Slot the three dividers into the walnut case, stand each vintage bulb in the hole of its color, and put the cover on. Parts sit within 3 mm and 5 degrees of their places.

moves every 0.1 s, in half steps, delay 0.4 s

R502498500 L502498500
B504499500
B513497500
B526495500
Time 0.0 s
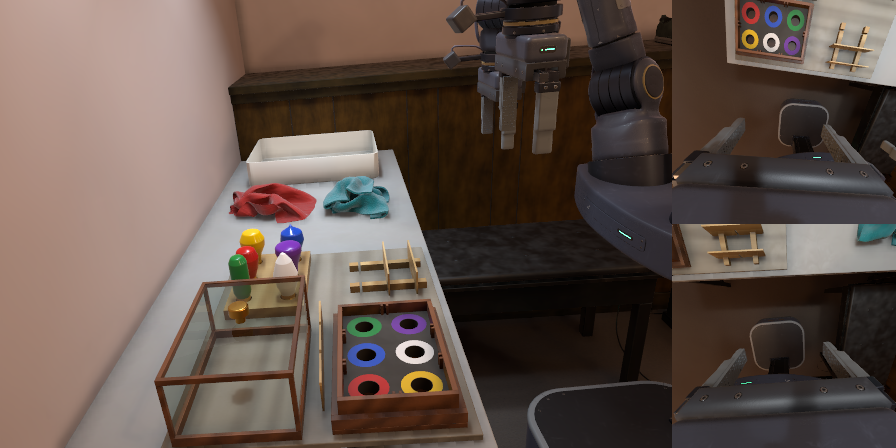C523 R574567496500600500495500600110e625474544 L561546418500600500495500600110e637475403

B538493500
B550490500
B557489500
B564487500
B564488500
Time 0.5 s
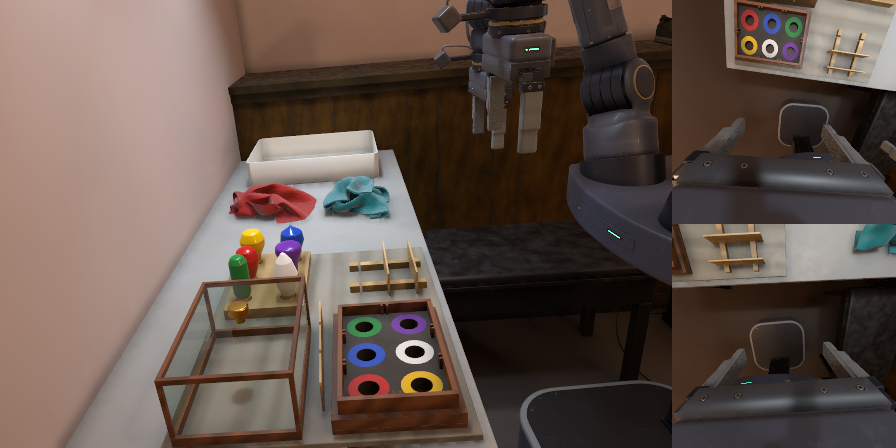C523 R568566497500600500495500600110e620474545 L554546419500600500495500600110e632475404

B563487500
B559488500
B553489500
B546492500
B535494500
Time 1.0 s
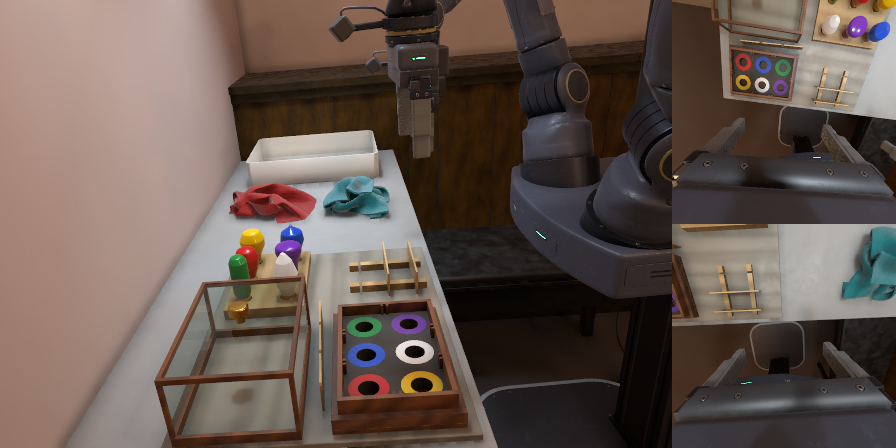C523 R535567502500600500495500600110e590474549 L522546423500600500495500600110e602475408

B522496500
hold
L506498501
hold
hold
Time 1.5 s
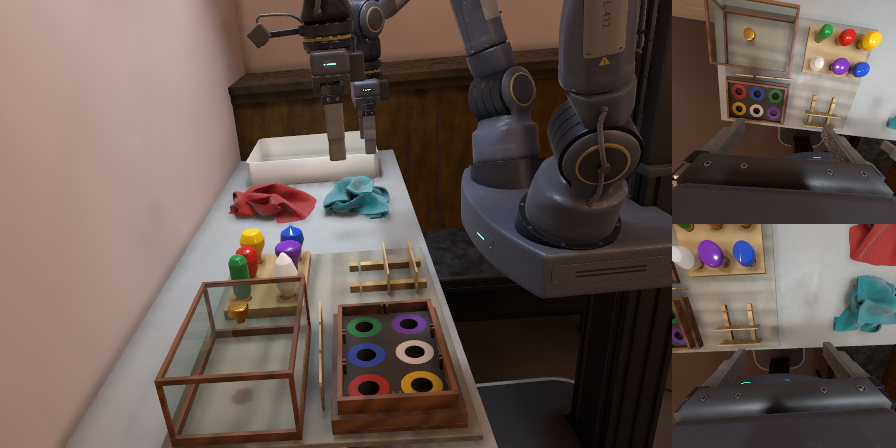C523 R511567505500600500495500600110e565474553 L498546427500600500495500600110e576475412

hold
hold
hold
R504498503 L502500500500500500460
R504498513 L501508496500506500460
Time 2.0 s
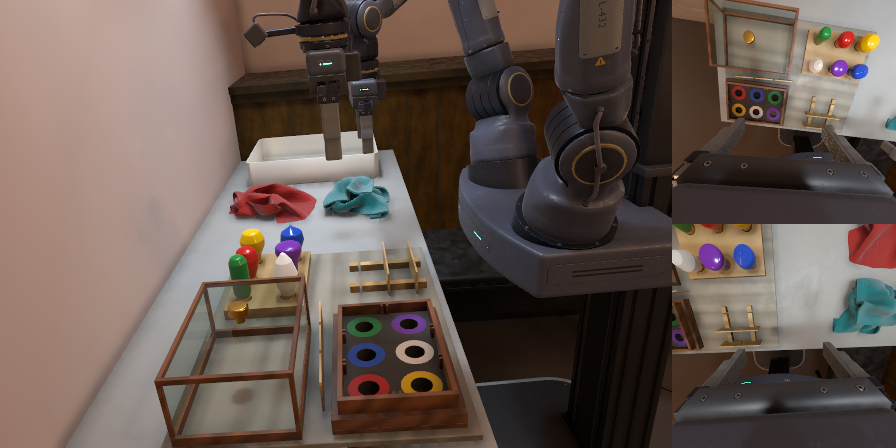C523 R511567505500600500495500600110e562474553 L498546427500600500495500600110e574475412

R505498527 L498520489500512500460
R510494555 L499528485500522502500
R514492576 L497532485500532502460
R516490595 L497534483498536502460
R515490601 L497534483498536502460
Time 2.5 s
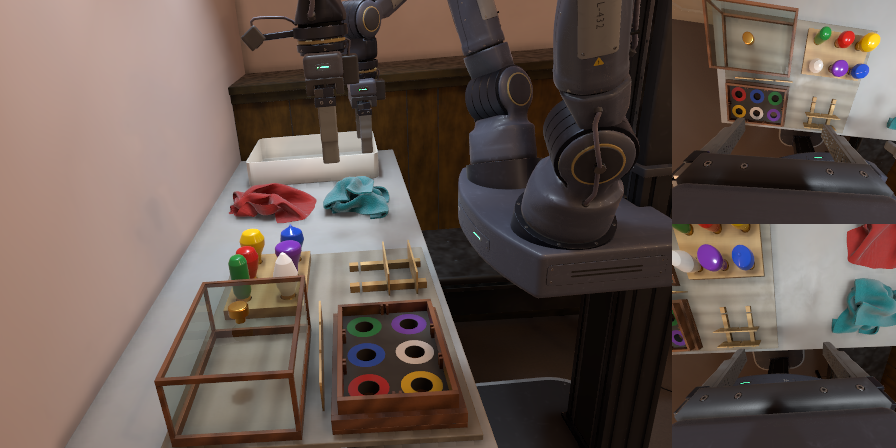C523 R511567507500600500495500600110e563474554 L497547426500600500498500600109e573475412

R517490603 L495534483500536502460
R517490603 L495534483500538502470
R516492597 L495536483498538502500
R515492591 L495536483498538502500
R512494563 L497534483500536502500
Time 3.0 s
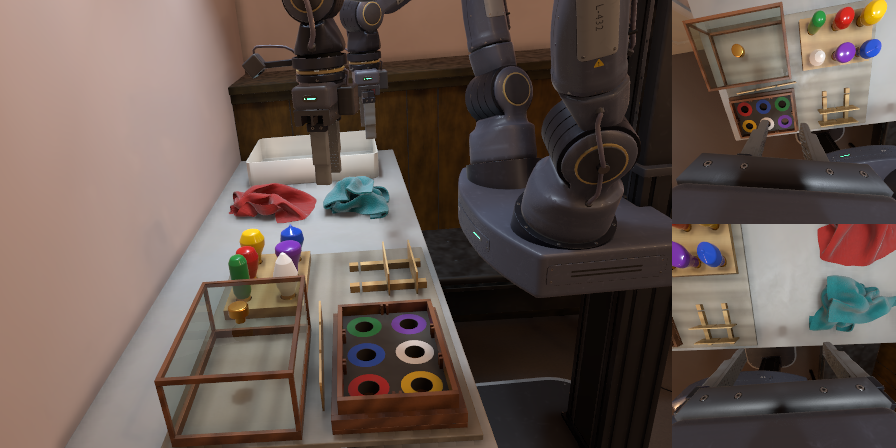C523 R514565528500600500495500600110e575473563 L496556422499600499526501597037e571476411

R506494540 L498534481500536502500
R502496519 L496534481500538502500
L495534483498538500500
L495536483498538500500
L495536483500538502500
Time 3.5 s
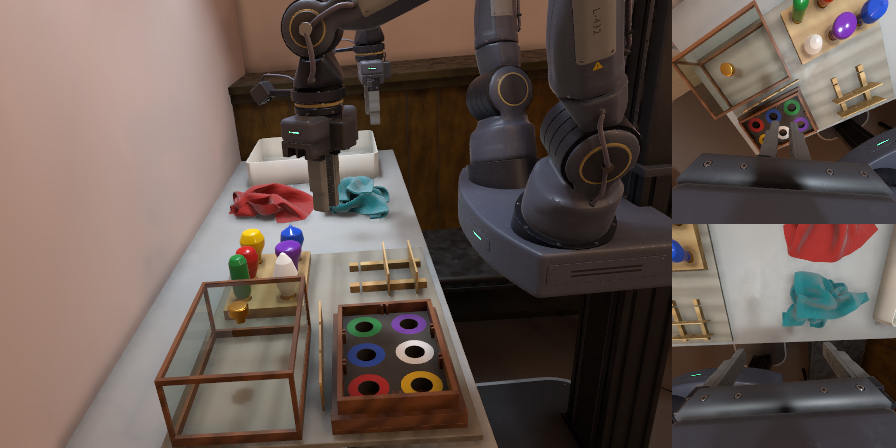C523 R518563550500600500495500600110e587474568 L495566418498600499556502583014e568477409

L498534481500536502500
L498534481500536502500
L495534483500538502500
L495534483500538502500
L497534483498538502500
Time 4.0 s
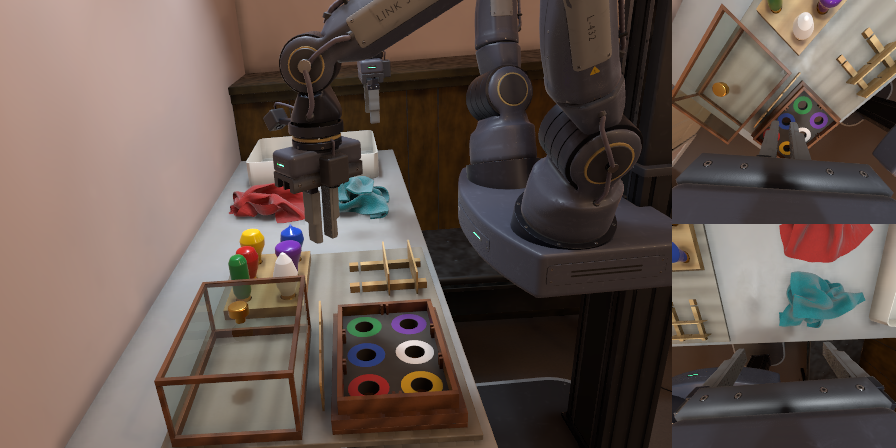C523 R517563551500600500495500600110e588474568 L493575413497600499581503559014e564479407

L497534483498536502500
L495534483500536502500
L495534483500534502500
L497532483500528502500
L498524487500518502500
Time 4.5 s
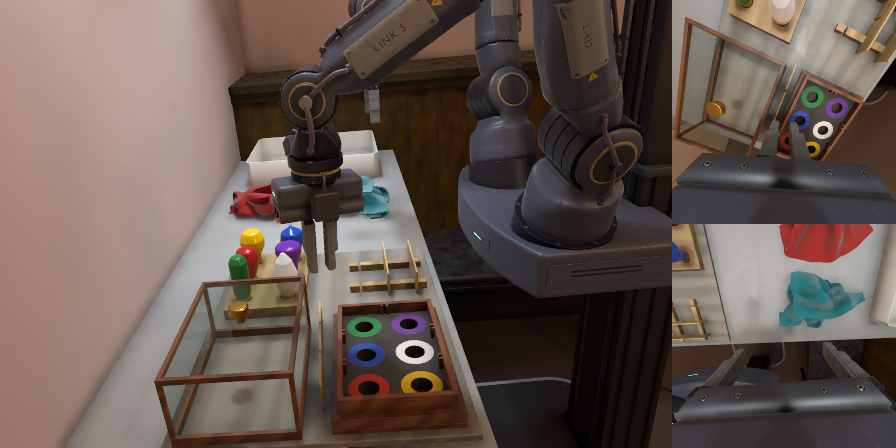C523 R517563551500600500495500600110e588474568 L491584408496600499596504528014e560483404

L499512494500508500500
hold
L502500500
hold
hold
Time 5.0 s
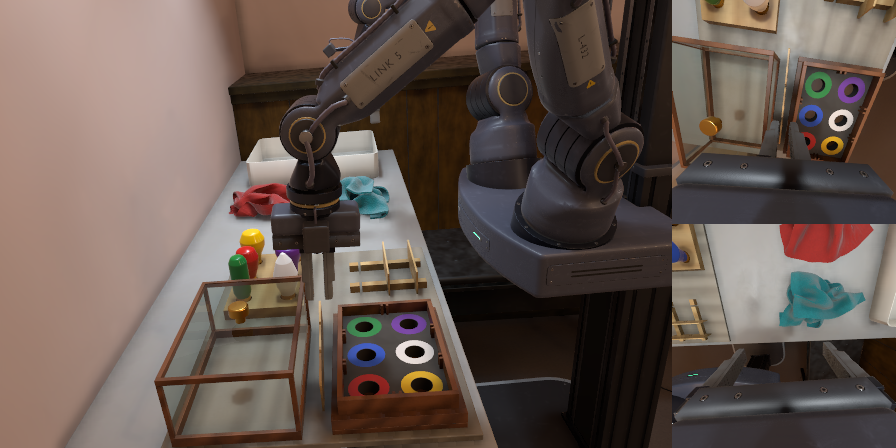C523 R517563551500600500495500600110e588474568 L490592404495600500600505505014e556486400

L502498500
R504498501 L504496501
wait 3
L500514502
L500532502
L500552502
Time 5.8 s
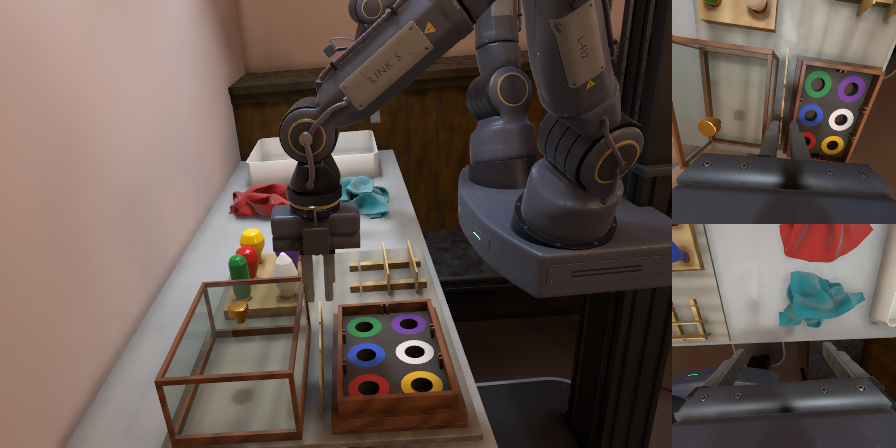C523 R518563551500600500495500600110e588474568 L490592404495600500600505505014e556487400

L498562500498502502500
L498572500
L498570500
L498558500
L498542500
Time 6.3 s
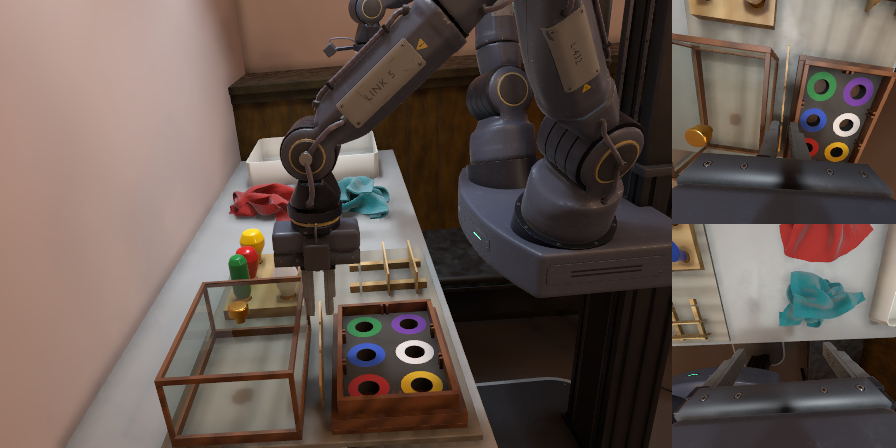C523 R518563551500600500495500600110e588474568 L490600405495600500600505505014e552489400

L500522500
hold
hold
L502498500500500500486
hold
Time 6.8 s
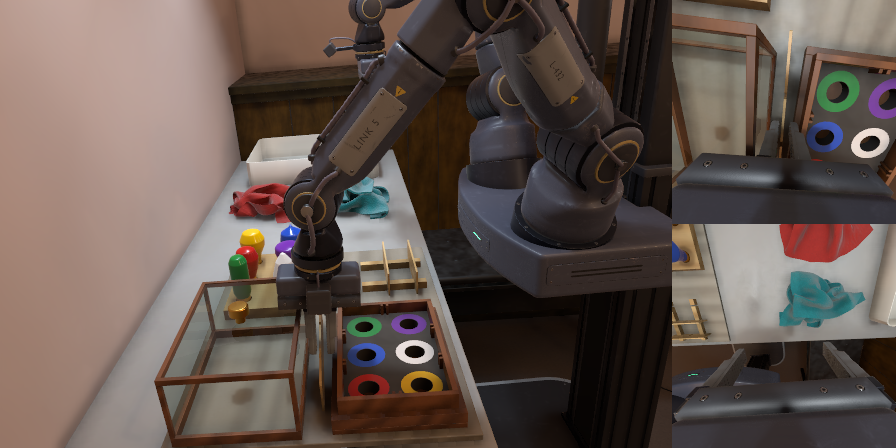C523 R518563551500600500495500600110e588474568 L489615404495600500600505504014e543496398

hold
hold
hold
hold
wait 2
L502482500
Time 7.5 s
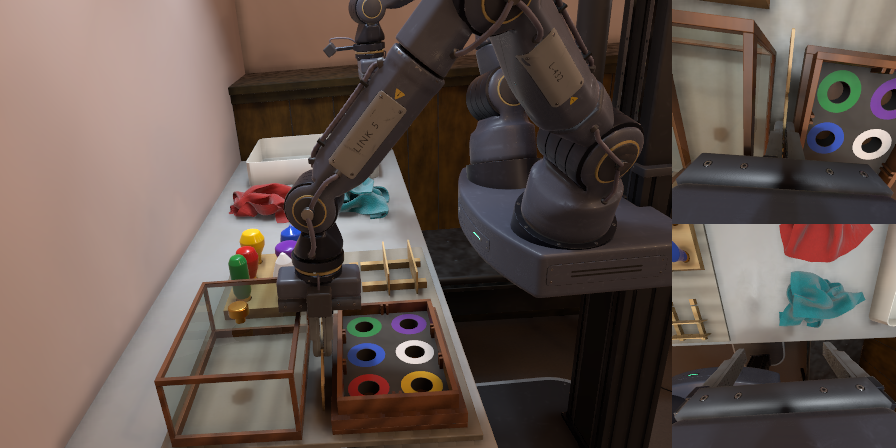C523 R518563551500600500495500600110e588474568 L489615404495600500600505504002e542497398

L502462500
L504432501
L511414498
L538424491500500498500
L571448483501502496500
L592482477501504494500
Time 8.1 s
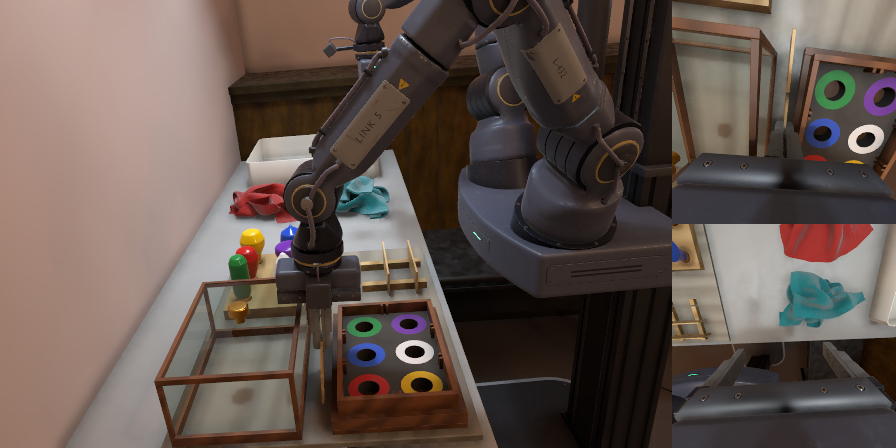C523 R518563551500600500495500600110e588474568 L489610404495600499600505504002e544495399

L598504476501504494500
L579512481499504494500
L553510488499504496500
L525504495
hold
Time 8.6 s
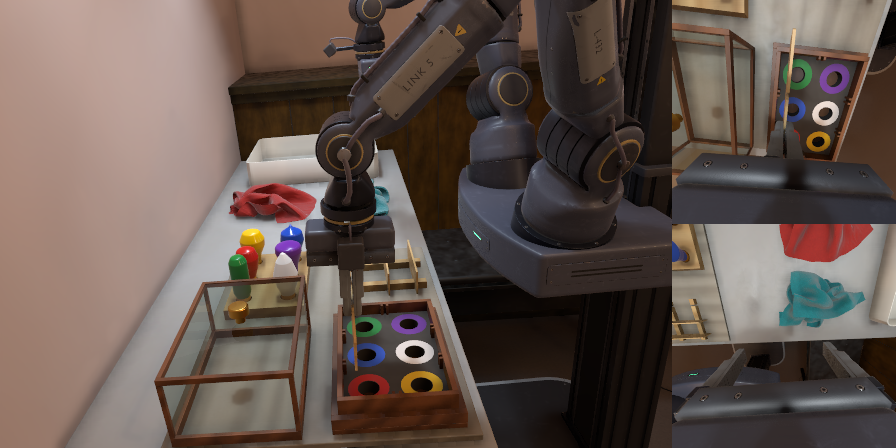C523 R518563551500600500495500600110e588474568 L504597401497600500600503502002e560485399

L502498498
hold
hold
hold
L502512500
L500526500
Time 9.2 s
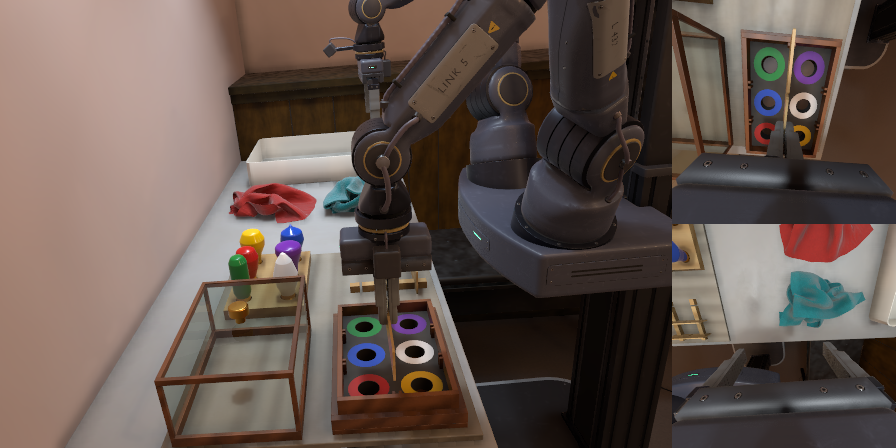C523 R518563551500600500495500600110e588474568 L513599398500600500600500500002e566483399

L502526500
L502516500
L506506501
L506502501
L508500502
L508502500500500498500
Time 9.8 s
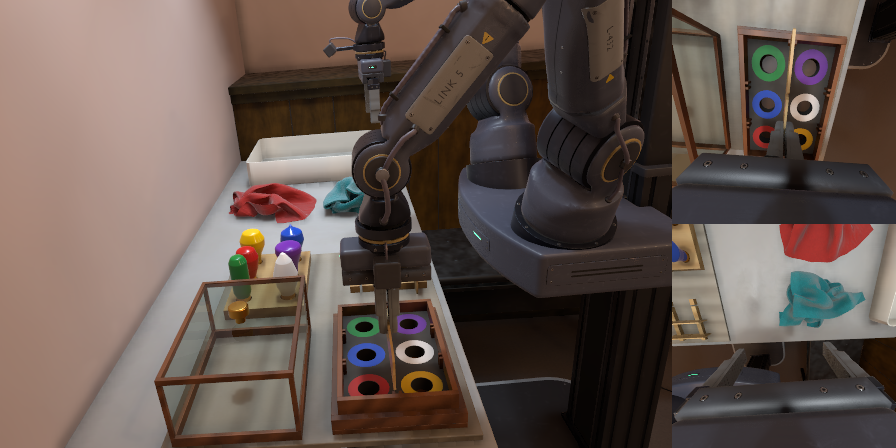C523 R518563551500600500495500600110e588474568 L513603398500600500600500500002e563484398

hold
L504502501
L504506503
L502512502
L500518500
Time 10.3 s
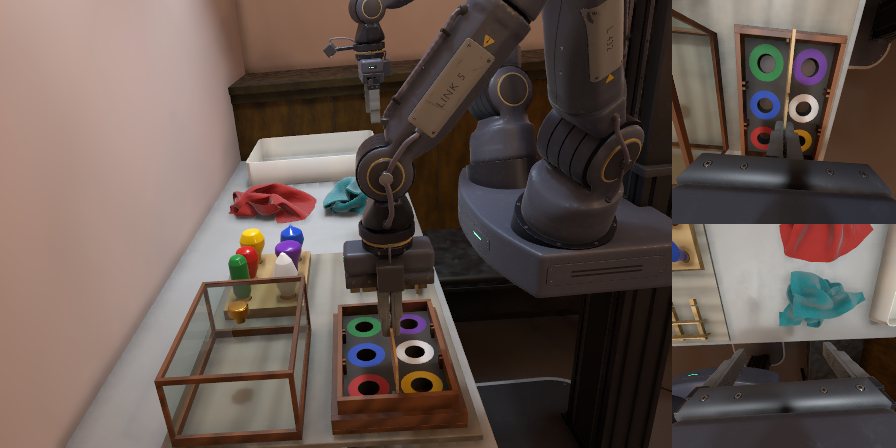C523 R518563551500600500495500600110e588474568 L514604398499600500600501500002e563484398

L500518500
L500512500
hold
hold
L502498500500500500516
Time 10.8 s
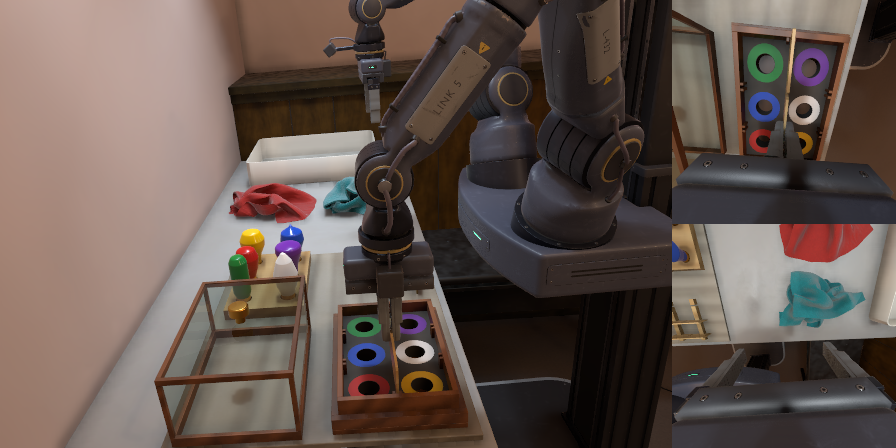C523 R518563551500600500495500600110e588474568 L514607398500600500600500500002e561486397

hold
hold
hold
hold
hold
hold
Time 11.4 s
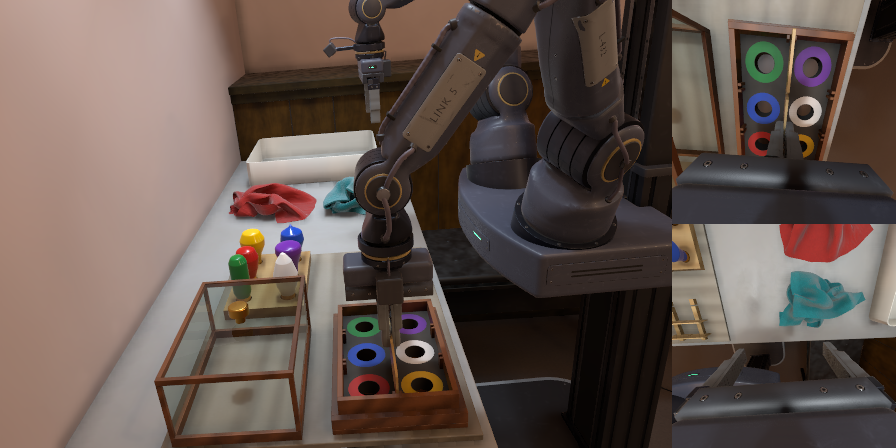C523 R518563551500600500495500600110e588474568 L513608398500600500600500500004e560487397

hold
hold
L502498500
L502486500
L502470502
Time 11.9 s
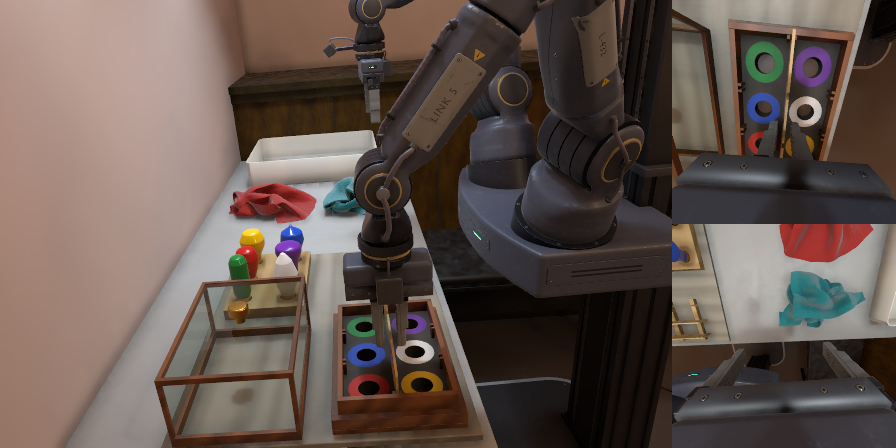C523 R518563551500600500495500600110e588474568 L513608398500600500600500500018e560487397

L502458519
L503454539500500500504
L505468570
L506486595
L507500609
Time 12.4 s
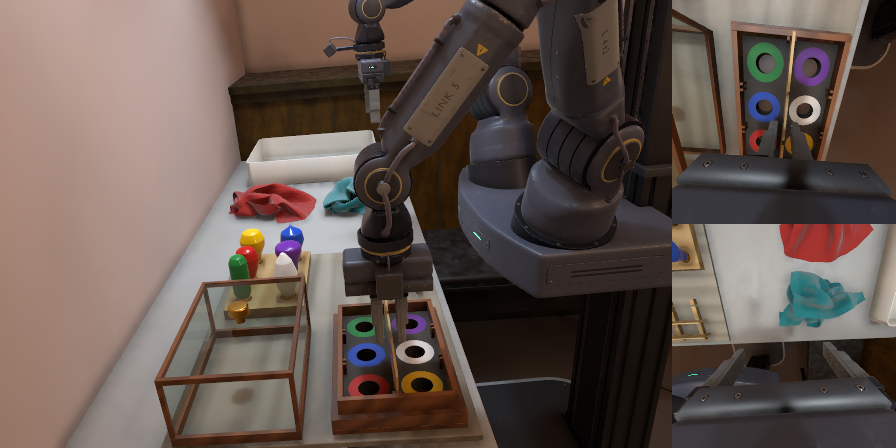C523 R518563551500600500495500600110e588474568 L513606398500600500600500500018e562485397

L507504611
L507506611
L507506611
L509506612
L507504609
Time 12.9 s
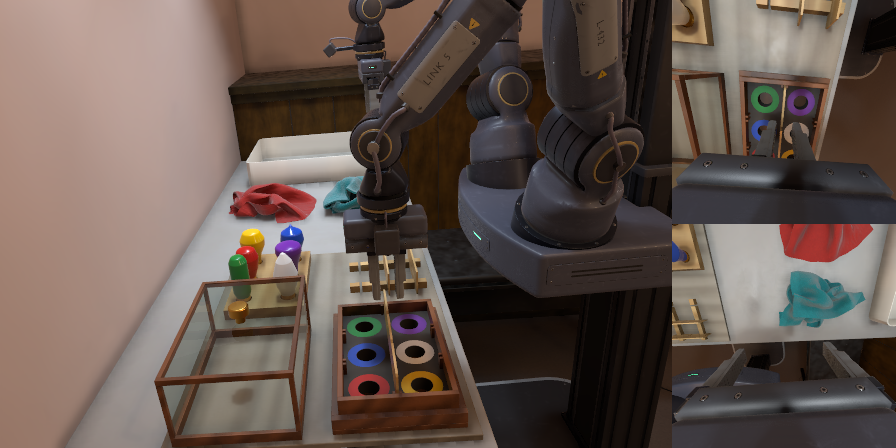C523 R518563551500600500495500600110e588474568 L514599414500600499600500500022e563481403

L507506611
L505506611
L506506607
L506504597
L506502574
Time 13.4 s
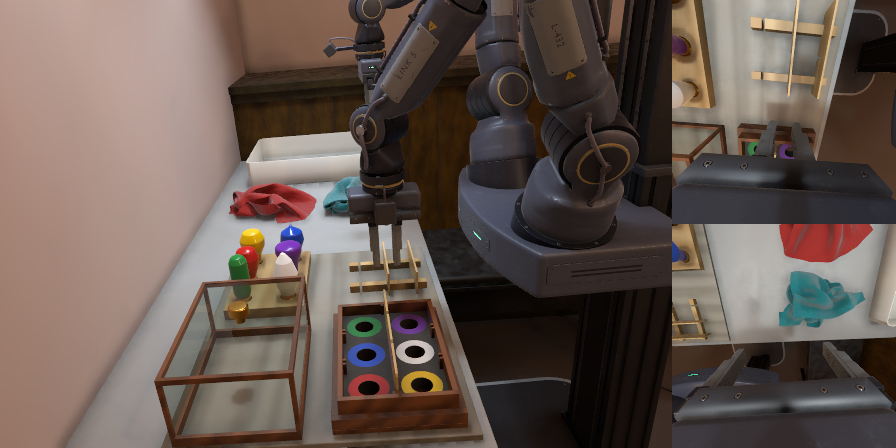C523 R518563551500600500495500600110e588474568 L516601442500600499600500500022e553482414

L505502546
L502500519
L501500504
hold
hold
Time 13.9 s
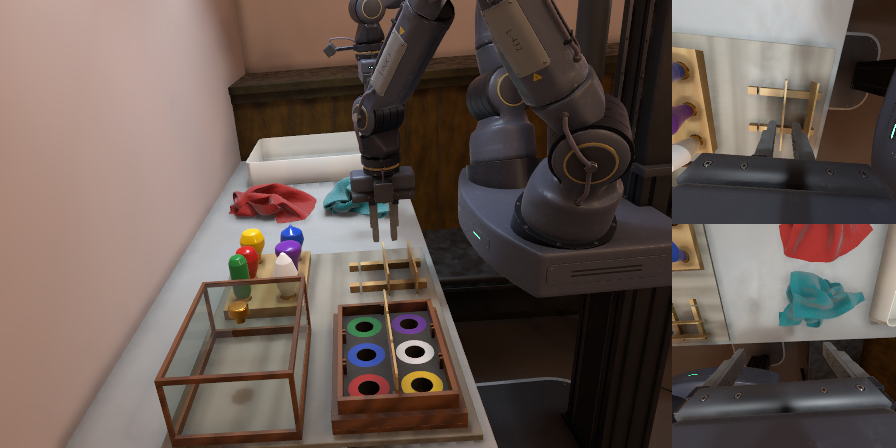C523 R518563551500600500495500600110e588474568 L517603471500600499600500500022e544484429

hold
hold
hold
L502500498
hold
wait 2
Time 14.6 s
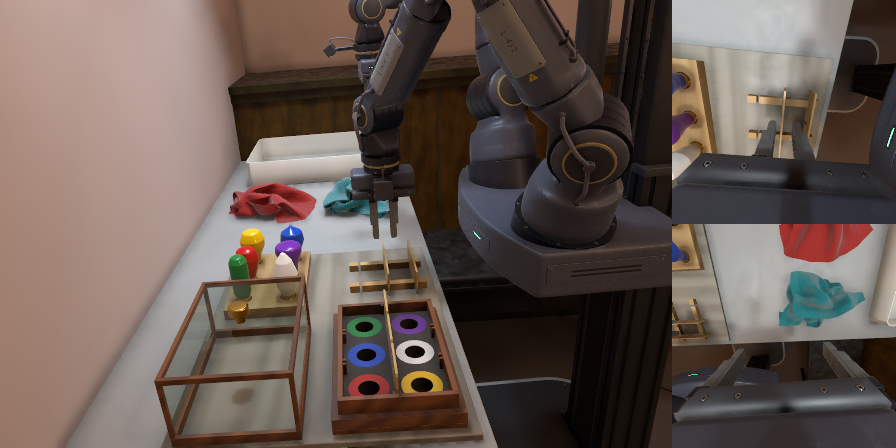C523 R518563551500600500495500600110e588474568 L517603473500600500600500500022e543484431

L500510498
L500524498
L500544500
L498556500
L500552500
L500536498
L502516498
hold
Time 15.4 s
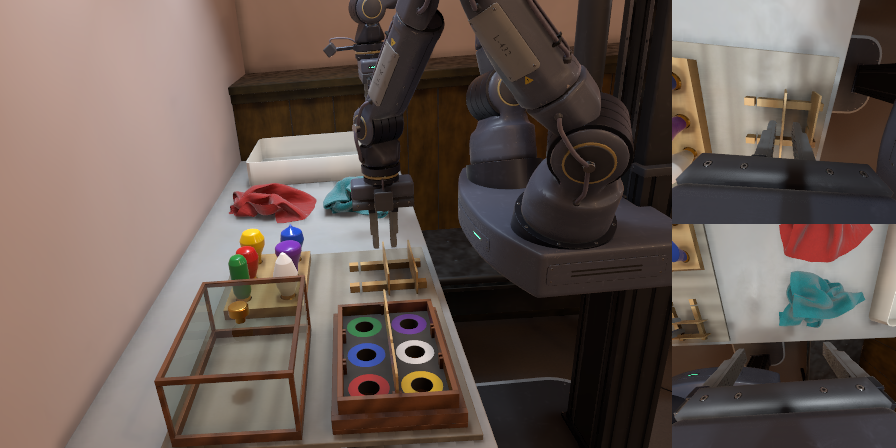C523 R518563551500600500495500600110e588474568 L517609473500600500600500500022e540486433

hold
L502498500500500500478
hold
hold
hold
hold
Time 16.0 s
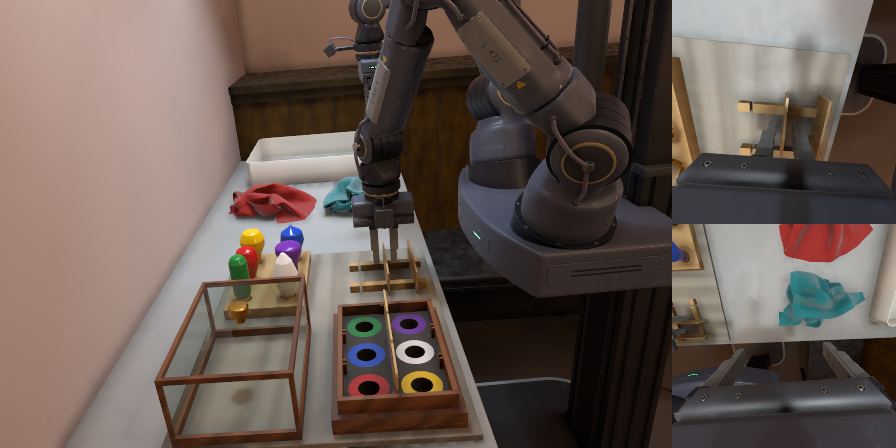C523 R518563551500600500495500600110e588474568 L517616473500600500600500500022e535490437

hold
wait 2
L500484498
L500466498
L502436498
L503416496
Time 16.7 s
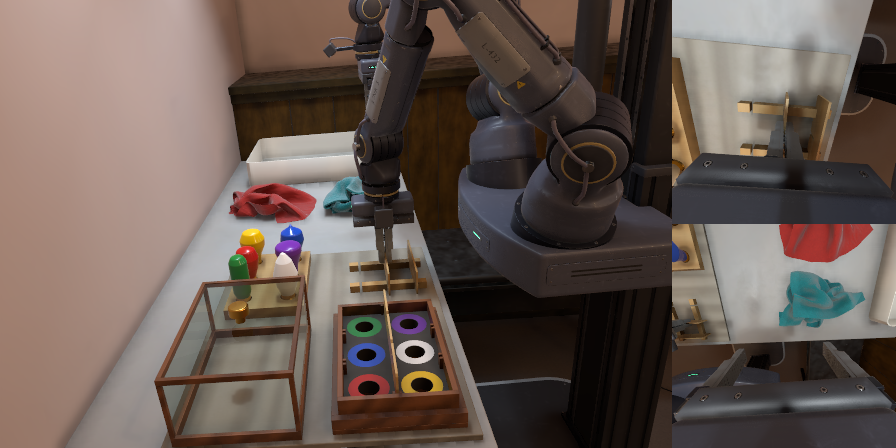C523 R518563551500600500495500600110e588474568 L517616473500600500600500500002e535490437

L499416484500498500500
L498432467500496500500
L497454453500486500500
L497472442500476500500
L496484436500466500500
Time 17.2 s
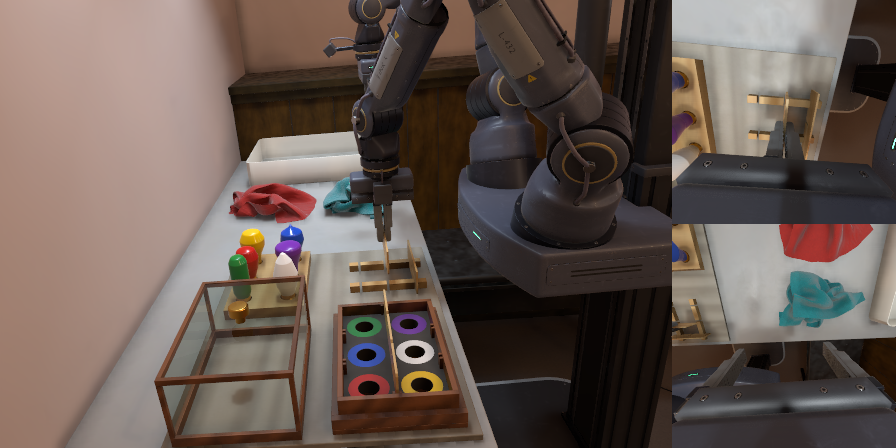C523 R518563551500600500495500600110e588474568 L517602473500600500600500500003e542485431

L496490436500462500500
L494494436500462500500
L494498436500462500500
L497500434498460500500
L496498436498460500500
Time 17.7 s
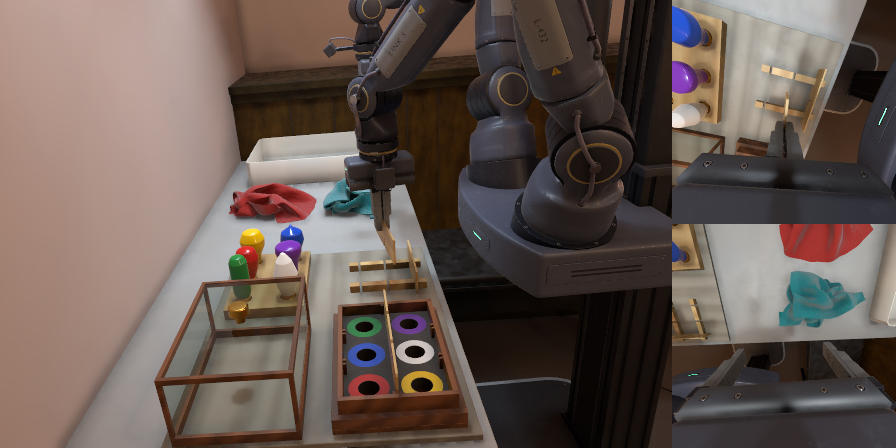C523 R518563551500600500495500600110e588474568 L515593461500600500599500516002e554480420

L496498436500462500500
L494500436500462500500
L496500436500462500500
L496498436498462502500
L496498436498462502500
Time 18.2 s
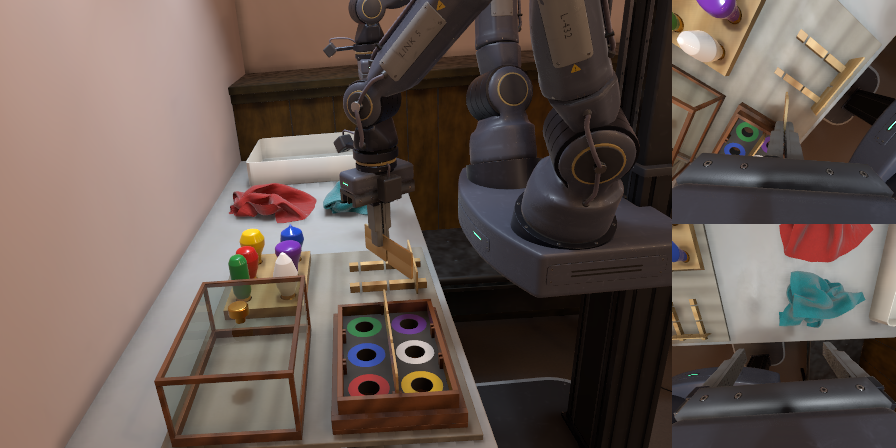C523 R518563551500600500495500600110e588474568 L513593443500600500585500552002e560478415

L494500436500460500500
L494500436500460500500
L494500436500462500500
L496498438498462500500
L496498438498462500500
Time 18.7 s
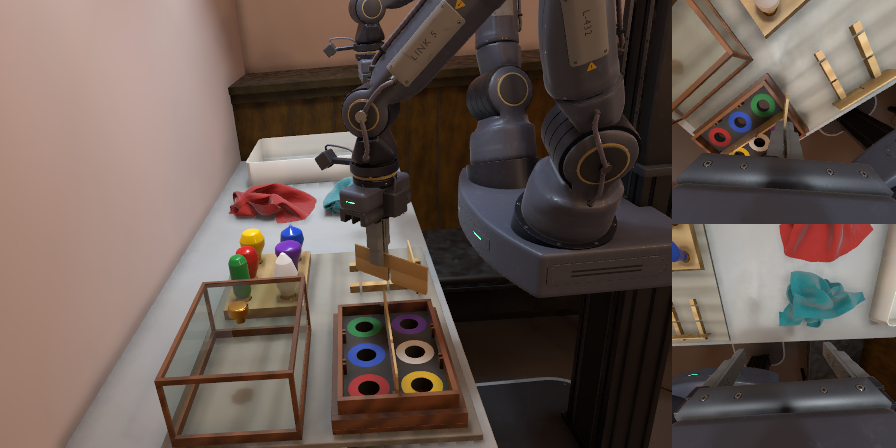C523 R518563551500600500495500600110e588474568 L512593426500600500563500578002e564478411

L496498436500462500500
L497500434500462500500
L496500436500462502500
L495500440498464502500
L498500449500472500500
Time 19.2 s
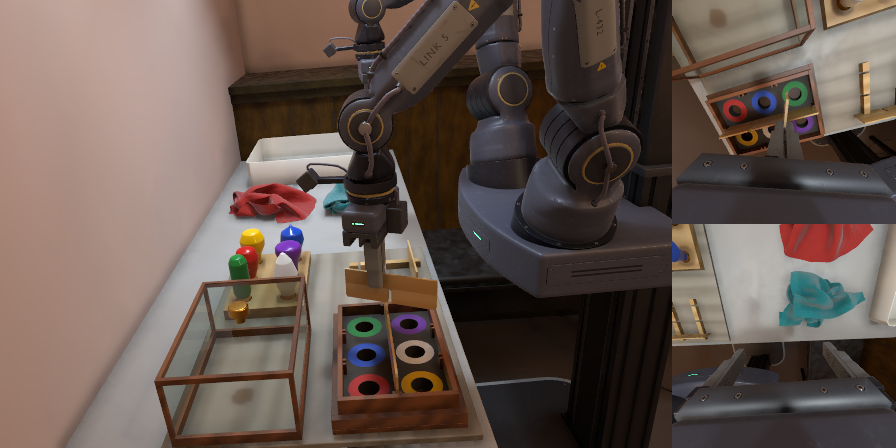C523 R518563551500600500495500600110e588474568 L510593412500600500535500594002e565479408

L498498459500480500500
L498498477500490500500
hold
hold
hold
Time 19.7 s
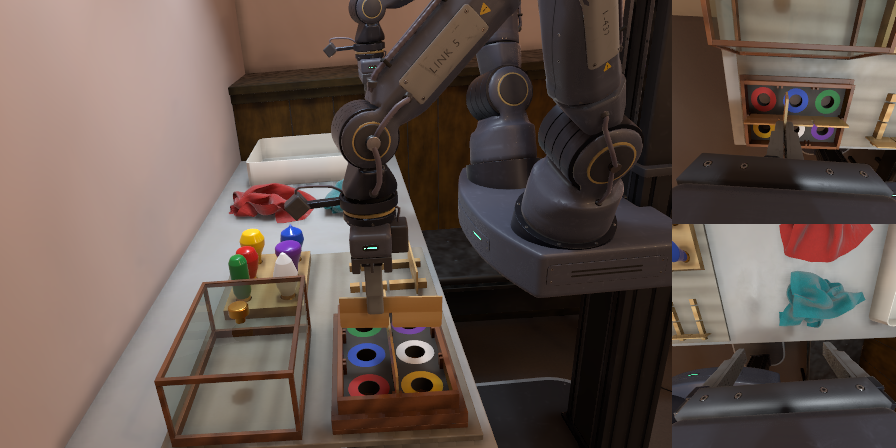C523 R518563551500600500495500600110e588474568 L509593395500600500503500600002e564480406

hold
hold
L502498502
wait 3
L502510500
L502520500
L504528501
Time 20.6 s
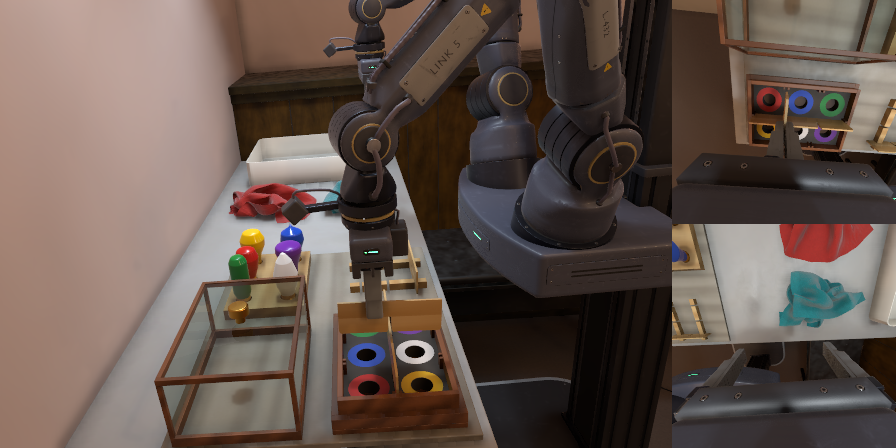C523 R518563551500600500495500600110e588474568 L508593393500600500500500600002e564480405

L502528500
L502528498
L502528498
L502526500
L502522500
L502514500
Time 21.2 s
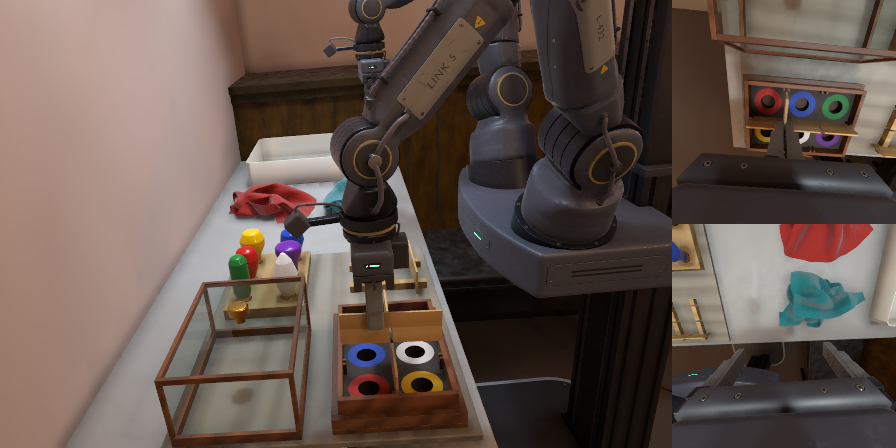C523 R518563551500600500495500600110e588474568 L509597393501600500500500600002e561482404

L502508500
L502504502
L501504504
L503502507
L503502507
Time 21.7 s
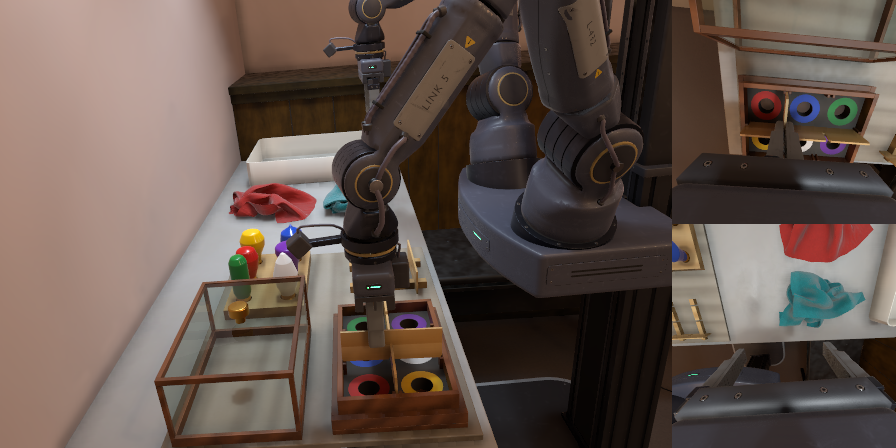C523 R518563551500600500495500600110e588474568 L509604393501600500500500600002e556484403

hold
L501502504
L502506502
L502512500
L502518498
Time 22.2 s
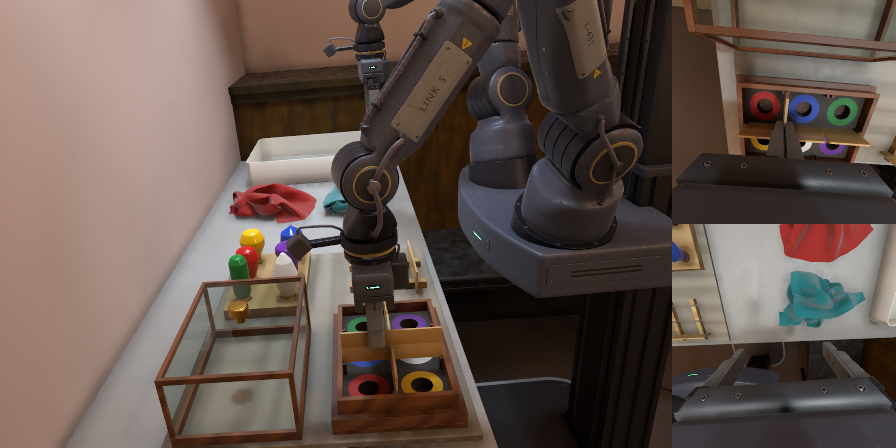C523 R518563551500600500495500600110e588474568 L509605394501600499500501600002e556485404

L500518498
L500512498
hold
hold
L502500500500500500516
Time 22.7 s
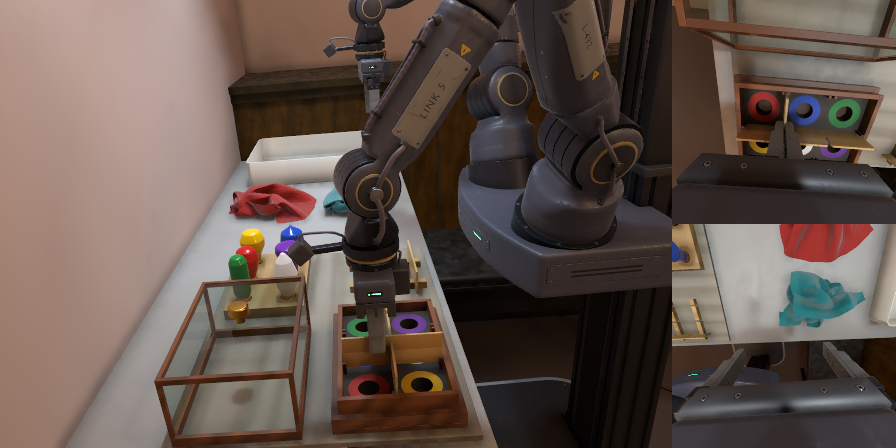C523 R518563551500600500495500600110e588474568 L509607394500600500500500600002e554486403

hold
hold
hold
hold
hold
hold
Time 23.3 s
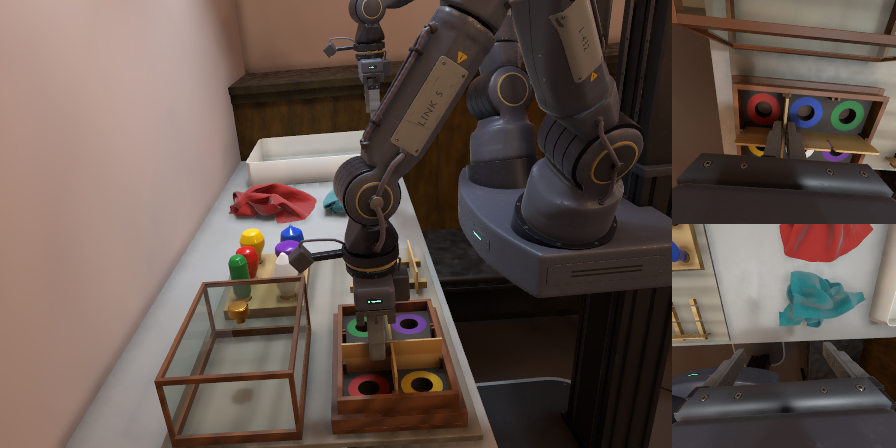C523 R518563551500600500495500600110e588474568 L509609393501600500500500600007e553487403

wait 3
L502482500
L502466502
L502448509
L506442520500502500500
L513454537500510500500
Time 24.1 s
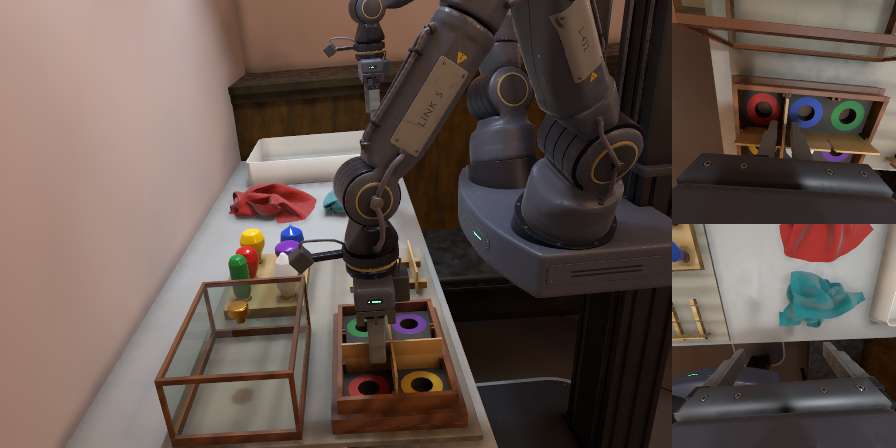C523 R518563551500600500495500600110e588474568 L509609393501600500500500600018e553487403

L516476554500518500504
L518494563500528500500
L518500565500536500500
L520504567500540500500
L520504565500540500500
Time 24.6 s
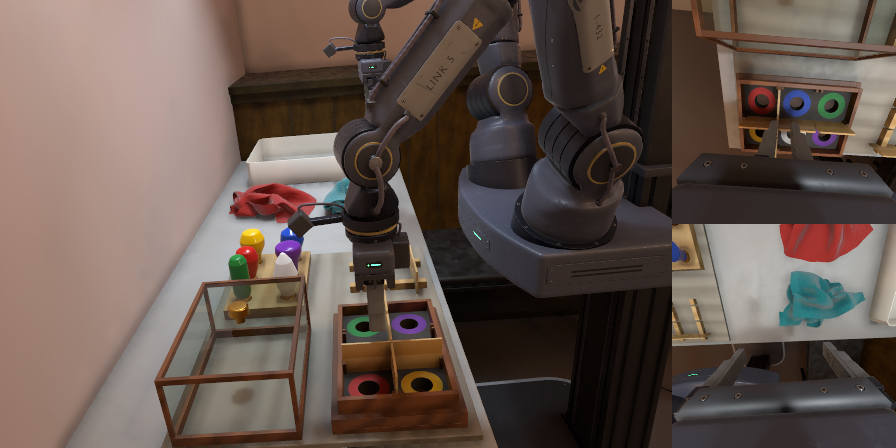C523 R518563551500600500495500600110e588474568 L510598397500600500503500600018e562481406

L520506567502540500500
L518504565502540500500
L518504565500540500500
L518504567500540500500
L520506567500540500500
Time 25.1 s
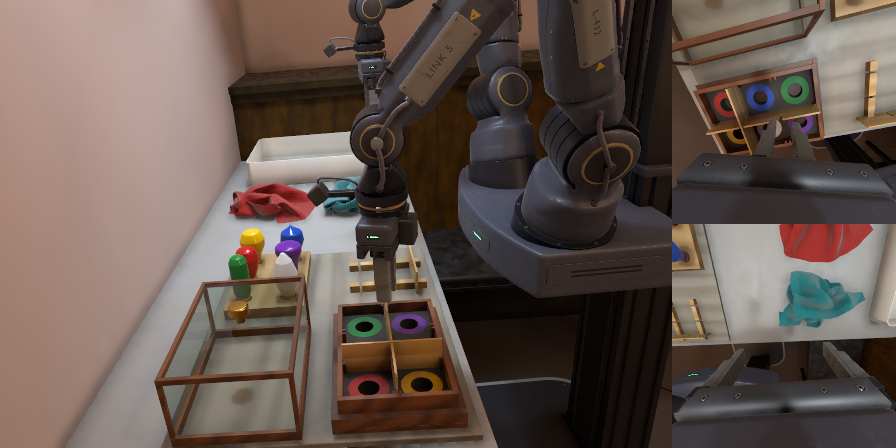C523 R518563551500600500495500600110e588474568 L514598414500600499533500594022e564479409

L520506565500540500500
L518504563500540500500
L520504565502540500500
L518504565502538500500
L518506565500540500500
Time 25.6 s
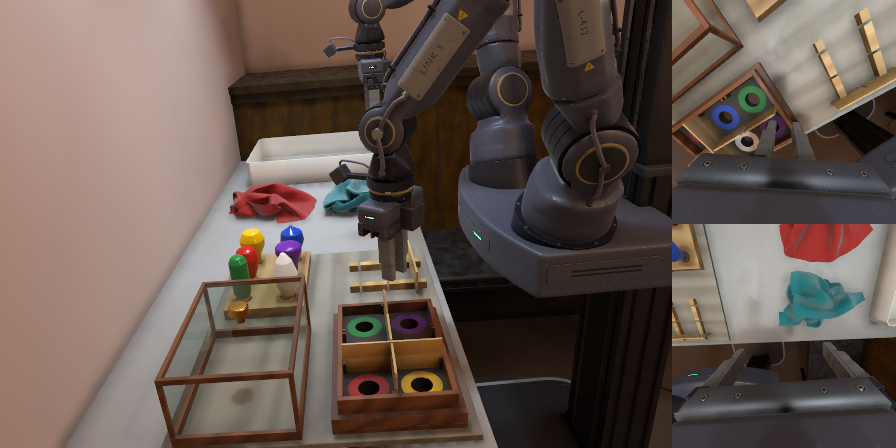C523 R518563551500600500495500600110e588474568 L518599431500600500564500577022e562478412

L518504565500540500500
L520504565500540500500
L520504565502538500500
L518506563502540500500
L518506565500540500500
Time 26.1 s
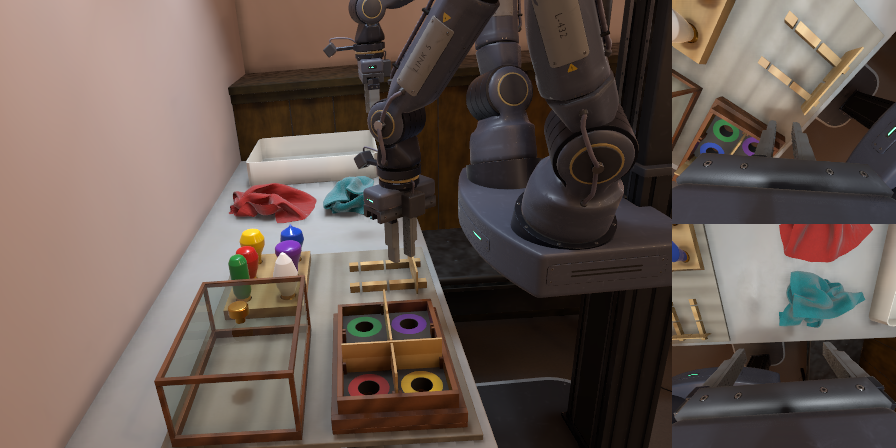C523 R518563551500600500495500600110e588474568 L523601447500600500587500550022e557479418

L518504563500536500500
L516502554500530500500
L513502539502520500500
L508502522502510500500
hold
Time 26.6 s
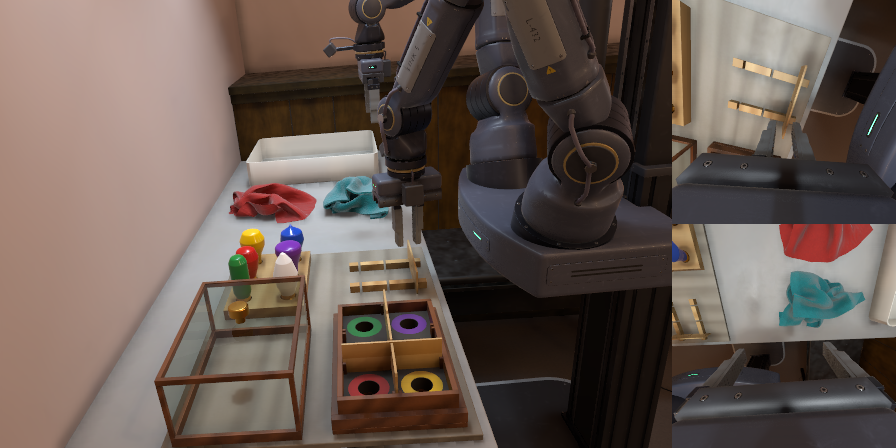C523 R518563551500600500495500600110e588474568 L527602463500600500598500519022e551480426

hold
L500498498500500500500
hold
hold
hold
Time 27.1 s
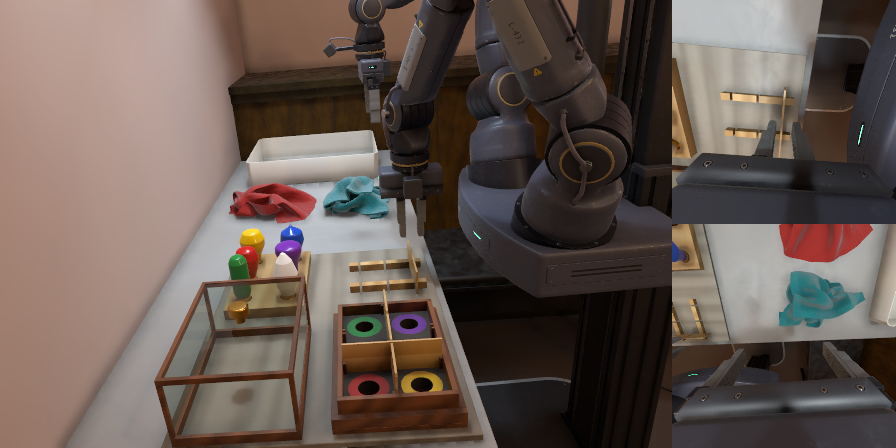C523 R518563551500600500495500600110e588474568 L530603473500600500600500500022e548481431

hold
L502500498
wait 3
L500510498
L500524500
L500544502
L500556502
L500552500
L502536500
L502516500
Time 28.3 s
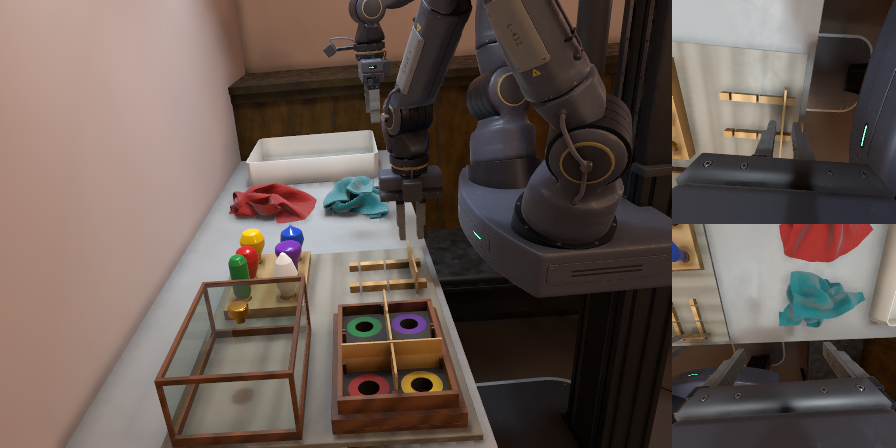C523 R518563551500600500495500600110e588474568 L529605473500600500600500500022e546482432

hold
hold
L502498498500500500478
hold
hold
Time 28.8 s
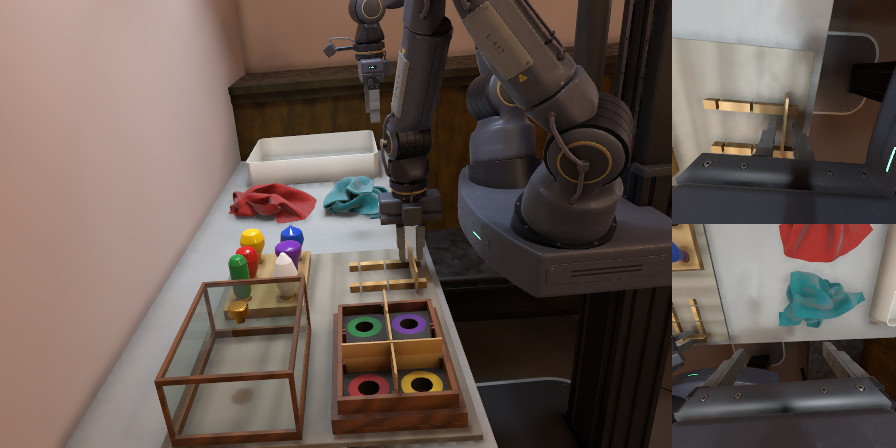C523 R518563551500600500495500600110e588474568 L529616473500600500600500500022e539487441

hold
hold
hold
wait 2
L500484500
L500466500
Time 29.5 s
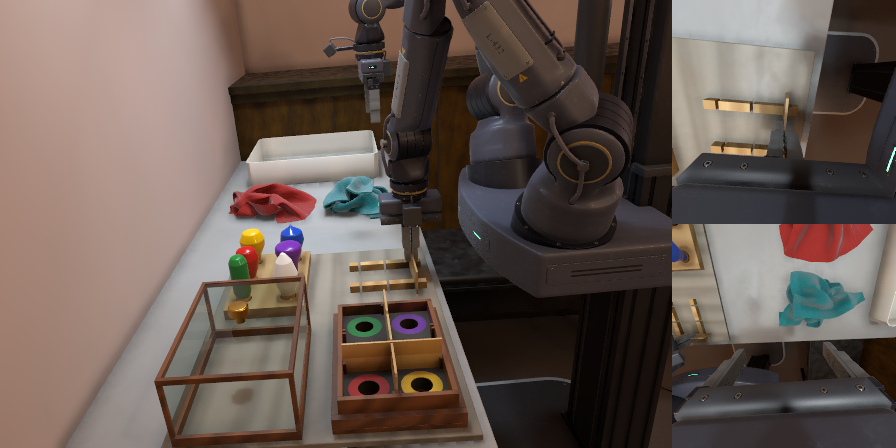C523 R518563551500600500495500600110e588474568 L529616473500600500600500500002e539487441

L502436498
L501416496
L499418485500498500500
L495436475500496500500
L489458463500486500500
L486472457500476500500
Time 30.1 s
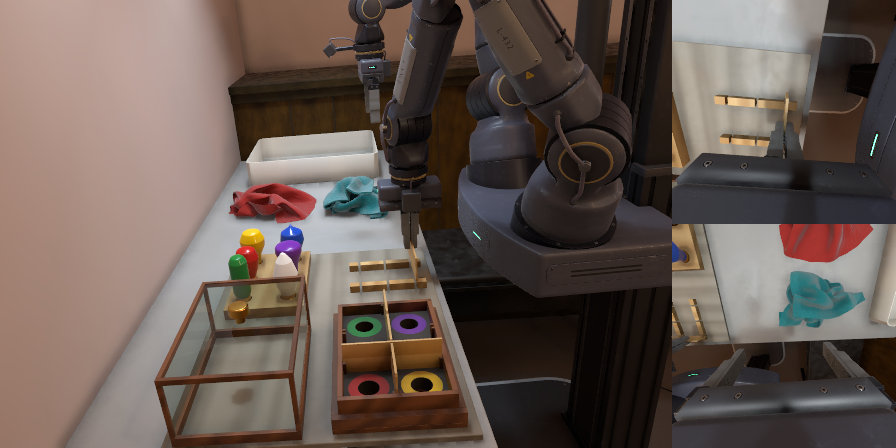C523 R518563551500600500495500600110e588474568 L529607473500600500600500500002e543484435

L487482451500468500500
L487488451500464500500
L486492448500460500500
L486494448500460500500
L486496448498460500500
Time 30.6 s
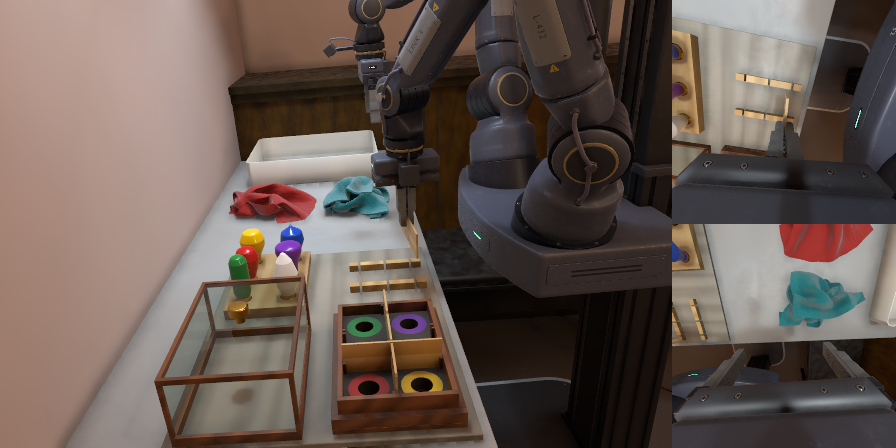C523 R518563551500600500495500600110e588474568 L526594465500600500599500512002e556478423

L485498450498462500500
L485500450500462500500
L487500451500462500500
L488500449500460500500
L485498450500460502500
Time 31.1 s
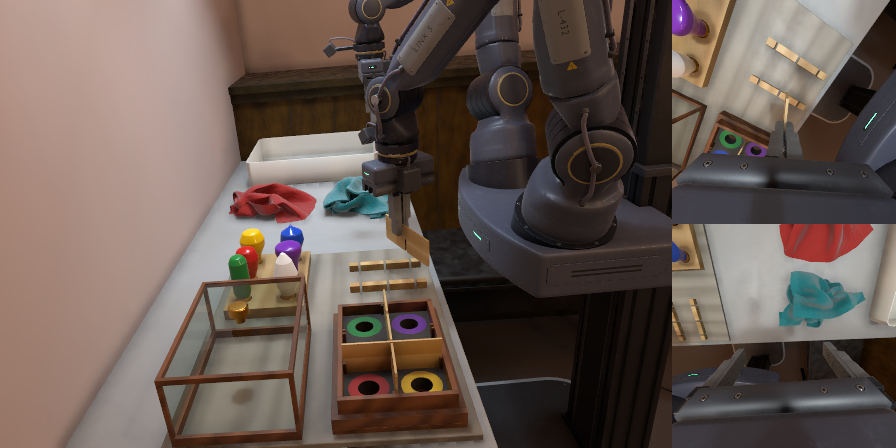C523 R518563551500600500495500600110e588474568 L522593452500600500589500546002e562477417

L486498448498462502500
L485498450498462500500
L487500451500462500500
L487500451500460500500
L486500448500460500500
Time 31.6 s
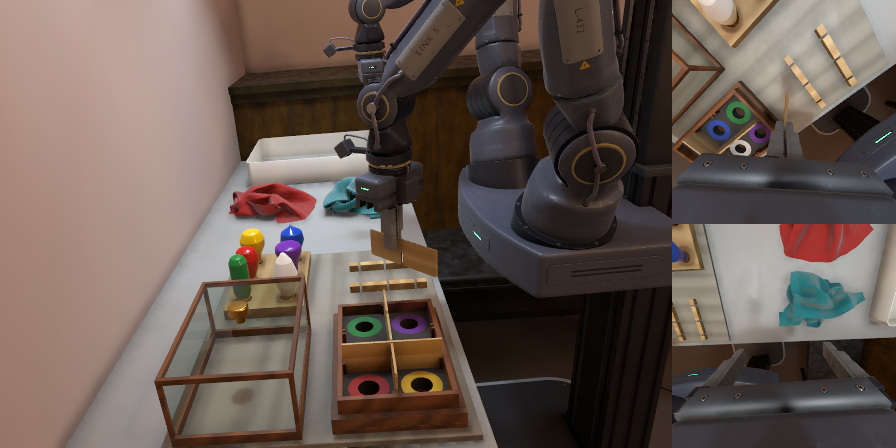C523 R518563551500600500495500600110e588474568 L518593441500600500570500571002e565477414

L485500450500462500500
L485500450500462502500
L487498451498462502500
L488498449500460500500
L487500451500464500500
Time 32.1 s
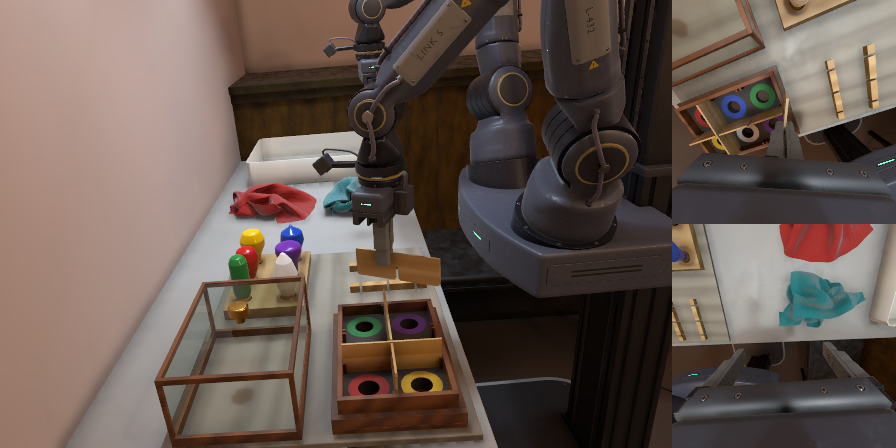C523 R518563551500600500495500600110e588474568 L514593427500600500539500592002e565477412

L486500457500472500500
L490498466500480500500
L496498481
hold
hold
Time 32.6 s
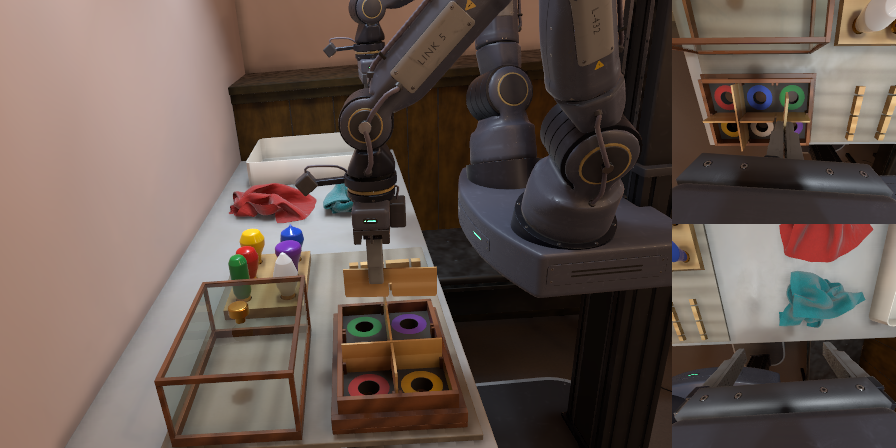C523 R518563551500600500495500600110e588474568 L510593414500600500506500600002e565478410

hold
hold
hold
L502498502
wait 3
L502510500
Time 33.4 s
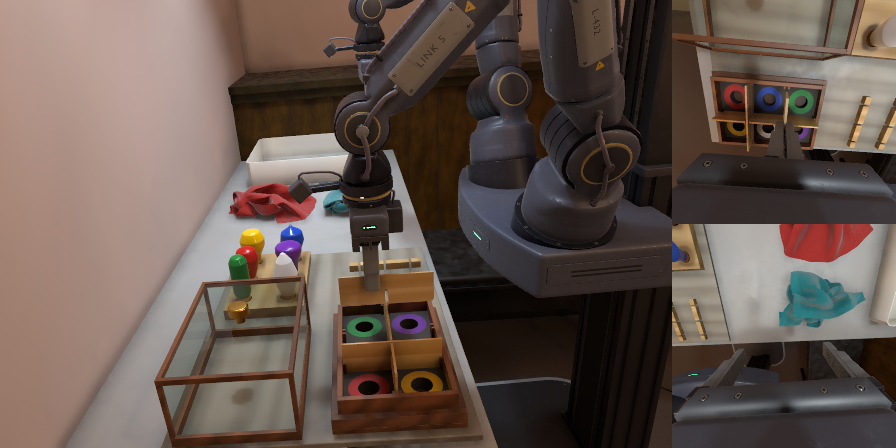C523 R518563551500600500495500600110e588474568 L509593410500600500500500600002e564479409

L502520500500498500500
L502528498
L502528498
L502528498
L502528500
L500524500
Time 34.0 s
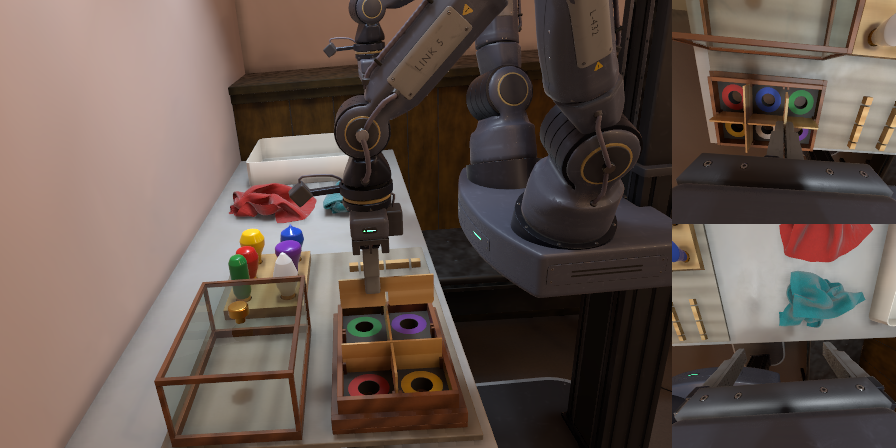C523 R518563551500600500495500600110e588474568 L509595411500600500500500600002e562479409

L500522500
L502514500
L502508500
L502502502
L501502504
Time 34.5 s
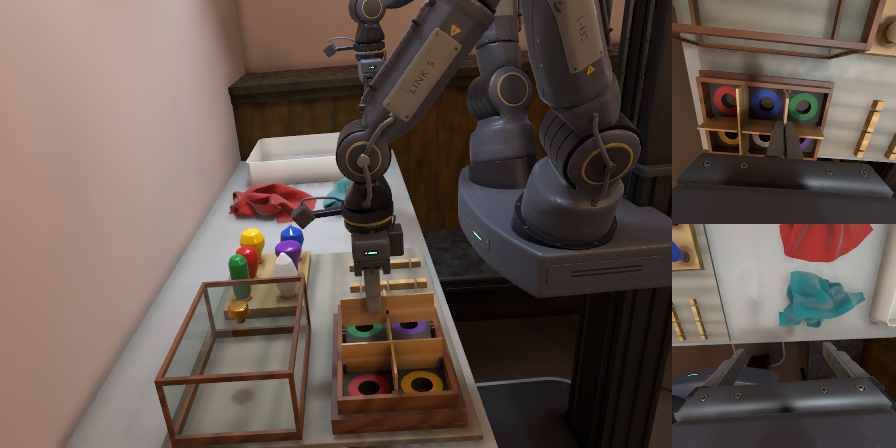C523 R518563551500600500495500600110e588474568 L509602410500600500499500600002e556482409

R502500500 L501502506
L503502507
L503502505
L503502505
L502506502
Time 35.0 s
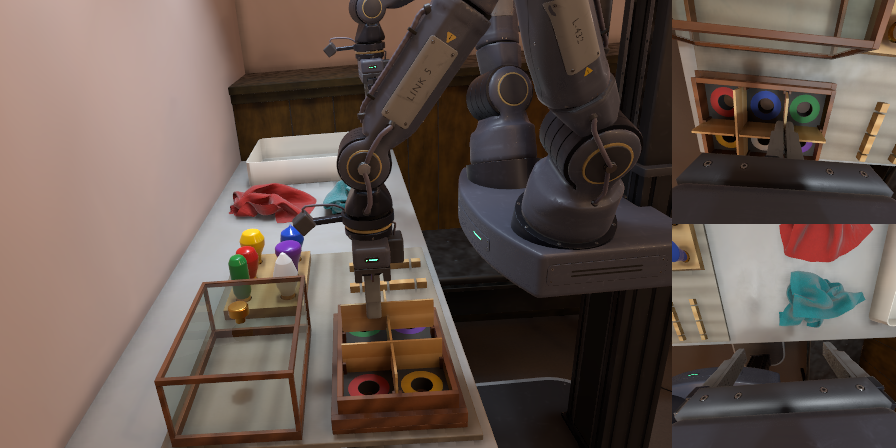C523 R518563551500600500495500600110e588474568 L508604410500600500499500600002e555483409

L502512500
L502518498
L502518498
L502512498
hold
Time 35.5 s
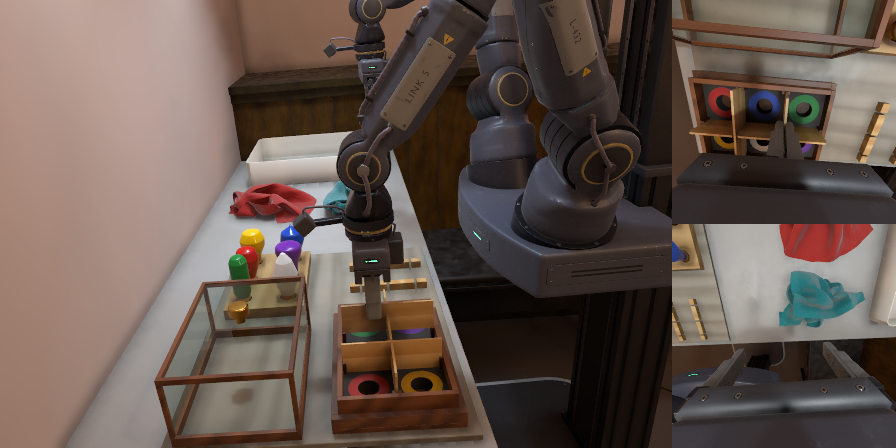C523 R518563551500600500495500600110e588474568 L509605411500600500500500600002e554483409

hold
L502500500500500500516
hold
hold
hold
hold
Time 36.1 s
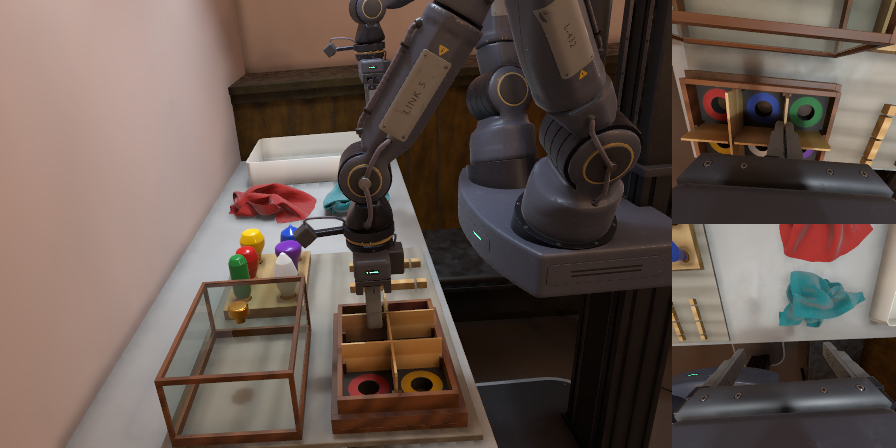C523 R518563551500600500495500600110e588474568 L509609411500600500499500600002e551485409

hold
hold
hold
hold
hold
L500484500
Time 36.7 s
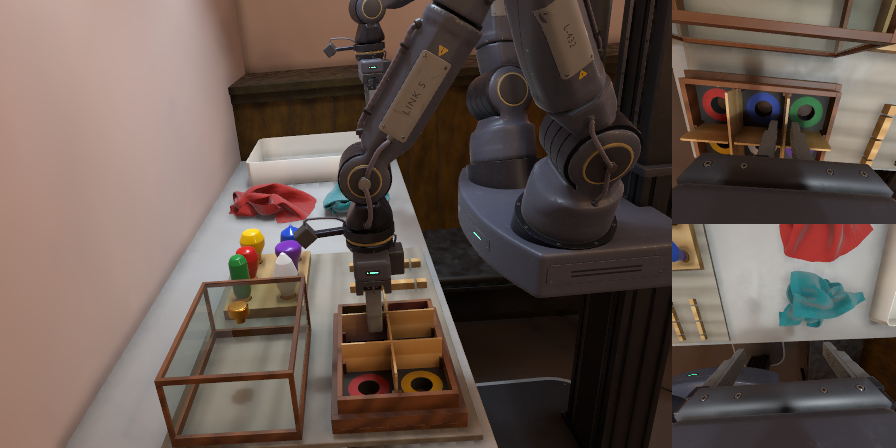C523 R518563551500600500495500600110e588474568 L509609411500600500499500600018e551485409

L500468500
L497444506
L491430515
L472432539500504502500
L453448562500510500540
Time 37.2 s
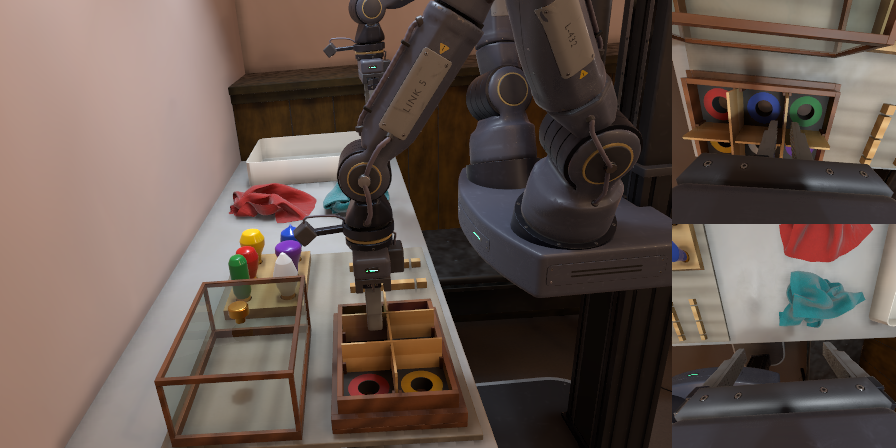C523 R518563551500600500495500600110e588474568 L508607411500600500499500600018e552484409

L440470580500518500540
L435486585500524500540
L434496589500528500540
L435500585500528500540
L434500587500528500536
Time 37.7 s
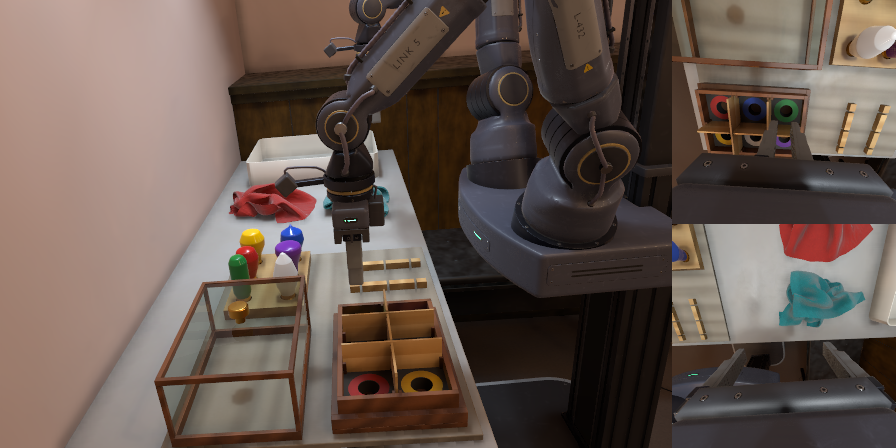C523 R518563551500600500495500600110e588474568 L503594418500600500503500600018e558480412

L434500585500528500500
L434500585500528502500
L434502587502530502500
L434500587502530502500
L434500585500528500500
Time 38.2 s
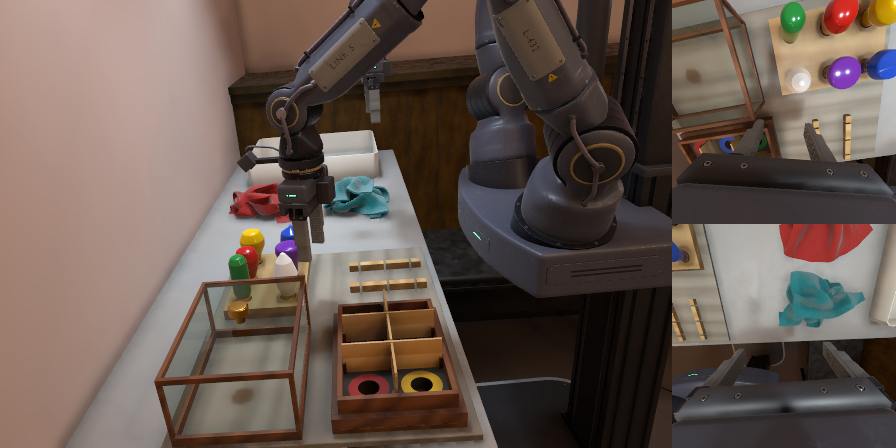C523 R518563551500600500495500600110e588474568 L484592443501600500528500596064e544485421

L432500587500528500500
L434502585500528500500
L440500580502528502500
L442500576502526502500
L457500555502520502500
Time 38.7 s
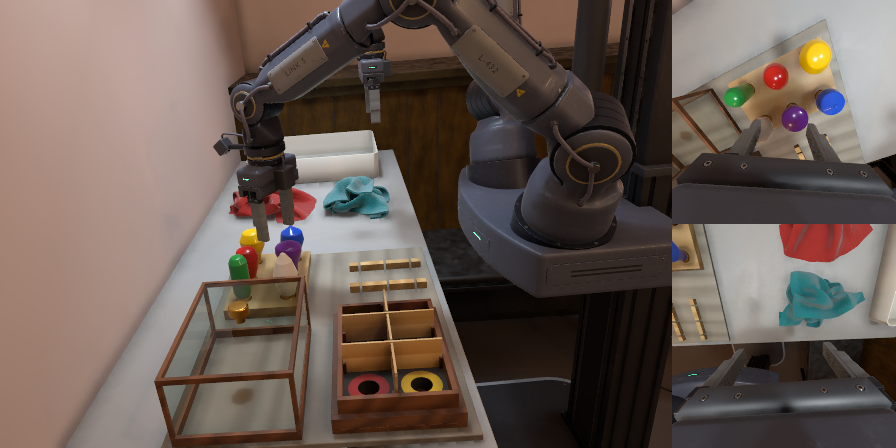C523 R518563551500600500495500600110e588474568 L466592465501600499552500585065e530496433

L473500535500514502500
L489498516
hold
L500498498
hold
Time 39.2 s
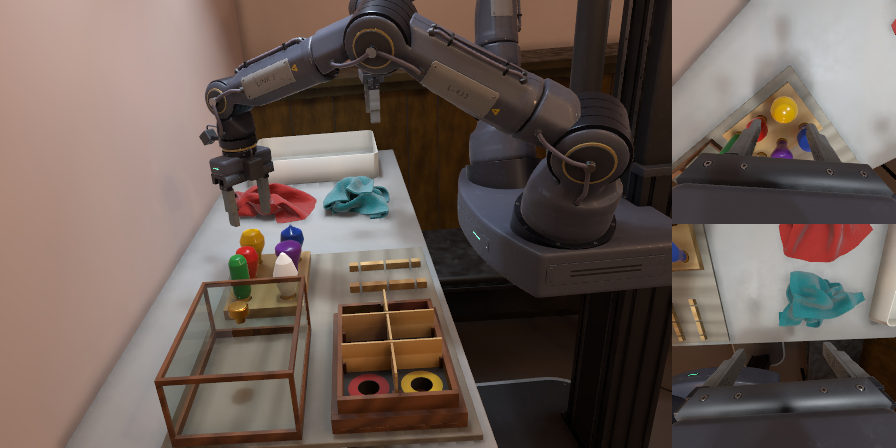C523 R518563551500600500495500600110e588474568 L452593483500600500569500572065e519511447

hold
L503508496
L503522496
L503544494
L503556496
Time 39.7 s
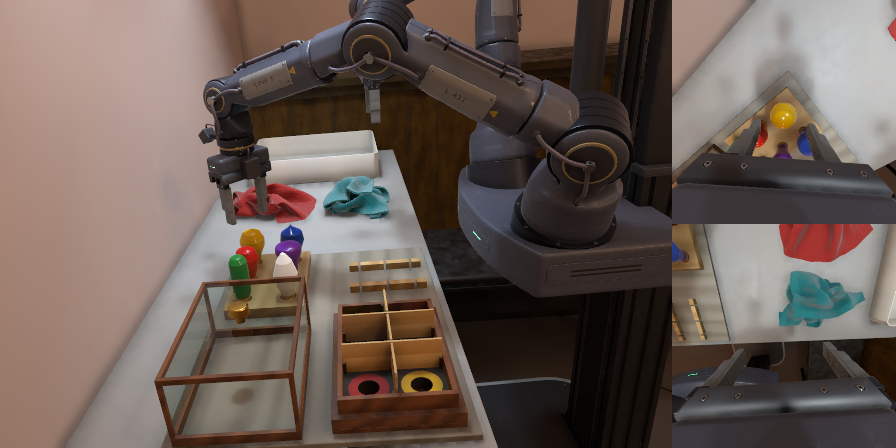C523 R518563551500600500495500600110e588474568 L451593485500600500570501571065e518513449

L503552496
L502534498
L502516498
hold
hold
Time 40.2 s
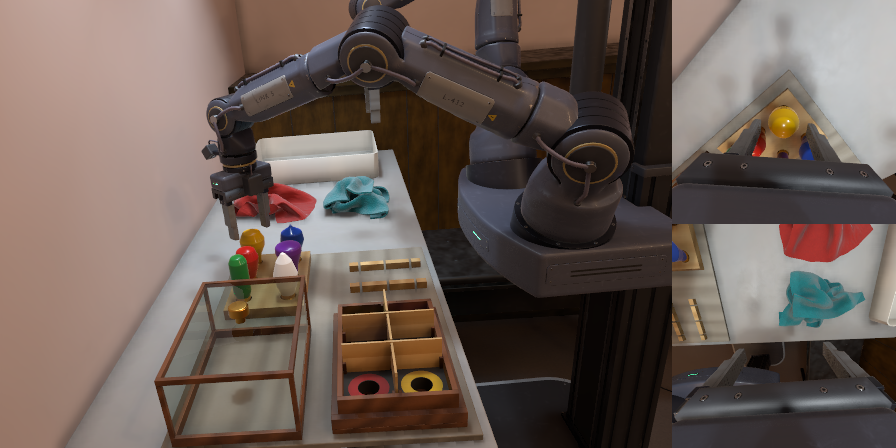C523 R518563551500600500495500600110e588474568 L451602484500600500570500571065e516516449

L502498498500500500479
hold
hold
hold
hold
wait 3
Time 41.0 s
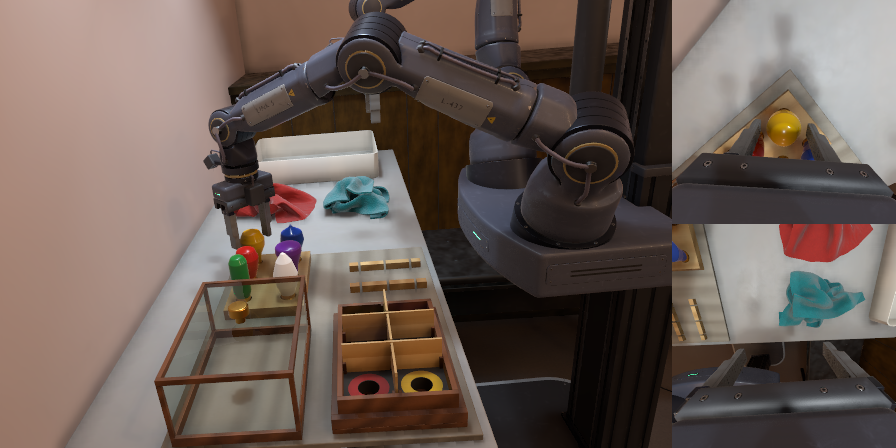C523 R518563551500600500495500600110e588474568 L451606484500600500570501571064e515518449

L502498498502500500496
hold
hold
hold
hold
hold
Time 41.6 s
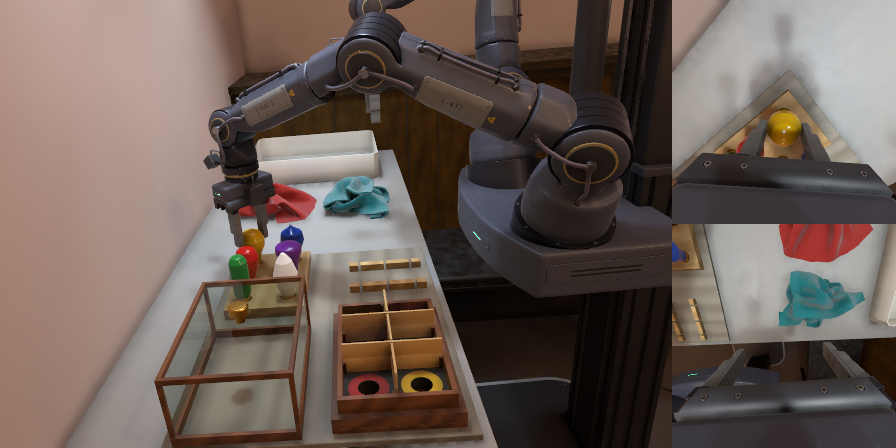C523 R518563551500600500495500600110e588474568 L451606484500600500570500571047e515518449

L500496498500500500505
L500482498
L502464500
L502430500
L502406498
L505392493
L513398484
L533416457
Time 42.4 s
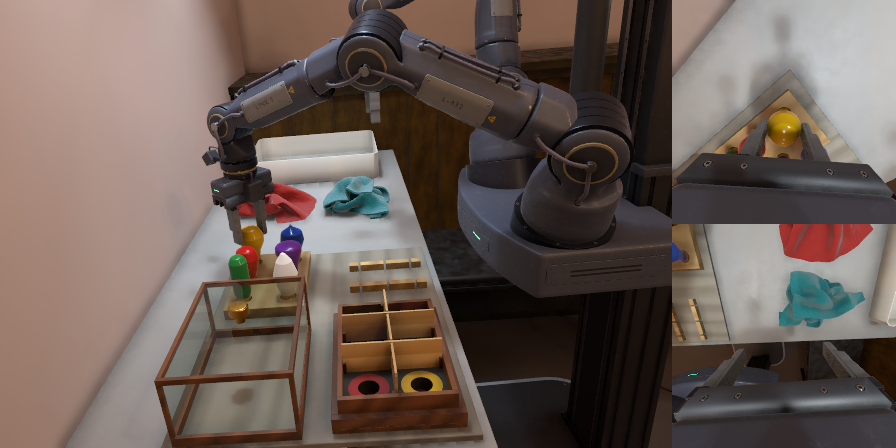C523 R518563551500600500495500600110e588474568 L451603484500600500570500571047e516516449

L553442429
L567470407
L572486402
L570496404
L569500406
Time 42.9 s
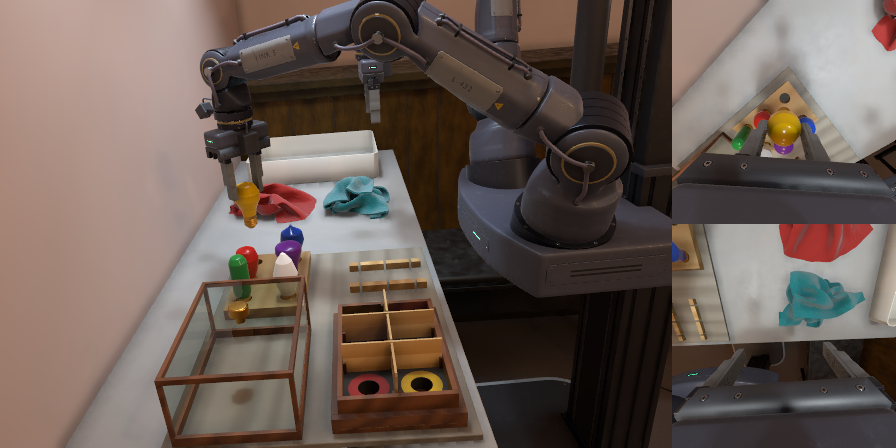C523 R518563551500600500495500600110e588474568 L453580482500600500570500571047e523505445

L570502404
L572500402
L570498404
L570500404
L569500406
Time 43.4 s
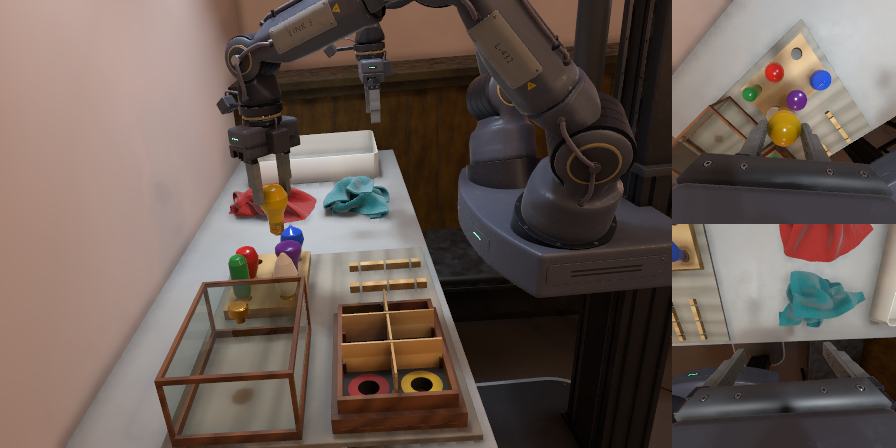C523 R518563551500600500495500600110e588474568 L469575459499600500570500571047e538489426

L572500404
L572500402
L569500406
L572500404
L569500406
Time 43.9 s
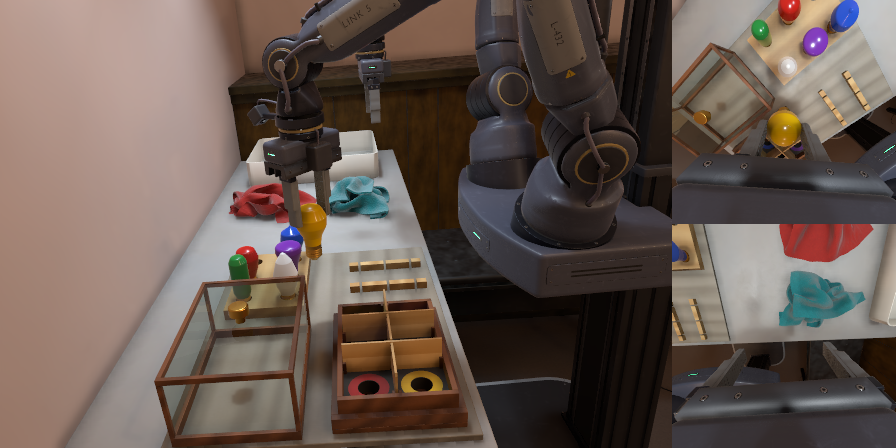C523 R518563551500600500495500600110e588474568 L489575432500600500570500571047e556481413

L572502404
L569506406
L564516413
L560528420
L539534448
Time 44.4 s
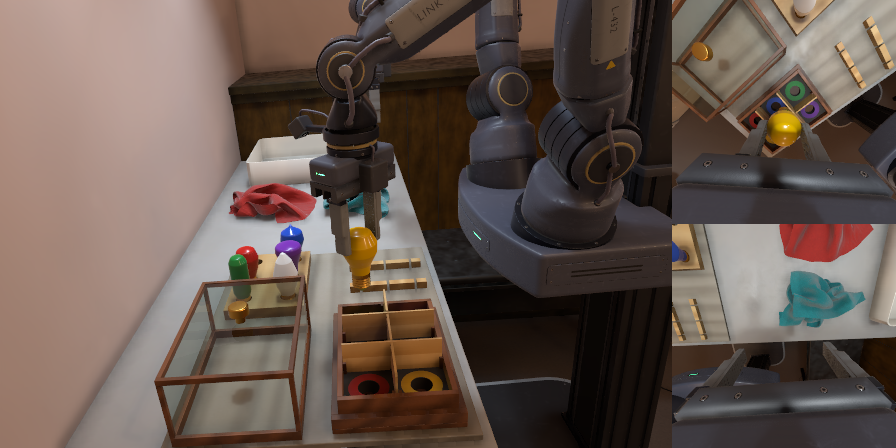C523 R518563551500600500495500600110e588474568 L505576409500600501570500571047e574477407

L521534474
L507520493
L502506498
hold
L502498500
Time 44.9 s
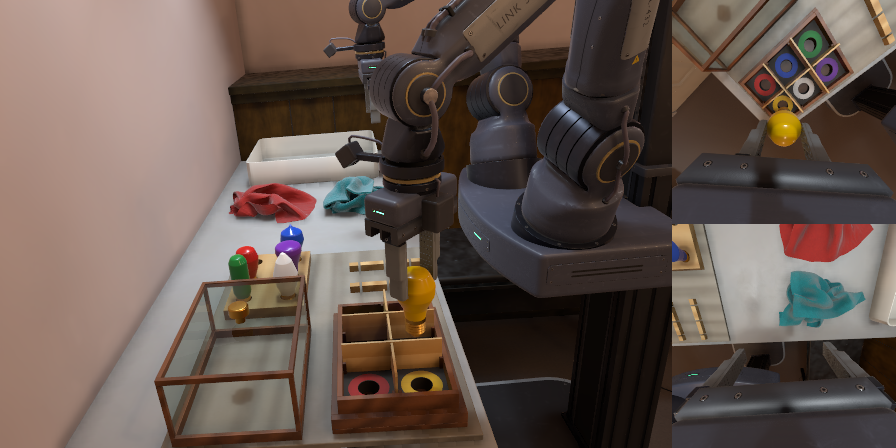C523 R518563551500600500495500600110e588474568 L521580387500600501570500571047e581476405

L502500500
L502510500
L502524500
L504546501
L504564501
L502568500
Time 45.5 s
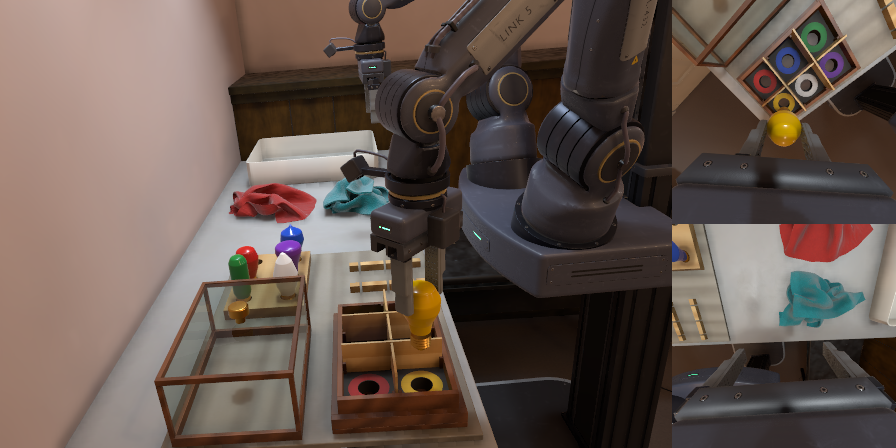C523 R518563551500600500495500600110e588474568 L522584385500600500570500571047e580476404

L502560500
L502544500
L502530500
L502514500
hold
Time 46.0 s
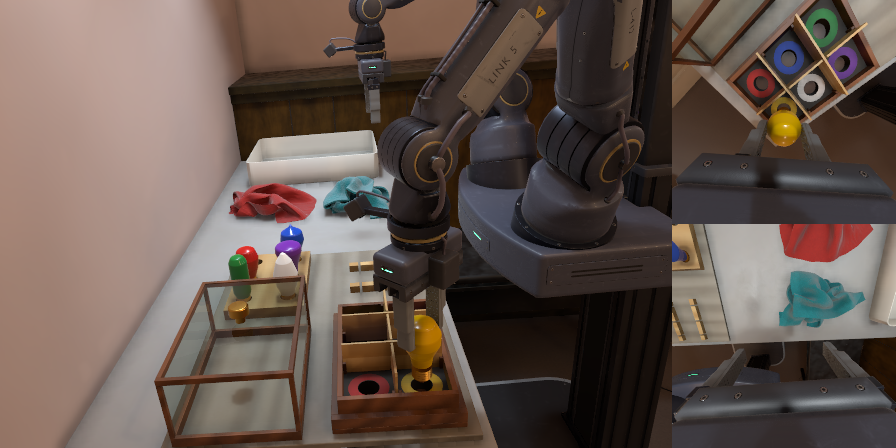C523 R518563551500600500495500600110e588474568 L522598385500600500570500571047e572480401

hold
L502498500500500500510
L502498500500500500508
hold
hold
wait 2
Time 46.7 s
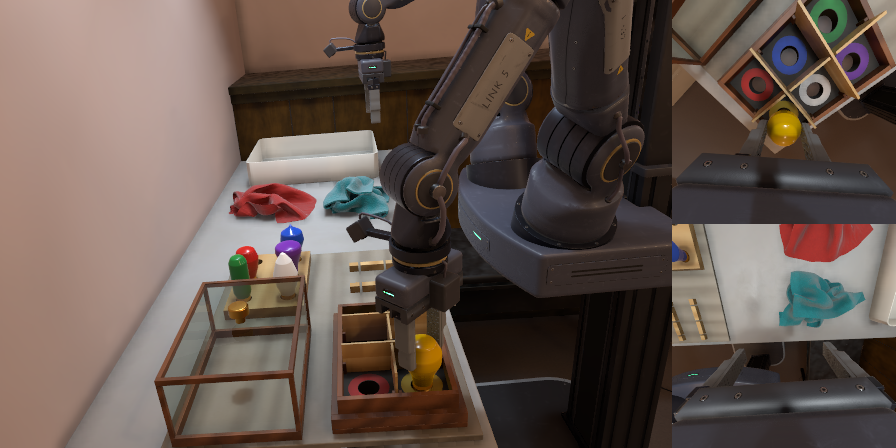C523 R518563551500600500495500600110e588474568 L522604385500600500570500571047e567482399

hold
hold
hold
hold
L500486500
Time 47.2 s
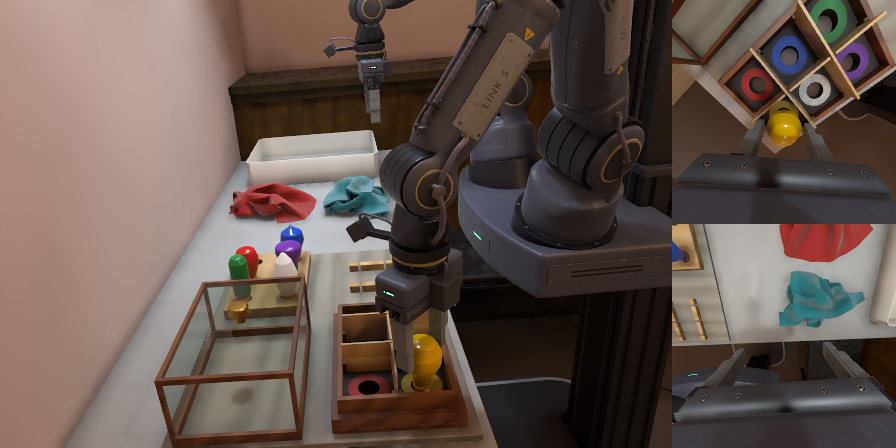C523 R518563551500600500495500600110e588474568 L522604385500600500570500571055e567482399

L500470502
L496448509
L488436520
L467440543
L450458566500500500504
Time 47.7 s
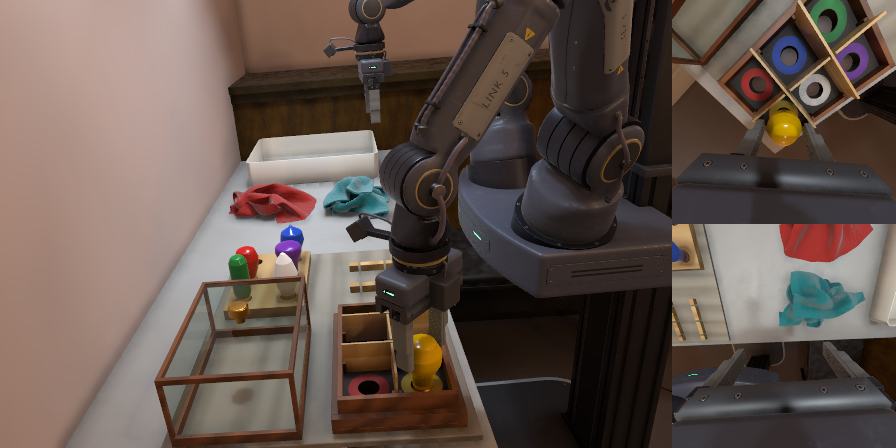C523 R518563551500600500495500600110e588474568 L522604385500600500570500571055e567482399

L440480578
L437494583
L436502585
L436504587
L436506585
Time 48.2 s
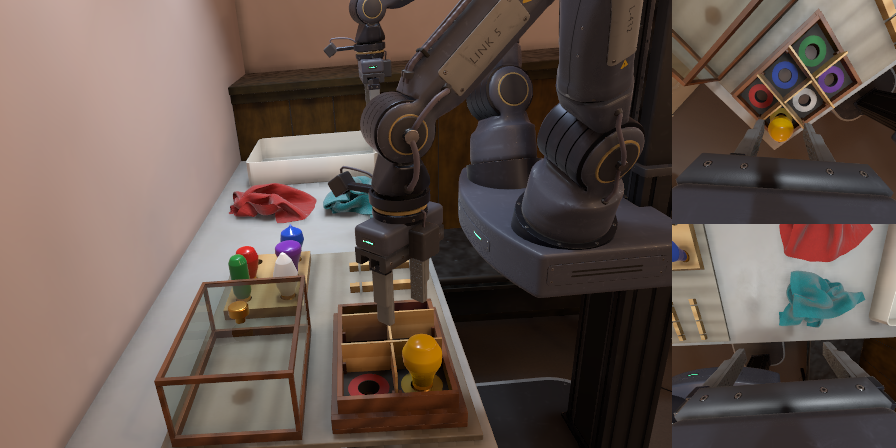C523 R518563551500600500495500600110e588474568 L516590393500600500570500571055e573478404

L437506583
L435506583
L435504583
L436504585
L436504585
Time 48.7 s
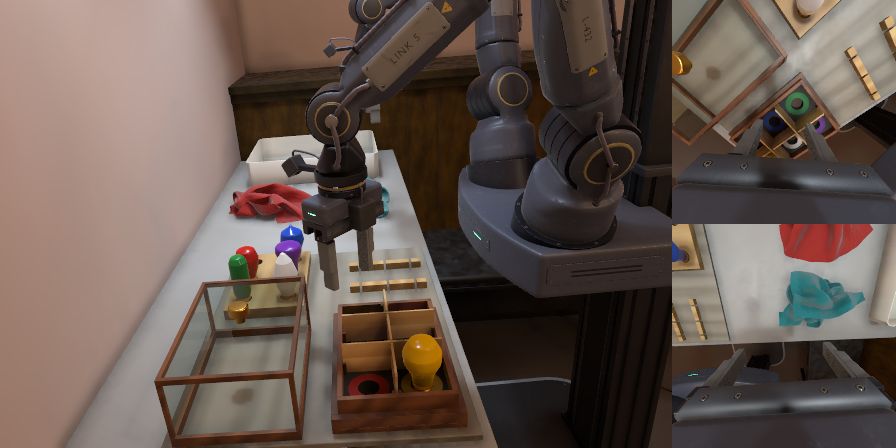C523 R518563551500600500495500600110e588474568 L499590415500600500570500571059e559481408

L440506578
L445506573
L461504554
L475500534
L489498514
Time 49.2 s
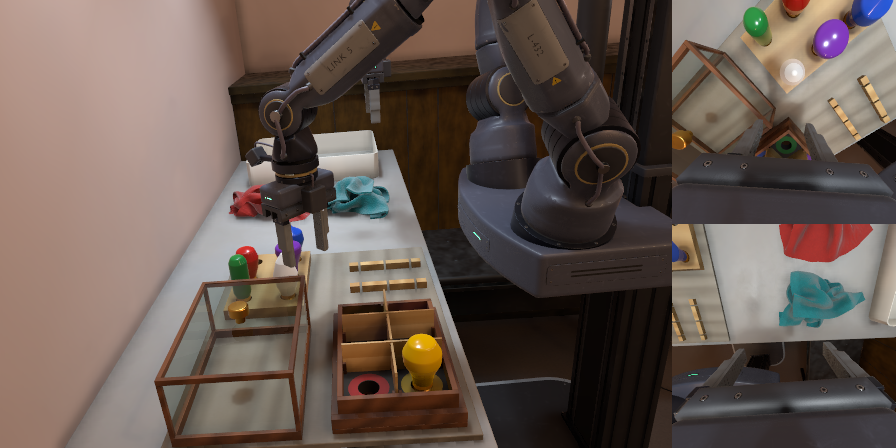C523 R518563551500600500495500600110e588474568 L482592437500600500570500571059e543487418

hold
hold
L502500498
hold
hold
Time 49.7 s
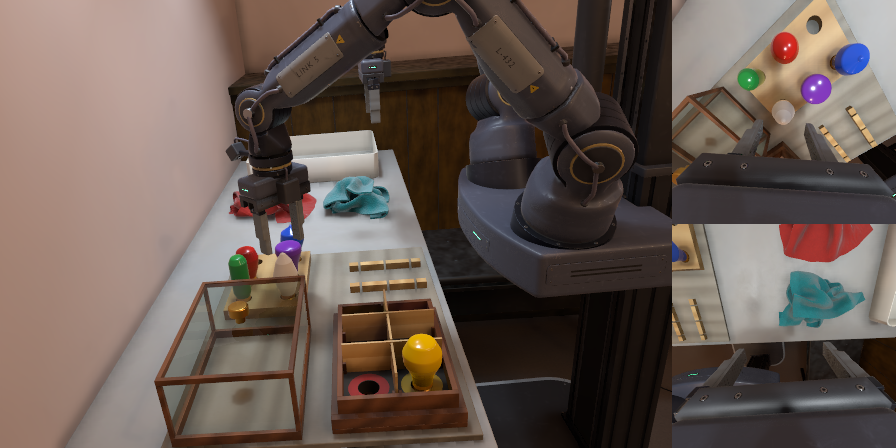C523 R518563551500600500495500600110e588474568 L472593449500600500570500571059e534492425

L500500498
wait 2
L502498498
hold
L502506498
L500520500
L500542500
L500566500
L500570500
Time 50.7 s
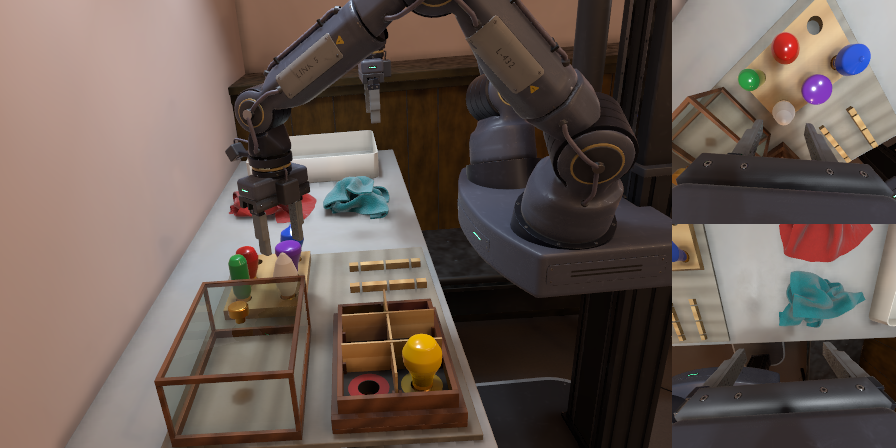C523 R518563551500600500495500600110e588474568 L472593449500600500570500571059e534492425

L502556500
L502532500
hold
hold
hold
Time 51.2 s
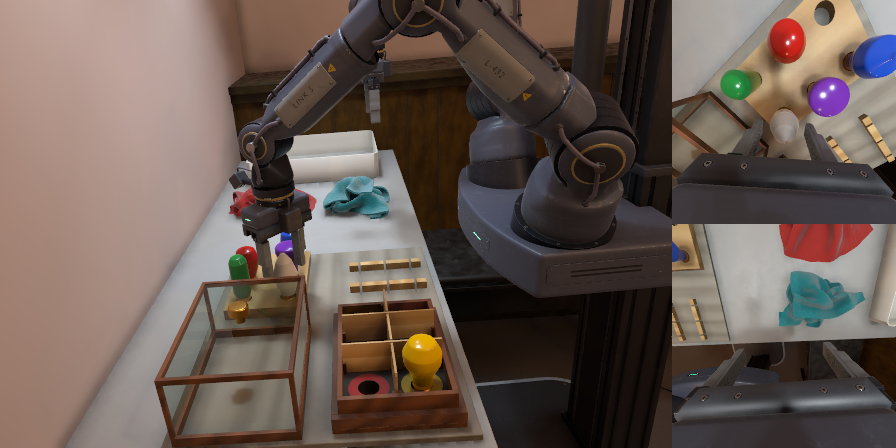C523 R518563551500600500495500600110e588474568 L472606449500600500570500571059e529498426

L502498498500500500479
hold
hold
hold
hold
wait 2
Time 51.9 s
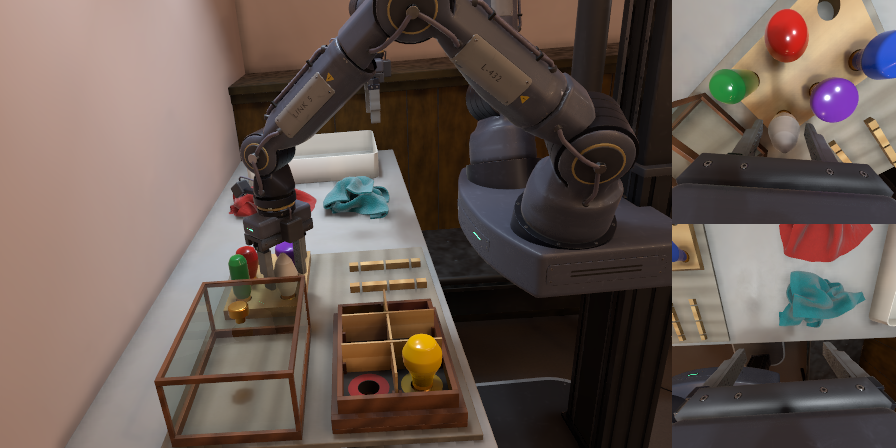C523 R518563551500600500495500600110e588474568 L472609449500600500570500571059e527500426

hold
hold
hold
L500498500
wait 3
L502486500500500500505
L502468500
L502440500
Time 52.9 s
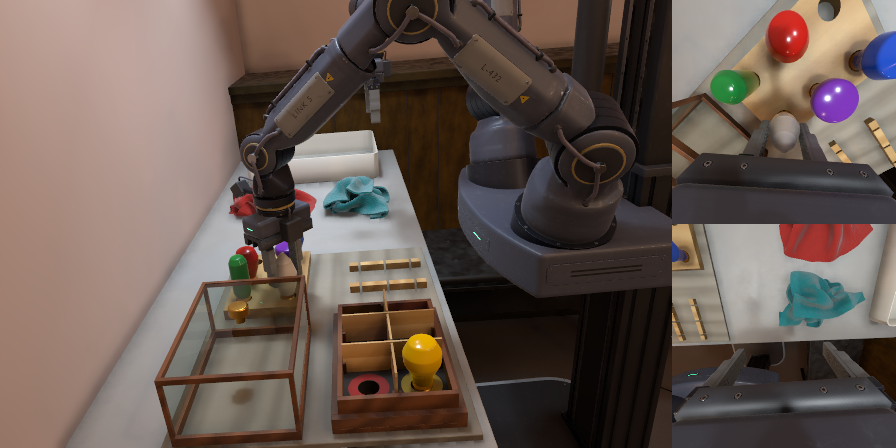C523 R518563551500600500495500600110e588474568 L472609449500600500570500571041e527500426

L504418499
L507408495
L517410487
L537428466
L560448444
L575474431
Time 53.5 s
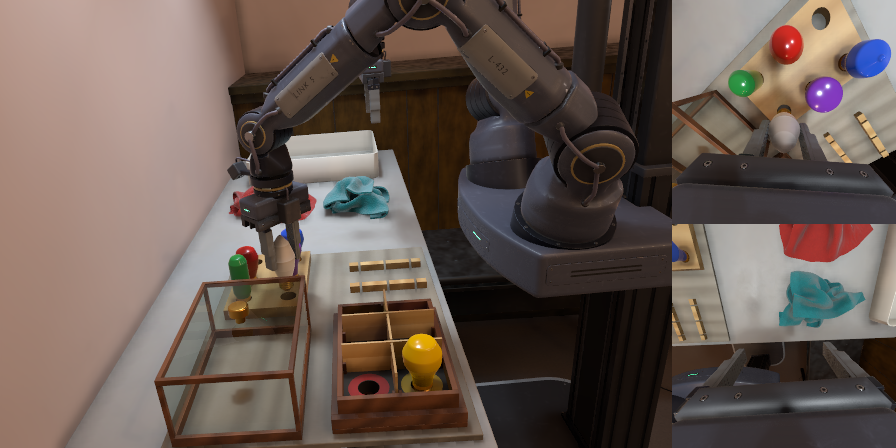C523 R518563551500600500495500600110e588474568 L472599449500600500570500571041e532495425

L579486428
L580496426
L580498426
L581500428
L582500426
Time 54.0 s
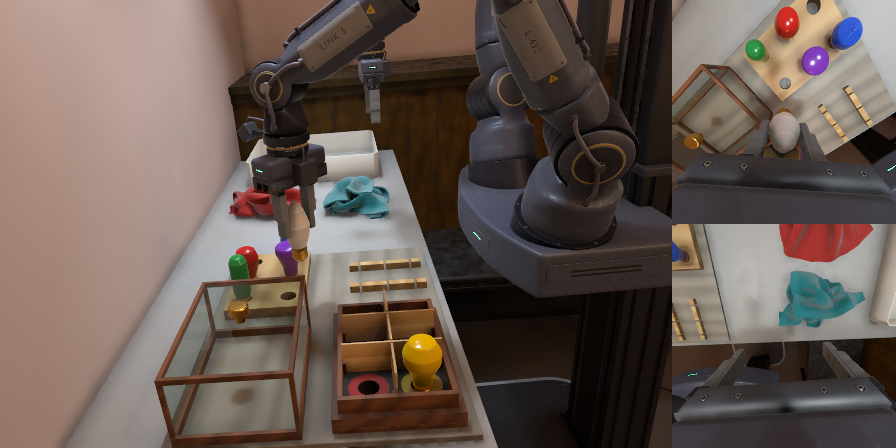C523 R518563551500600500495500600110e588474568 L482583439500600500570500571041e547484418

L579500428
L579500430
L577500429
L569500438
L552500455
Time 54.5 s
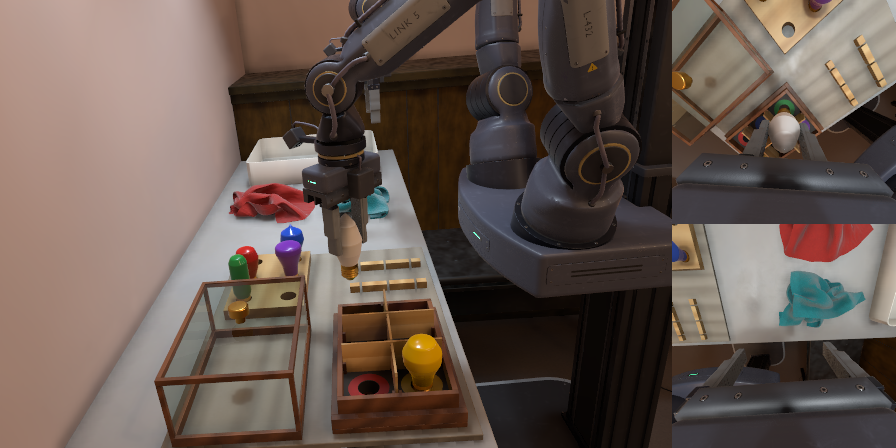C523 R518563551500600500495500600110e588474568 L503582420500600500570500571041e566478409

L534498470
L517498485
hold
hold
hold
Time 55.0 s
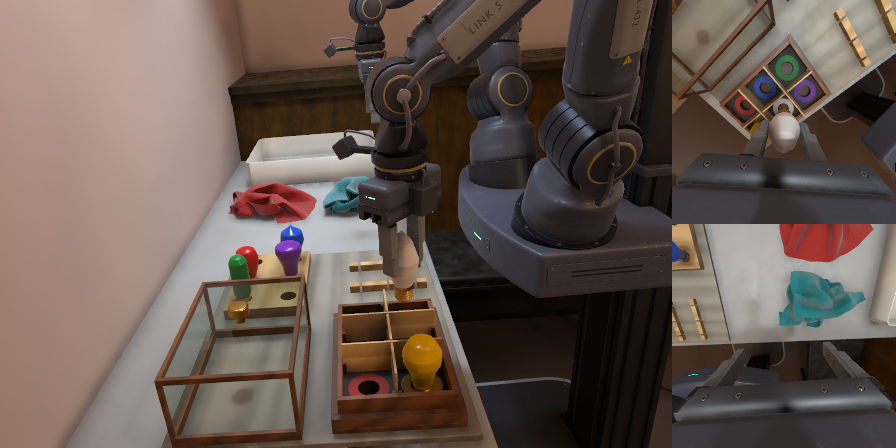C523 R518563551500600500495500600110e588474568 L520583404500600500570500571041e581475407

hold
L502512502
L502530502
L502560500
L500580500
L500586500
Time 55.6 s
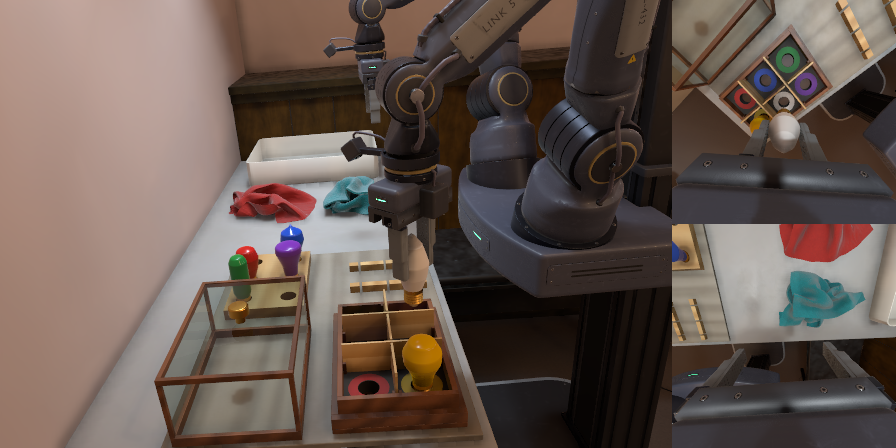C523 R518563551500600500495500600110e588474568 L522583402500600500570500571041e583475407

L502576500
L504558501500502502500
L502536500
L502516498
hold
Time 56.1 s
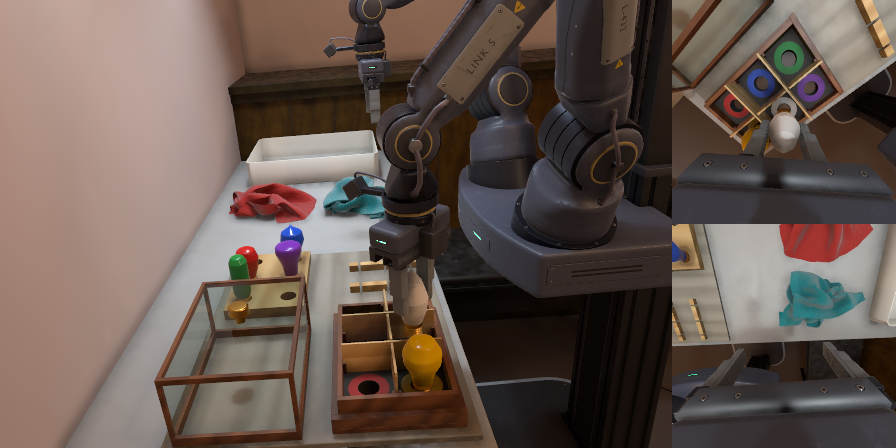C523 R518563551500600500495500600110e588474568 L522598402501600500570499571041e570478405

L502498500
hold
hold
hold
L502498500500500500510
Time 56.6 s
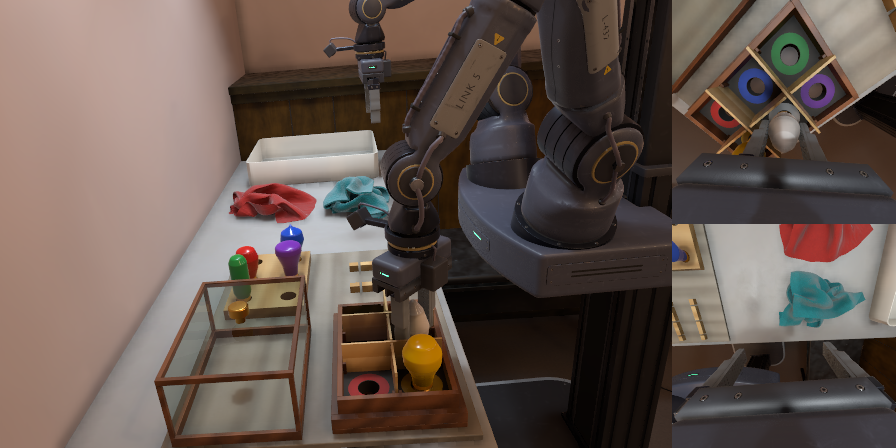C523 R518563551500600500495500600110e588474568 L522607402500600500571500571041e563482403

L502498500500500500507
hold
hold
hold
hold
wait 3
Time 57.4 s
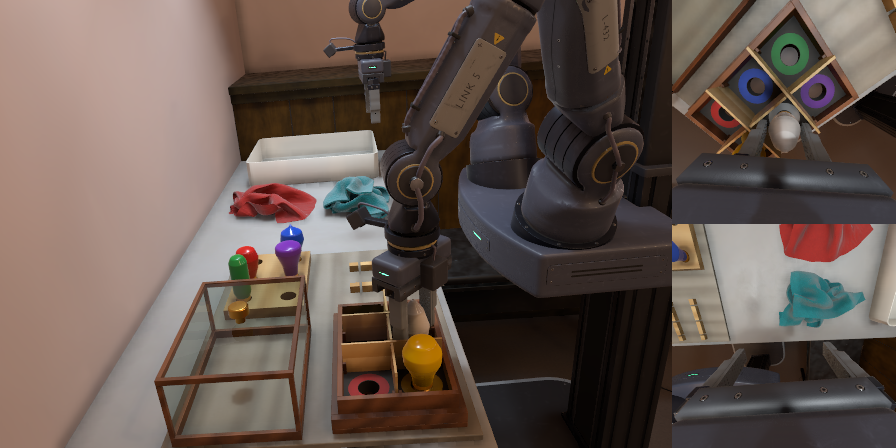C523 R518563551500600500495500600110e588474568 L522607402500600500571500571048e563482403

L502484500
L502464500
L502432500
L499408504
L486408520
L470426539500500500516
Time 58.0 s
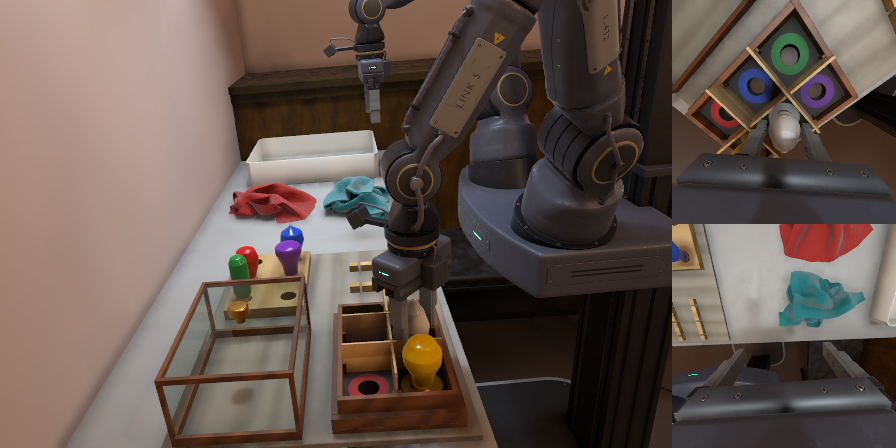C523 R518563551500600500495500600110e588474568 L522606402500600500571500571048e564481403

L450456566
L437482583
L429500592
L427510594
L427514594
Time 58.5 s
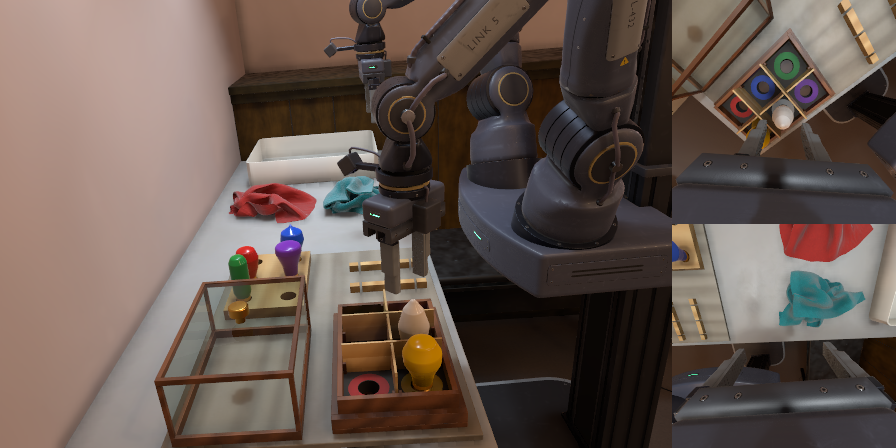C523 R518563551500600500495500600110e588474568 L520588405500600500571500571048e577476407

L429514592
L429514592
L429514594
L431514592
L431514591
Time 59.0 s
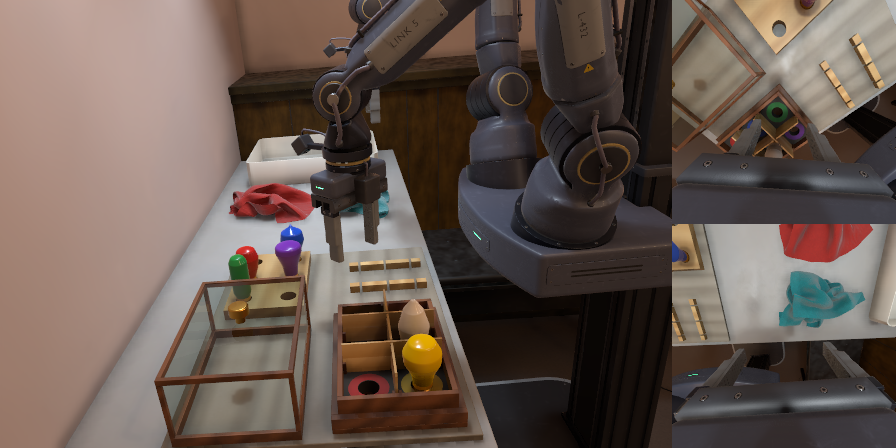C523 R518563551500600500495500600110e588474568 L501586428500600500571500571064e560479412

L430514588
L435512581
L451510564
L472506539
L489502516
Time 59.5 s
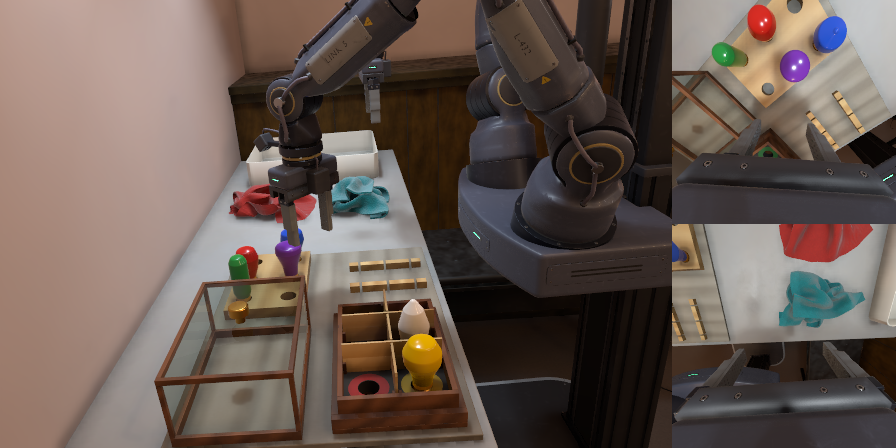C523 R518563551500600500495500600110e588474568 L483590453500600500571500571064e541487424

L497498506500500500500
hold
hold
L502510498
L502524498
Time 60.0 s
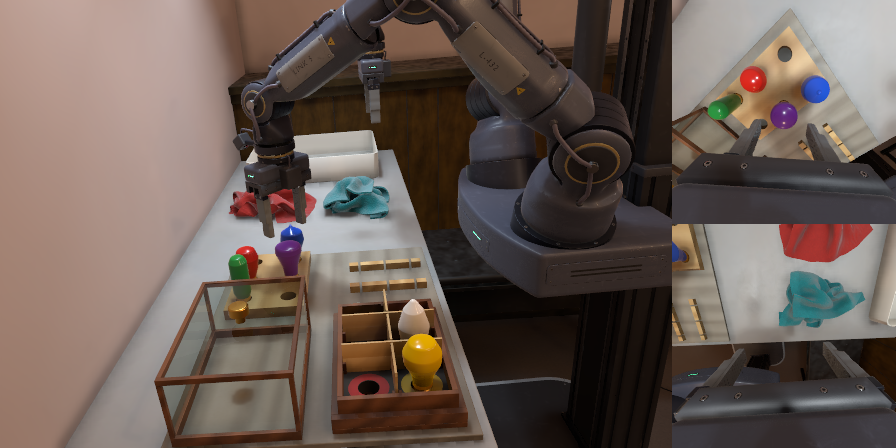C523 R518563551500600500495500600110e588474568 L472593467500600500571500571064e531494434

L502544498
L502556498
L502550498
L502536498
L502516498
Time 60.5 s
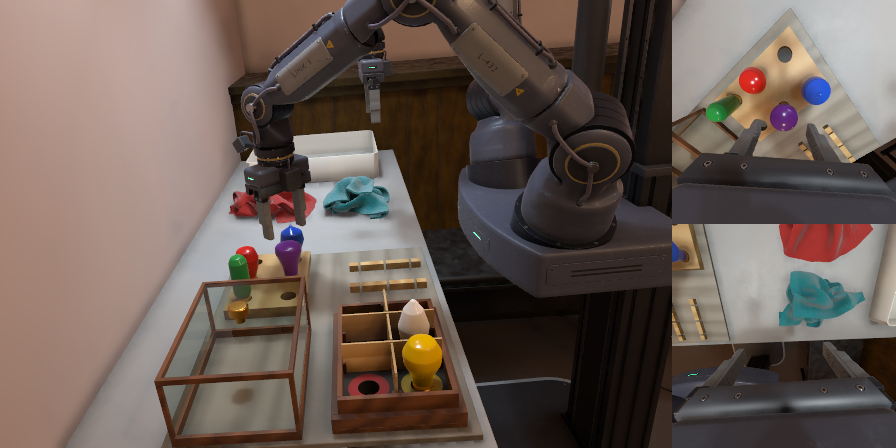C523 R518563551500600500495500600110e588474568 L471595467500600500571500571064e530495434

hold
hold
L500498498500500500479
hold
hold
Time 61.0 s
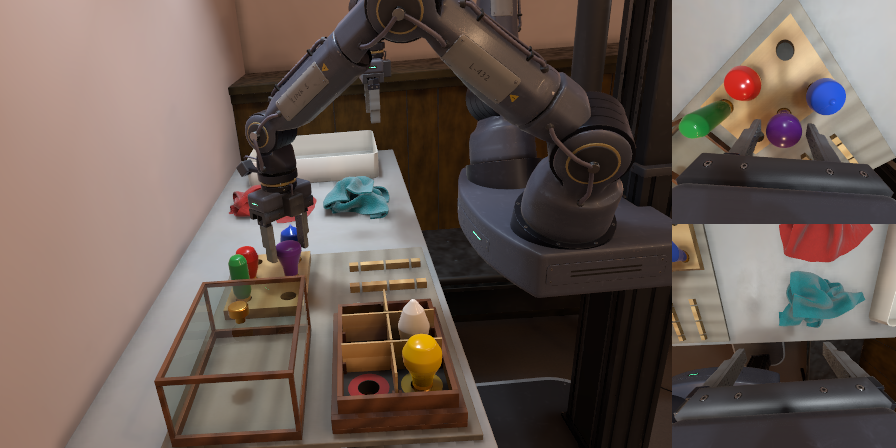C523 R518563551500600500495500600110e588474568 L472606467500600500571500571064e526500436

L502498500
hold
hold
hold
hold
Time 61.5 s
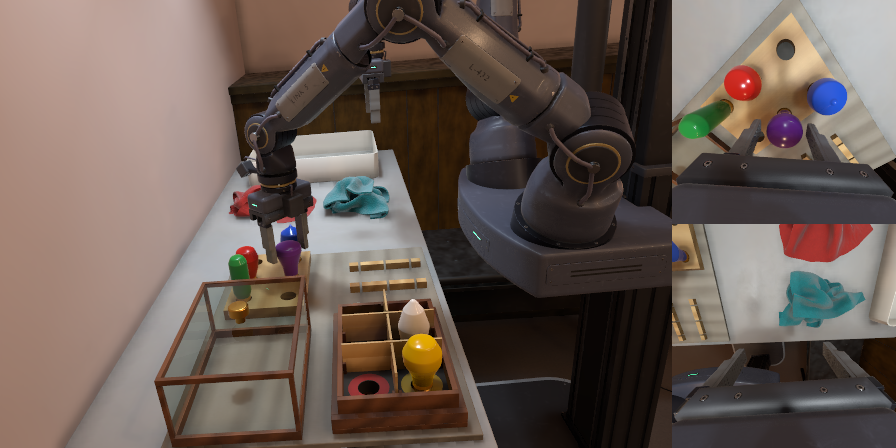C523 R518563551500600500495500600110e588474568 L471606467500600500571500571060e526500436

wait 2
L502484498500500502505
L502466498
L502436498
L509418494
L529416475
L552426453
L570448434
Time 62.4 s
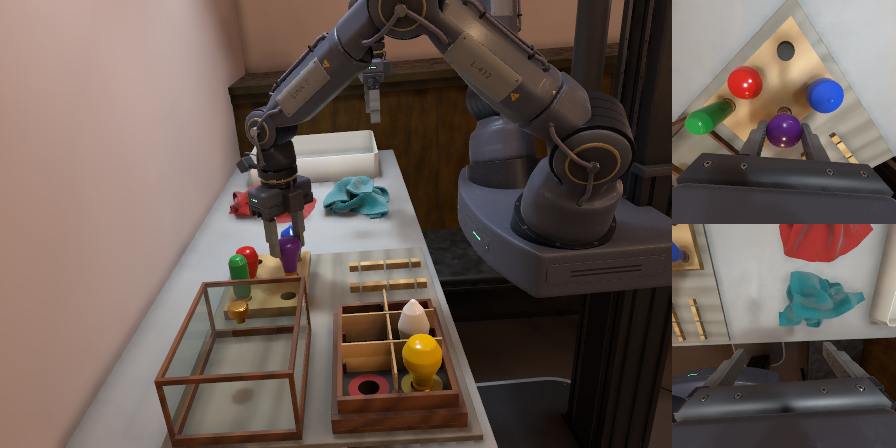C523 R518563551500600500495500600110e588474568 L471603467499600500571501571047e527498435

L579464428500500498500
L582476424
L584482423
L584484423
L584484425
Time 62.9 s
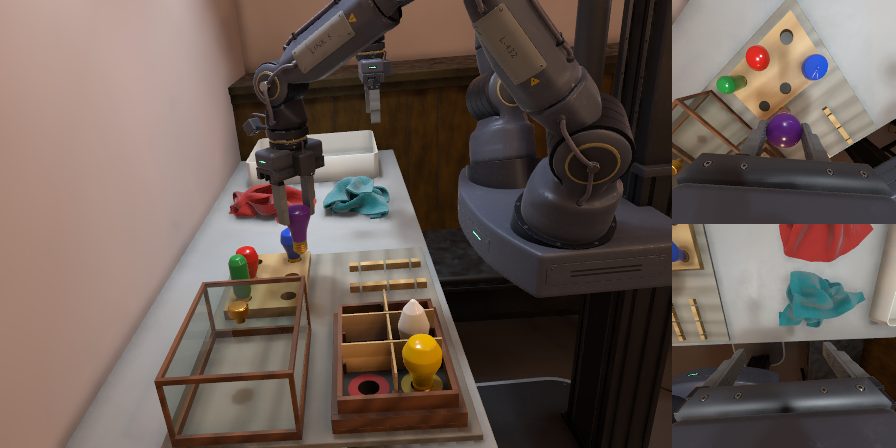C523 R518563551500600500495500600110e588474568 L478585460499600500571501571047e541486427

L584484423
L582486424
L579486428
L572486435
L555488450
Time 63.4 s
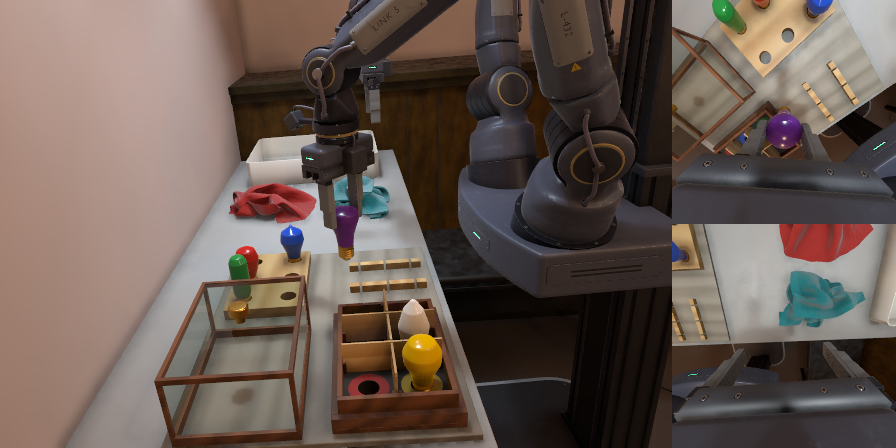C523 R518563551500600500495500600110e588474568 L501579439499600500571500571047e562477415

L535492468
L517496485
L507498495
hold
hold
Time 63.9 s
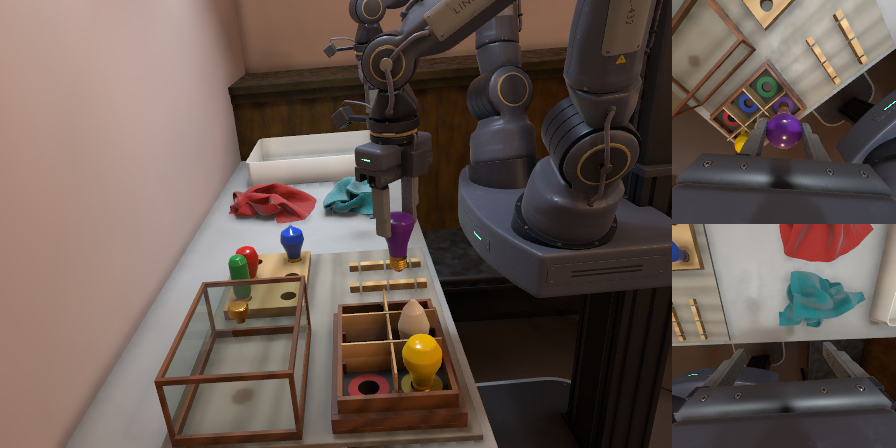C523 R518563551500600500495500600110e588474568 L520576421500600500571500571047e584474409

L500514500
L500534500
L502566500
L502590500
L502598500
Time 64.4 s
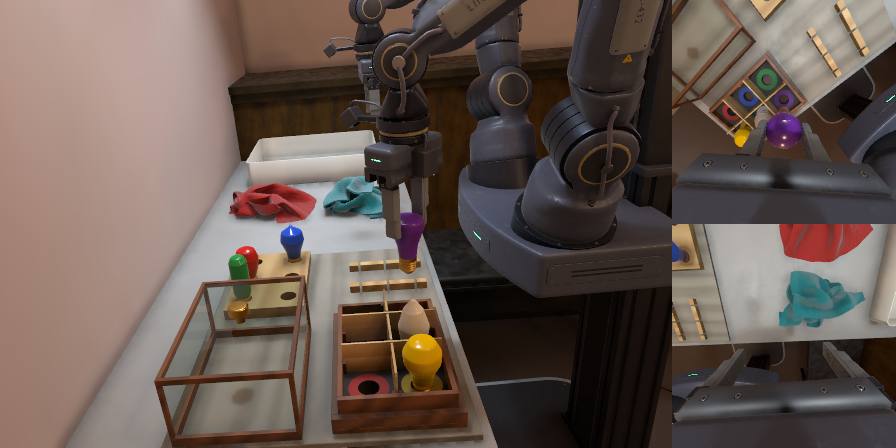C523 R518563551500600500495500600110e588474568 L522576419500600500571500571047e586474409

L502588500
L502566500
L502542498
L502518498
hold
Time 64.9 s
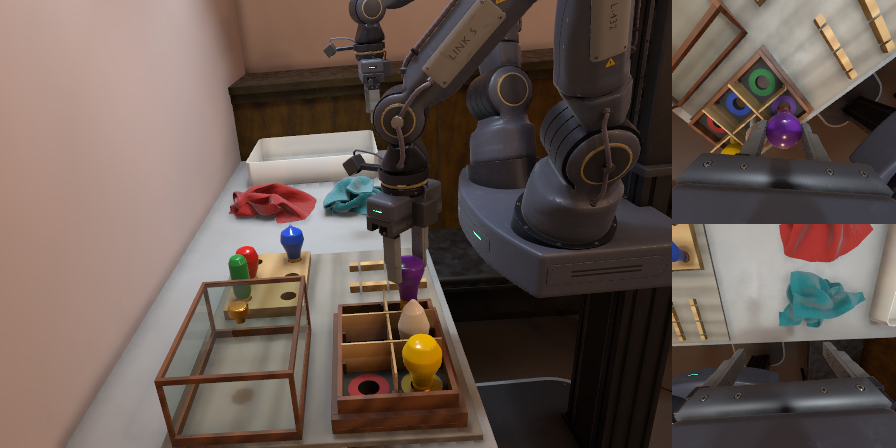C523 R518563551500600500495500600110e588474568 L522596419500600500571500571047e573476409

hold
hold
L502500500500500500510
L502500500500500500508
hold
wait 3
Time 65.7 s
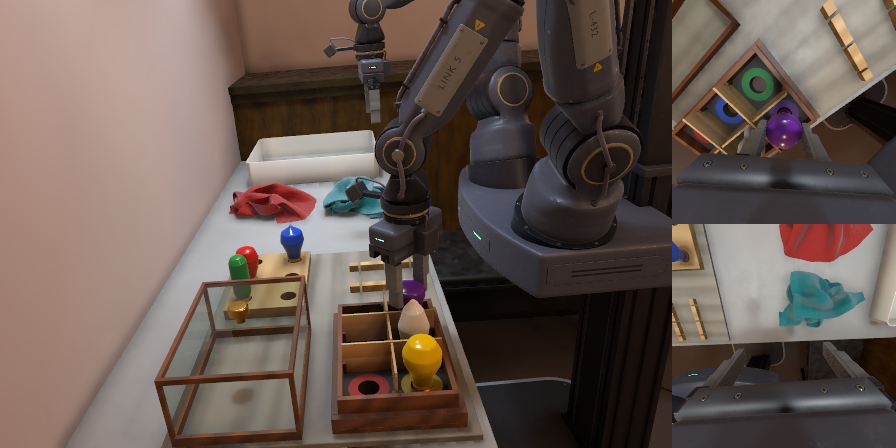C523 R518563551500600500495500600110e588474568 L522604419500600500571500571047e563479409

hold
L502498500
hold
hold
hold
L502496500
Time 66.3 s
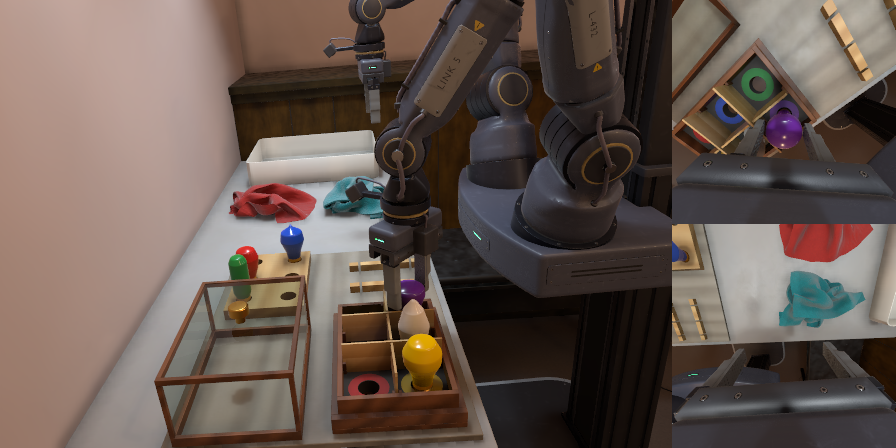C523 R518563551500600500495500600110e588474568 L522604419500600500571500571055e563479409

L502486500
L500470502
L491450513
L478438528500500500507
L459444553
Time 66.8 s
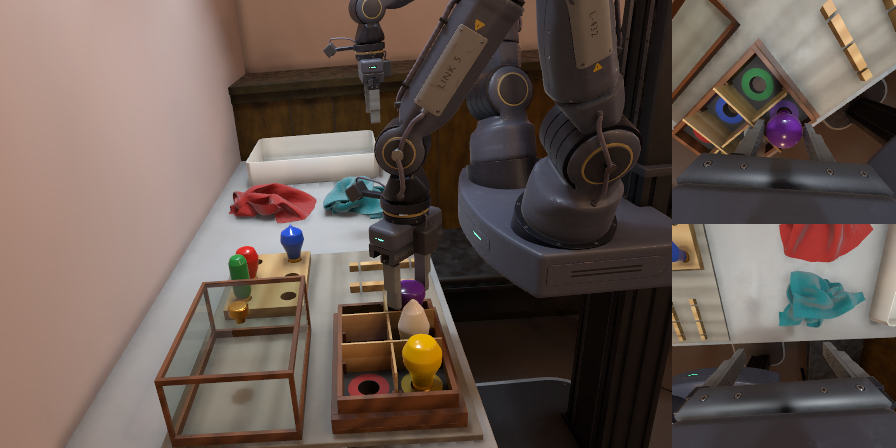C523 R518563551500600500495500600110e588474568 L522604419500600500571500571055e563479409

L445462573
L439482582
L435492585
L436496585
L434498587
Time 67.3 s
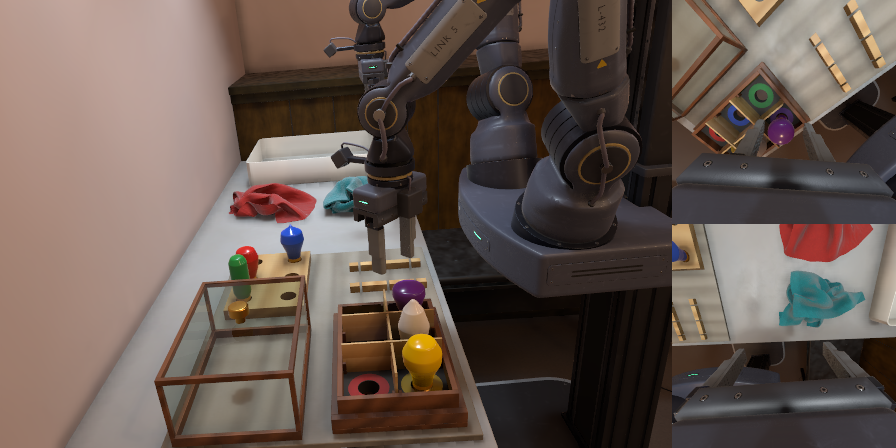C523 R518563551500600500495500600110e588474568 L516591427500600500571500571055e569477410

L434498585
L434498585
L434498585
L436500585
L436498585
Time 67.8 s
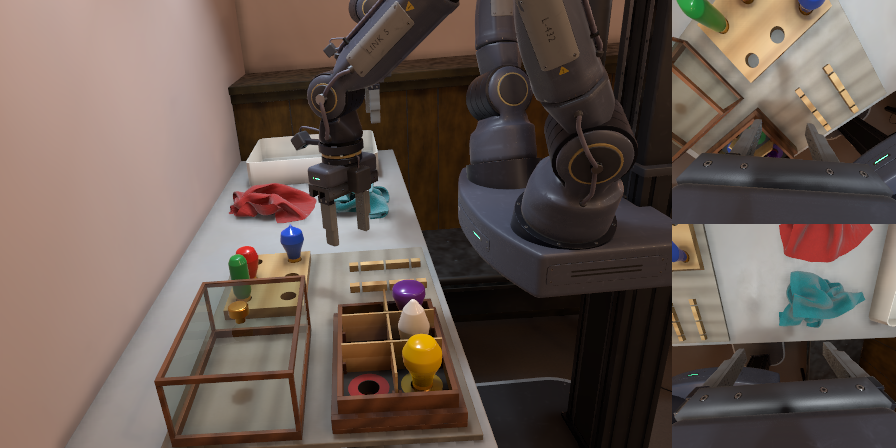C523 R518563551500600500495500600110e588474568 L499589449501600500571500571062e553480419

L437498583
L438502578
L443508570
L462514550
L481518527
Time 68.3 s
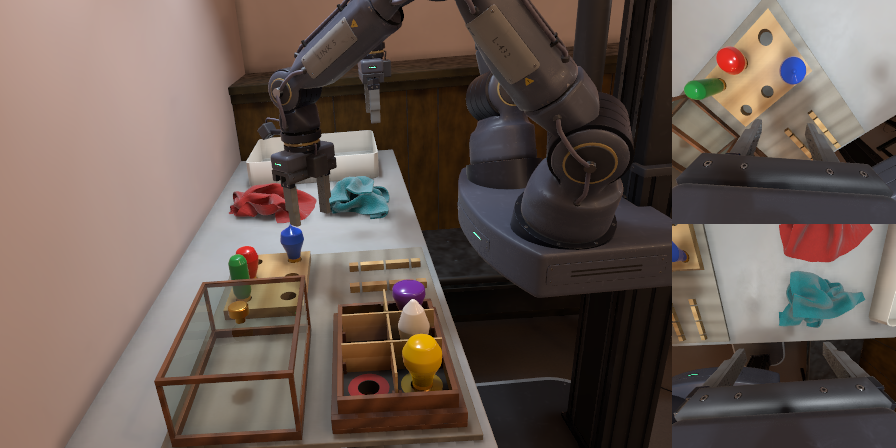C523 R518563551500600500495500600110e588474568 L482589471501600500571500571062e538488433

L494512509
L500504500
hold
hold
hold
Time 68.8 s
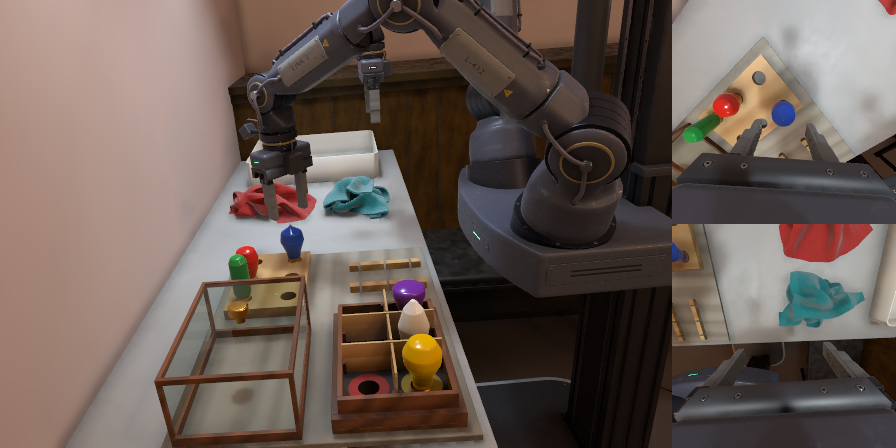C523 R518563551500600500495500600110e588474568 L471593485501600500571500571062e528497444

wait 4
L503512496
L503530496
L503558496
L503574496
L503566496
L502542498
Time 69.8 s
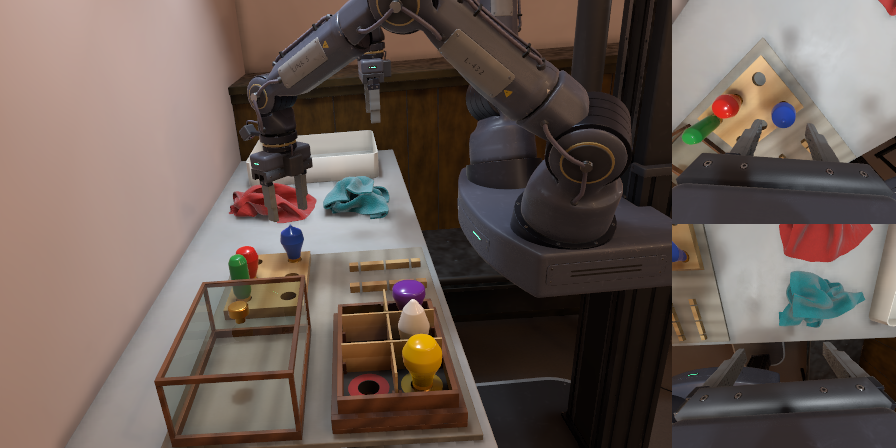C523 R518563551500600500495500600110e588474568 L471593484500600500571500571062e528498445

L502520498
hold
hold
L502498500500500500479
hold
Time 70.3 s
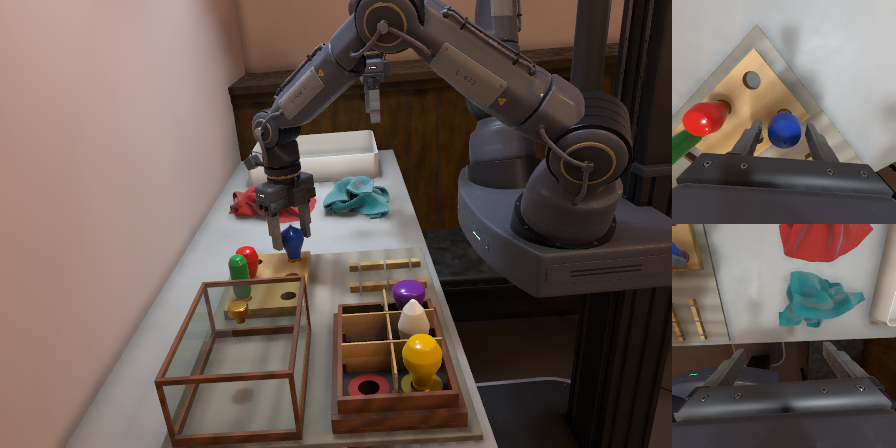C523 R518563551500600500495500600110e588474568 L472608484500600500571500571062e523504447

hold
hold
hold
hold
hold
hold
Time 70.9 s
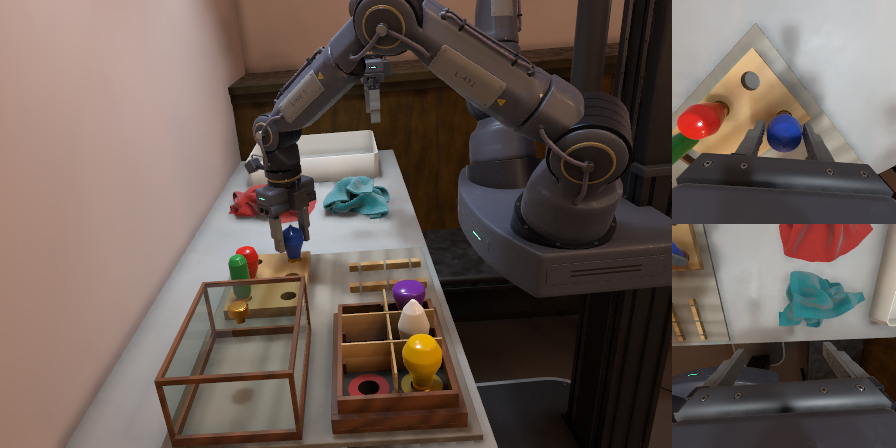C523 R518563551500600500495500600110e588474568 L471609484500600500571500571054e523505447

L502486498500500502505
L502468498
L503440496
L503420493
L514418468
L526428442
L535448417
L539464406
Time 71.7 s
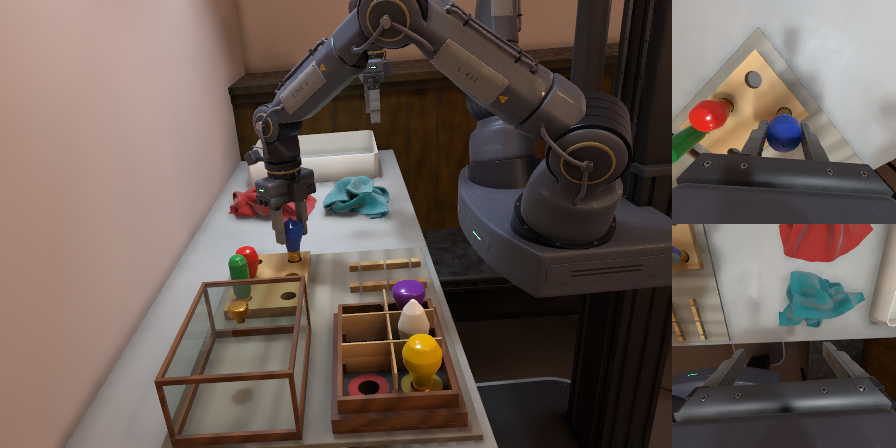C523 R518563551500600500495500600110e588474568 L472603484499600499571501571045e525501446

L542478400500500498500
L542486398
L545488397
L544488399
L544486399
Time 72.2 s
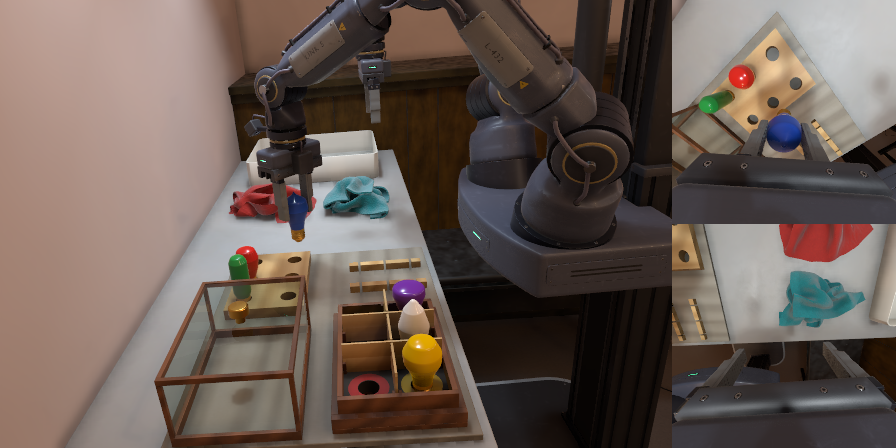C523 R518563551500600500495500600110e588474568 L478587469499600500571501571045e536489433

L542486398
L542488400
L542488398
L544488401
L543488403
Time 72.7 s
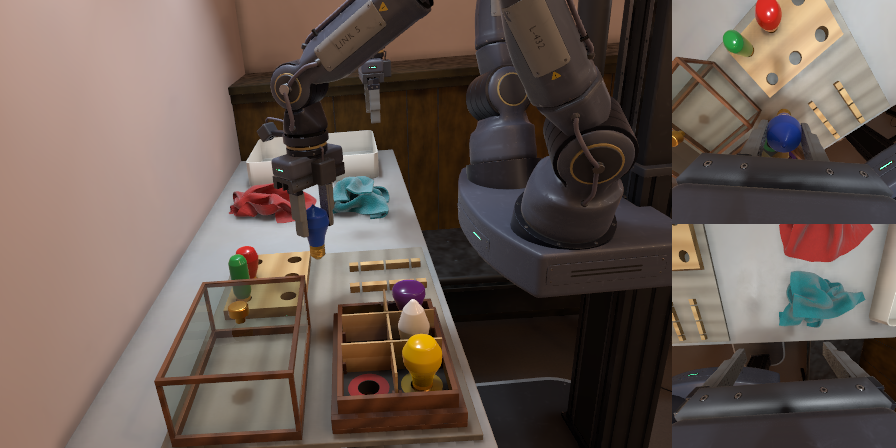C523 R518563551500600500495500600110e588474568 L488584442500600500571500571045e549482418

L541488406
L538488412
L527492434
L518494459
L510496482
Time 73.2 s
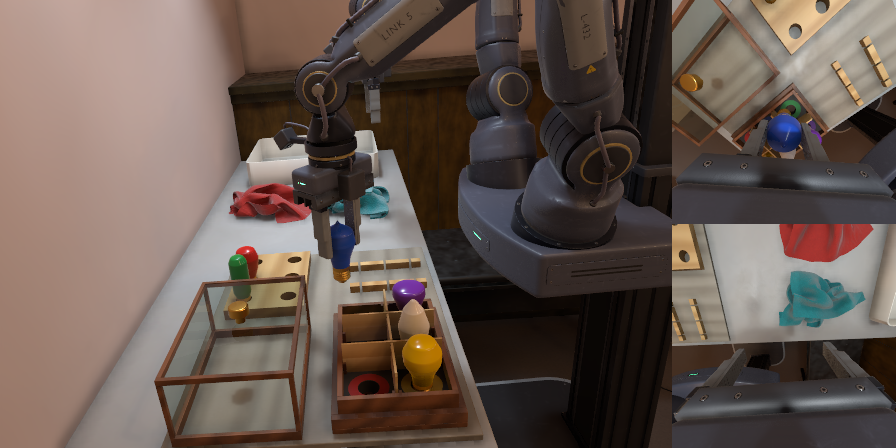C523 R518563551500600500495500600110e588474568 L499581417500600500571500571045e563479409

hold
L502498500
hold
hold
hold
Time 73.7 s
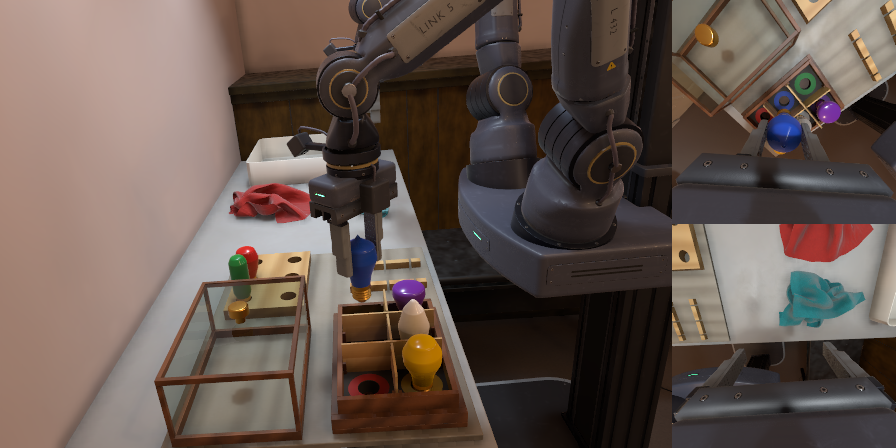C523 R518563551500600500495500600110e588474568 L505580402500600500571500571045e570478406

L502500502
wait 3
L502514502
L502534502
L502566500
L502590498
L502598498
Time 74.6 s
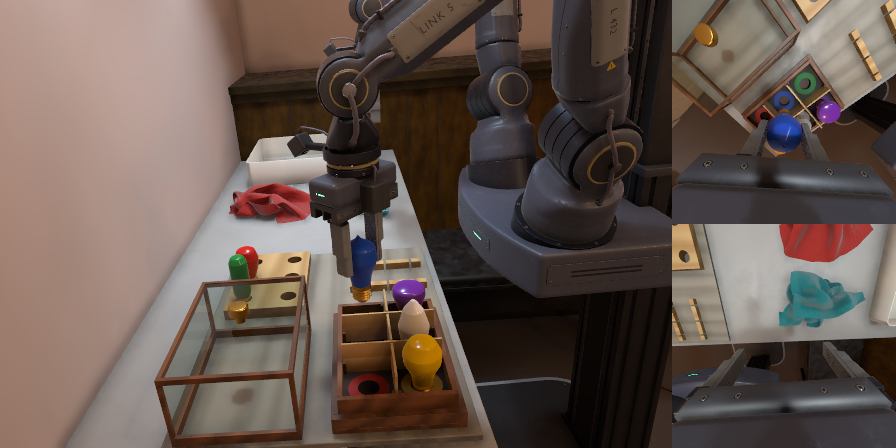C523 R518563551500600500495500600110e588474568 L505580402500600500571500571045e570478406

L502588500
L504564501
L502540500
L502518500
hold
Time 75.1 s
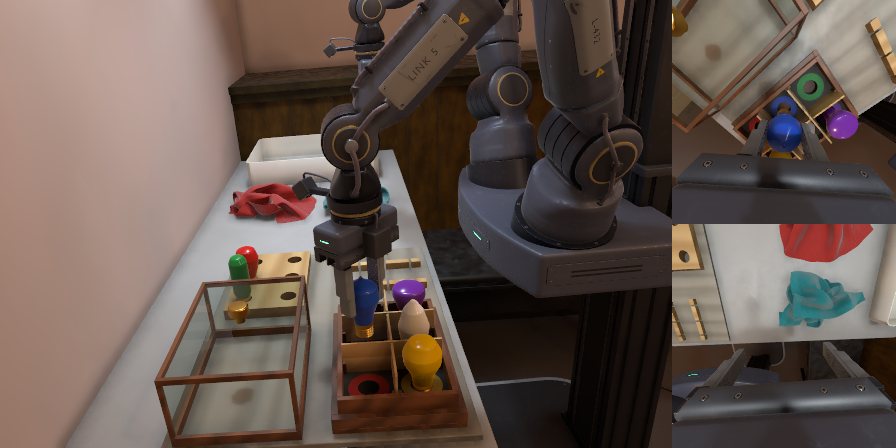C523 R518563551500600500495500600110e588474568 L505597402501600500571500571045e559483404

hold
L502500500500500500510
L502500500500500500505
hold
hold
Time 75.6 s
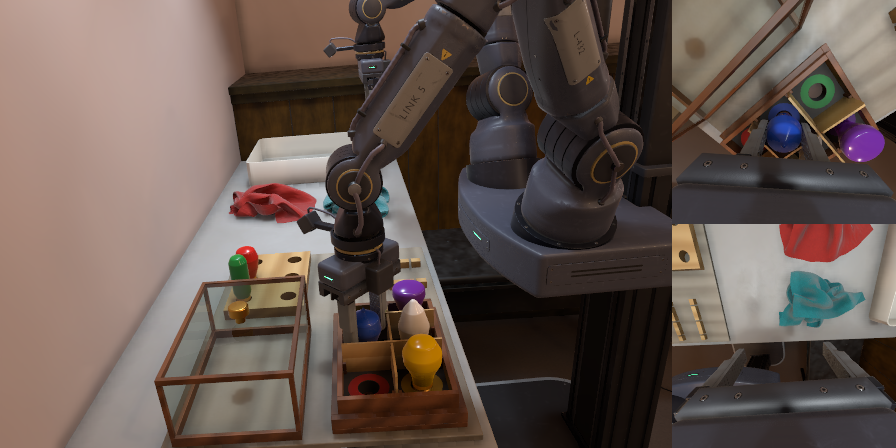C523 R518563551500600500495500600110e588474568 L505607402500600500571500571045e553487403

hold
hold
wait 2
L502482500
L502464500
L500434502
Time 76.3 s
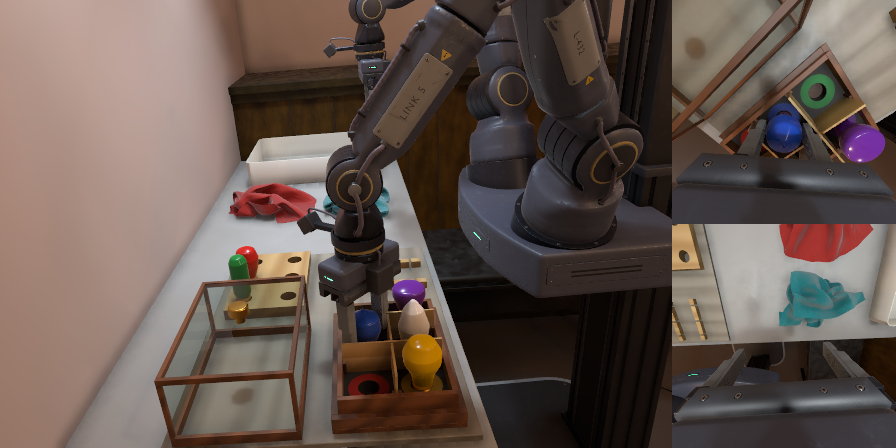C523 R518563551500600500495500600110e588474568 L505608402500600500571500571050e553487403

L495416505
L475420524
L451438543500500500496
L431466562
L418486574
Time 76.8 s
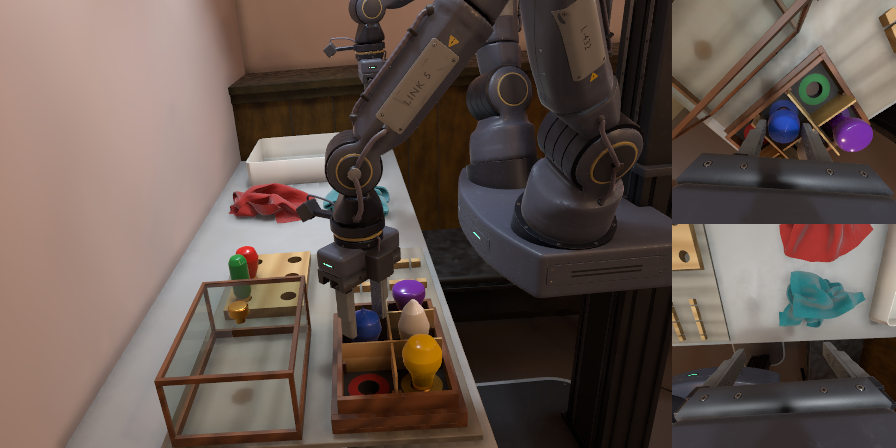C523 R518563551500600500495500600110e588474568 L505601402500600500571500571050e557484404

L416502577
L414508577
L416512577
L414512577
L416510575
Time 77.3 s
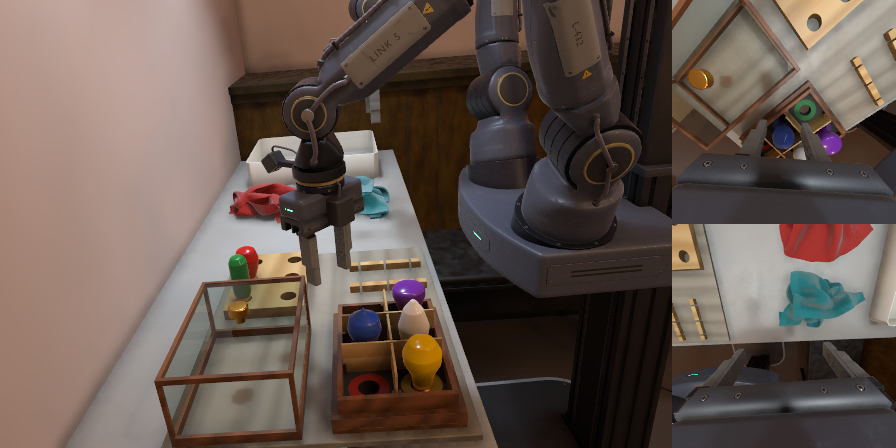C523 R518563551500600500495500600110e588474568 L494588412500600500571500571048e555483408

L416510575
L418510576
L423510569
L443506550
L465504532
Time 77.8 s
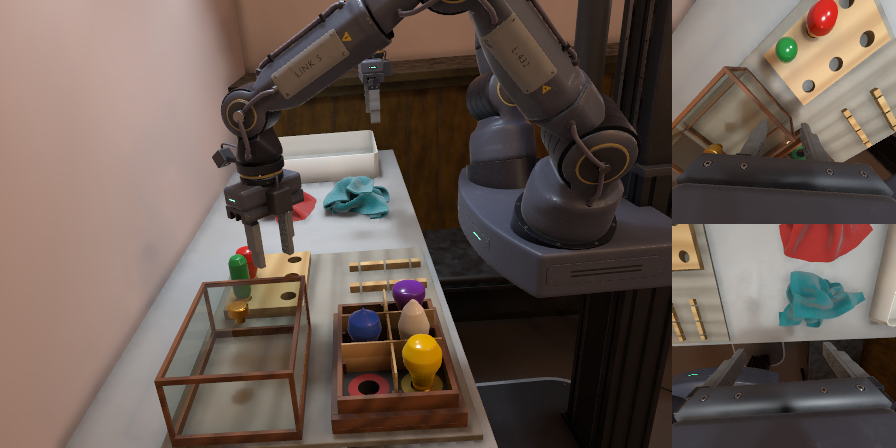C523 R518563551500600500495500600110e588474568 L471590432500600500571500571046e535493419

L483500513
hold
hold
hold
hold
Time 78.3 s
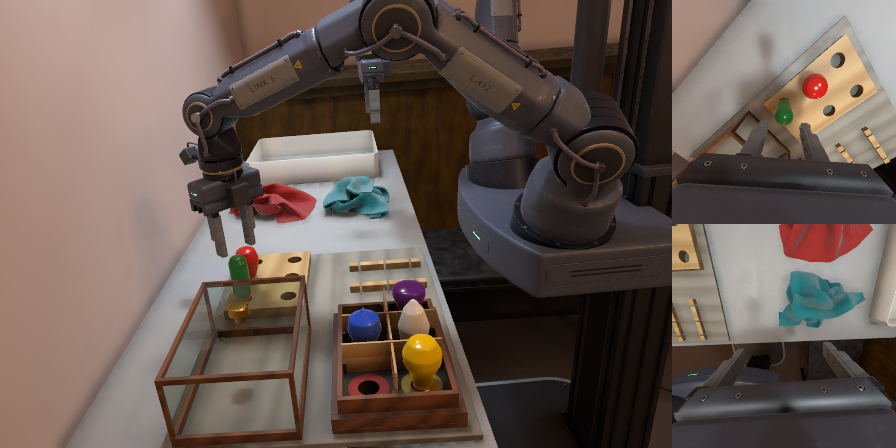C523 R518563551500600500495500600110e588474568 L452593449500600500571500571046e522505430

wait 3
L503508496
L505522497
L505542497
L504552499
L502546498
L502530500
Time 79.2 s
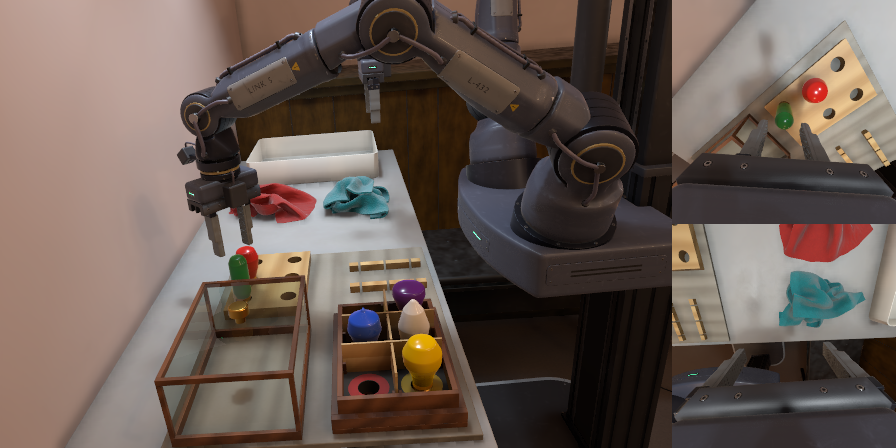C523 R518563551500600500495500600110e588474568 L451593449500600500571500571046e522506430

L502512500
L502504500
hold
L502498500502500500480
hold
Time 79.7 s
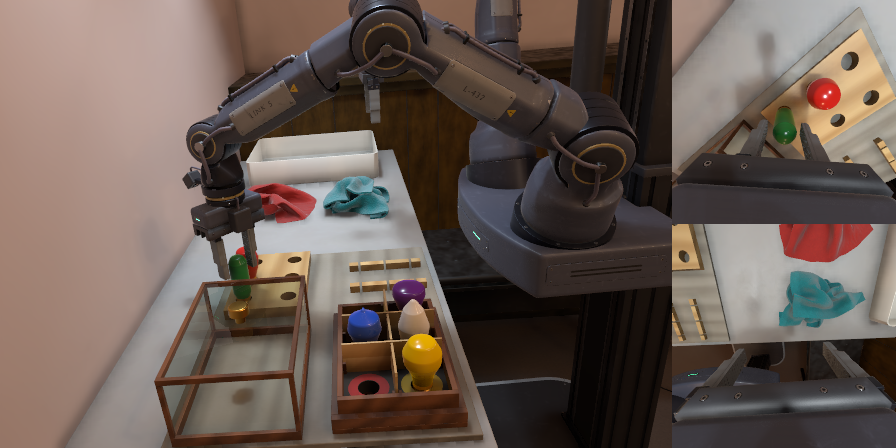C523 R518563551500600500495500600110e588474568 L452603449500600500571500571046e519510430

L502498498
hold
hold
hold
hold
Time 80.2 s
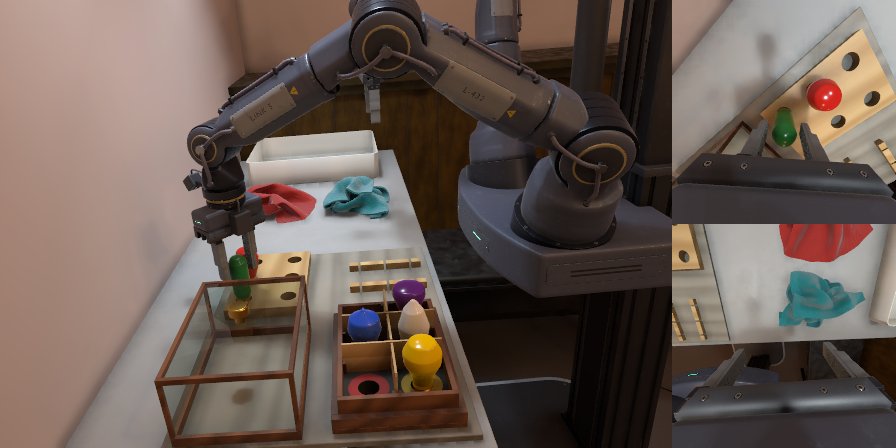C523 R518563551500600500495500600110e588474568 L452604449500600500571500571038e519510430

hold
L502486500498500500505
L502468498
L502440498
L507420495
L527414487
L550416473
L573432459
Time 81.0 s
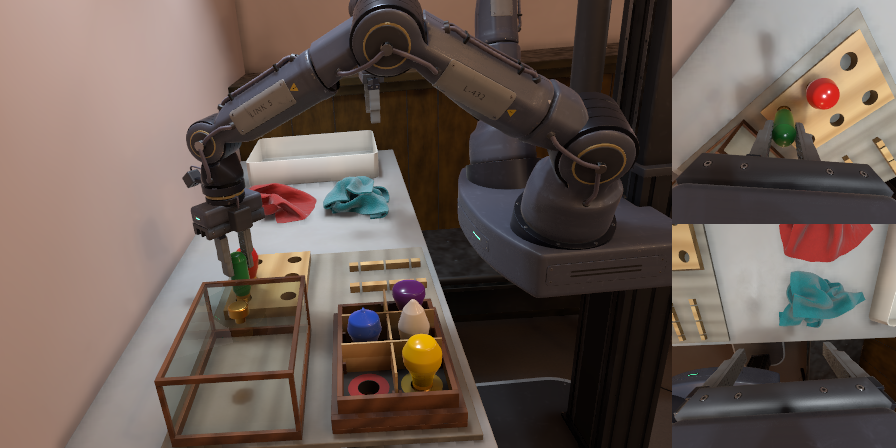C523 R518563551500600500495500600110e588474568 L452602449500600500571500571030e520509430

L585446451
L592460449
L591468451
L594470449
L594470449
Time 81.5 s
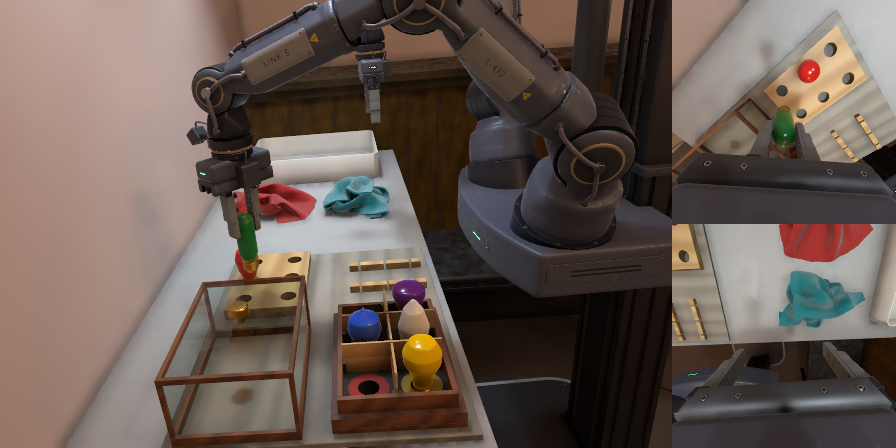C523 R518563551500600500495500600110e588474568 L458584445500600500570500571030e531495425

L594472449
L592476449
L589488450
L580504456
L552518472
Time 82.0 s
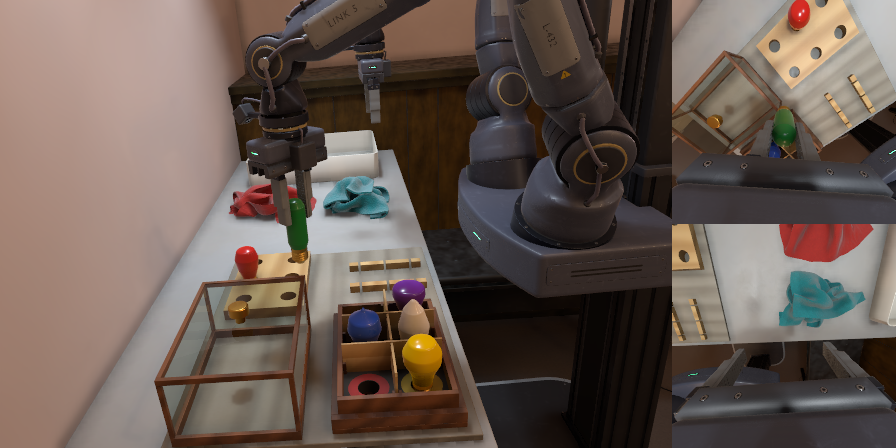C523 R518563551500600500495500600110e588474568 L484573431499600500571501571030e553481415

L527524485500500500500
L509516498
hold
L502500500
hold
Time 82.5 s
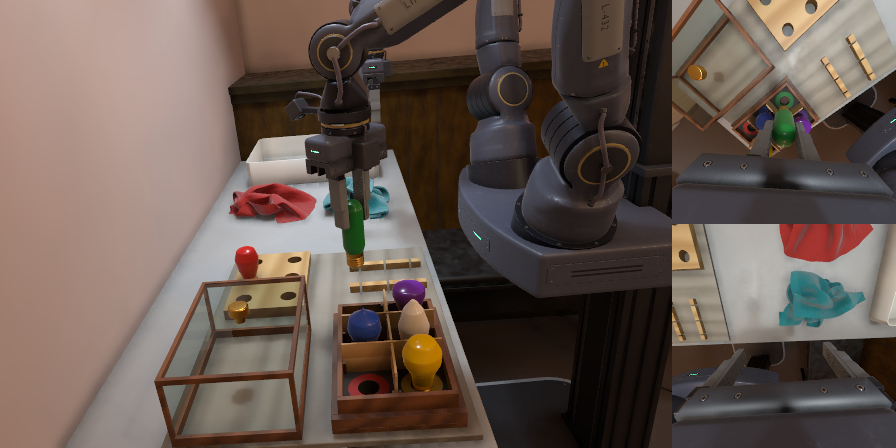C523 R518563551500600500495500600110e588474568 L504572420500600500571500571030e572476410

L502502498
L502514500
L502532500
L502564500
L502590498
L502596500
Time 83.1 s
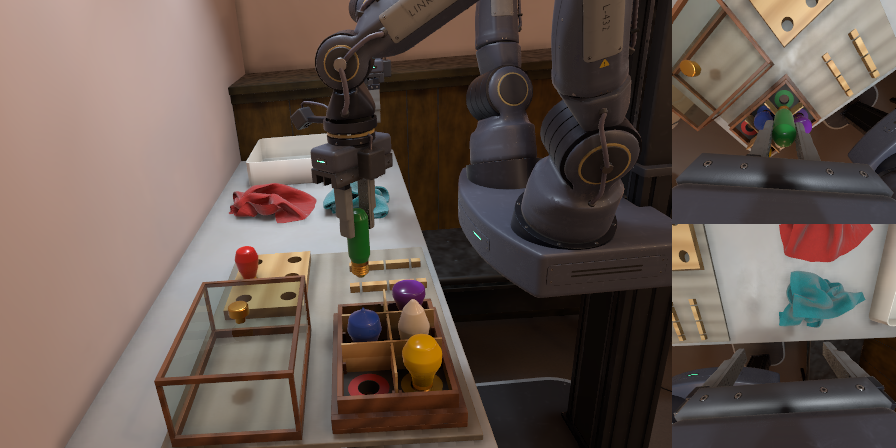C523 R518563551500600500495500600110e588474568 L505575419500600500571500571030e571476410

L502588500
L502564500
L502540500
L502518500
hold
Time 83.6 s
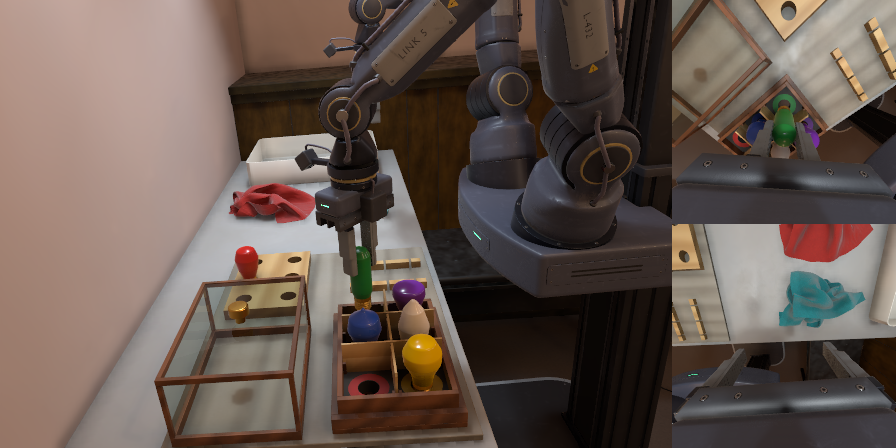C523 R518563551500600500495500600110e588474568 L505592419500600500571500571030e561480409

hold
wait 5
L502498502500500500510
L502500502500500500508
L502500500
hold
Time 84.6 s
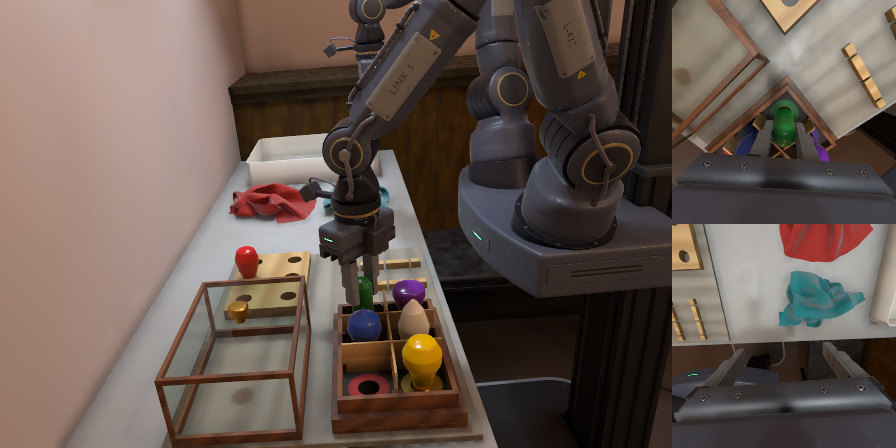C523 R518563551500600500495500600110e588474568 L505602419500600500571500571030e554483409

hold
hold
hold
hold
hold
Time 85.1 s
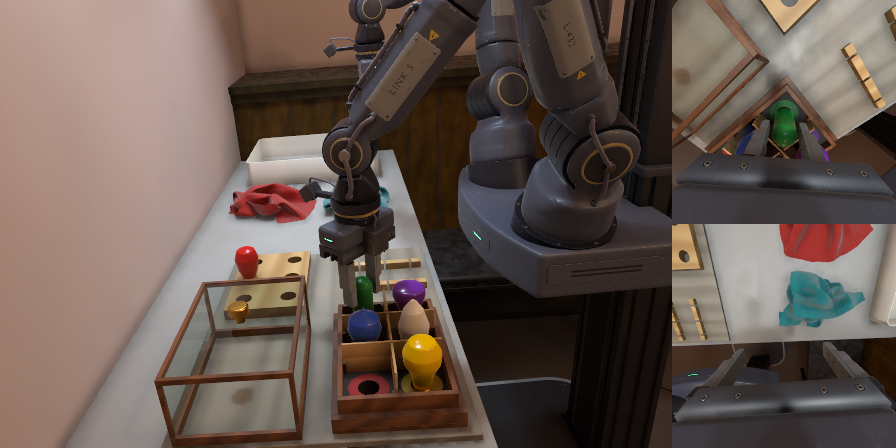C523 R518563551500600500495500600110e588474568 L505602419500600500571500571038e553483409

L502484500
L500466502
L495442505
L487428514
L463434534
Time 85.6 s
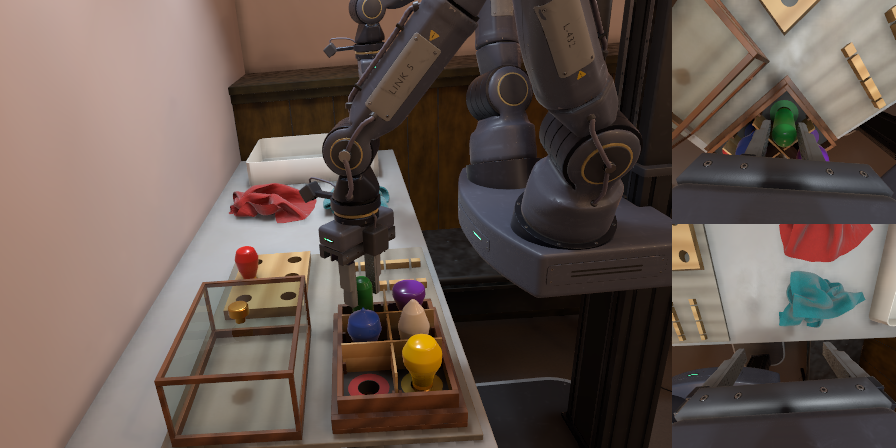C523 R518563551500600500495500600110e588474568 L505602419500600500571500571038e553483409

L440456556500500500521
L423478571
L418492574
L416502575
L418504574
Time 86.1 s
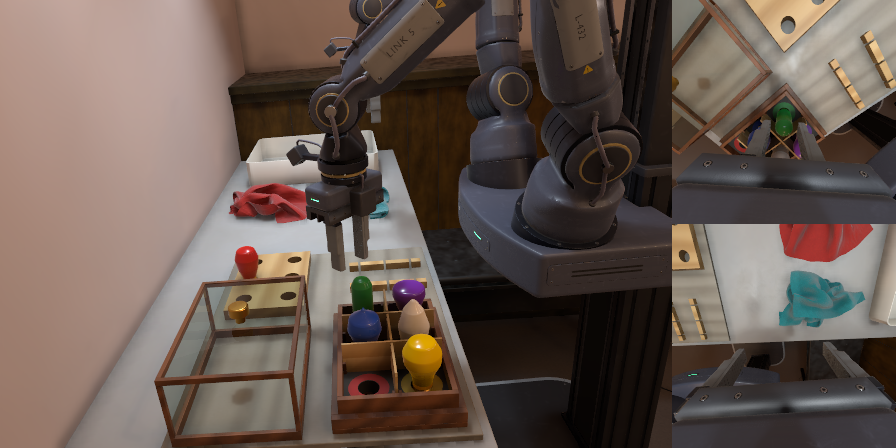C523 R518563551500600500495500600110e588474568 L499588424500600500571500571038e560480411

L418506576
L418506574
L416506575
L416506573
L423510571
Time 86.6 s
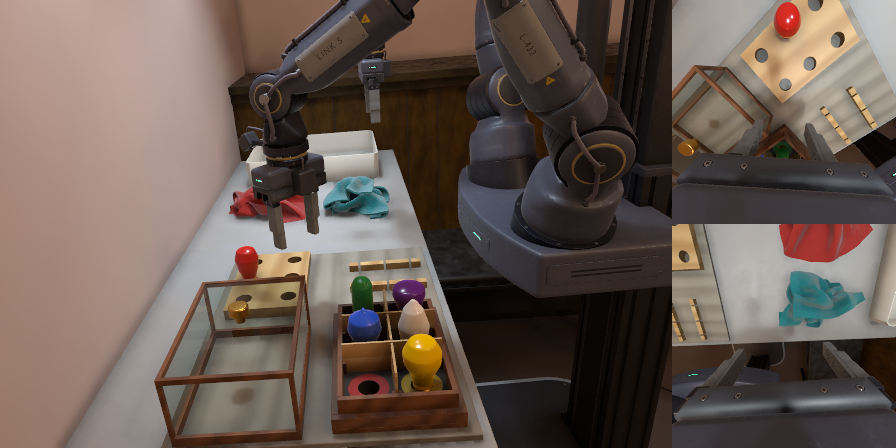C523 R518563551500600500495500600110e588474568 L478587443500600500571500571059e543486420

L431512562
L451518543
L473520525
L490514508
hold
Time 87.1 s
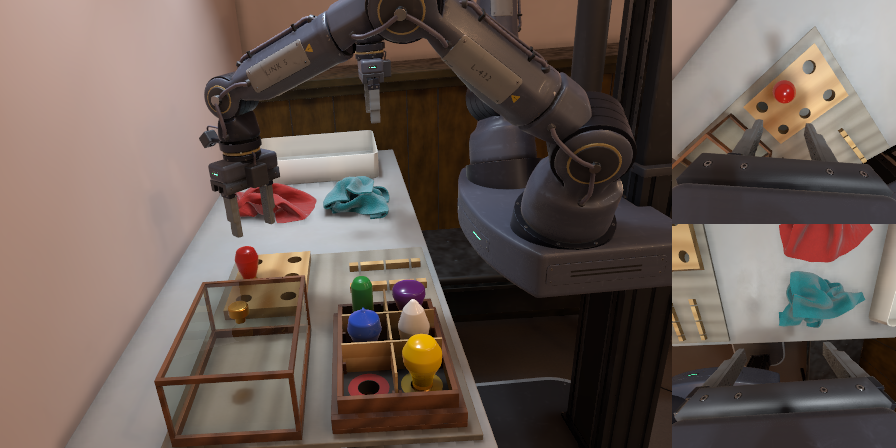C523 R518563551500600500495500600110e588474568 L459589460500600500571500571059e526500434

hold
hold
hold
hold
L503498496
hold
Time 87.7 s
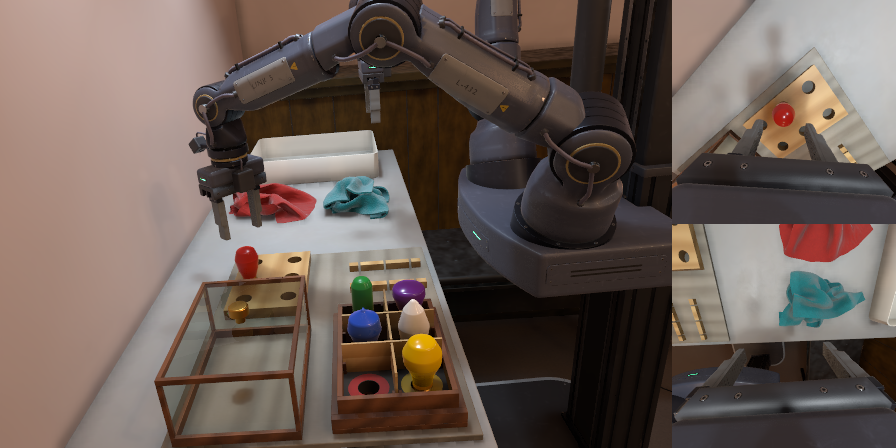C523 R518563551500600500495500600110e588474568 L451593467500600500571500571059e520508440

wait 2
L504512499
L504530499
L502556498
L500570498
L502564498
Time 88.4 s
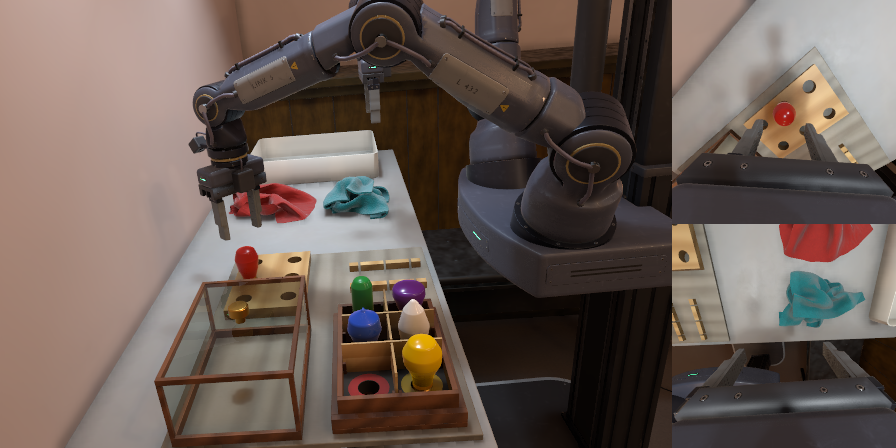C523 R518563551500600500495500600110e588474568 L451593467500600500571500571059e520507439

L502544498
L502520498
L502506498
hold
L502498500500500500479
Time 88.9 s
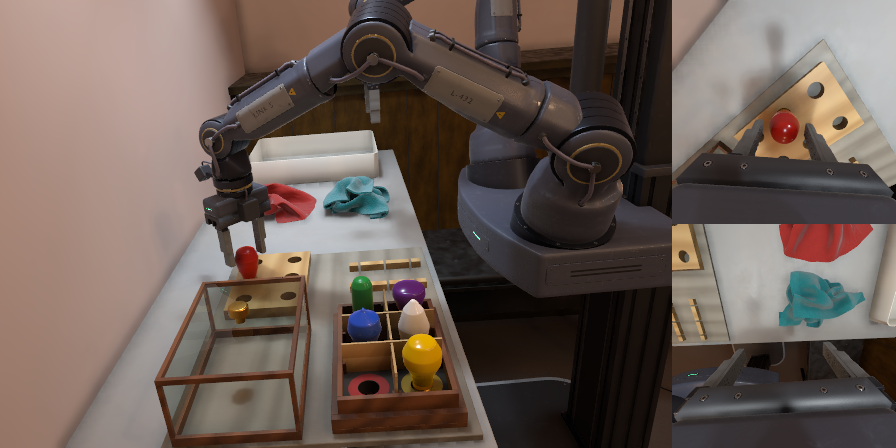C523 R518563551500600500495500600110e588474568 L452606466500600500571500571059e517513440

hold
hold
L502498498
hold
hold
hold
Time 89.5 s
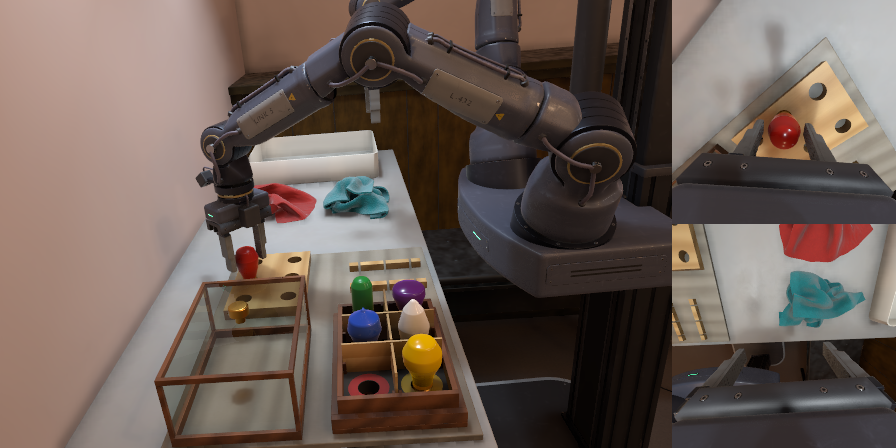C523 R518563551500600500495500600110e588474568 L452609467500600500571500571049e516514440

hold
L502484498
L502464498
L502434500
L503410496
L517404477
L532416453
L548436430
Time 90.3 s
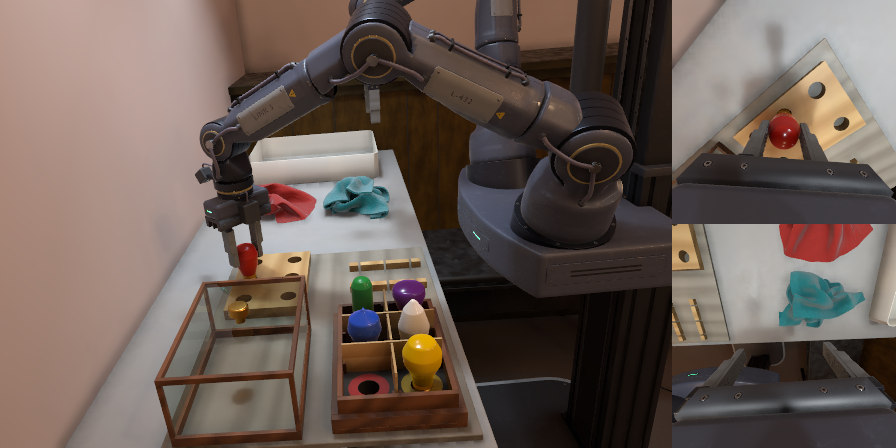C523 R518563551500600500495500600110e588474568 L452606466500600500571500571042e517513440

L557454415
L563468404
L564476404
L563480404
L563480404
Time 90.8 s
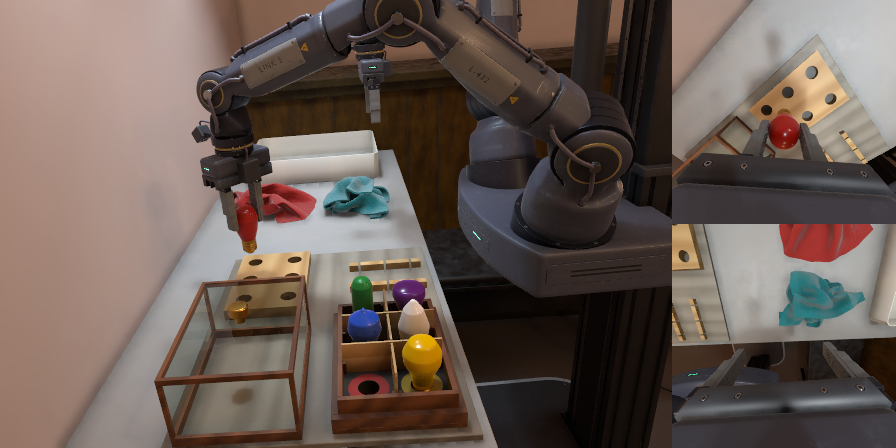C523 R518563551500600500495500600110e588474568 L456587460499600500571501571042e526499433

L563480406
L565480405
L565480405
L566480403
L563480406
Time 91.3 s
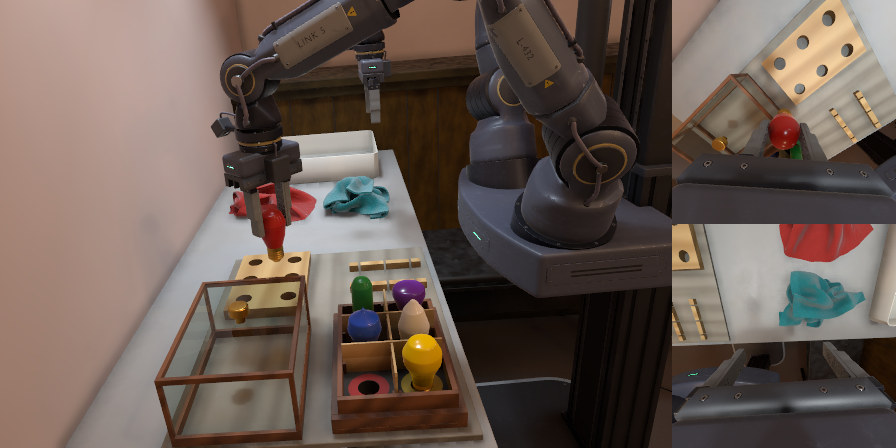C523 R518563551500600500495500600110e588474568 L473579434499600500571500571042e543487418

L563480406
L563484406
L561490408
L557508415
L548524430
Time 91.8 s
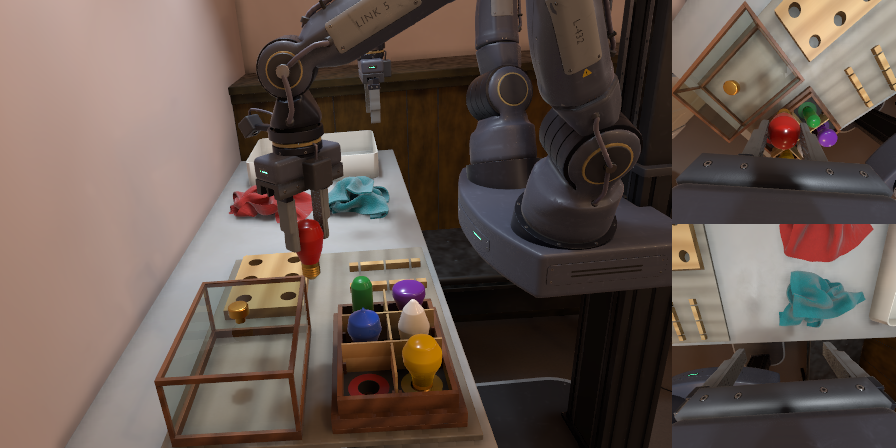C523 R518563551500600500495500600110e588474568 L489574409500600500571500571042e560481408

L531534457
L512532482
L502520498500500500500
hold
L504500501
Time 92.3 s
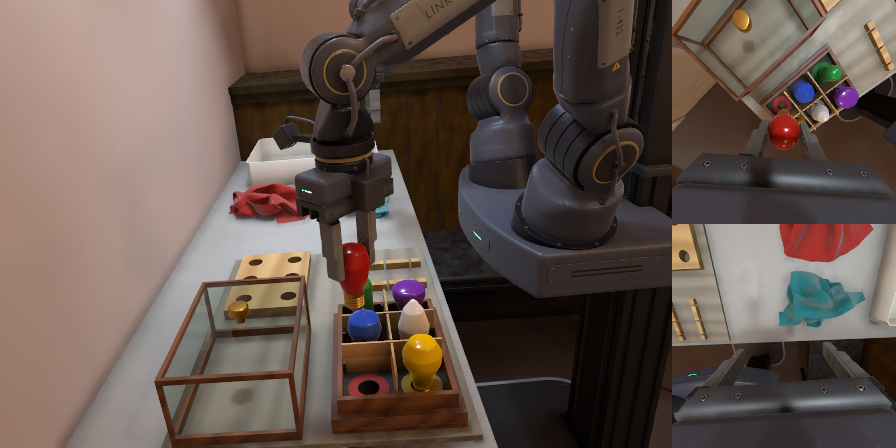C523 R518563551500600500495500600110e588474568 L504575387500600500571500571042e571479404

hold
L502502500
L500514502
L502532500
L504564501
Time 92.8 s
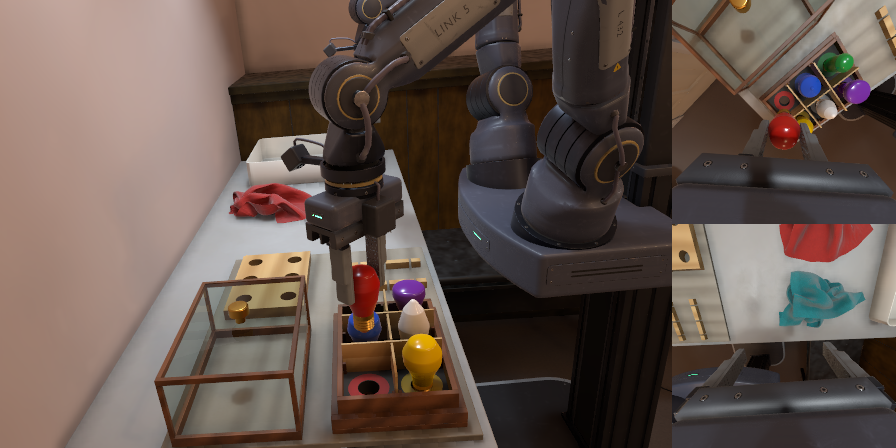C523 R518563551500600500495500600110e588474568 L505579384500600500570500571042e569480403

L504590501
L504598501
L502586500
L502566500
L502542500
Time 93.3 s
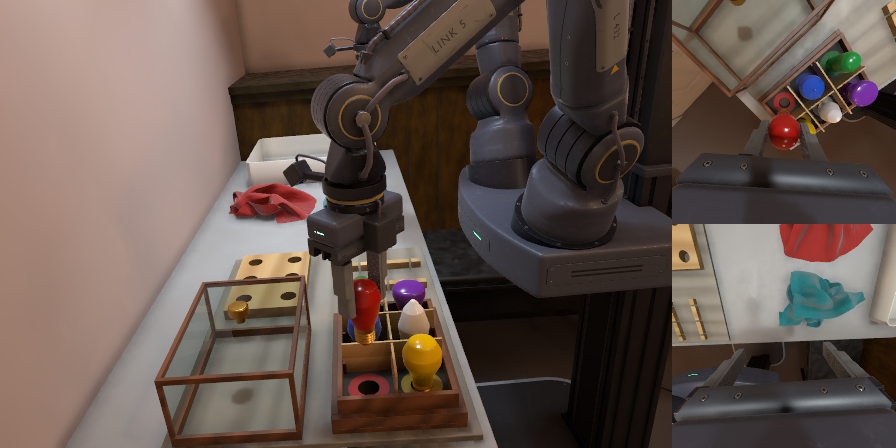C523 R518563551500600500495500600110e588474568 L505586384500600500570500571042e566481401

L502518500
hold
hold
L502498500500500500510
L502498500500500500506
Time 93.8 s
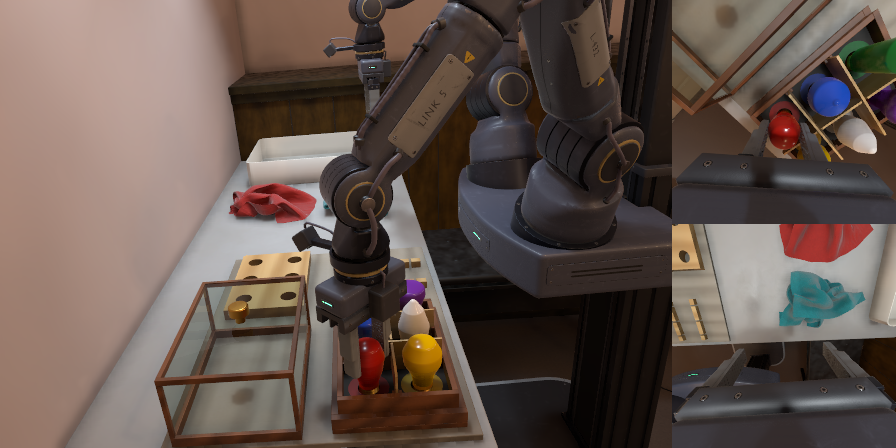C523 R518563551500600500495500600110e588474568 L505606384500600500571500571042e555488398

hold
hold
hold
hold
hold
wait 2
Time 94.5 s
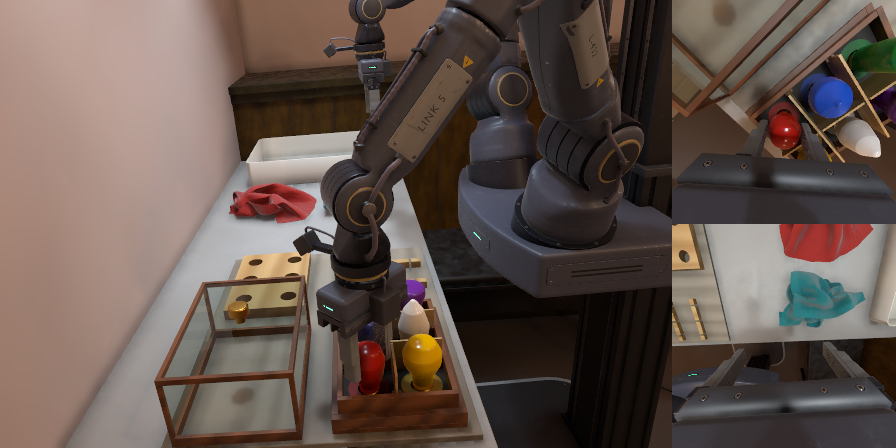C523 R518563551500600500495500600110e588474568 L505607384500600500570500571048e555489397

hold
L500500502
hold
hold
L502498502
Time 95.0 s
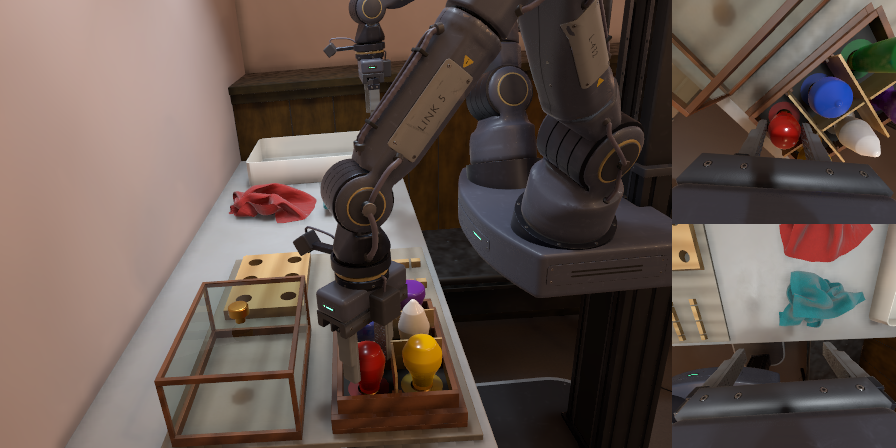C523 R518563551500600500495500600110e588474568 L505607384500600500570500571048e555489397

hold
L502496500
L502484500
L502468500
L502440502
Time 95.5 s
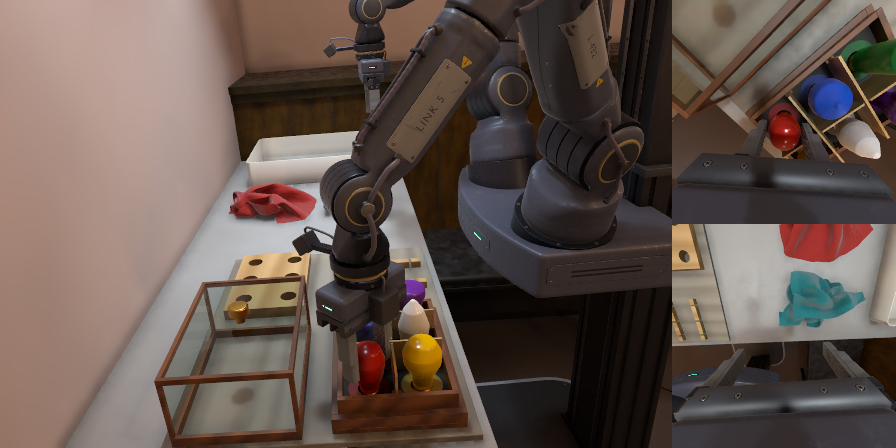C523 R518563551500600500495500600110e588474568 L505607385500600500571500571048e554489398

L495418503
L471416511
L443432521500500500496
L417458531
L403476536
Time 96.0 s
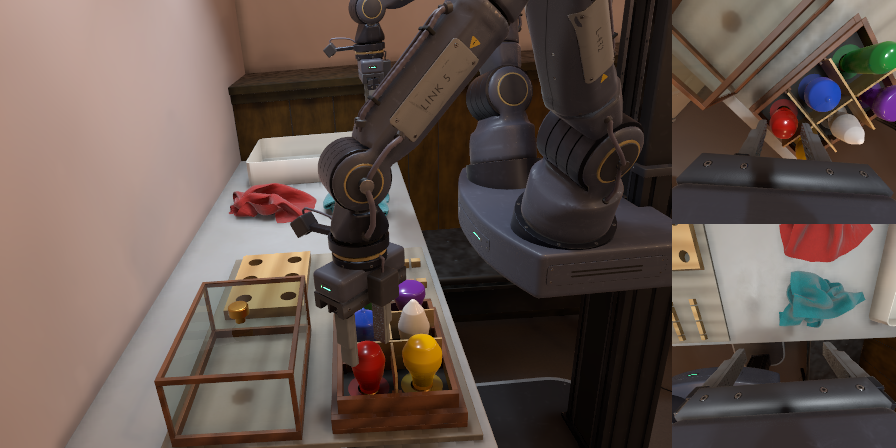C523 R518563551500600500495500600110e588474568 L505599385500600500570500571048e558486399

L397490539
L397498537
L401500536
L410500533
L434500526
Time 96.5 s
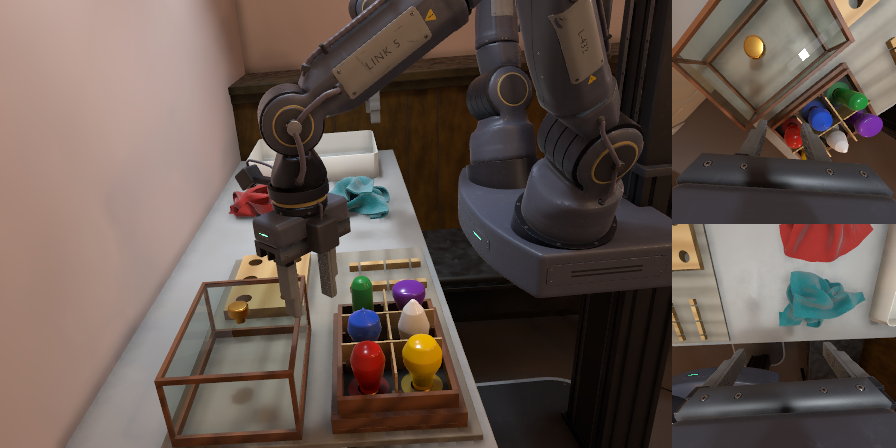C523 R518563551500600500495500600110e588474568 L486586392500600500570500571046e554486402

L456500516
L480498506
hold
hold
hold
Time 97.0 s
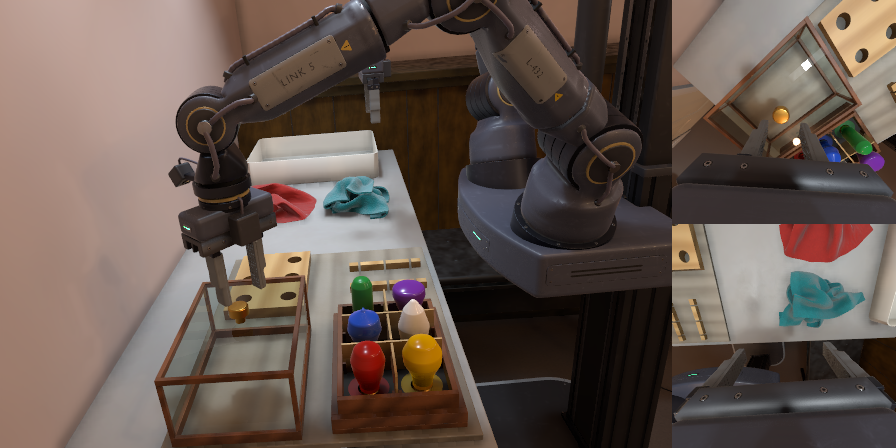C523 R518563551500600500495500600110e588474568 L464586400501600500570500571044e537497407

hold
hold
L502498498
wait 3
L502506500
L504516501
L504532499
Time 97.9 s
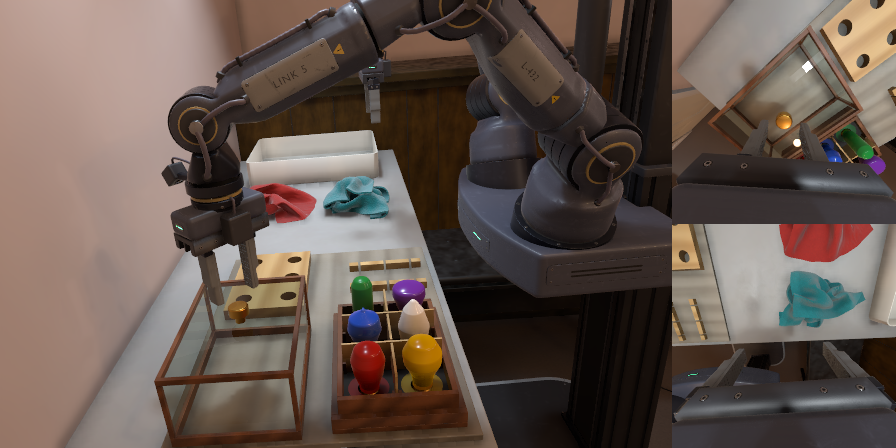C523 R518563551500600500495500600110e588474568 L463586400500600500570500571044e535498408

L502540498
L502538500
L502524500
L502510500
hold
hold
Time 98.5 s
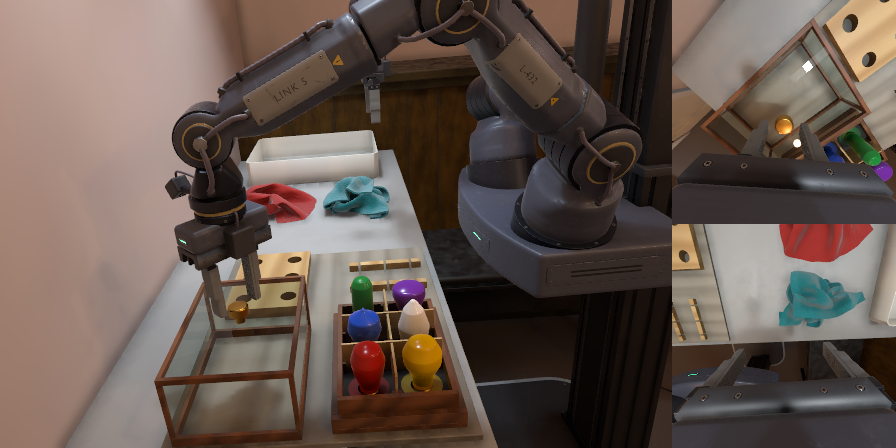C523 R518563551500600500495500600110e588474568 L463592400500600500570500571044e534500407

L502498500500500500460
L502498500500500500460
L502498500500500500460
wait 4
L502500500500500500470
hold
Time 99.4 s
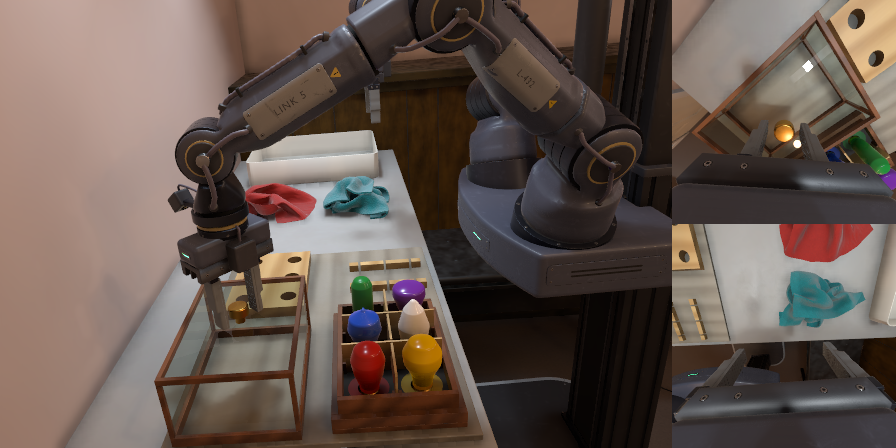C523 R518563551500600500495500600110e588474568 L463595400500600500570500571044e532501407

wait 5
L502486500
L502470500
L500440500
L502414502500500502500
L502396500
L508394502
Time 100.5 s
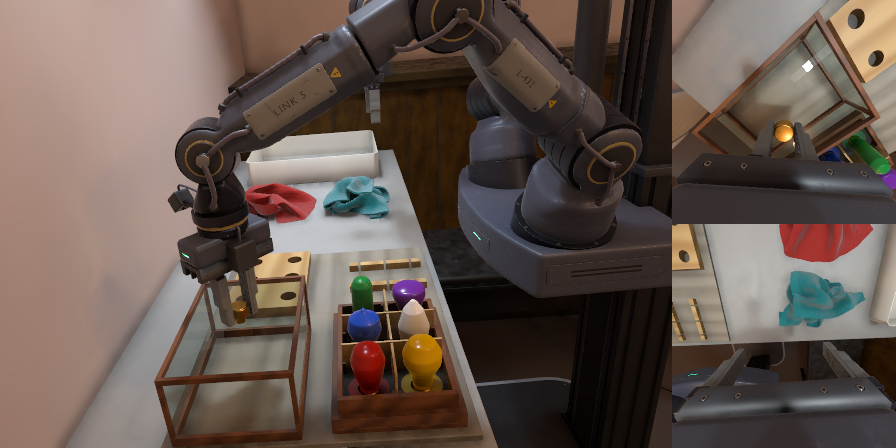C523 R518563551500600500495500600110e588474568 L463595400500600500570500571027e533501407

L530404502
L558422503
L585444502
L599460505
L607474507
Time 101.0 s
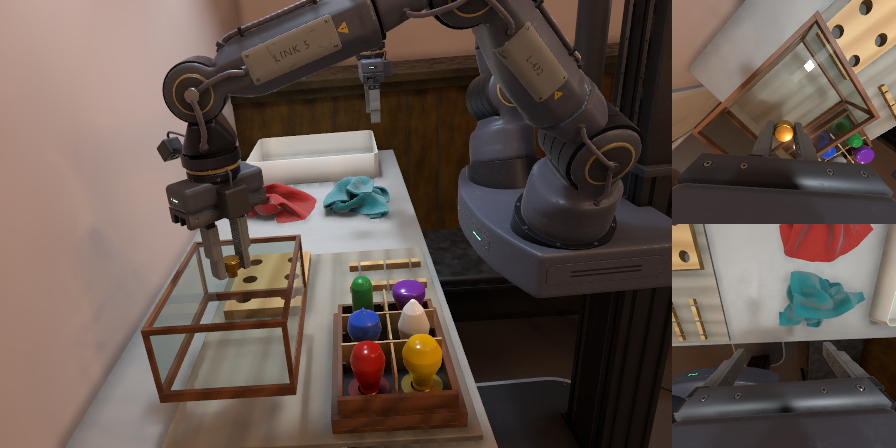C523 R518563551500600500495500600110e588474568 L463575400500600500570500571027e538494408

L607480505
L607484505
L607484505
L603488506
L591494505
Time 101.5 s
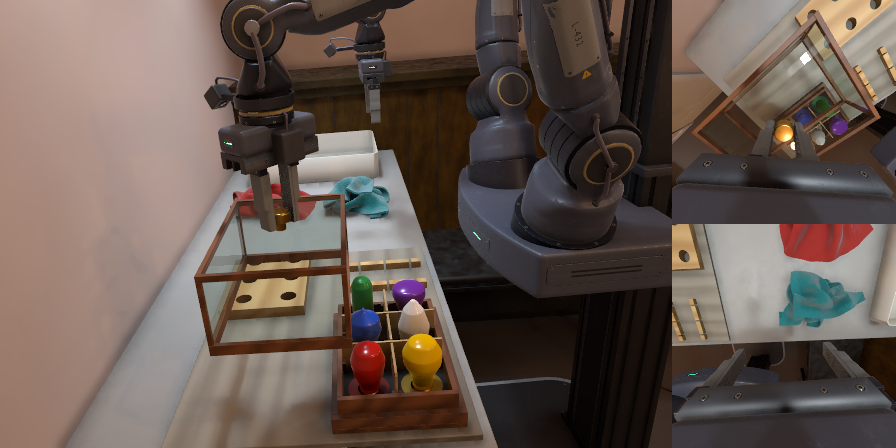C523 R518563551500600500495500600110e588474568 L481562401499600500570501571027e559481408

L562506504
L534512503500500498500
L514510501
hold
hold
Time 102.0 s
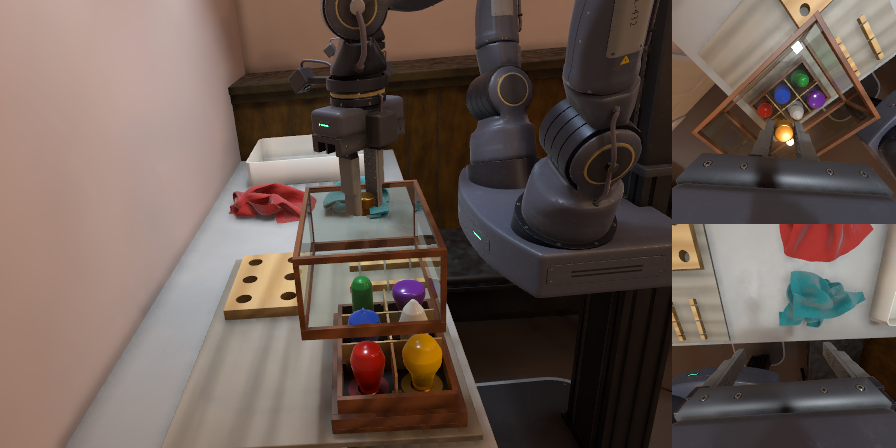C523 R518563551500600500495500600110e588474568 L510560402499600500570501571027e583475408

hold
L502502500
L502512500
L502528500
L502540500
L502550500
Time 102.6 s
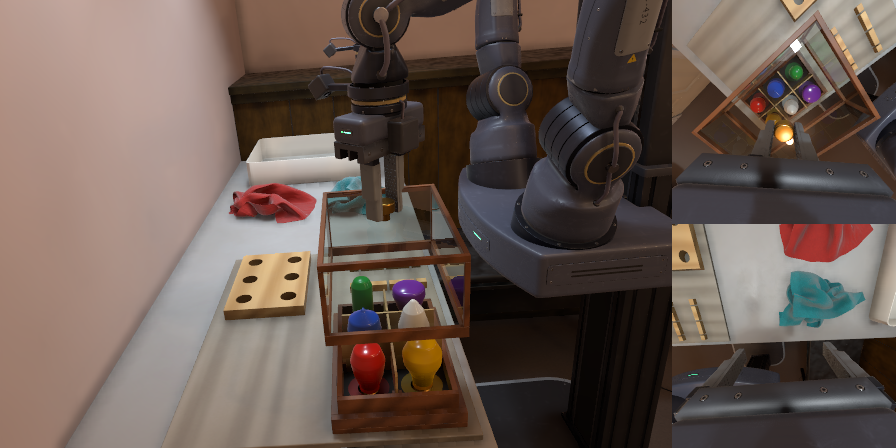C523 R518563551500600500495500600110e588474568 L514562402500600500570500571027e586474408

L502554500
L502554500
L502548500
L504534501
L504520501
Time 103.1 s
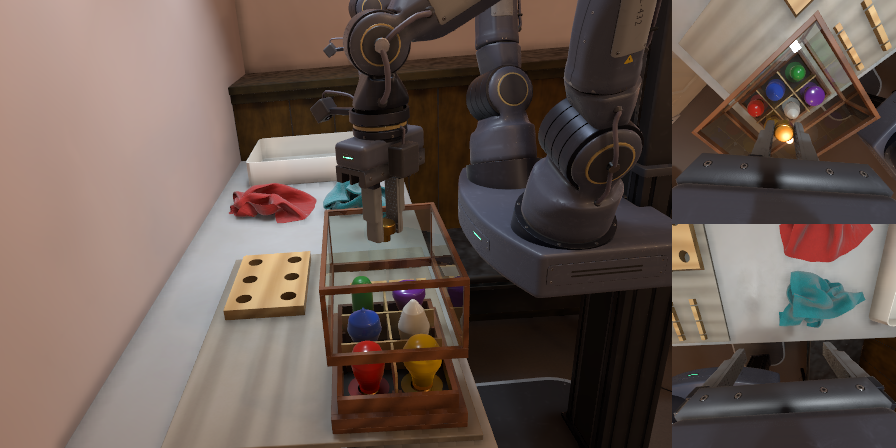C523 R518563551500600500495500600110e588474568 L514571402500600500570500571027e582475408

L502512500
L502510500
L502512500
L502516500
L502518500
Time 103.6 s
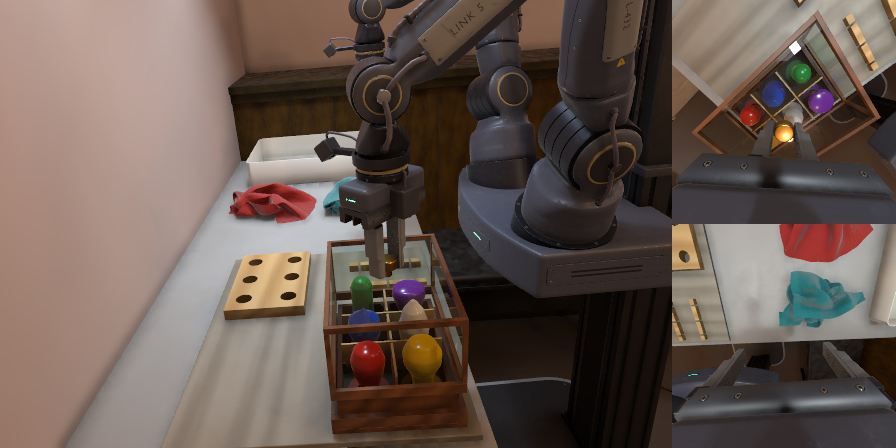C523 R518563551500600500495500600110e588474568 L514582402500600500570500571027e576476406

L502516500
L502510500
L502504500
hold
L502498500
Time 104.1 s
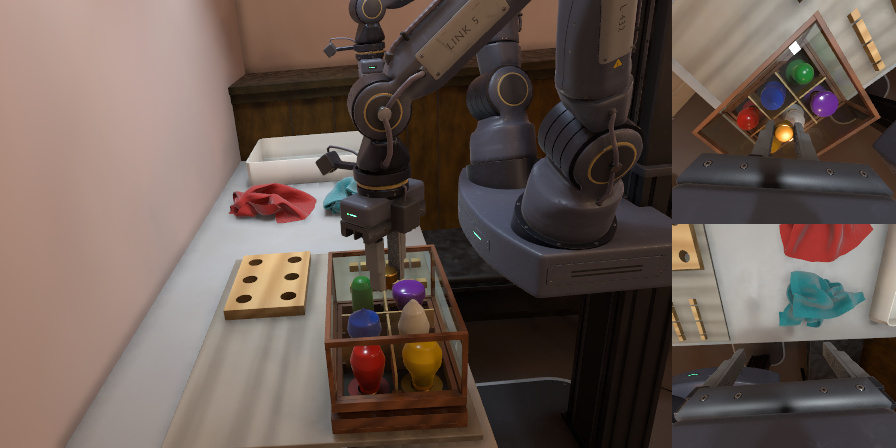C523 R518563551500600500495500600110e588474568 L514587402500600500570500571027e573477406

hold
hold
L502500500500500500520
hold
hold
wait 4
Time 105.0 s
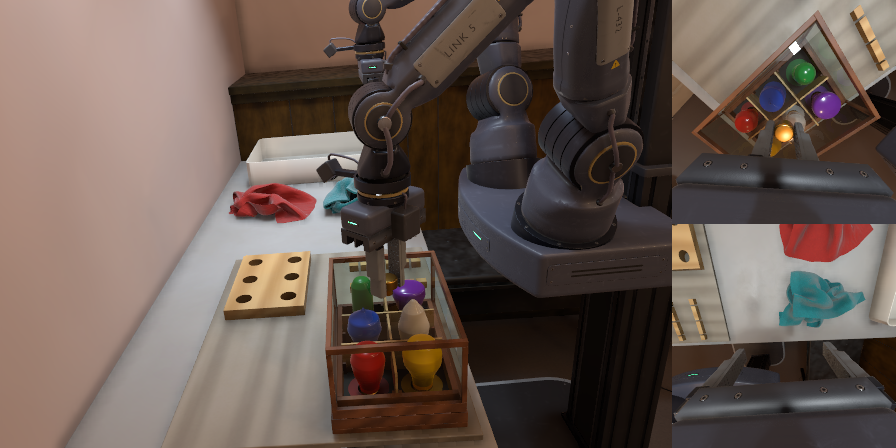C523 R518563551500600500495500600110e588474568 L514589402500600500570500571027e571478406

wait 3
L504488499
L507472495
L513452484
L524436470502500500540
L533426456500500500540
L539428448500500500540
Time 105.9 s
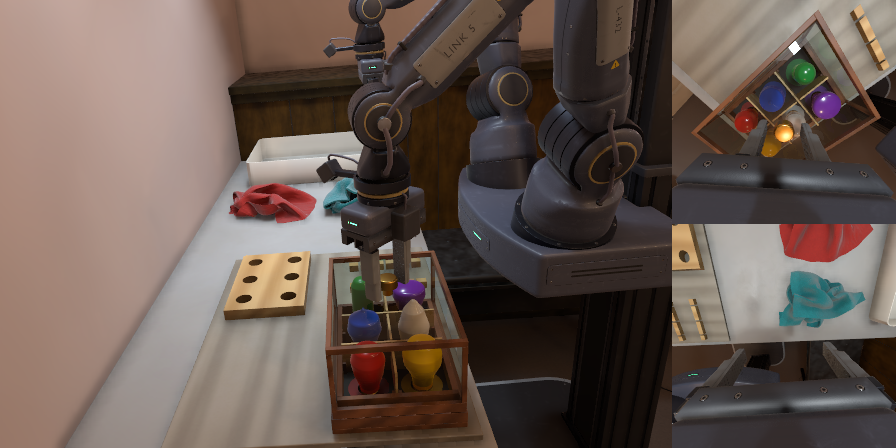C523 R518563551500600500495500600110e588474568 L514589402500600500570500571047e571478406

L541432449500500500540
L538440452500500500540
L527456465
L517472477
L508486489
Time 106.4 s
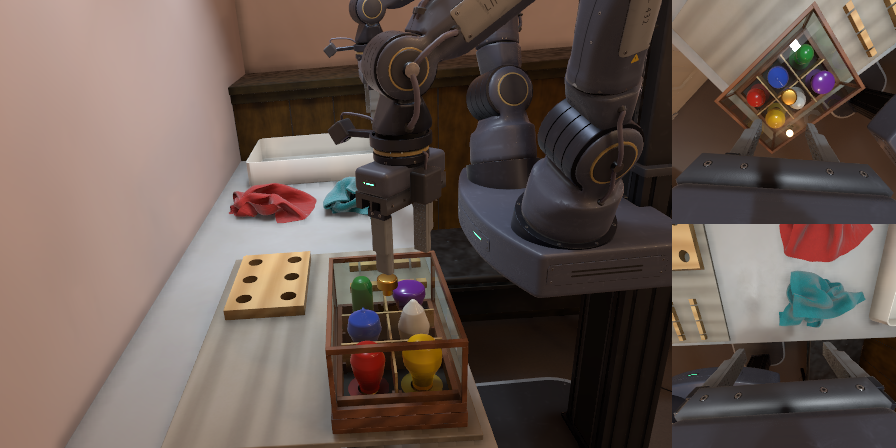C523 R518563551500600500495500600110e588474568 L519575395500600500570500571062e586475407

hold
hold
hold
hold
hold
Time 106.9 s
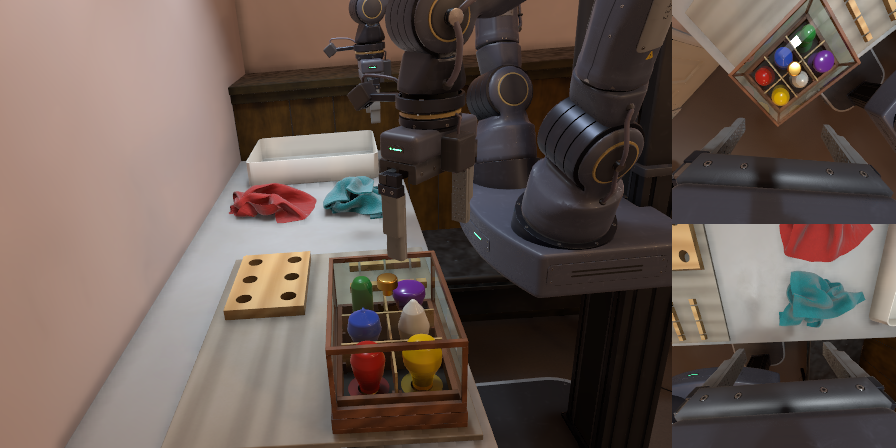C523 R518563551500600500495500600110e588474568 L526563385500600501570500571109e594474409

hold
L500500502
hold
hold
L502498500
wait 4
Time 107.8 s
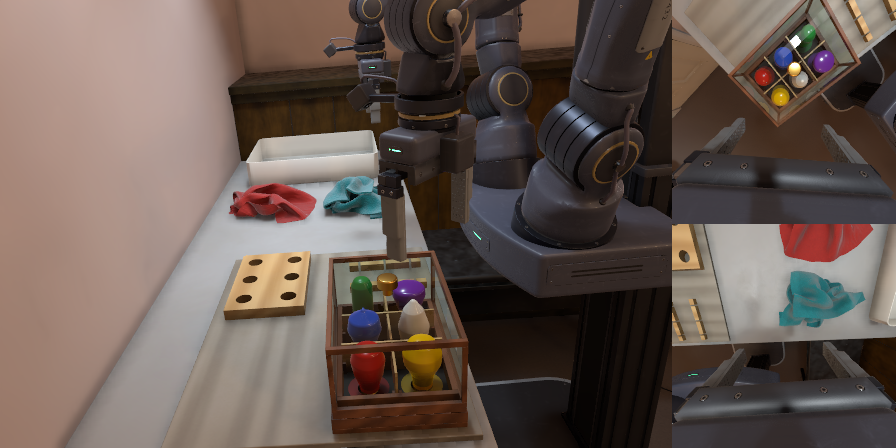C523 R518563551500600500495500600110e588474568 L526563385500600500570500571109e593474409

hold
hold
hold
hold
hold
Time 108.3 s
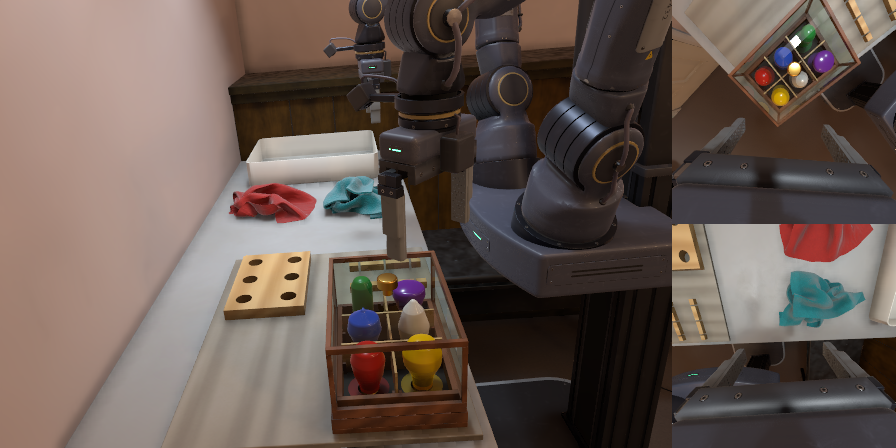C523 R518563551500600500495500600110e588474568 L526563385500600500570500571109e593474409

hold
hold
hold
hold
hold
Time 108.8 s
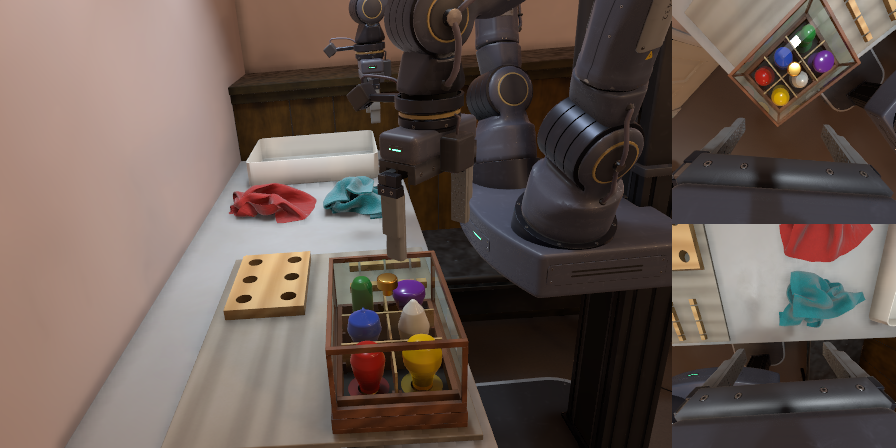C523 R518563551500600500495500600110e588474568 L526563385500600500570500571109e593474409

done
